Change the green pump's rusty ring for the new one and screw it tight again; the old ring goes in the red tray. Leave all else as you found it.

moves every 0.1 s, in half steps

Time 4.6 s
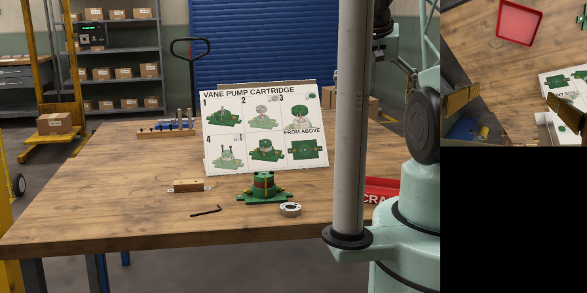C516 R616570593515591538405502532176e605396494

hold
B500501500
B500505500
B500510500
B500515500
B500520500
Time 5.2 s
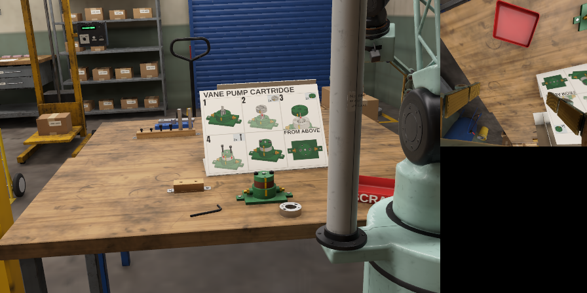C516 R612570593515591538405502532176e601396494

B500525500
B500530500
B500535500
B500539500
B500543500
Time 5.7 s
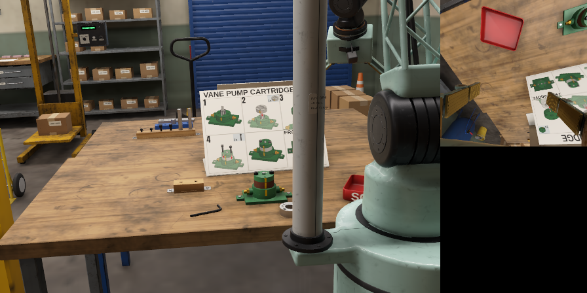C516 R595570592515591538405502532176e584396493

B500547500
B500550500
B500554500
B500557500
B500560500
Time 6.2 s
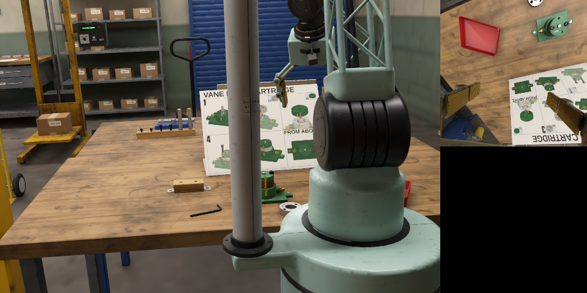C516 R568570590515591538405502532176e557396491

B500563500
B500565500
B500567500
B500568500
B500570500
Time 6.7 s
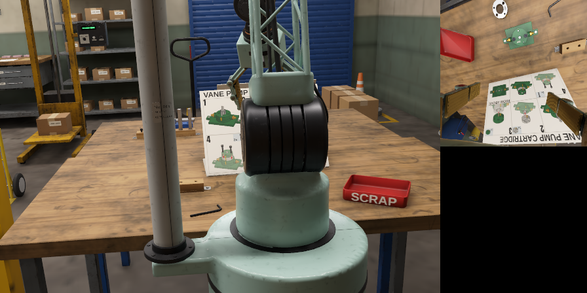C516 R536570588515591538405502532176e521396488

B500571500
B500572500
B500572500
B500571500
B500571500
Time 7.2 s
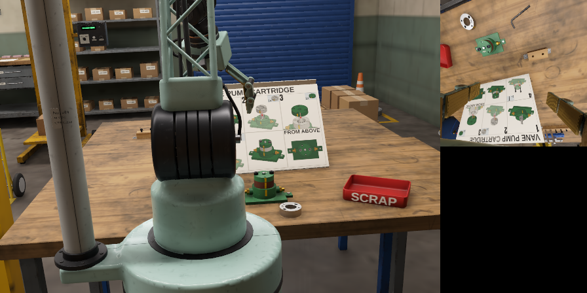C516 R494570585515591538405502532176e483396486

B500570500
B500569500
B500567500
B500565500
B500563500
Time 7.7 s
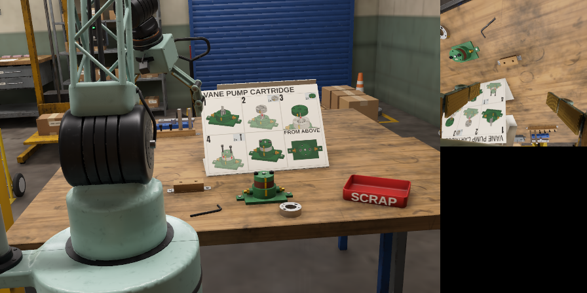C516 R457570583515591538405502532176e446396483

B500560500
B500557500
B500554500
B500551500
B500548500
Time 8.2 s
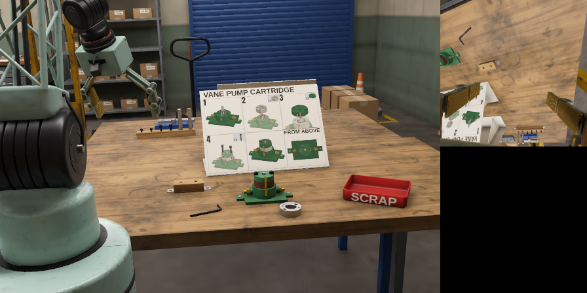C516 R427570581515591538405502532176e416396481

B500543500
B500539500
B500535500
B500530500
B500525500
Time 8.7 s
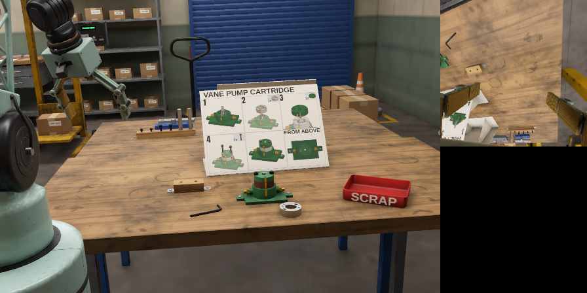C516 R406570579515591538405502532176e396396480

B500521500
B500516500
B500511500
B500505500
hold
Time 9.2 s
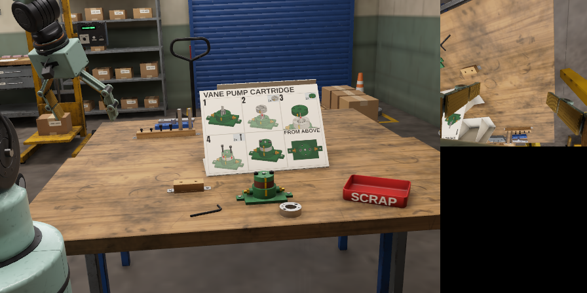C516 R399570579515591538405502532176e388396480

hold
R528504495500524506460
R556508490501550513460
R573510489502562514460
R573510489503564514460
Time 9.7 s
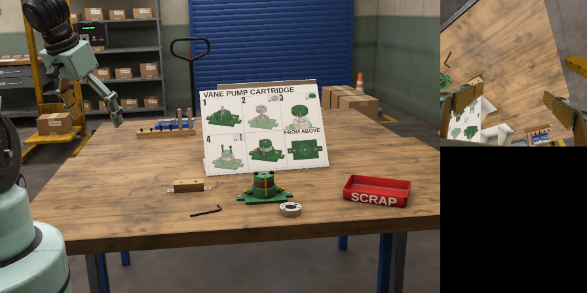C516 R409572577518592534419494559155e391396482

R571510488503566512460
R573508487503566512460
R573508489504566509460
R575508488504566509460
R573508489506566508466
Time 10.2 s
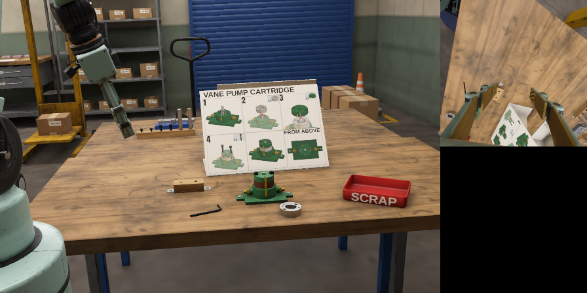C516 R428575574523594524469484594089e398398487

R573508487506566508500
R572508486505566507500
R573508489505568507500
R573508489507568506500
R573508489507566506500
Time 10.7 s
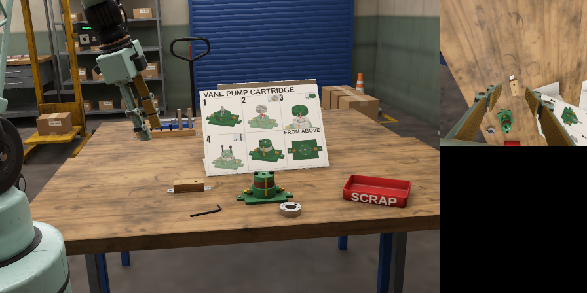C516 R446577572525596515525479594070e406401493

R573510487507566506500
R573508487506568504500
R573510487506568504500
R573510489508568503500
R575510488508568503500
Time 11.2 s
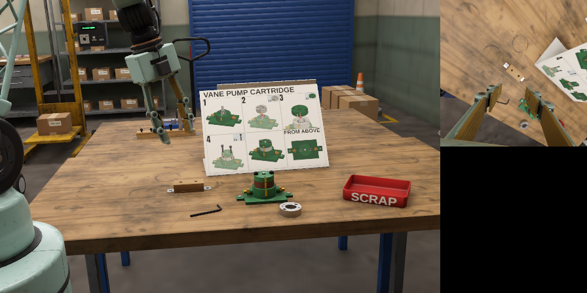C516 R467580568523597505582478554070e418405498

R573508487508566503500
R573510489508566503500
R573510487508566503500
R573510489508566503500
R573510487508568503500
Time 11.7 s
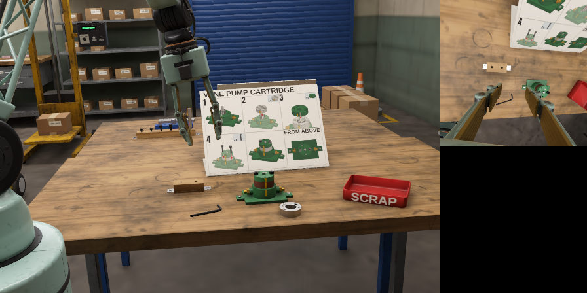C516 R487583566518598498598482493070e431410502

R573510487508568503500
R573512489507566501500
R573510489505566502500
R575510488508566503500
R575512487508566503500
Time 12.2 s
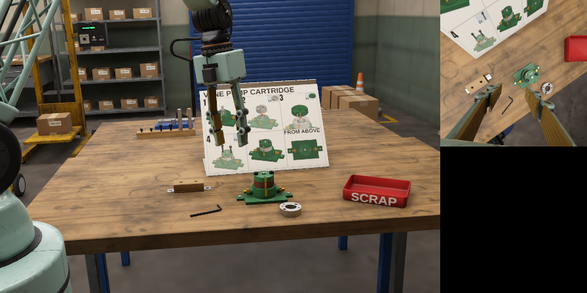C516 R507586563510599496575490435070e446416504

R575512487508566503500
R573512489506566504500
R575512488508566503500
R569514489508560503500
R561518490506552504500
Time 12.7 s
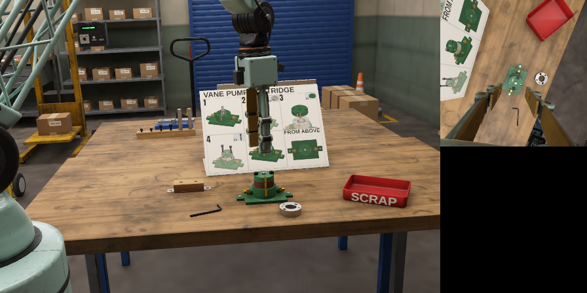C516 R527589560502600498523498403070e462423503

R541522494503536503500
R523524497502520499500
R508524499501508497500
R504524498
R502514499
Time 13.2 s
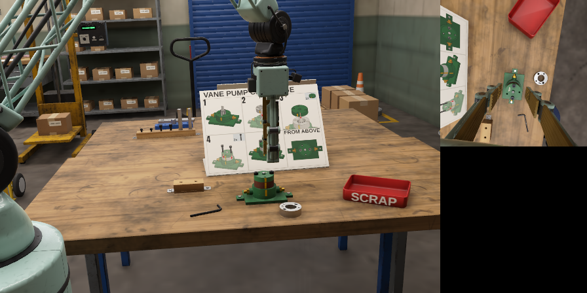C516 R533595559499600499504499400070e469428504

hold
hold
hold
hold
hold
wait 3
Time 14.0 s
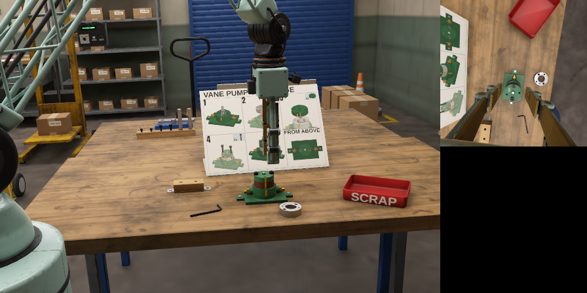C516 R533596559500600500505500400070e469428504

R500518500500500500460
R502536499500498500460
R504542500500498500460
R506534500500498500460
R509528501502498499465
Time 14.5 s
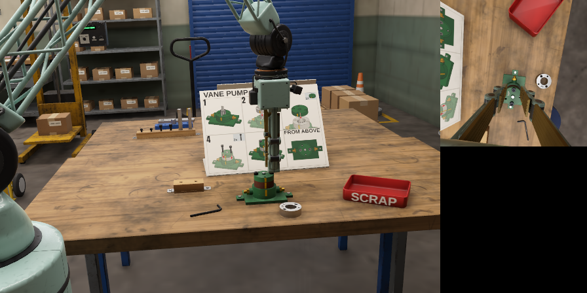C516 R534604559500600500506500400033e473432507

R513524499502500499476
R514514492
R511504489
R481498491
R454498493
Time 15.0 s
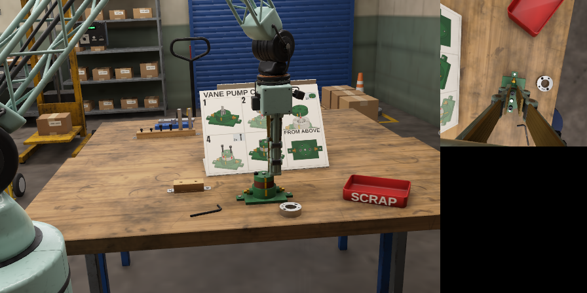C516 R534606558500600501506501400017e475434507

R454498504
R482498514
R527502517
R549500510
R542504498
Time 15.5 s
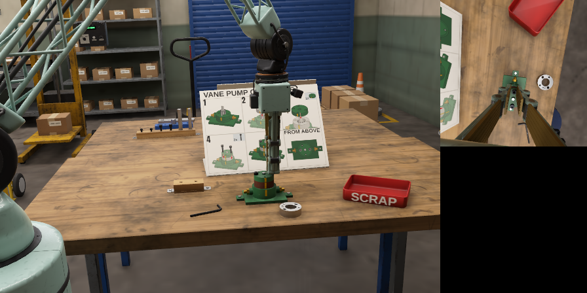C516 R536606559499600499506499400016e474434508

R518504486
R476502484
R449498491
R454498504
R485498515
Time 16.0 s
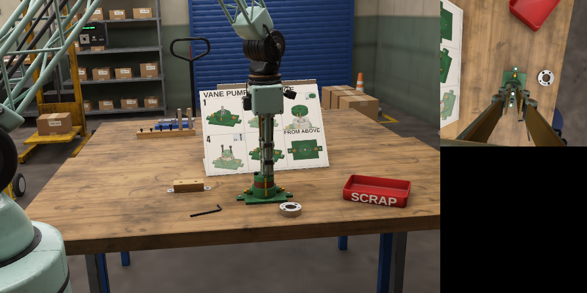C516 R530606558501600501506501400016e472432507

R525500518
R551500509
R545500499
R516500487
R473500483
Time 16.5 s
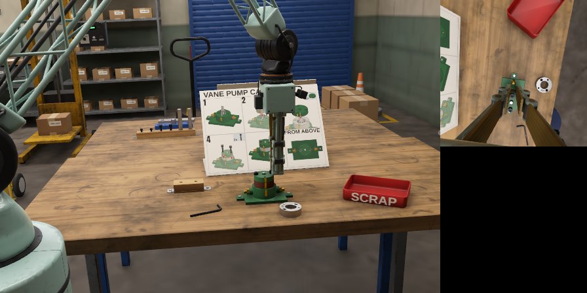C516 R537606558500600500506500400017e476435508

R449500491
R454500504
R485498515
R527500517
R551500509
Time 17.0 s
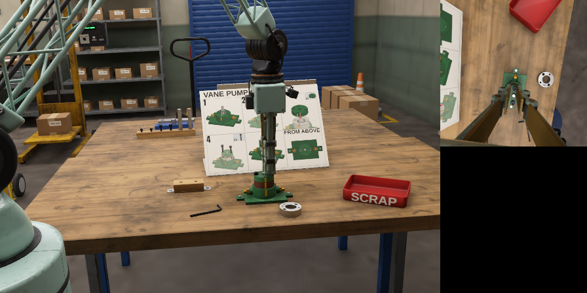C516 R532606559501600500505500400017e473433508

R544500497
R516500487
R474500485
R447500492
R454500504
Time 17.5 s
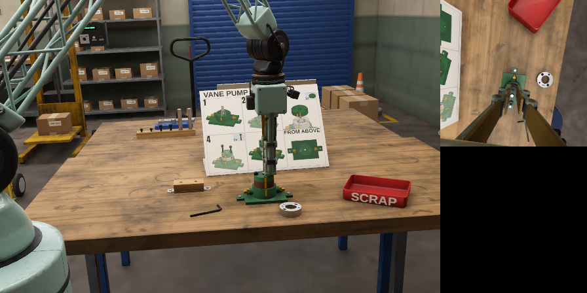C516 R530606558500600501506501400016e473432507

R487500516
R528500516
R549500510
R542500496
R514500486
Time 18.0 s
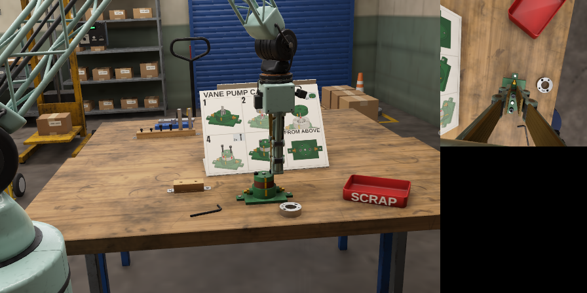C516 R537606559500600500506500400016e476435508

R473498483
R449500493
R457500505
R485500517
R513500516
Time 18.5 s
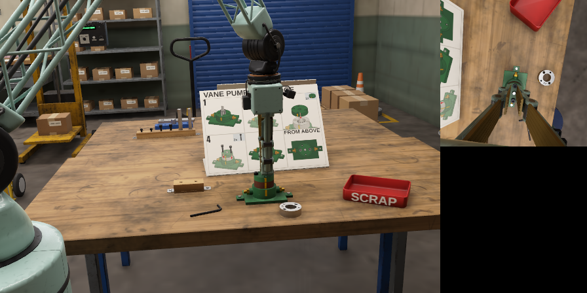C516 R530606559501600500506500400017e471432508

R525498509
R520500502
R509500496500498500483
hold
R501500497502500499500
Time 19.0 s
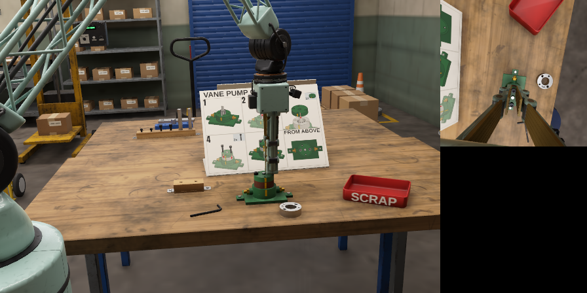C516 R533606559500600499506499400012e474433508

hold
hold
hold
R500498500500472500500
R500490500500448500500
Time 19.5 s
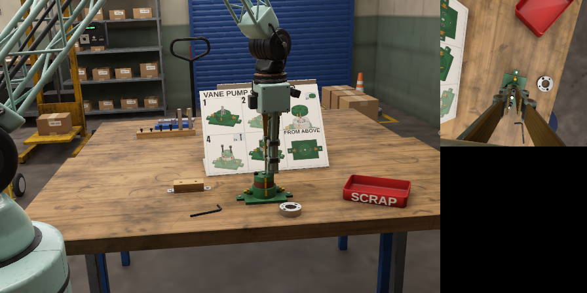C516 R533605559500600500520500402012e473433508

R500460500500458500500
R496430502500482500500
R479420507
R456432514
R427464523
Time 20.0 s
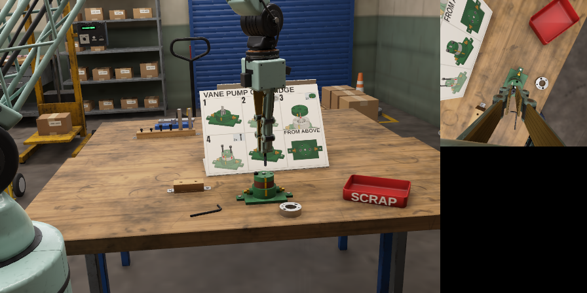C516 R527589560501600501533500406012e464424502

R408492529498502501500
R402510534
R399508533
R399508533
R398510531
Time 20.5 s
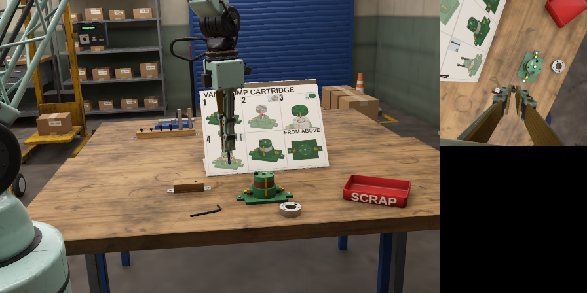C516 R500591569502600499532499405012e449419507

R400508530
R400508530
R399508533
R401512532
R412528528500498506500
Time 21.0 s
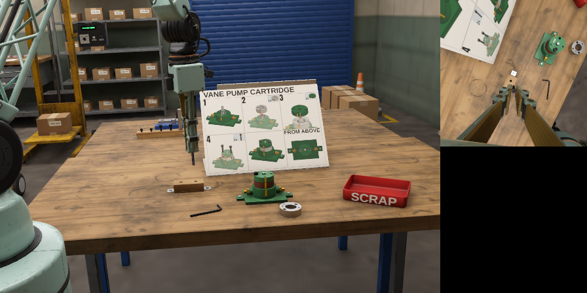C516 R473593577502600499532499405012e435417513

R427548523
R459560515502498504500
R484558504
R499536498
hold
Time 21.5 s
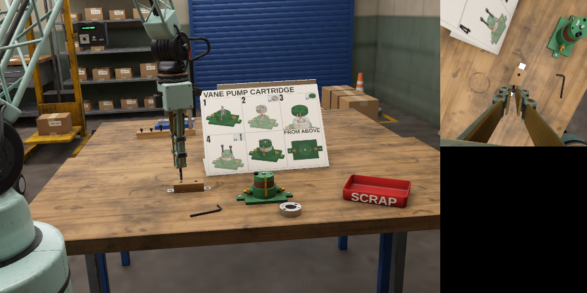C516 R465606579500600500533499406012e435422522

hold
hold
hold
R500506500
R500514500
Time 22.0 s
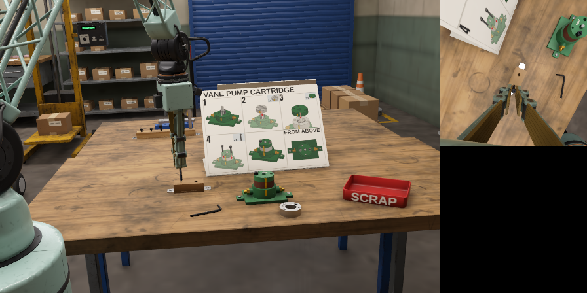C516 R465606579500600500534500406012e435422522

R500522500
R499524498
R499526498
R500522500500500500512
R501514502
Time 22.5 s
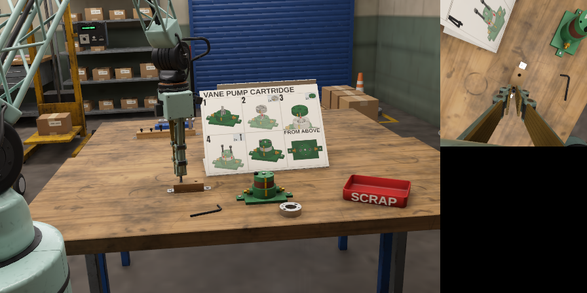C516 R465612579500600500534500406011e437426526

hold
hold
R502494499
R507466497500502500500
R518440492500504500495
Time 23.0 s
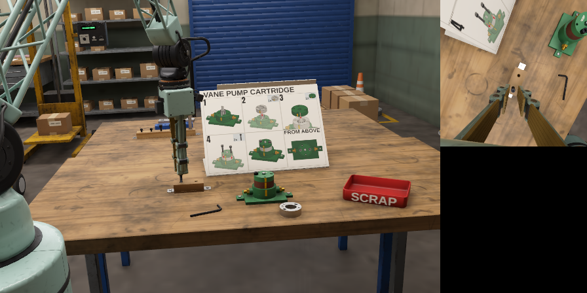C516 R467608579500600500533500405024e437425525

R548442480500508500500
R580466469501512502500
R599484462501514502500
R602488460500514500500
R601492463497516499500
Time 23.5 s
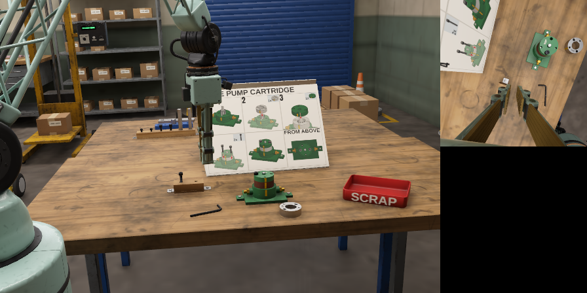C516 R489600570499600501522501402019e446421513

R602492460497516497500
R602490460498514496500
R601490461498514496500
R597494462498512496500
R588502468498510496500
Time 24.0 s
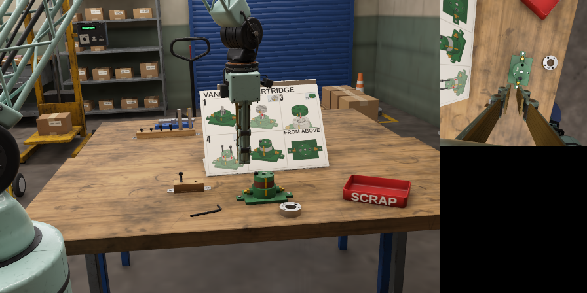C516 R514598561499600501510501401019e460424506

R560518478498508496500
R531534487
R509526496
R502510499
hold
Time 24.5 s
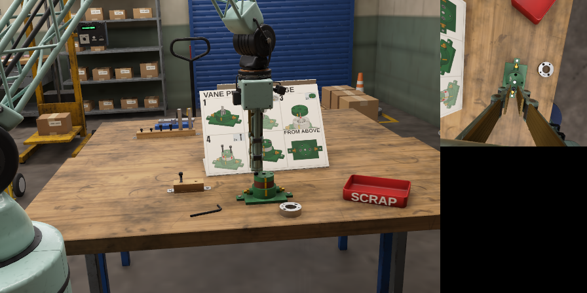C516 R522602558500600500506500400019e467428506

hold
hold
R500500500
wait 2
R503508501
R506516500
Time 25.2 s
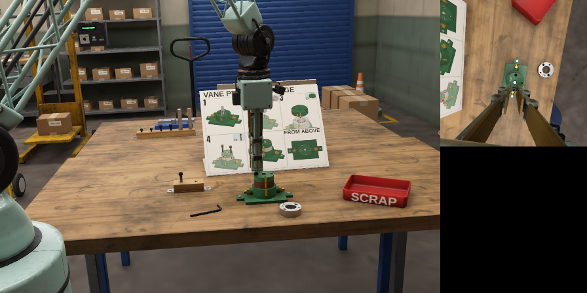C516 R522603558500600500507500400019e467428507

R509520501
R510516498500502500497
R513510495
R511504489500500500500
R481500491
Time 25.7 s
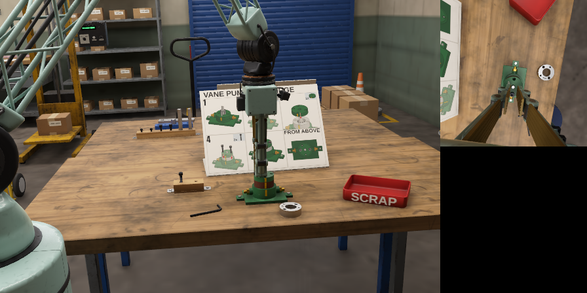C516 R525607557500600500506500400020e470431507

R453500496
R454498504
R483500516
R524500516
R551500509
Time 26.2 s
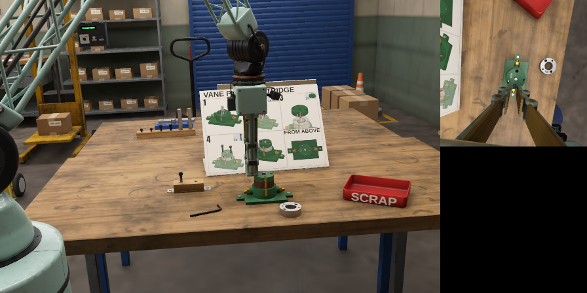C516 R520606558500600499506499400017e467429509

R545500499
R516500487
R474500485
R449498491
R454498504
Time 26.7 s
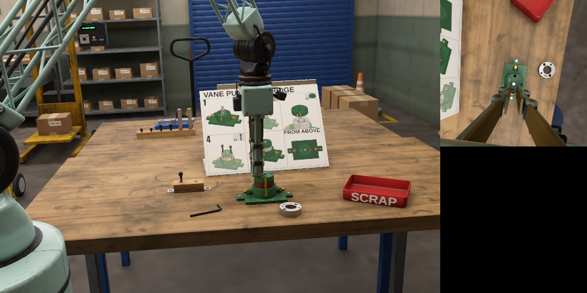C516 R521606557500600501506501400016e467429507

R485500515
R525500518
R549500510
R545500499
R516500487
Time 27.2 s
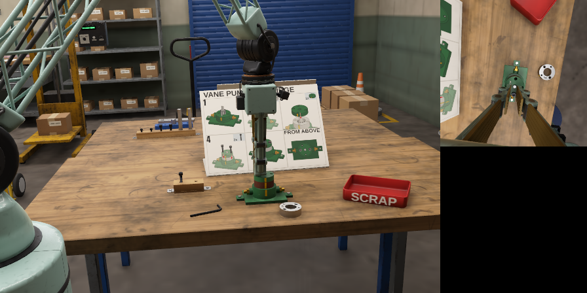C516 R526606558499600499506499400016e470431508

R476500484
R449500491
R454500504
R485500515
R527500517
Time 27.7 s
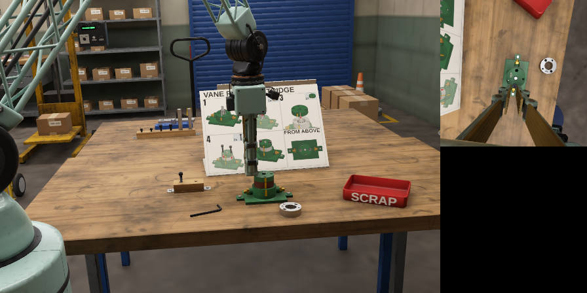C516 R519606558501600500506500400017e466428508

R549500510
R545502499
R516502487
R474500485
R449498493
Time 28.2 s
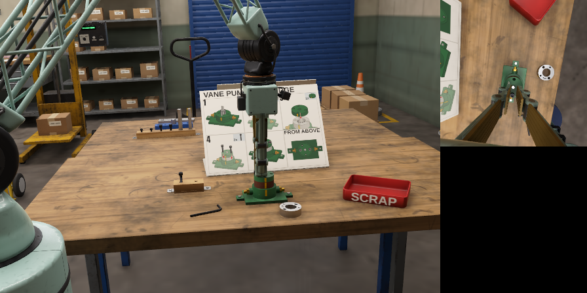C516 R524606557499600500506500400017e469430507

R457498505
R487500516
R527500517
R551500509
R544500497
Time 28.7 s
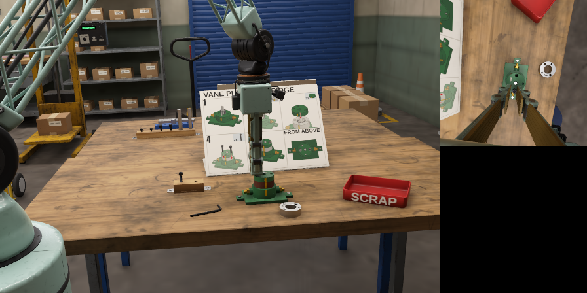C516 R524606558500600499506499400016e468430509

R514500486
R473500483
R449500493
R457500505
R485500517
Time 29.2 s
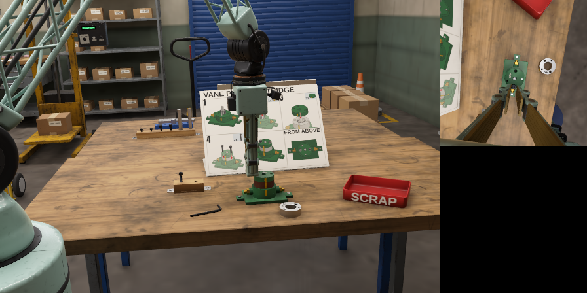C516 R519606557501600501506501400016e466428508

R511500517
R525500509
R523500503
R509500496502500499483
hold
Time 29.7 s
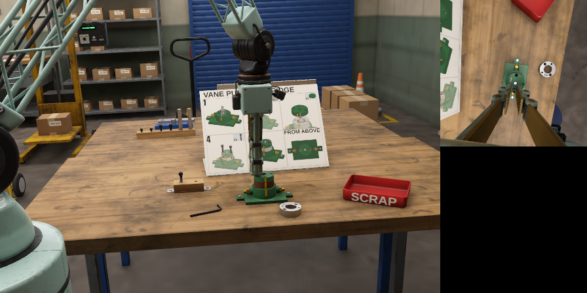C516 R522606558500600499506499400016e468430508

R501500497
hold
hold
hold
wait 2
R500498500500470500500
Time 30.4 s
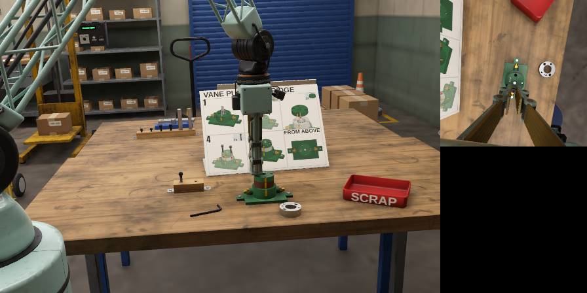C516 R522606558500600500506500400011e467429508

R500490500500446500500
R500458500500458500500
R496428502500482500500
R477420512
R453436523
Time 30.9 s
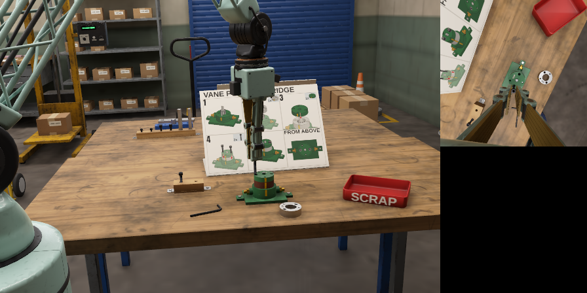C516 R520593559501600501534500406011e461423503

R427470539
R410498544
R403516548
R403512548
R403510548
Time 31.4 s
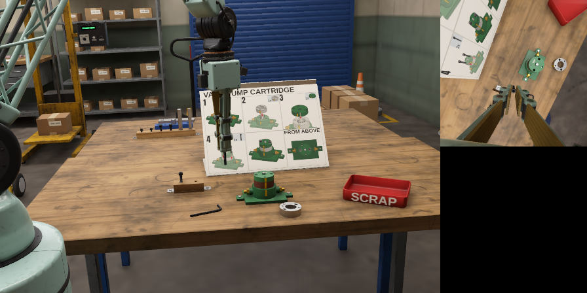C516 R497591570502600499533498406011e447419509

R405516548
R413530542
R428548536
R457560522
R485560506
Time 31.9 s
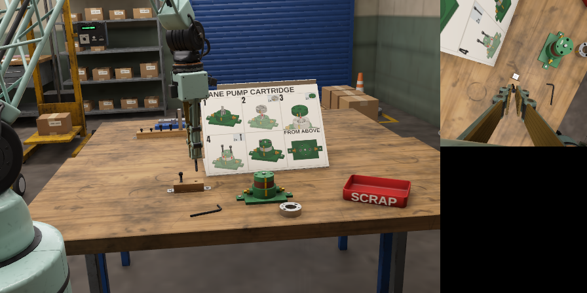C516 R477601580502600499533498406011e439422520

R499538498
hold
hold
hold
hold
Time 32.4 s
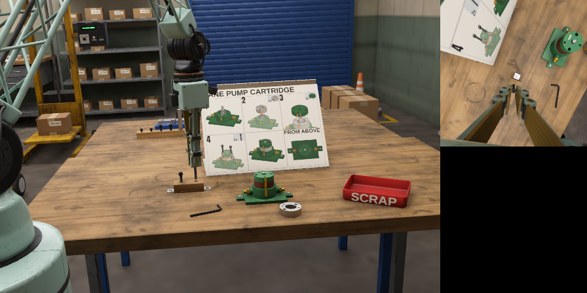C516 R477606580500600500533500406011e441424522

hold
R501512502
R501524502
R501534502
R499532498500500500512
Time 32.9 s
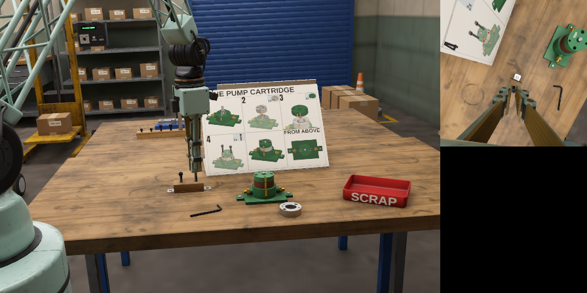C516 R477611580500600499533499406011e443427525

R499520498
R500506500
hold
R502494499
R505466496502498499500
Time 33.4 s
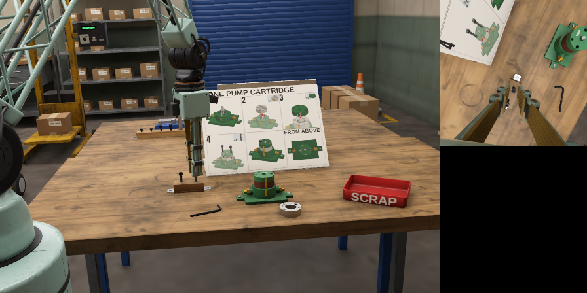C516 R477612580500600500533500406024e444428526

R514438492506496498540
R540438477515492489540
R567460464523486482540
R581480454525482477529
R581490454524482473500
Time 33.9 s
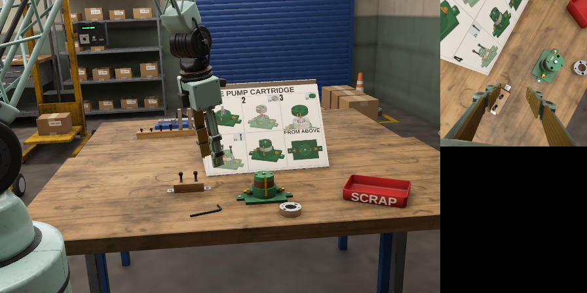C516 R492600572513598518545510411076e443418509

R575494456521484472500
R568494461518484471500
R570494460516486470500
R582492453514484466500
R592494445513486462500
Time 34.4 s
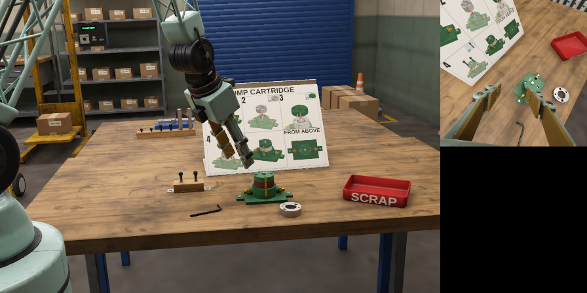C516 R512598561534587536561509421076e450415499

R579500455510488461500
R562514466506492467500
R540530477503496477500
R518534492
R506520498
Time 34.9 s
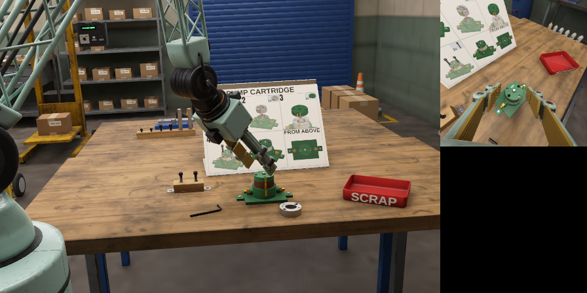C516 R524603554547577543567501426076e463423500

R499506498
R497502499499502498500
R498502501
hold
hold
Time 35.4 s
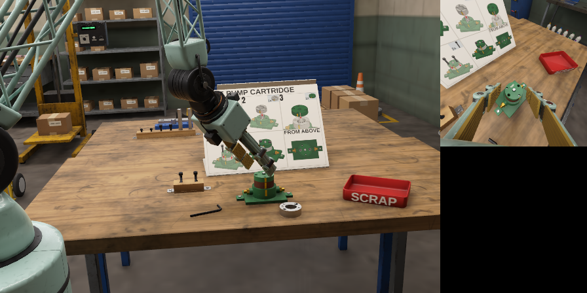C516 R523603554548577543566500425076e463423501

R509514507
R517526515
R517528515
R510516509
hold
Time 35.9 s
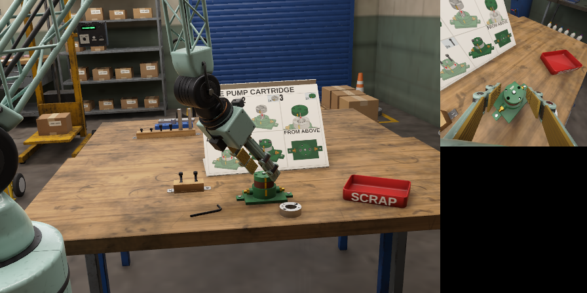C516 R526608557548577542566500425076e467428505

R503502503
R500498500500500500460
R500500500500500500460
R500500500500500500460
hold
hold
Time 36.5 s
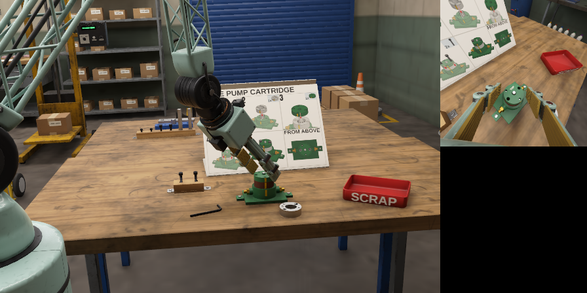C516 R527608557548577542566500425076e468428505

hold
hold
R500500500500500500460
R498500501500500500460
R498500501500500500490
R498500501500500500490
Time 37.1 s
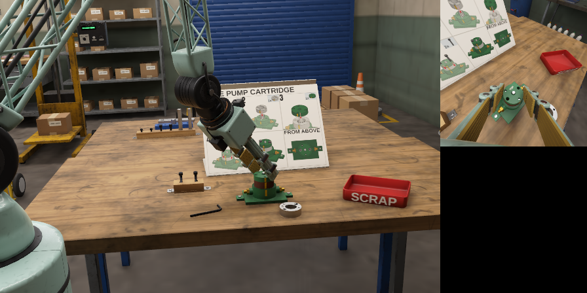C516 R527608557548577542566500425057e468428505

R498492501500500500490
R498480501
R498464501
R498456505502498499500
R488456529502494499500
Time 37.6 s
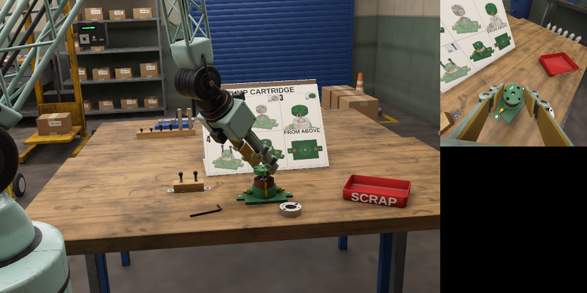C516 R527603557548577542566500425057e463423501

R480464556500492500500
R473484580500488500500
R469502593502486499500
R469522593504486498500
R470538586502486499500
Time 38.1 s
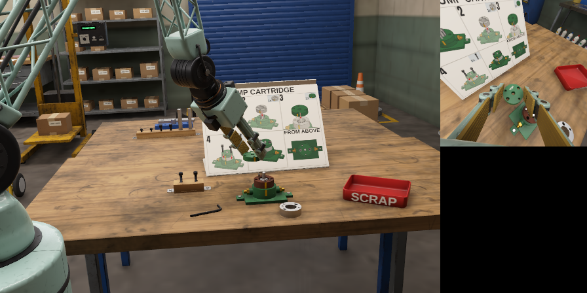C516 R519600578544577546573499432057e456423509

R478562563503490501500
R486580540503492501500
R494578518
R497562503
R499534498
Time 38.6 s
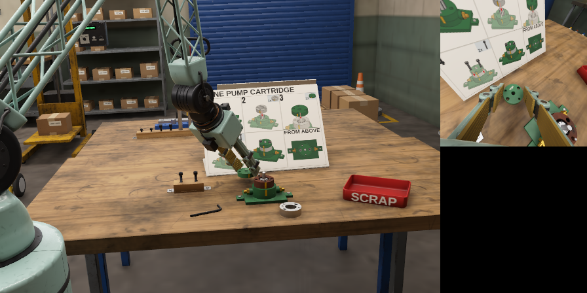C516 R516618588541576549577500436057e463438525

hold
hold
hold
hold
hold
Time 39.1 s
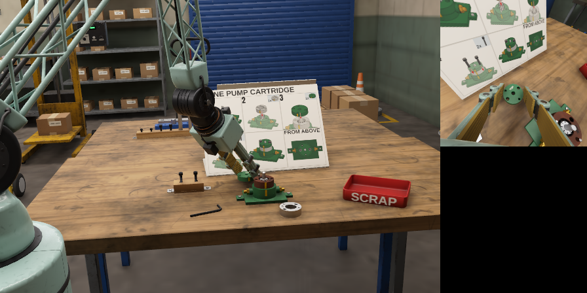C516 R516619588541577549577500436057e464439526

R499510498
R502522499
R502522499
R500514500500500500519
hold
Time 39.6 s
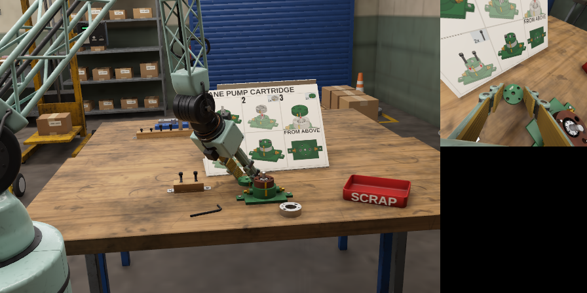C516 R516623588541577549577500436057e466443528

hold
hold
hold
hold
R500496500
R500472500
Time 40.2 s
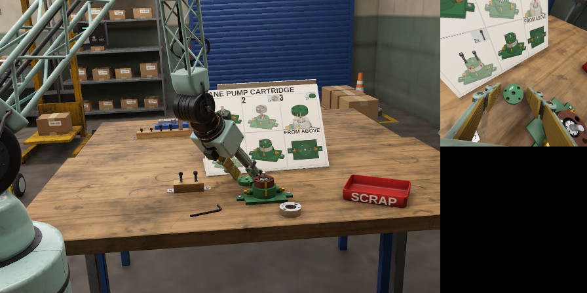C516 R516623588541577549577500436076e466443528

R501444497
R503422486500502500500
R506418472500504500500
R510428451500506500500
R512446430500508500500
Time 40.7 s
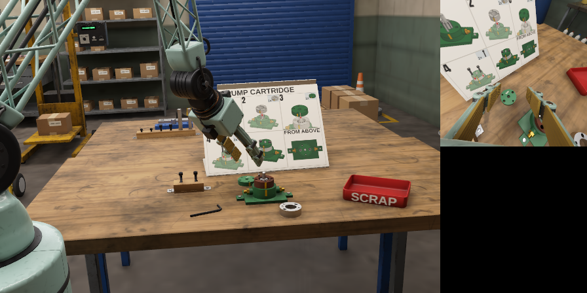C516 R517605582543576549575500434076e458427514

R516468418500510500500
R517484411498512501500
R519490410498514501500
R517496415500512500500
R512508435499510498500
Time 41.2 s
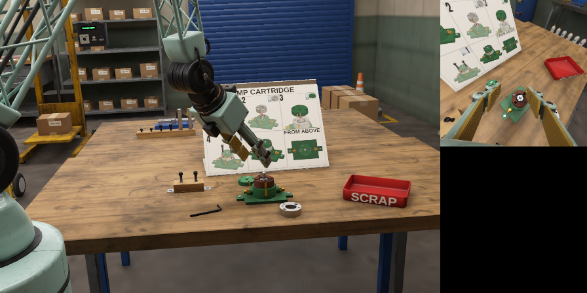C516 R521599559547576545569501427076e460421500

R507522460497508499500
R503520486
R502508495
hold
hold
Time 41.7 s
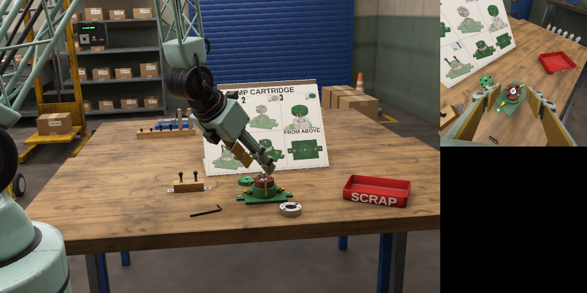C516 R523602553548576543566500425076e462422500

hold
R504524505
R508544510
R514550514
R511538511
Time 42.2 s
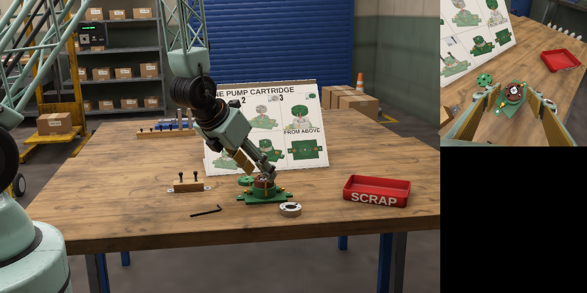C516 R524609555548577542566500425076e468428506

R510526509
R508518508
R505506502
R503502501
hold
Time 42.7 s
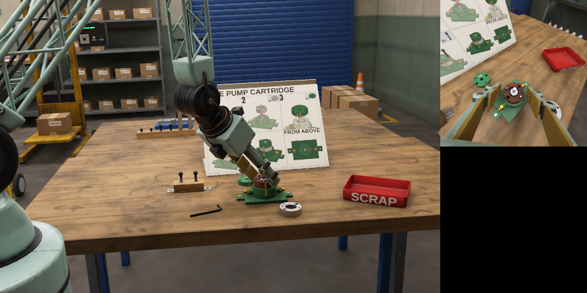C516 R526613557548576542566500425076e471432508

R498500501500500500460
R498500501500500500460
R500500500500500500460
R502500499500500500460
R499500503501500502460
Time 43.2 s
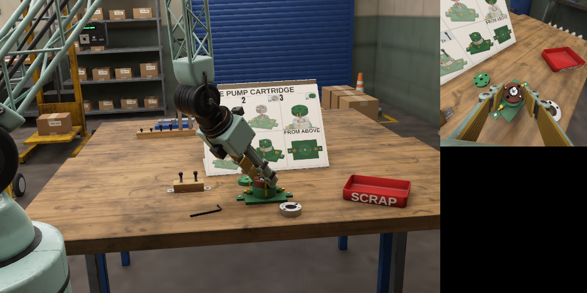C516 R526613557549576542566500425057e471432508

R499500503500500500490
R499500503500500500490
R499492503501500502490
R499478503
R499456503
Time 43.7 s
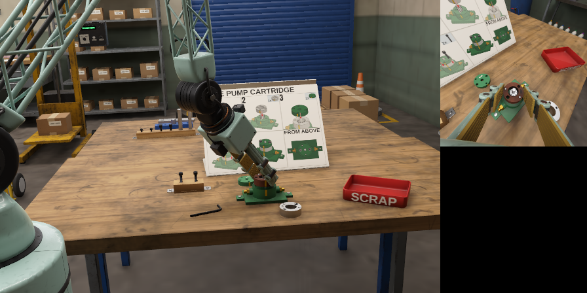C516 R526611557548577542566501425057e470430507

R503438501501500497500
R522432500501502497500
R547436498502504499500
R576462495500508500500
R596488493502510499500
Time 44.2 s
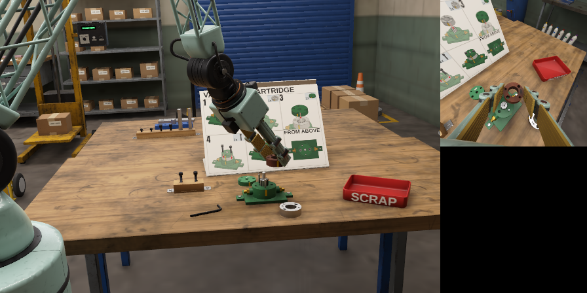C516 R538597556549577540563500422057e463421497

R605504493501510497500
R605504492500510496500
R603504492500512496500
R605506492503512497500
R605506492501510497500
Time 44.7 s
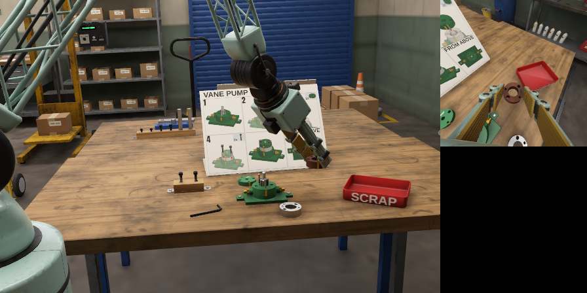C516 R566599554552577536556501417057e476428494

R605504492500508496500
R603504492500508496500
R603506492502510495500
R603506492502510495500
R599508494500508496500
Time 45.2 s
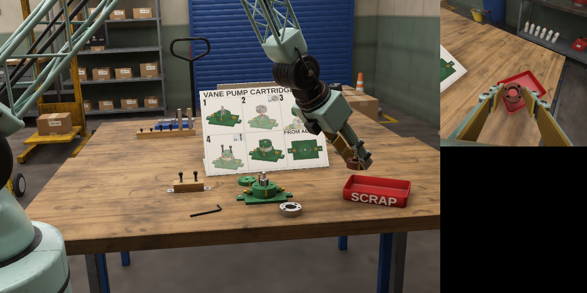C516 R594601552555577532549500413057e489437493

R582520494501506497500
R561530496
R533540497502502495500
R513542499
R502528499
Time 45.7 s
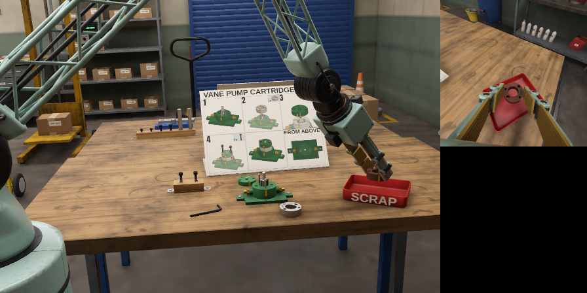C516 R606609552556577531547500412057e499447494

hold
hold
hold
hold
hold
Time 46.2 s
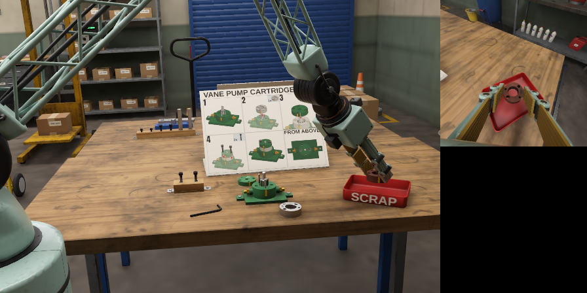C516 R606610552557577531547500412057e499448495

R501522502
R504542505
R505552507
R502542504
R501528502
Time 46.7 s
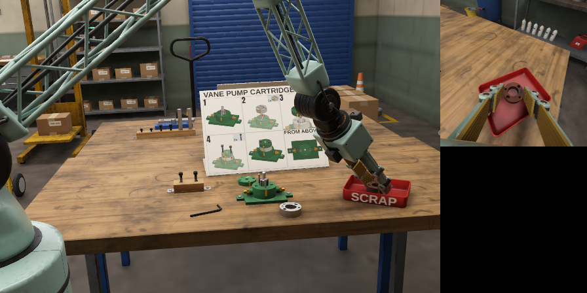C516 R607621553557577531547500412057e504455498

R500518500500500500510
R497508499
hold
hold
R500496500
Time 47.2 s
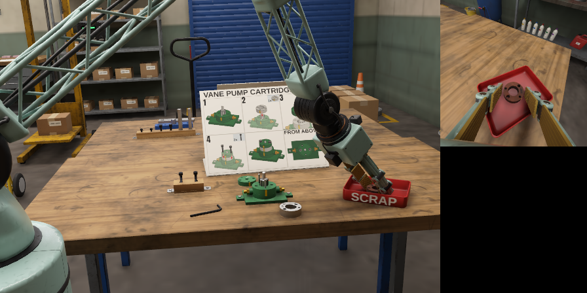C516 R606622553557576531547500412067e505457498

R500468500
R497438499501502502509
R480420493501506508500
R460426486503514518500
R437454478504522526500
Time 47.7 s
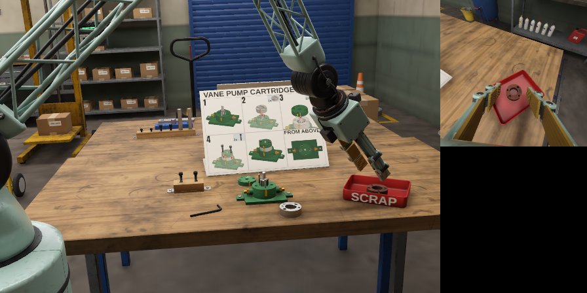C516 R600606551553580528540506409076e496445494

R423484475505526533500
R428502478504526531500
R440504479502522525500
R449504482500518522500
R447504483498520522500
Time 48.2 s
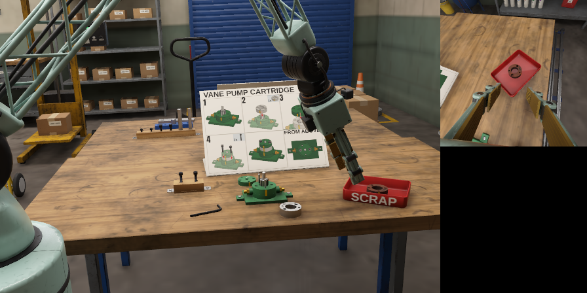C516 R583606545539589522518516403076e489436491

R432504476499526529500
R415504472498532533500
R407504469495536535500
R406504467492538534500
R406506467490538534500
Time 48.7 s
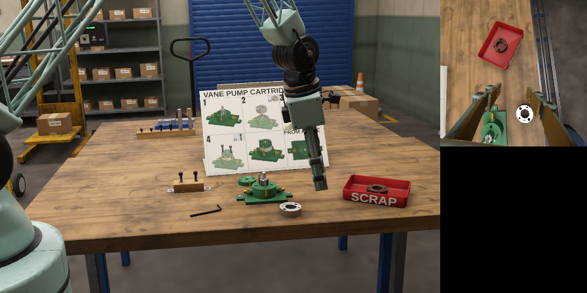C516 R561606537519598510483514403076e483431491

R407506469490538532500
R415510472489534531500
R427518476489530526500
R456532483492518516500
R480540493496508510500
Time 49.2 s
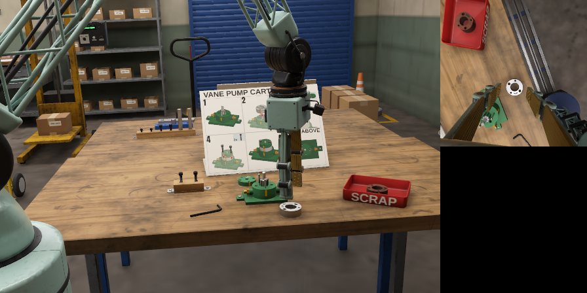C516 R543611531502600501457502410076e481431493

R495528498
R500508500499500503500
R500500500
hold
hold
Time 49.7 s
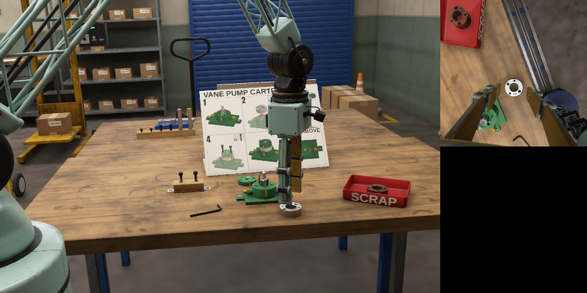C516 R543614530500600500457500410076e484433494

hold
R500516500
R500534500
R500542500
R499536498
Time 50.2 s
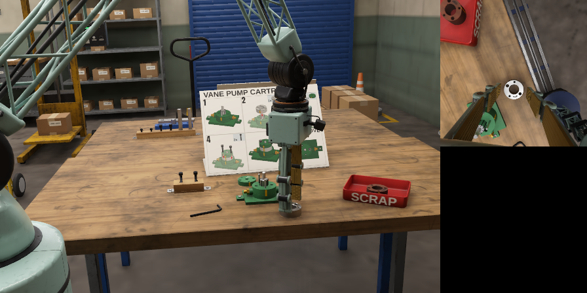C516 R543620530500600500457500410076e487437496

R499528498
R500520500500500500460
R500508500500500500460
R500502500500500500460
R500500500500500500460
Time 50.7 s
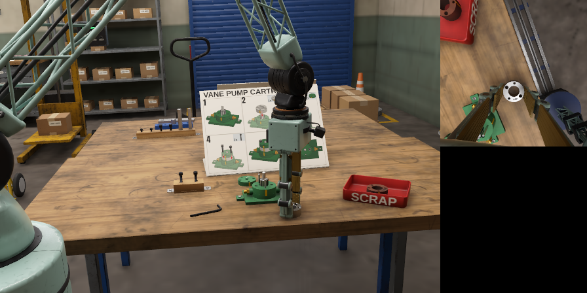C516 R543624530500600500457500410057e489440497

R500500500500500500490
R500500500500500500490
R500496500500500500490
R500468500
R500436500
R499410503500494500500
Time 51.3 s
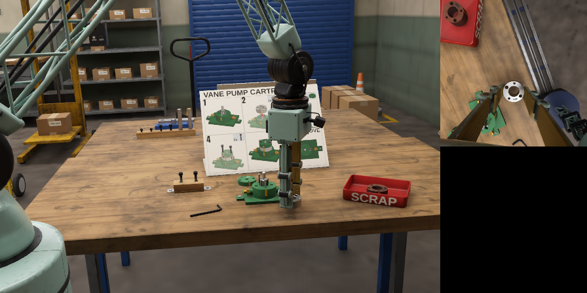C516 R543615530500600500457500410056e486436495

R497406508500482500500
R492422516498462501500
R488448522498444501500
R487474527498434501500
R485482528501432502500
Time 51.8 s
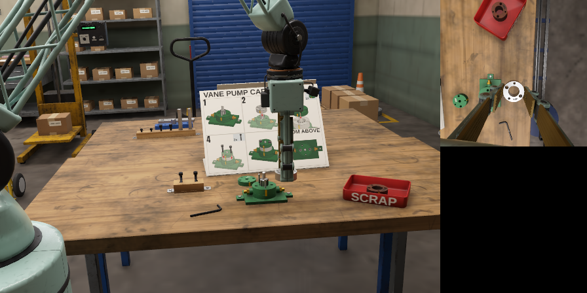C516 R540600535501600500502500400056e475426493

R487488527501432502500
R487492525501432502500
R485496528500432500500
R485498528500432500500
R485498526500432500500
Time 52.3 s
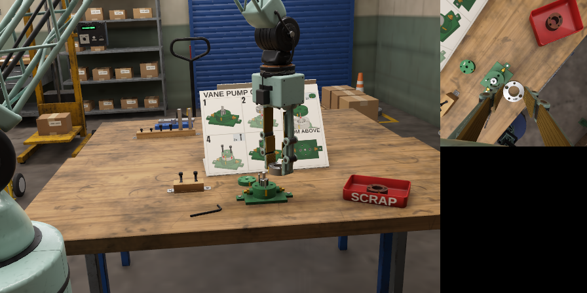C516 R536598543500600499562499422056e472426496

R487498525503434501500
R485496526503434501500
R487496527501434502500
R485498528500432500500
R485498528500432500500
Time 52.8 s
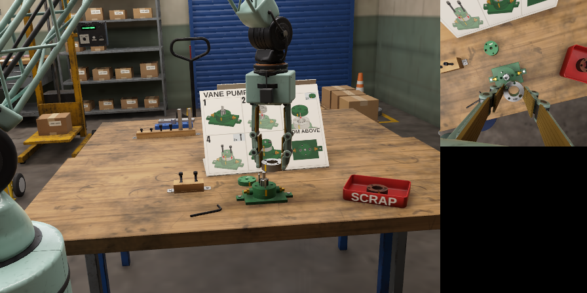C516 R532598550500600500597500474056e470427500

R485498526502434499500
R487496525503434501500
R487500527501432502500
R487504527501434502500
R488516522500446500500
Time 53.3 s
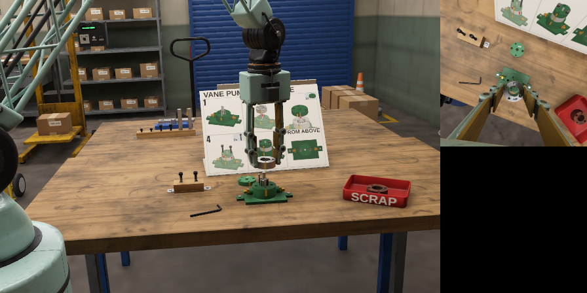C516 R528599557500600500593501536056e468428504

R491526515502462499500
R494534507502480499500
R498532501
R500520500
hold
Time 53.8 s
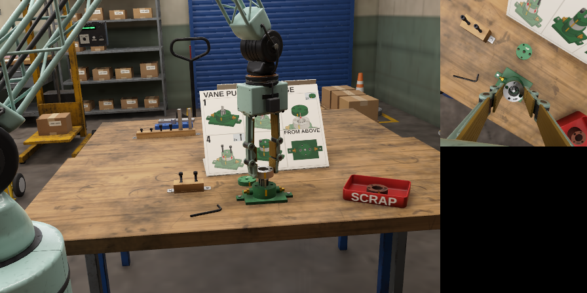C516 R528607558500600500588500547056e471431508

hold
hold
hold
R500500500
R502504499
R502506499
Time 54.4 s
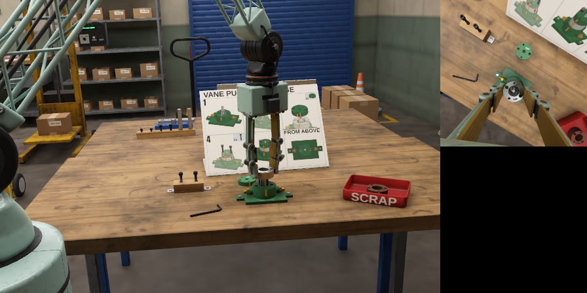C516 R528607558500600500588500547056e471432508

R500506500
R500506500
R500508500
hold
hold
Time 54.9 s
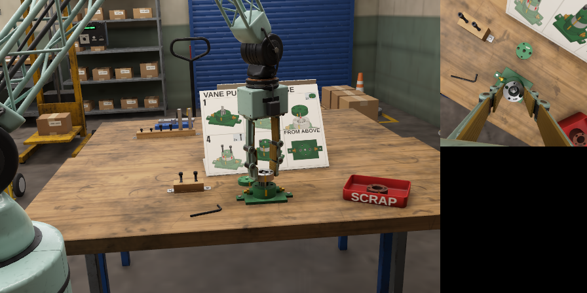C516 R528609558500600500588500547056e472433508

hold
hold
R500508500
R500516500
R500522500
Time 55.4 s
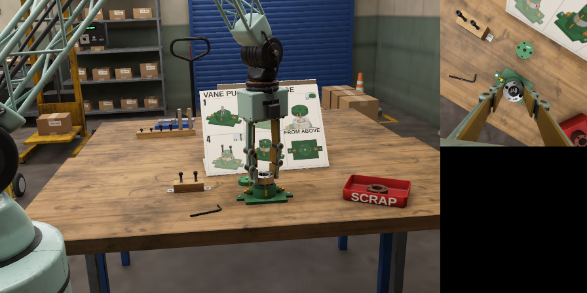C516 R528611558500600500588500547056e473434509

R500518500
R500514500
R500508500
hold
R500504500498498501519
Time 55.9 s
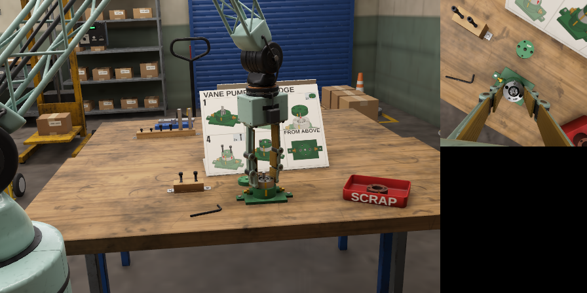C516 R528614558500600500588500547056e474435511

hold
R498504501500500500500
hold
R500500500
hold
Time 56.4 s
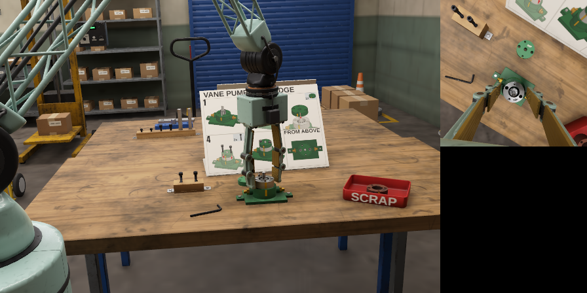C516 R528614558500600500588500548076e474436511

R500494500
R500466500
R498436501500502500500
R493428509505512496500
R489442520511526489500
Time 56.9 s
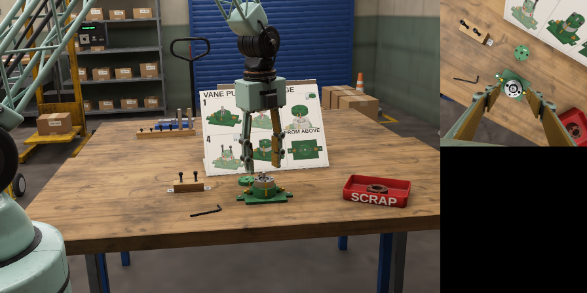C516 R527602560503600503591496542076e469429507

R483468527516538487500
R481488532523544486500
R480504536525544487500
R478504535527544487500
R480502534530544490500
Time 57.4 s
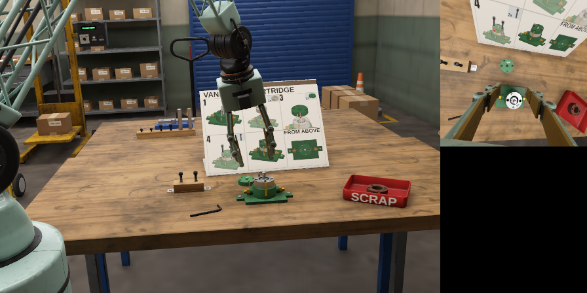C516 R522600567518597517598481505076e458422504

R480504534531542492500
R483504527526534496500
R487504521521526498500
R490502517517520499500
R486502523517518499500
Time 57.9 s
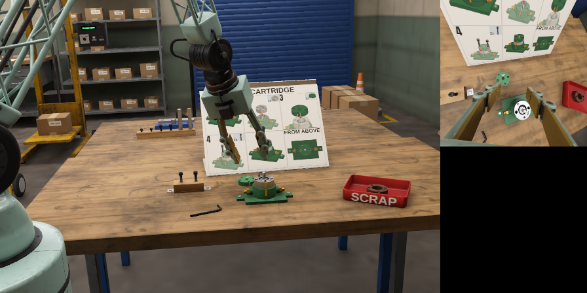C516 R518601574530590532593480469076e455421506

R481508527525524498500
R481516532535534501500
R478532535538536504500
R479548533538534504500
R486560523529524503500
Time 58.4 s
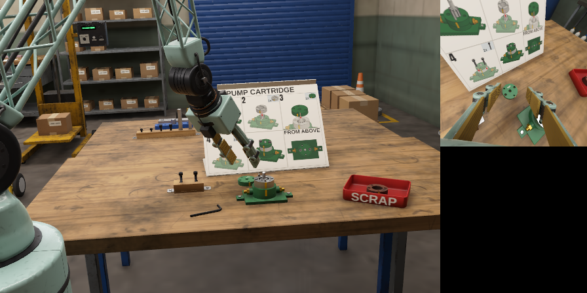C516 R513609582540579546579496438076e456427515

R490566513518512501500
R495546504
R498520501503500501500
hold
R500502500
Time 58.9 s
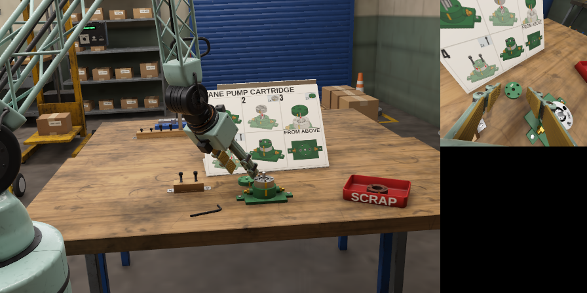C516 R512616583541576549576500435076e462436523

hold
hold
R505512507
R512522513
R515526515
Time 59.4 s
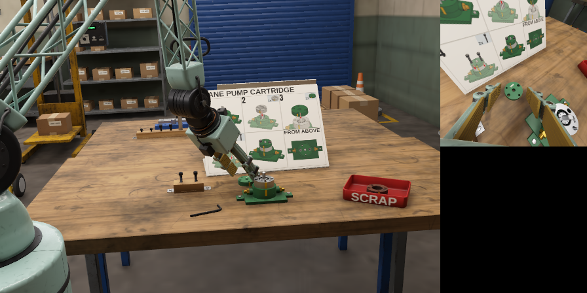C516 R514620585541577549576500436076e464439525

R512520513
R508516510
R505514507
R503506503
hold
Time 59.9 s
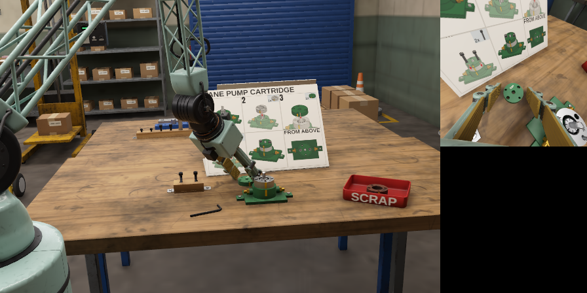C516 R516623587541577549577500436076e466443528

hold
R500500500500500500460
R500500500500500500460
R500500500500500500460
R500500500500500500460
R500500500500500500460
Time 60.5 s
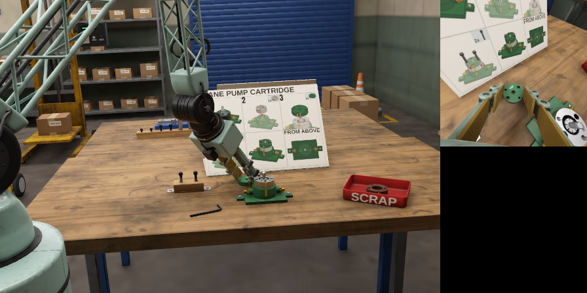C516 R516623587541577549577500436057e466443528

R500500500500500500490
R500482500500500500490
R500450500500500500490
R499416498
R501398493
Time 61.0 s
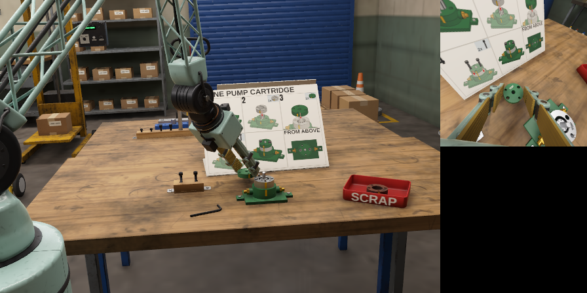C516 R516616587541577549576500436057e461435522

R509404475500504500500
R520424444500508500500
R531452418502512499500
R536480403502516499500
R537498405501516497500
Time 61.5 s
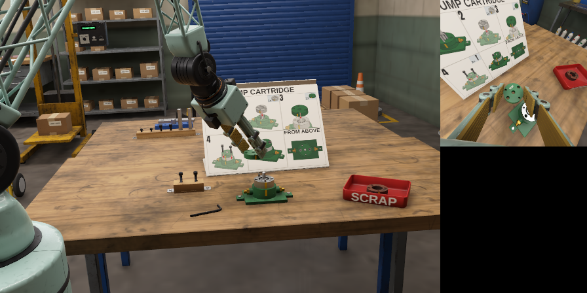C516 R521597571544577547571502430057e456421504

R532508415497514499500
R522518437497512499500
R512528467497508499500
R505528487
R501514497
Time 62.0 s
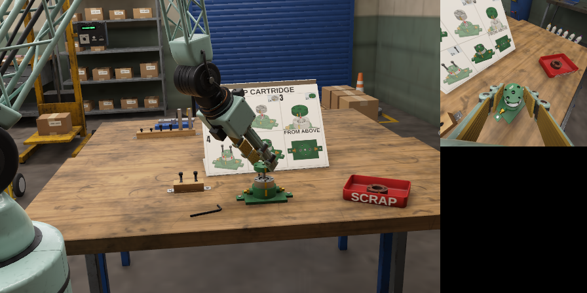C516 R527602557548576543566501425057e463423501

hold
hold
hold
hold
R499502498
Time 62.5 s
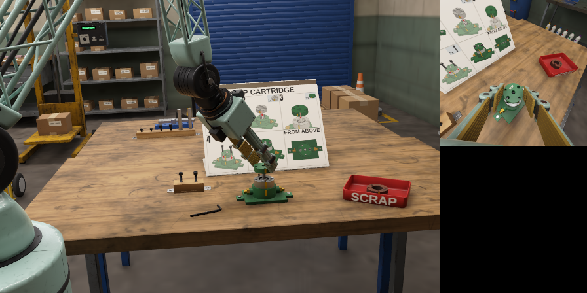C516 R526602557548577542565500424057e463423501

R498506496
R499508498
R497512499
R498512501
R499514503
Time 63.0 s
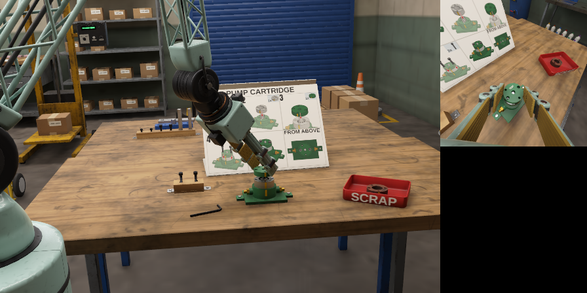C516 R526605556549576542565500424057e465425503

R499512503
R501514502
R498514501
R498512501
R498506501
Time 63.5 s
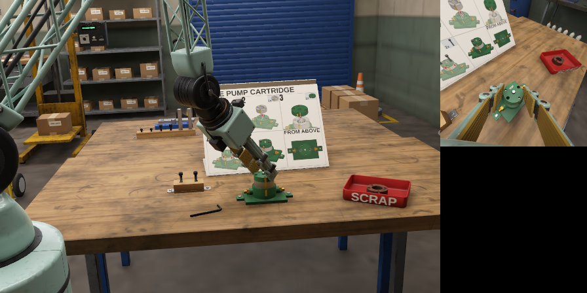C516 R526608556549576542565500424057e468428505

hold
hold
R499504503500500500519
hold
hold
hold
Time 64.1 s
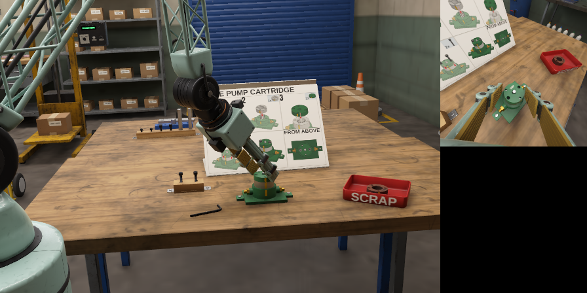C516 R526609557549576543565500424074e468428506

hold
hold
R499482498
R498450501499500503500
R482436508498504512460
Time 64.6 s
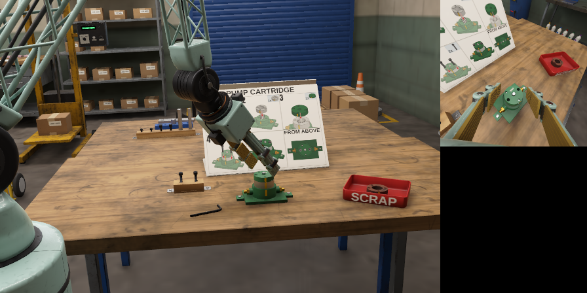C516 R525602557548577542565501424076e464425503

R455452521497512525460
R434476534497520534460
R425494538494524539460
R422506536493524540469
R424510536489524537500
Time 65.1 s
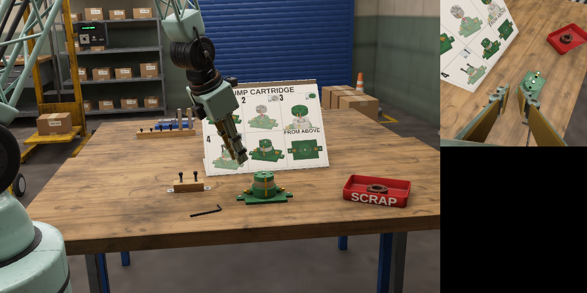C516 R508598565529591531546515413022e449416500

R421508539488524535500
R418508542483528533500
R413508547480528530500
R417508541479528528500
R422512536481528527500
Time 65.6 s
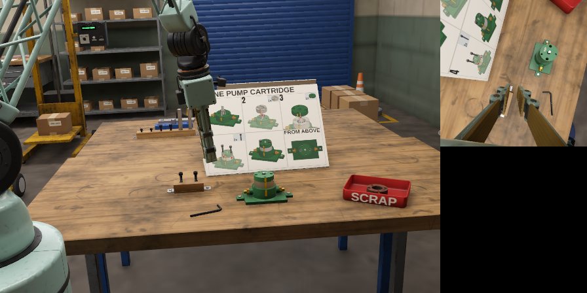C516 R489600574512599512521510403022e441418511

R429522533481524523500
R448532526483518518500
R469544515492510512500
R487540505499504507500
R496522500
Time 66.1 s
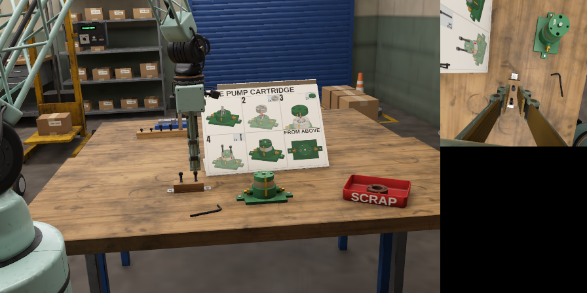C516 R477608580500600500506500400022e442426523

hold
hold
R500500500500500500500
hold
hold
hold
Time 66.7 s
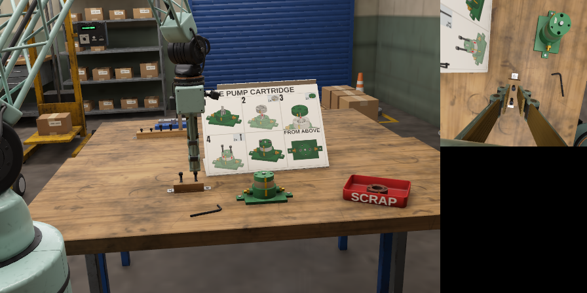C516 R477608580500600500506500400022e442426523

R500508500
R502516499
R502520499
R500516500
R501508502
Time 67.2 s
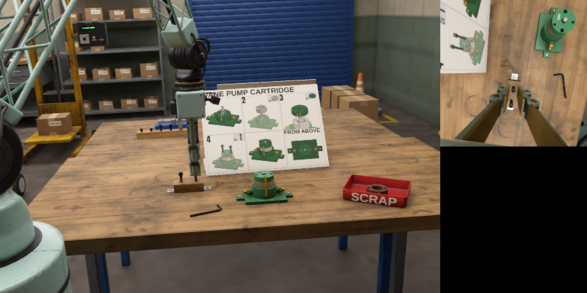C516 R477612580500600500506500400022e444428525

hold
R500500500
R500500500500500500478
R500500500
hold
hold
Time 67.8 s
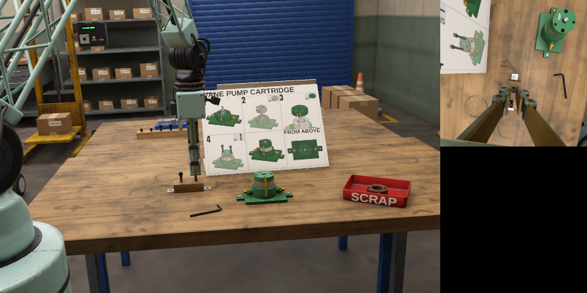C516 R477612580500600500506500400013e444428526

hold
hold
R500494500
R500464500
R502430499
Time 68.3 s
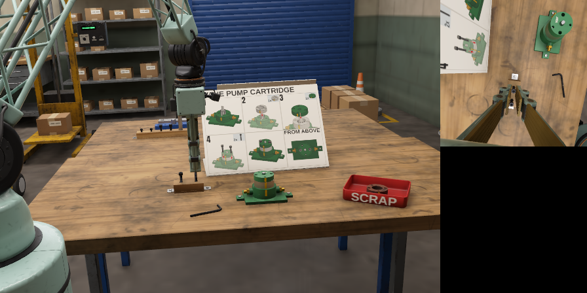C516 R477607580500600500506500400012e443427524

R514408492
R534410488
R565436475
R590468465
R605488461498502501500
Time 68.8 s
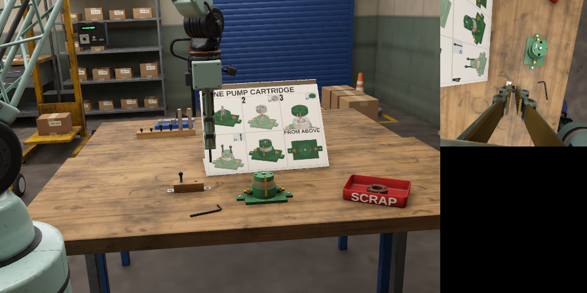C516 R489591575500600501506501400012e443418511

R606494458
R604496457
R604498459
R605498457
R602498460
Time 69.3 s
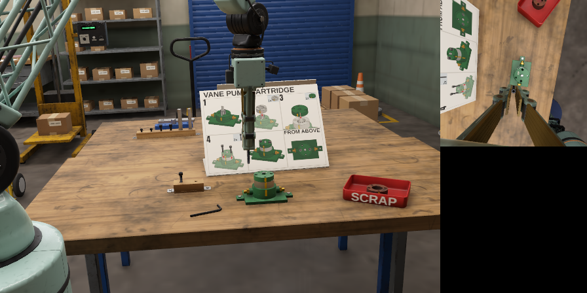C516 R520589563498600500505501400012e459422504

R588504466
R567512474498498496500
R537526485
R515532494
R502526499
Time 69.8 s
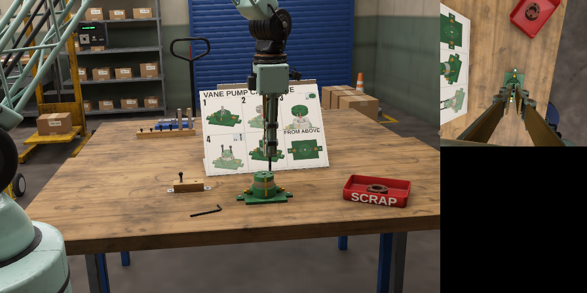C516 R533594559499600500506500400012e468427503

R500510500
hold
hold
hold
R504500500
R506502500
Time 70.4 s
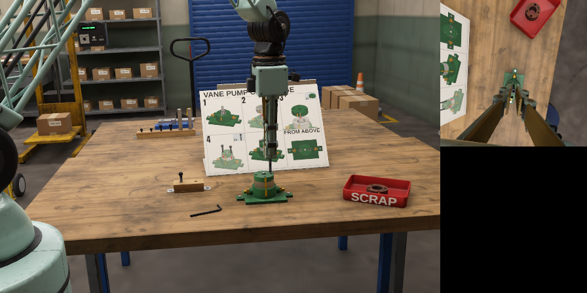C516 R533594559500600500506500400012e468428504

R504506500
R503510501
R502514499
R500522500
R500532500
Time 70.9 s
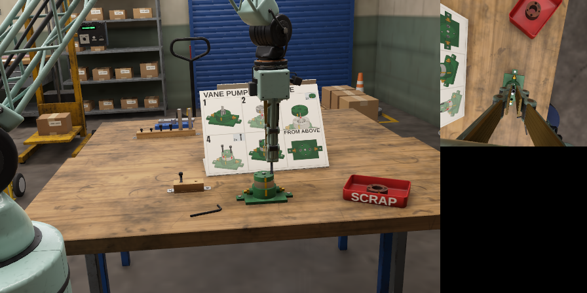C516 R534598558500600500506500400012e470429505

R500540500
R500536500
R500526500
R499514498
hold
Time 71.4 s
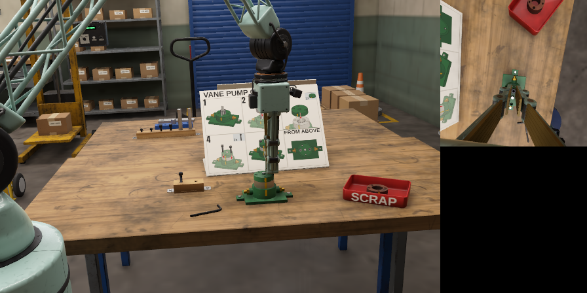C516 R533606558500600500506500400012e473433508

hold
R500500500500500500510
R500500500500500500504
hold
hold
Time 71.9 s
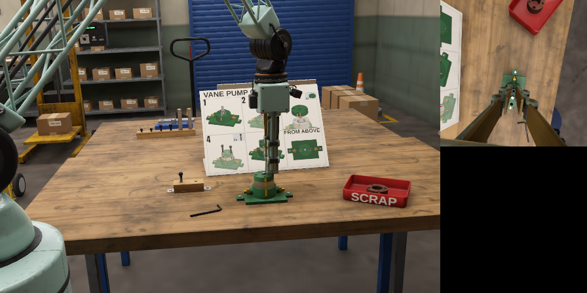C516 R533606559500600500506500400017e474433508

R503500501
R514500507
R520500511
R493500509
R461500505
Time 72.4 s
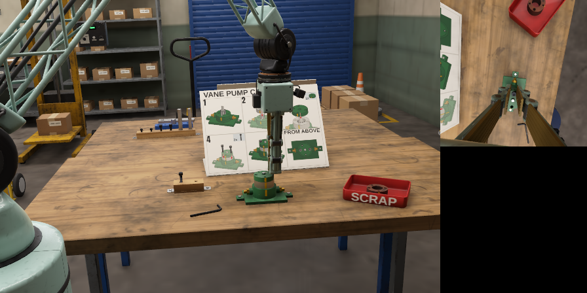C516 R535606559499600499506499400017e475434508

R460500493
R486500482
R526500485
R550500497
R542500509
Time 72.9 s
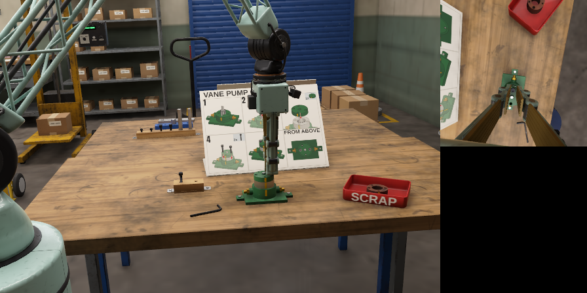C516 R535606558500600500506500400017e474433507

R512500519
R474500515
R448500504
R457500490
R484502483502500499500
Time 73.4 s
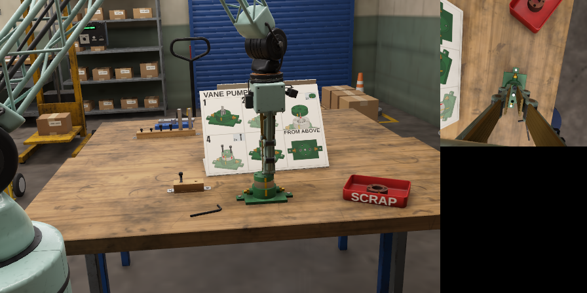C516 R530606559501600499506499400016e472432508

R526502485
R550502497
R543502510
R516502517
R472502516
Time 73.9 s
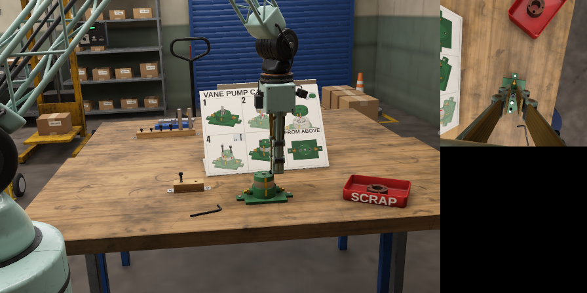C516 R537606559499600500506500400017e476435508

R447502502
R456502492
R489502483
R526500485
R550500497
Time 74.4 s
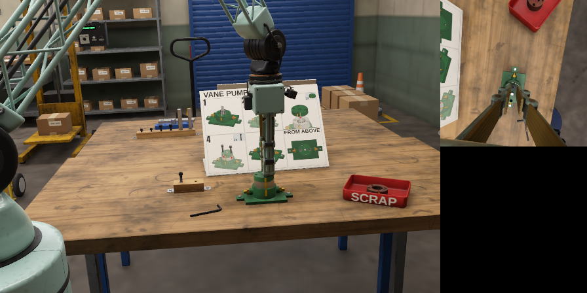C516 R532606558501600500507500400018e472432507

R543502510
R514504518
R472500516
R447500502
R455502490
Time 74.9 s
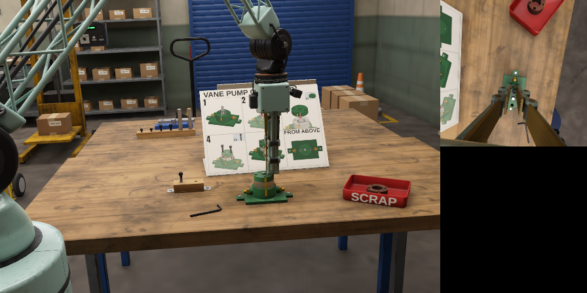C516 R532606559501600499506499400017e473433509

R486502482
R526504485
R553502498
R544502508
R512502519
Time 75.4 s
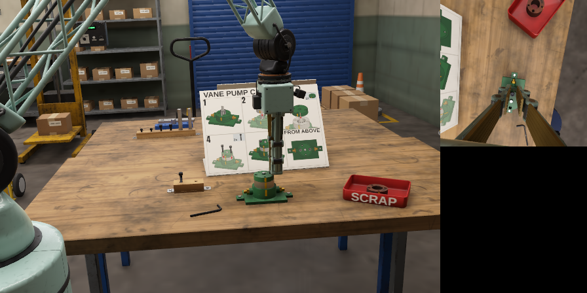C516 R537606558499600500506500400016e476435507

R474500515
R450498505499500498505
R462500498
R491500493
R508490494
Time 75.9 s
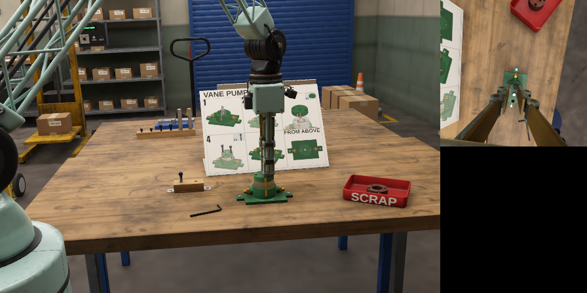C516 R531606559501600499506499400022e472433508

R512478497
R511474500
R511476500
R506486500
hold
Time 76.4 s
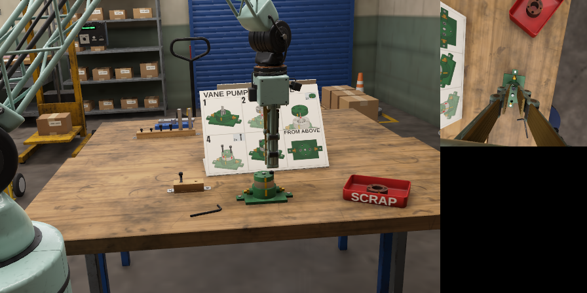C516 R533601559500600500506500400022e471431506

hold
hold
hold
R473492509
R444484517500502500500
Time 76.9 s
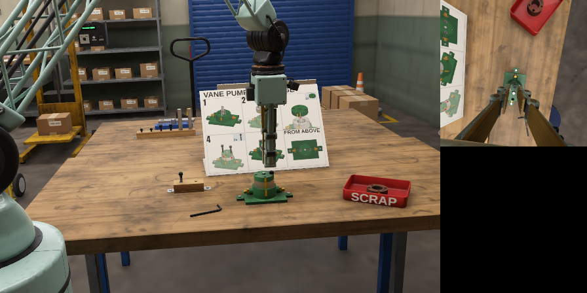C516 R530600560500600500506500400022e470430506

R419486525
R408498529500502500500
R401506532
R398504531
R402504530
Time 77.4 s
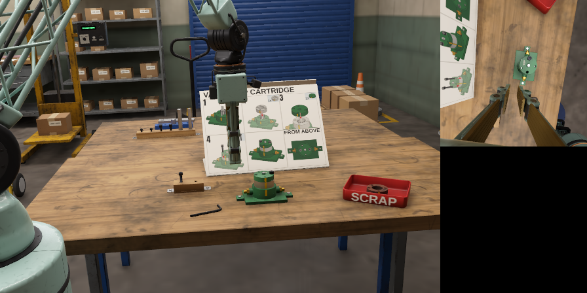C516 R505599567502600500505500400022e456424510

R400502530
R401504532
R400504530
R402504530502498504500
R404504531
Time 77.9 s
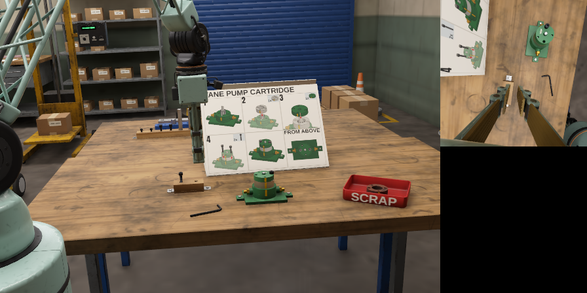C516 R478600575502600500505500400022e441421516

R416514526
R435524520
R461534512
R483540505
R496528502502498504500
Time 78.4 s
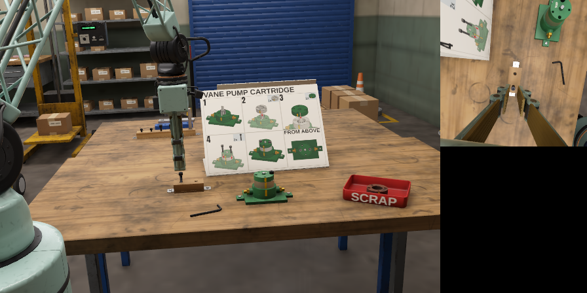C516 R465608579501600500506499400022e435423523

hold
hold
hold
hold
R503508501
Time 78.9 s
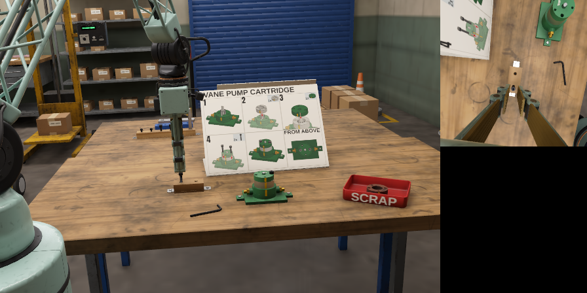C516 R465608579500600500506500400022e436424524

R501516502
R501518502
R500514500
R500510500
hold
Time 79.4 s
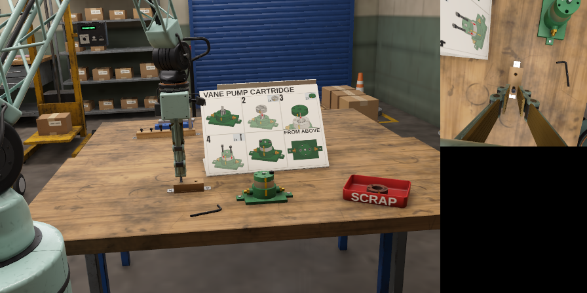C516 R466612579500600500506500400022e437426526

R500500500
R500498500500500500478
R500500500
hold
hold
R500494500
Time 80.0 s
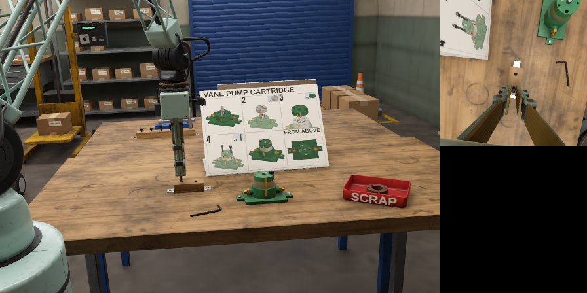C516 R466612579500600500506500400012e437426526

R500466500
R504432498
R517408493
R534408488
R564436476
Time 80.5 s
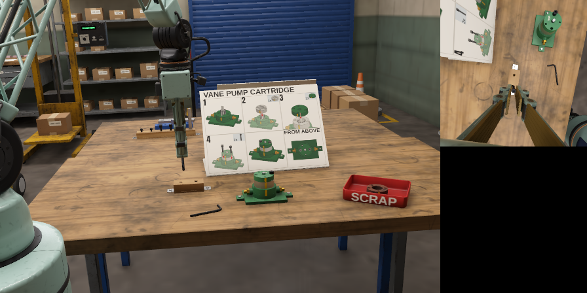C516 R468597578501600501506501400012e433417514

R590466465498502501500
R605490461
R605494457
R606496458
R606496458
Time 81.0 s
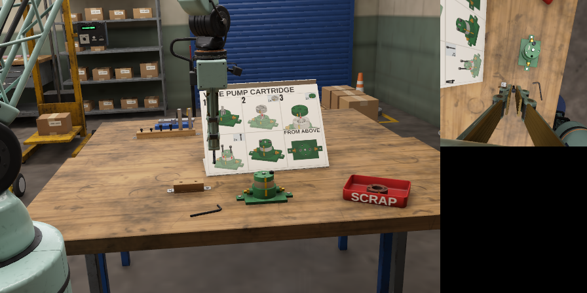C516 R495589568498600501506501400012e446417506

R604496459
R602498460
R587504464
R567512473
R537526485
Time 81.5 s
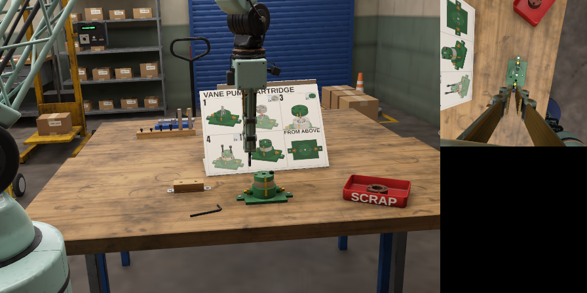C516 R519590559498600501506501400012e460421501

R516534496
R504526498
hold
hold
hold
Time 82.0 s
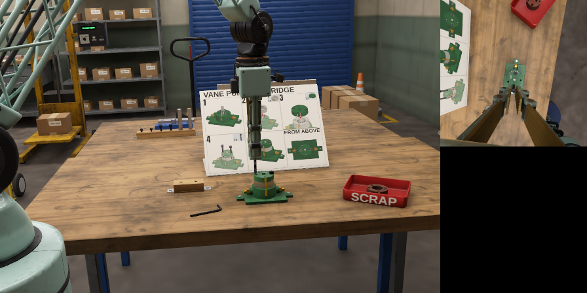C516 R522594558500600500506500400012e462423503

hold
R503502501
R504506500
R503512501
R500518500
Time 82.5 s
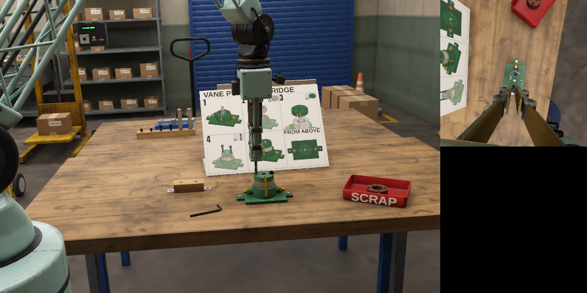C516 R522596558500600500506500400012e463424504

R500530500
R500542500
R500542500
R500532500
R500516500
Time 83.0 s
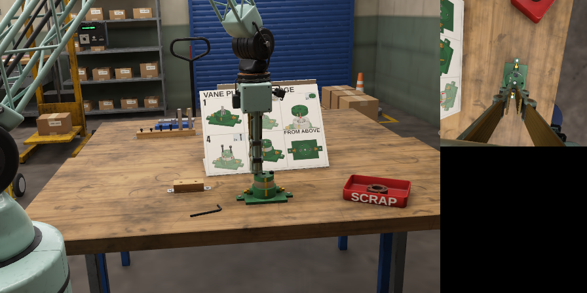C516 R522605558500600500506500400012e467429507

hold
hold
R501502502500500500510
R501502502500500500504
R503502503
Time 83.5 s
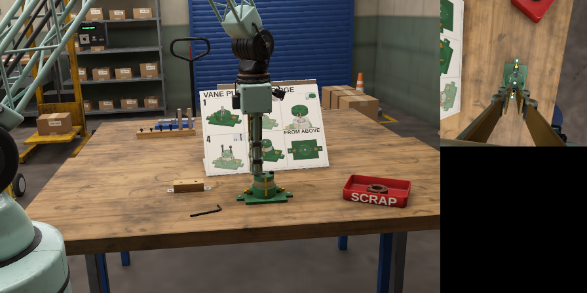C516 R522605558500600500506500400022e467429508

R514502507
R520500511
R491500510
R461500505
R461500494
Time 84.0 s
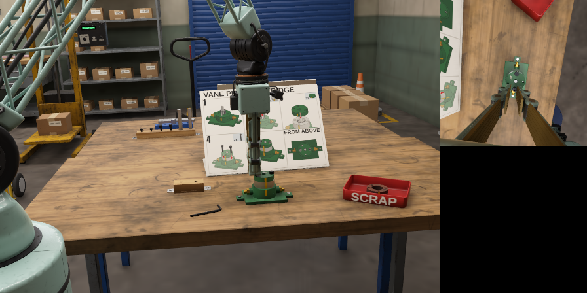C516 R519606558500600499505499400017e467429508

R487498484
R527498487
R550498497
R541500511
R512500519
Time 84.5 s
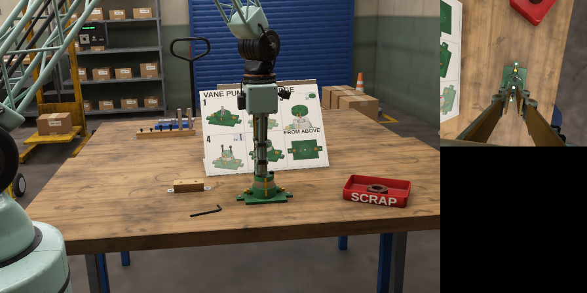C516 R526606558499600500506500400016e469431508

R472500516
R448500504
R458500491
R487502484
R527502487
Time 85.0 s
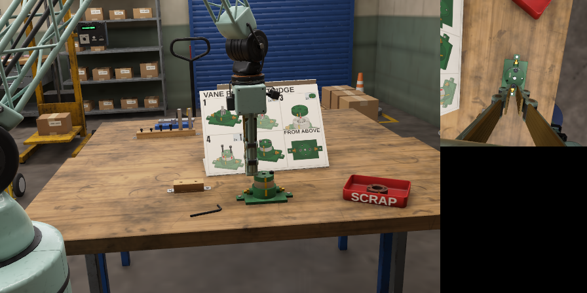C516 R519606557501600500506500400017e465428508

R550500497
R543504510
R512504519
R472502516
R448500504
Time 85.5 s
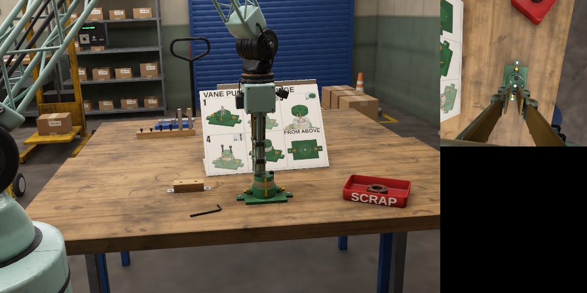C516 R523606558500600499506499400017e469430508

R456504492
R484502483
R527502487
R551500498
R543502510
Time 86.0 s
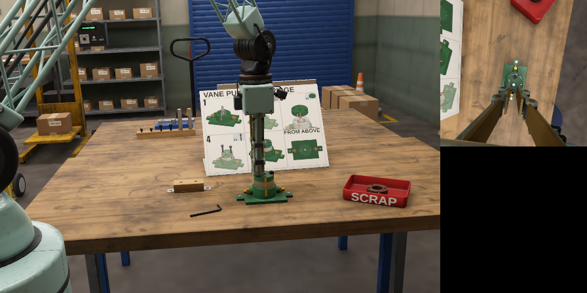C516 R525606557500600500506500400016e468429507

R512502519
R472500516
R448502504
R454502493
R487502484
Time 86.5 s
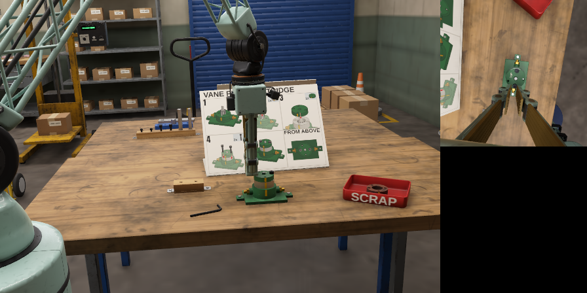C516 R518606558501600500506500400016e466428508

R527500487
R550498497
R541502511
R514502518
R472502516
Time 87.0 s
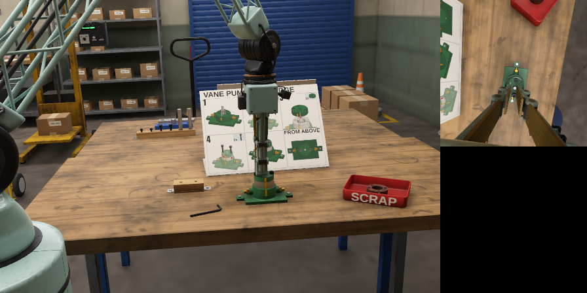C516 R525606559500600500506500400018e470431508

R448500506499500498505
R461500499502500499500
R490500496
R509490496
R512478497
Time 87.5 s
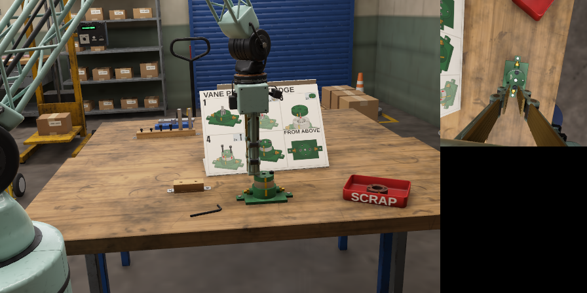C516 R520605558500600500506500400022e466428508

R511472500
R509478501
R504488500
hold
hold
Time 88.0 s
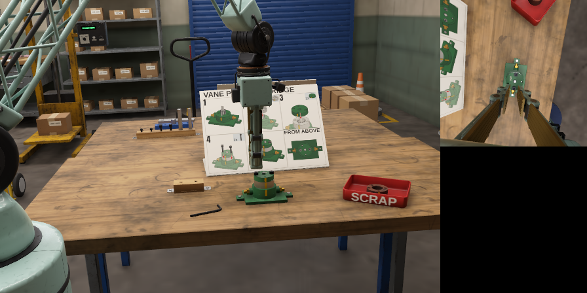C516 R522601558500600500506500400022e465427506

hold
hold
R491490493500476500495
R479484487500452500500
R472490484500440500500
R472502484500434500500
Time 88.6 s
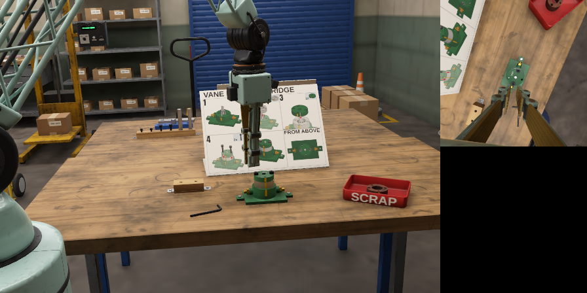C516 R518599556500600500534500406017e462424504

R472508484498432501500
R469508482498432501500
R469510482498432501500
R468508481499432503500
R469506482501432502500
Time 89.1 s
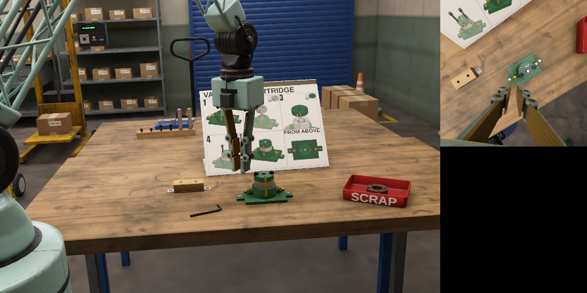C516 R511601551501600500581499441017e459422502

R472506484500432500500
R469506482498432501500
R469508482499432503500
R471510482499432503500
R471508482500432500500
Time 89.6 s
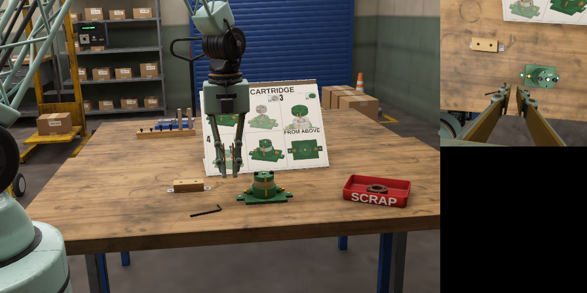C516 R502603546500600500600500508017e456419501

R469508482500432500500
R469506482498432501500
R472506484499432503500
R469508482499432503500
R471508482500432500500
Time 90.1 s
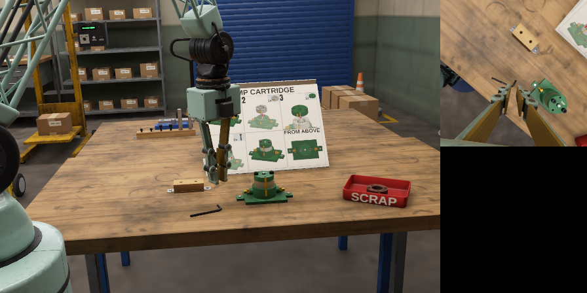C516 R494605541500600500574500567017e453418500

R469508482500434500500
R469508482498432501500
R471508482499432503500
R471508482499432503500
R471510482498432501500
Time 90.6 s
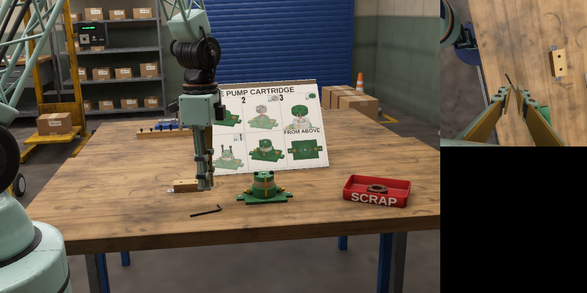C516 R486607536500600500519500598017e451416500

R470512484500432500500
R472518484501436502500
R477524486499448503500
R484532492498464501500
R491536495500482500500
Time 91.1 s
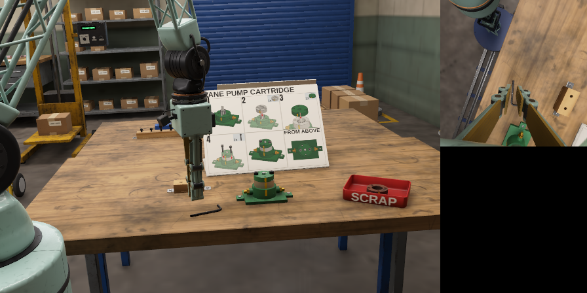C516 R479613533500600500467500595017e451418503

R497536497500494500500
R499522498
hold
hold
hold
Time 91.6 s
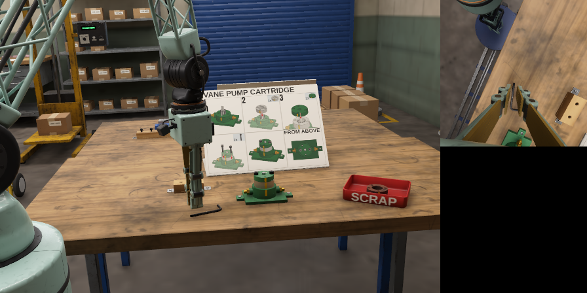C516 R479618532500600500465500594017e454421506

hold
hold
R500514500
R500528500
R500530500
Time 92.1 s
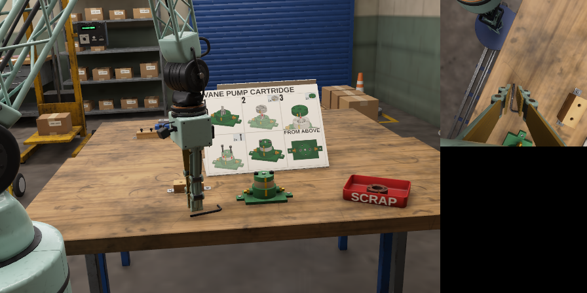C516 R479621532500600500465500594017e456423508

R500522500
R500516500
R500516500
R500510500
R500504500500500500483
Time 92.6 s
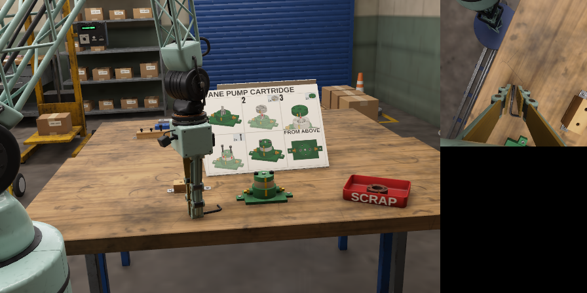C516 R479625532500600500465500594017e459426511

hold
hold
hold
hold
hold
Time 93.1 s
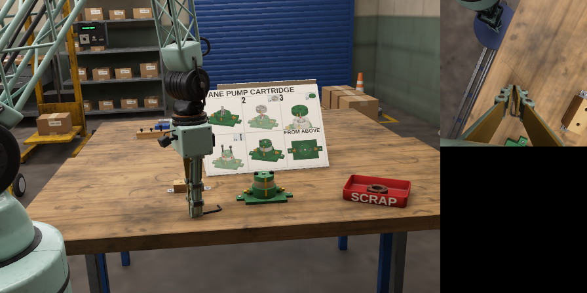C516 R479625532500600500465500594005e459426511

R500500500
R500490500
R500474500
R499444507500506500500
R499426518500516500500
R493438542500538500500
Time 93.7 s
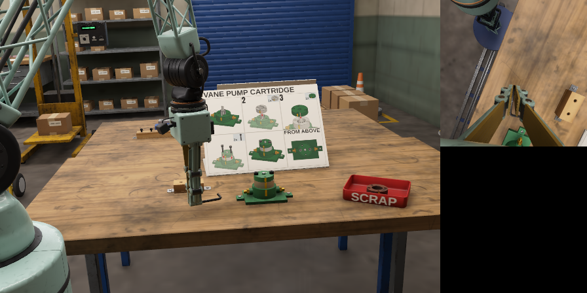C516 R479615534501600500470500595005e452419505

R492466564501558502500
R491488577499566503500
R489498578501568502500
R490502580502570499500
R489502578504570498500
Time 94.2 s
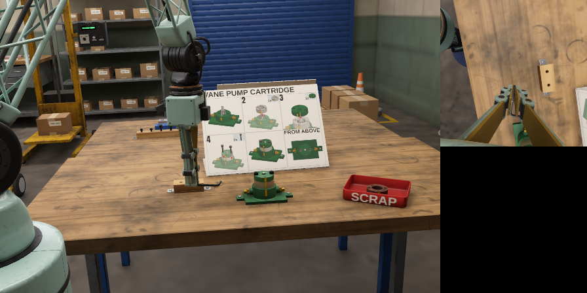C516 R476610551500600498523502597005e445420512

R488502576504570500500
R488502576504572500500
R489500578504572500500
R489502578504572498500
R491502577502572499500
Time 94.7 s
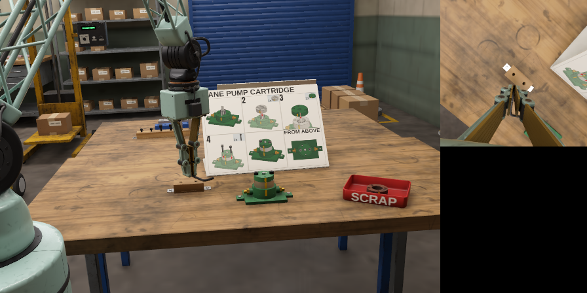C516 R473611574500600499583501556005e441425523

R491502577504572500500
R491508567504562500500
R491514551504550500500
R495522530502532499500
R499528513502514499500
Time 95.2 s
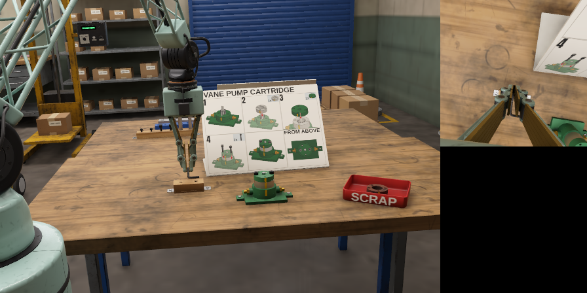C516 R470614589500600499600500507005e440431532

R500522504
hold
hold
hold
hold
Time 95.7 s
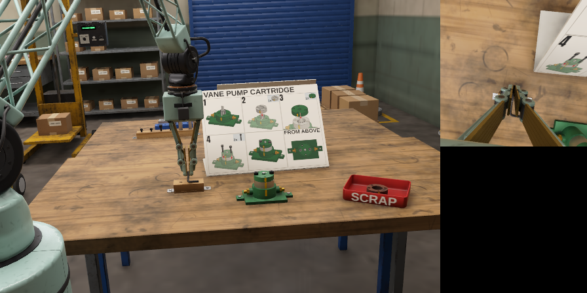C516 R470616590500600500600500506005e441433533

R502504499
R502508499
R500510500
R499508498
hold
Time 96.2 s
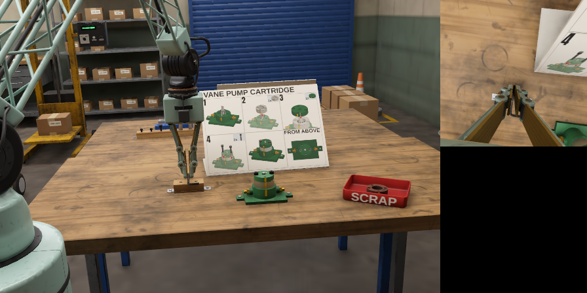C516 R471618589500600500600500506005e441434534

R500500500502500499510
R500500500500500500507
R500500500
hold
hold
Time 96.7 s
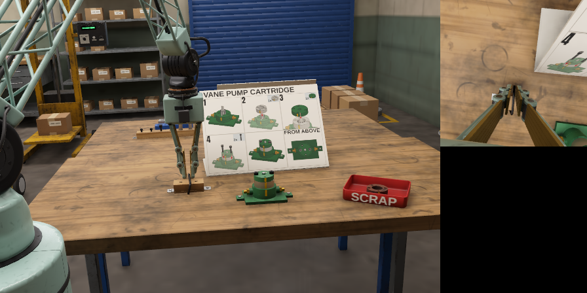C516 R471618590500600500600500506013e441434534

hold
hold
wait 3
R502504499500500511500
R504508498498498522500
R506512500499498529500
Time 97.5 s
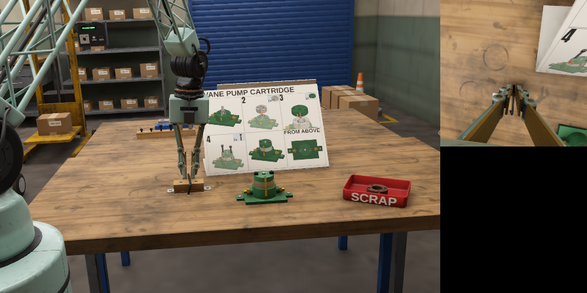C516 R471619589491600499599509507013e445436534

R502512504500498530500
R501510502499498529500
R503508503500498526500
hold
R503502501502500506487
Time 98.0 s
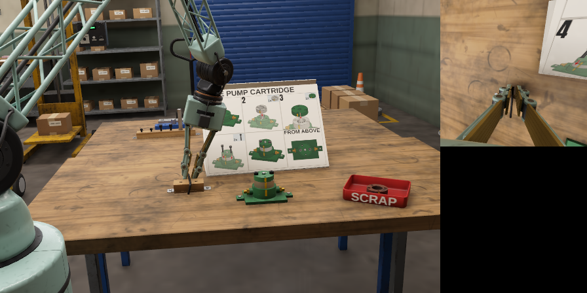C516 R472621590472596497596528508013e457443536

R497500499
hold
hold
hold
hold
R500496500
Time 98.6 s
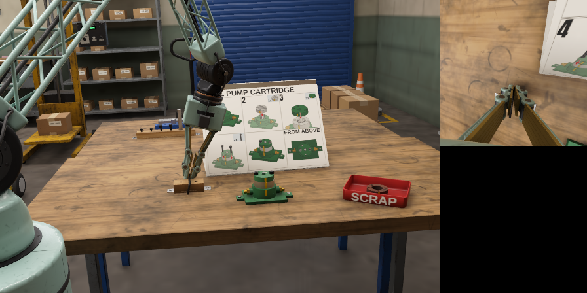C516 R471621590472596498596528508004e457443536

R500474500500500496500
R502446499500498489500
R502418499501498476500
R507406497502496467500
R531410485503486466500
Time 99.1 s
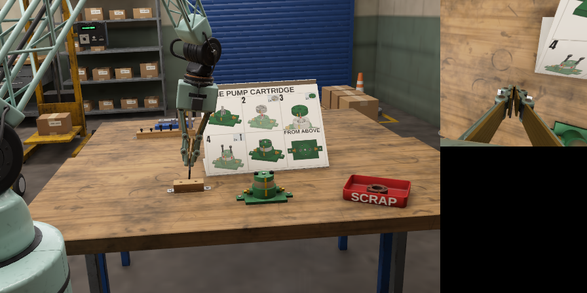C516 R472606589486599500598514510004e446430527

R561426475503472471500
R586458467499460483500
R598482460497454493500
R604498457497452497500
R603500456499450498500
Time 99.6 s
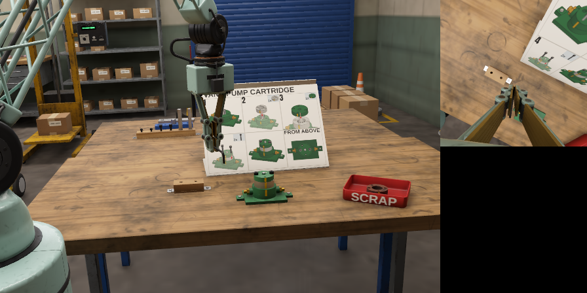C516 R494595580498600501589501545004e448423516

R603502456498450496500
R599502457498452496500
R583506466498460496500
R563512474498470496500
R535522486498484496500
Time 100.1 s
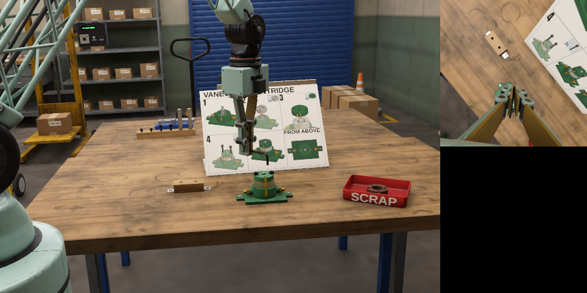C516 R517596571498600500565501576004e462427511

R513524495498494496500
R502518499
hold
hold
hold
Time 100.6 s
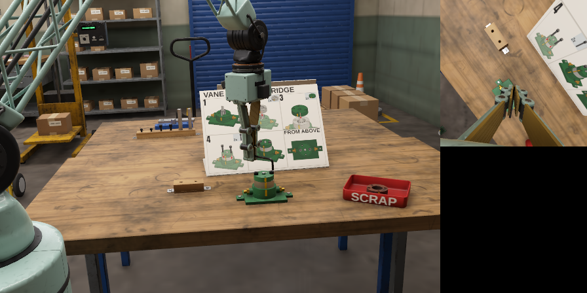C516 R519600570500600500563500578004e463429512

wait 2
R498502501
R497502503
R495504504
hold
R500504500
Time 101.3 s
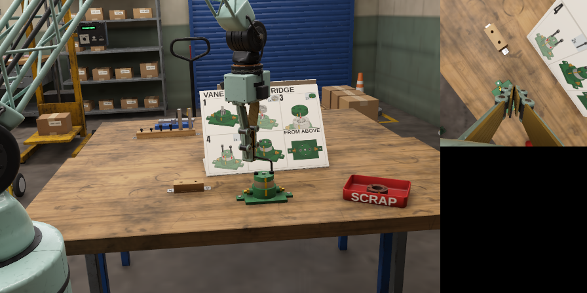C516 R518601571500600500563500578004e463430513

hold
R500504500
R499502503
R502502506
R503502503
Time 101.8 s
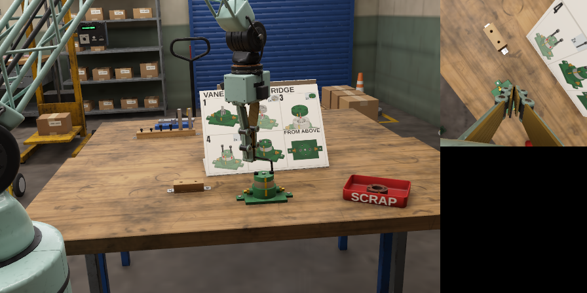C516 R519601571500600499563501578004e463430513

R504502498
R500502494
R494504492
R494504496
R496504500
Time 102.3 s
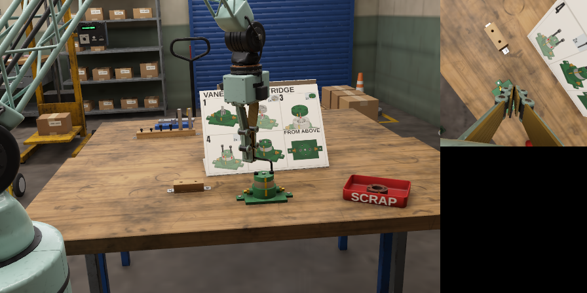C516 R518601570501600500563500578004e463429513

R500504504501500502500
R502504506
R503502503
R502500499
hold
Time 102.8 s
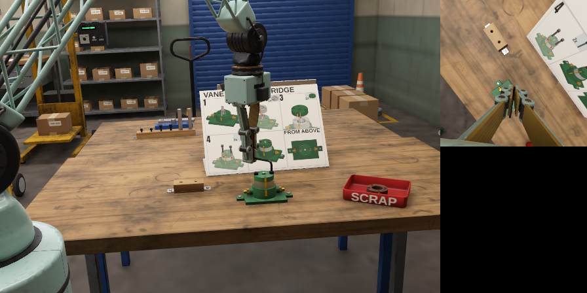C516 R518602571500600500563500578004e463430513

R500502500
hold
hold
hold
R503500503500506500500
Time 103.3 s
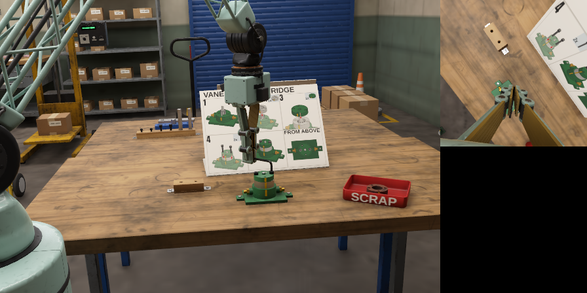C516 R518602571500600500563500577004e463430513

R508500508500516500500
R513502512500524500500
R517500515501530497500
R519500516501534497500
R521500515503536497500
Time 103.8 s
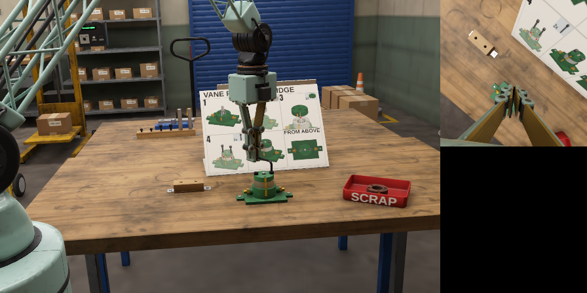C516 R522602574498600499581502559004e466433515

R522502512501536497500
R524502512500536496500
R523502510500536496500
R525502509502536495500
R525502507502536495500
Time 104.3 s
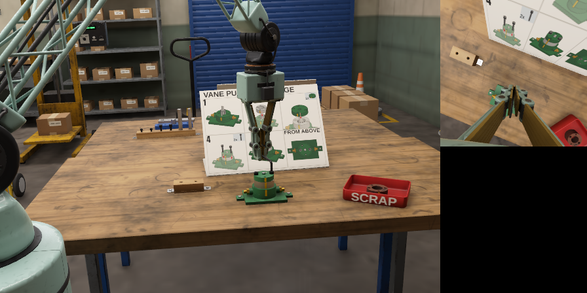C516 R528602577499600500596501529004e469435516

R526502506500538496500
R526502505500538496500
R528502504498538496500
R527502502498536496500
R528502499498538496500
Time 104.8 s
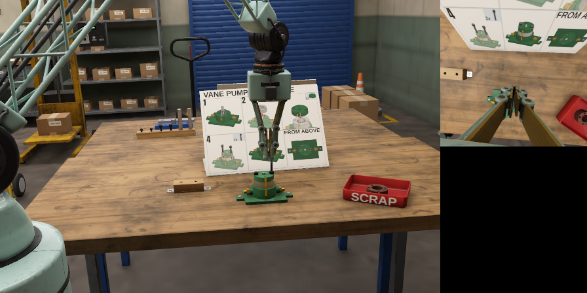C516 R534602578498600500600502498004e472438517

R529502497500538496500
R529502497498538496500
R528504495498540496500
R527504493498540496500
R529504490498540496500
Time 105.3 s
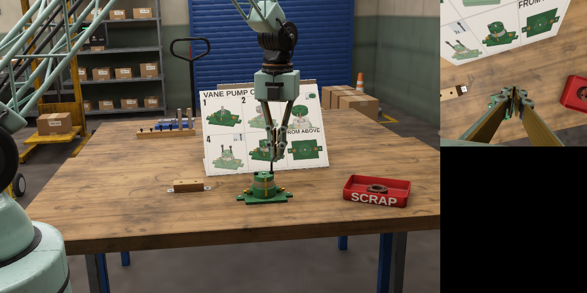C516 R540601577499600501594502465004e475440516

R528504489498540496500
R527504487497540497500
R526504485497540497500
R525504483497540497500
R525504481497542497500
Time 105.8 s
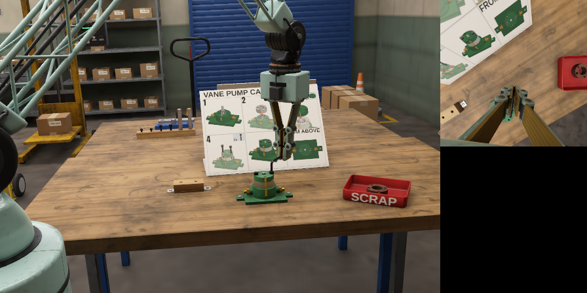C516 R545601574499600501578502437004e478441514

R524504479497542497500
R523504477497542499500
R522504476497542499500
R522504474497542499500
R519504473497542499500
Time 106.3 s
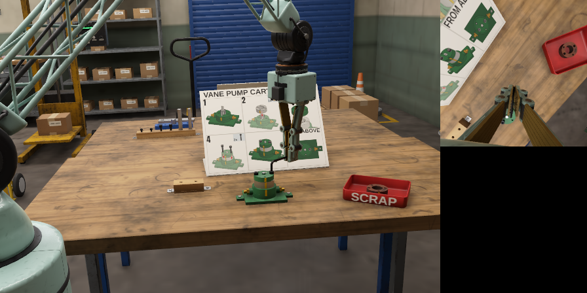C516 R549601569499600502554502416005e480441511

R518504471497542499500
R516504470497542499500
R515504468496544500500
R513504464496544500500
R511504463496544500500
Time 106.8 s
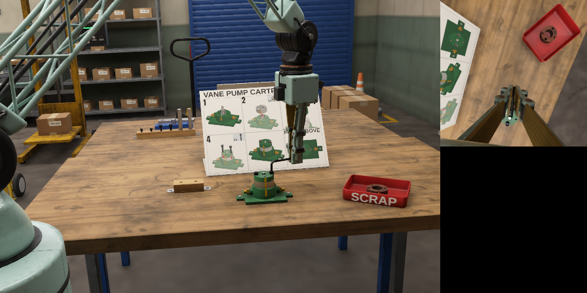C516 R551601565500600502527502404006e481440508

R508504462496544500500
R506504463496542500500
R504504462496542500500
R502504458496544502500
R500504459496542502500
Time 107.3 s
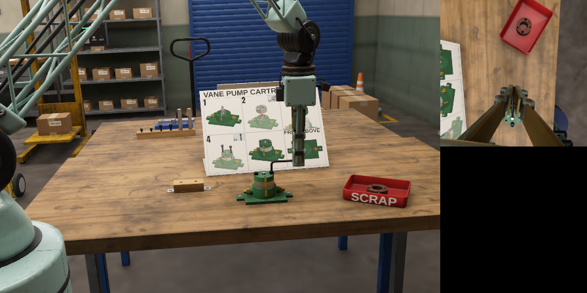C516 R553601558501600502490502400006e482438505

R497504460496538502500
R498504468496526502500
hold
hold
R498504479494508502500
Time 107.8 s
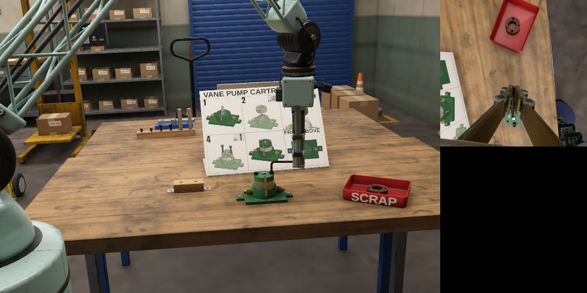C516 R552601556501600502480502402007e482437503

hold
hold
R499504487496498502500
R501504493496488502500
R502504499496484502500
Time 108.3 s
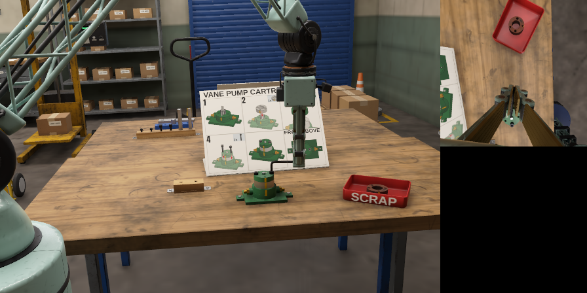C516 R552601556500600501486501401005e482437504

R503504503498484501500
R504504509500482500500
R503502512499478498500
R503496507500486496500
R501488502500492496500
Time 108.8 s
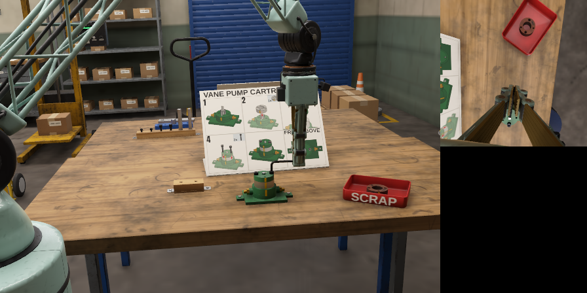C516 R553601559500600500501500400004e482439506

R496480502502490499500
R488476503501480502500
R472484505500458500500
R459496510500438500500
R452500515498430501500
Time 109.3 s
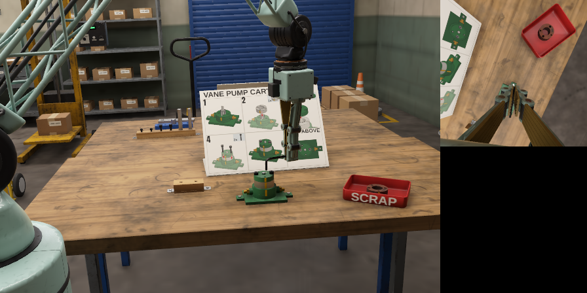C516 R546598560501600500538500407004e478435505

R451500513499428503500
R453498513499428503500
R453500513501430502500
R451500513501430502500
R453500513499428503500
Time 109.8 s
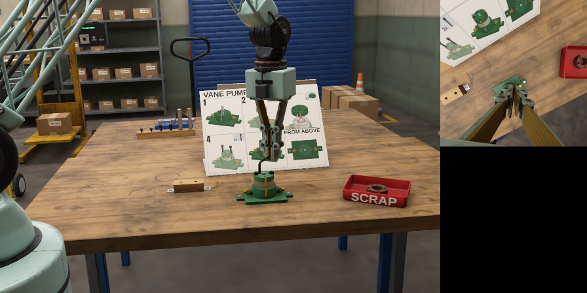C516 R533598564501600500588499452004e470431507

R454500515499428503500
R453500513499430503500
R453500513501430502500
R453498513501428502500
R455500512501428502500
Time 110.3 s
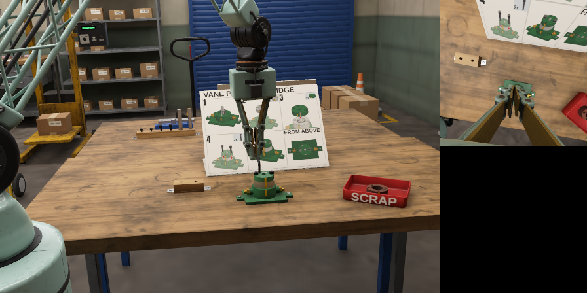C516 R521598567501600500598499517004e463428510

R453498513501428502500
R453500513499430503500
R455502512499434503500
R467508509499448503500
R479514507501466502500
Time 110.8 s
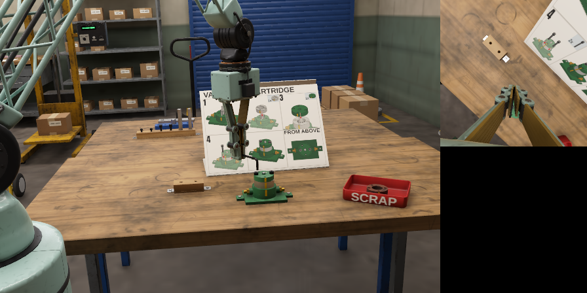C516 R510599570500600499573500568004e457426512

R491510504501484502500
hold
hold
hold
hold
R498502501
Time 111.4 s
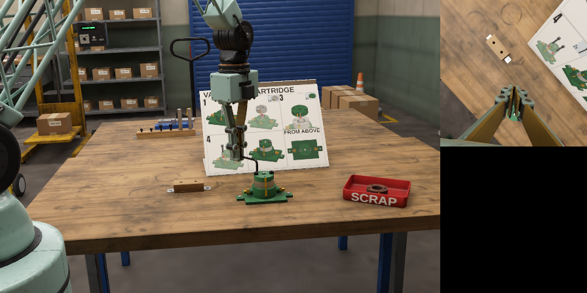C516 R509600571500600500570500571004e458426513

R497502503
R497502503
R497500503
R499502503
R499504503
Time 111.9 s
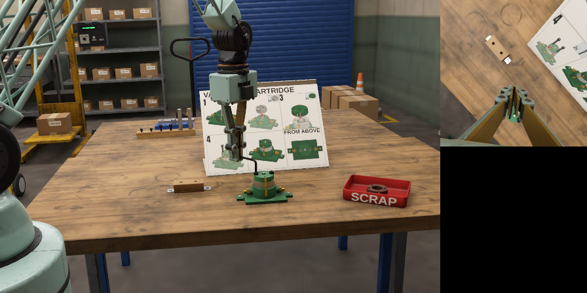C516 R508600571500600500570500571004e457427513

R500504500
R500502500
R501502502502498499500
R502502504
R503500503
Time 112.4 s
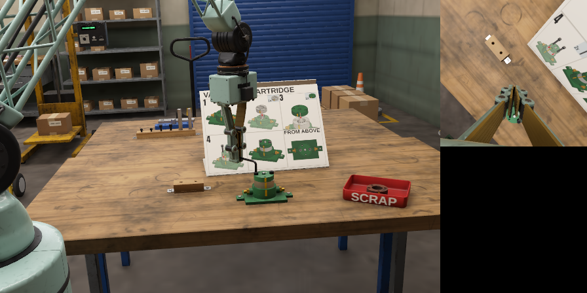C516 R508601571500600500570500571004e458427514

R504500500
R501500497
R496500495
R494500496
R496500500
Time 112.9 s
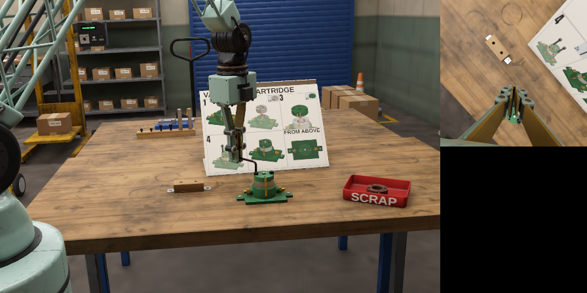C516 R508601571500600501569499572004e457426513

R500500504
R502502506
R503502503
R502502499
hold
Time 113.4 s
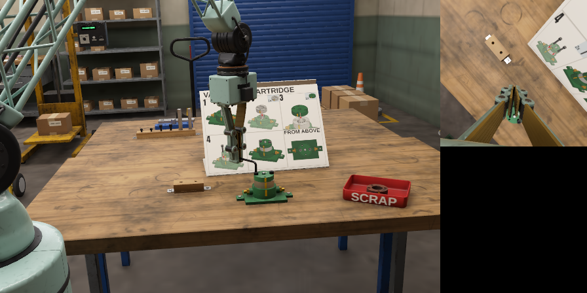C516 R508601571500600500570500572004e458427514

R501500502
hold
hold
hold
R503500503502506499500
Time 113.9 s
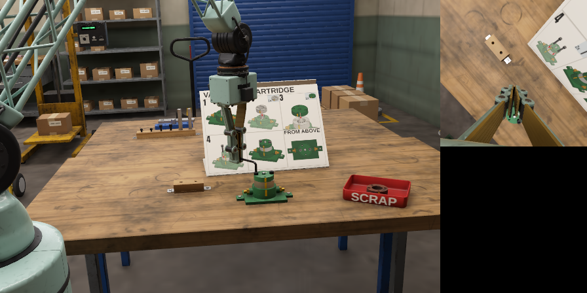C516 R508601571500600500570500572004e458427514

R508502508500516500500
R513502510500524500500
R518502512500530500500
R521500513502534499500
R522500512504536498500
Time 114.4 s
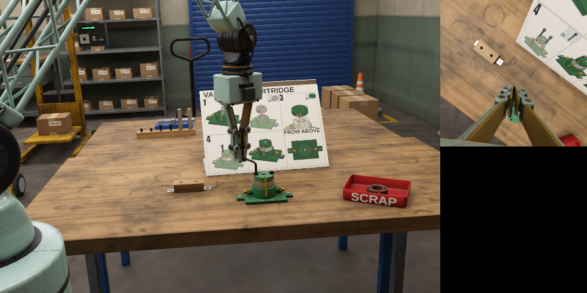C516 R512602574499600499585502553004e460430516

R522502511503536497500
R523502510503536497500
R525502509501536497500
R526500506501538497500
R526500505503538497500
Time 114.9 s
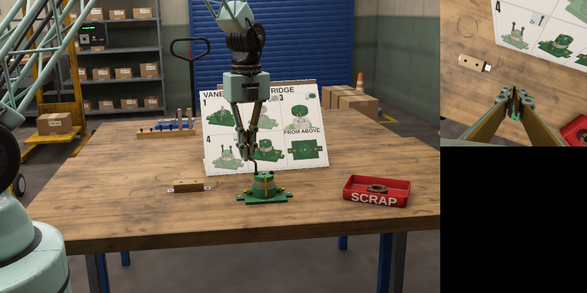C516 R517602577498600499597502523004e463432517

R527500502503536497500
R527502502500536496500
R528502499500538496500
R528502499500538496500
R529502497501538497500
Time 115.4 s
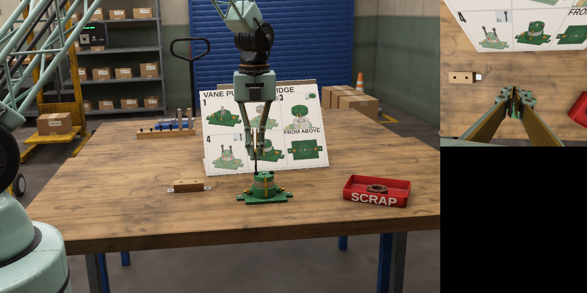C516 R524601577499600500600501491004e467434516

R528502495501540497500
R529500492500540496500
R527502491500538496500
R528502489500540496500
R527502487500540496500
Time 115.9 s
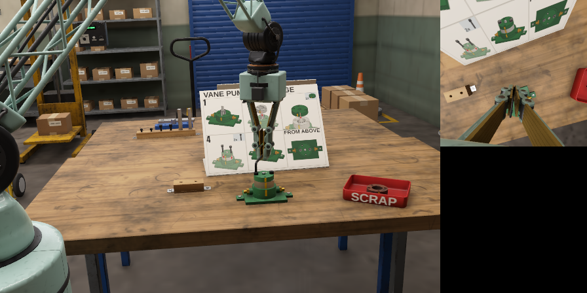C516 R530601576499600500591501460004e470436515

R526502485498540496500
R525502483499540498500
R525502481499542498500
R524502479498542496500
R521502478498540496500
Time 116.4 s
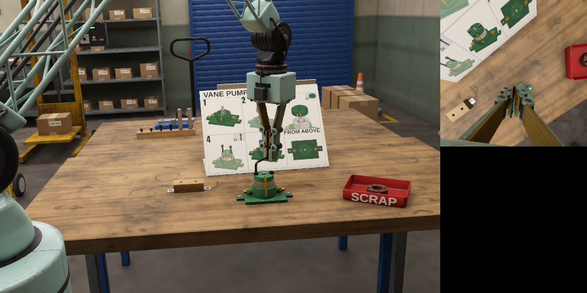C516 R535601572499600501574502433004e473436513

R521502476498542496500
R522502474499542498500
R518502471499542498500
R518502469497544499500
R516502470497544499500
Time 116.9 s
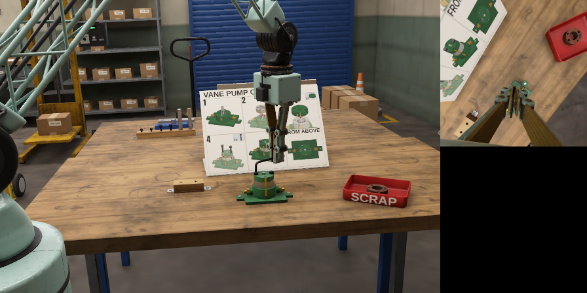C516 R539601568499600501548501412005e475436510

R513502469497542499500
R512502465497542499500
R511502463497544499500
R508502462497544499500
R506502463496542500500
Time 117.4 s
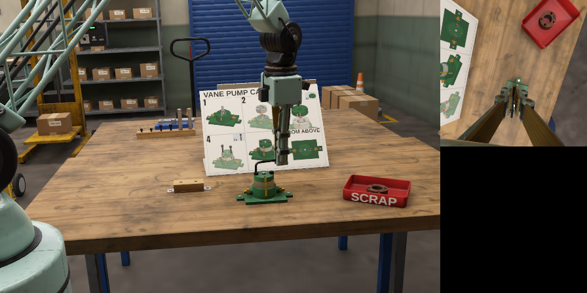C516 R541601562500600502517502401006e476434507

R504502462496542500500
R501502461496544502500
R498502458496544502500
R496502458496542502500
R494502459494540502500
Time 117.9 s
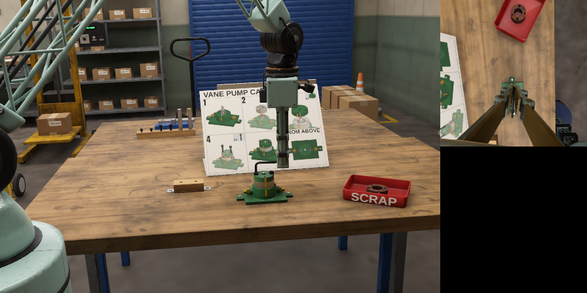C516 R541601556501600503484503401006e476432503

R492502460494538502500
R493502468494526502500
hold
hold
hold
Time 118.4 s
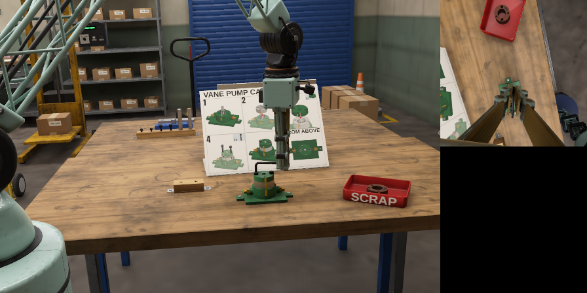C516 R541601554501600501471502404006e475432502

hold
R497502486497498503500
R499502492496488502500
R499502498496484502500
R502502504498484501500
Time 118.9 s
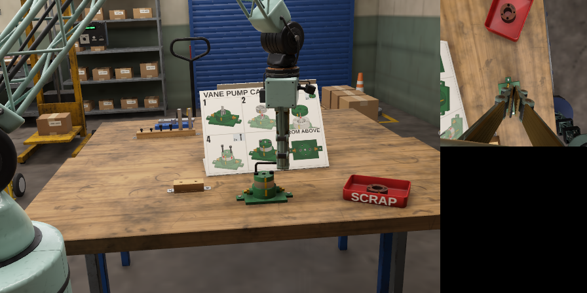C516 R541601554500600500480500402004e476432503

R502502510500480500500
R503500512500480500500
R500494506499486498500
R501488502
R499474498502500499500
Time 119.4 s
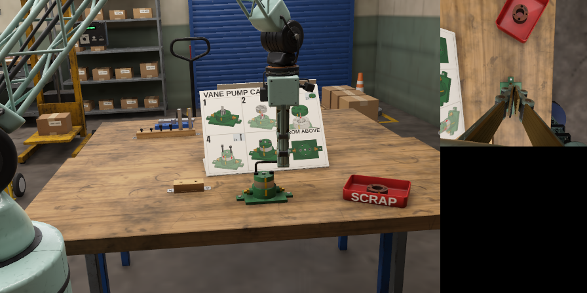C516 R541600556501600500492500400004e475433504

R494468496503506503500
R476470488506526510500
R460482482509544518500
R450496477510554524500
R445504477511556526500
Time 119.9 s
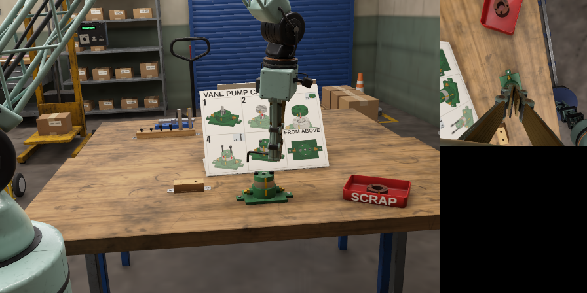C516 R535595553494600505470503405004e473427498

R445506477510556529500
R447508476508556529500
R450510477506556530500
R448508478504556531500
R448506478504558531500
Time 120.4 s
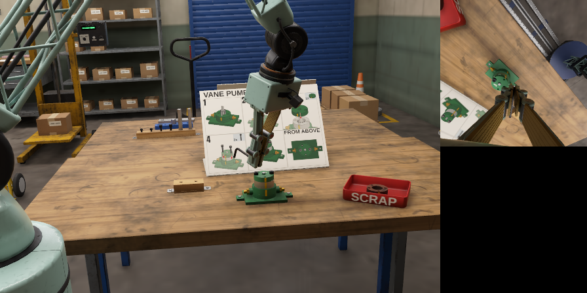C516 R520597547476595521422495437004e476426489

R447506476504558531500
R447506476502556532500
R450508477500556532500
R450508477498556533500
R448506478499556535500
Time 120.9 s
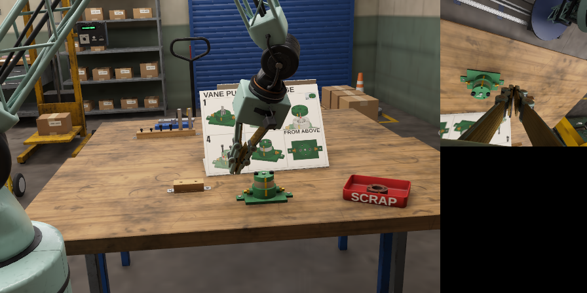C516 R506599541468587537405471486004e479424481

R448506478499556535500
R450506477497556536500
R450506477496554536500
R450506477494554537500
R448508478494554537500
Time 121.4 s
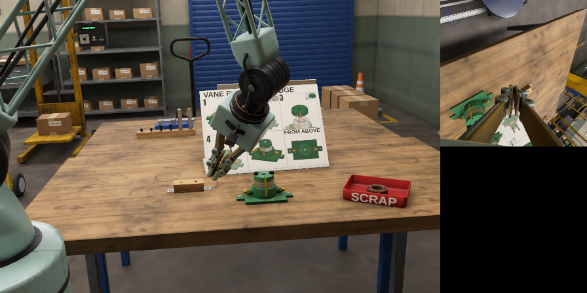C516 R493600535466578553425444534004e482425474

R447510476492554538500
R450520477492554538500
R455536480494548537500
R469560487497530525500
R486578493498512512500
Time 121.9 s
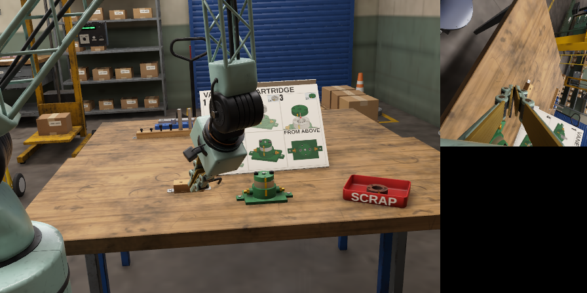C516 R481608529469570564467429562004e493432471

R497578497
R499562498498502501500
R500540500
R500522500
hold
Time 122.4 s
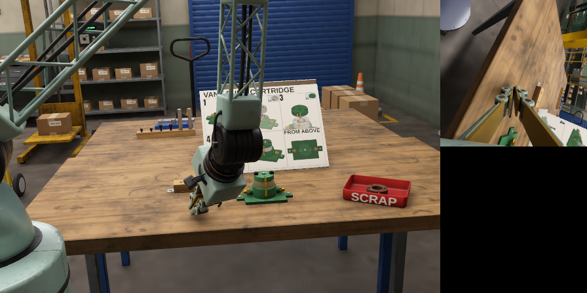C516 R480623529469570564470428563004e506446474

hold
R500500500
hold
hold
hold
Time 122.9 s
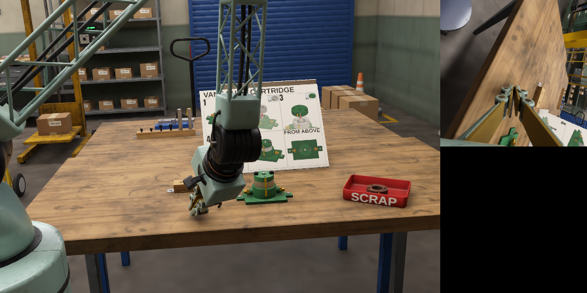C516 R480623529469570564470429564004e506446475

R500500500499500498510
R500500500500500500507
hold
hold
hold
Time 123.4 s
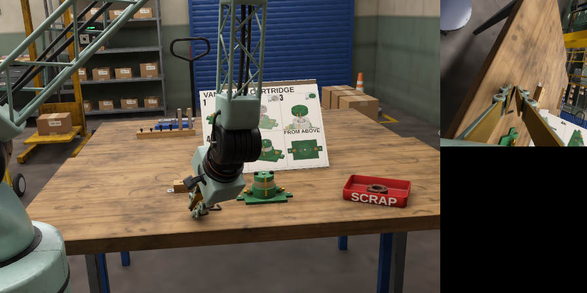C516 R480623529469570564470429564013e506446475

hold
hold
hold
R501496497
R505490491
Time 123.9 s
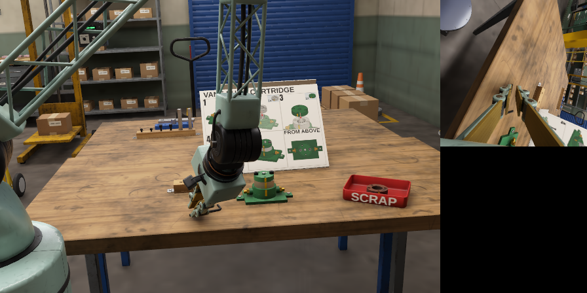C516 R481623529469570564470429564013e506446474

R507484486
R507484484
R505482485498498501540
R507476484500498500540
R509456481500500500540
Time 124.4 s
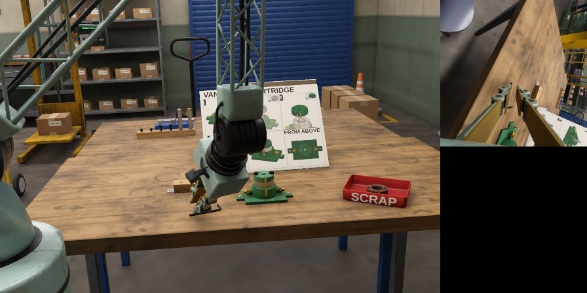C516 R483617524469571564469429563022e502440469

R513432475500500500540
R512410476500500500540
R511398478500500500540
R508404484498498501540
R505422487501498502528
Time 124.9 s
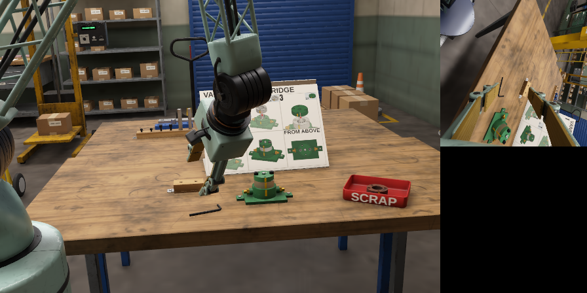C516 R485593519470572563469430564093e481420458

R506452493
R503480497
hold
hold
hold
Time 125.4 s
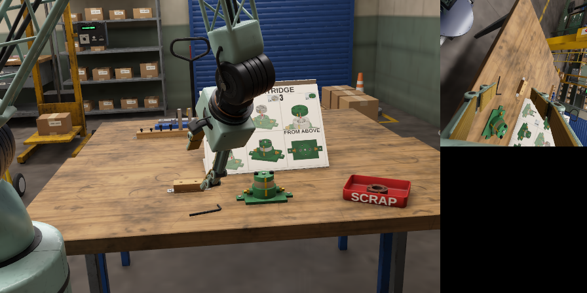C516 R486588518469571564469429564100e476416456

R500500500
hold
hold
hold
hold
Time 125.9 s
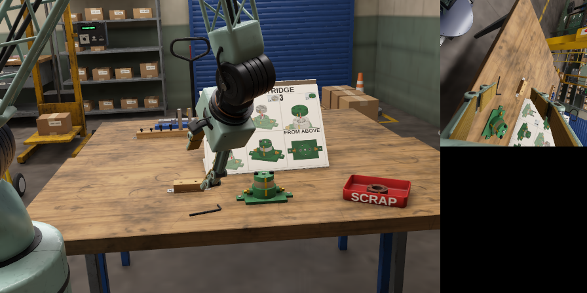C516 R486588518469570564469429563100e476417456

hold
hold
hold
hold
hold
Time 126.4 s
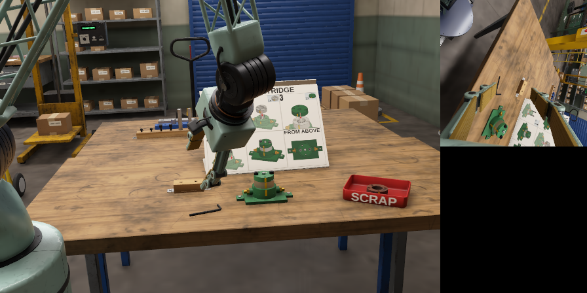C516 R486588518469570564469429563100e476417456

done
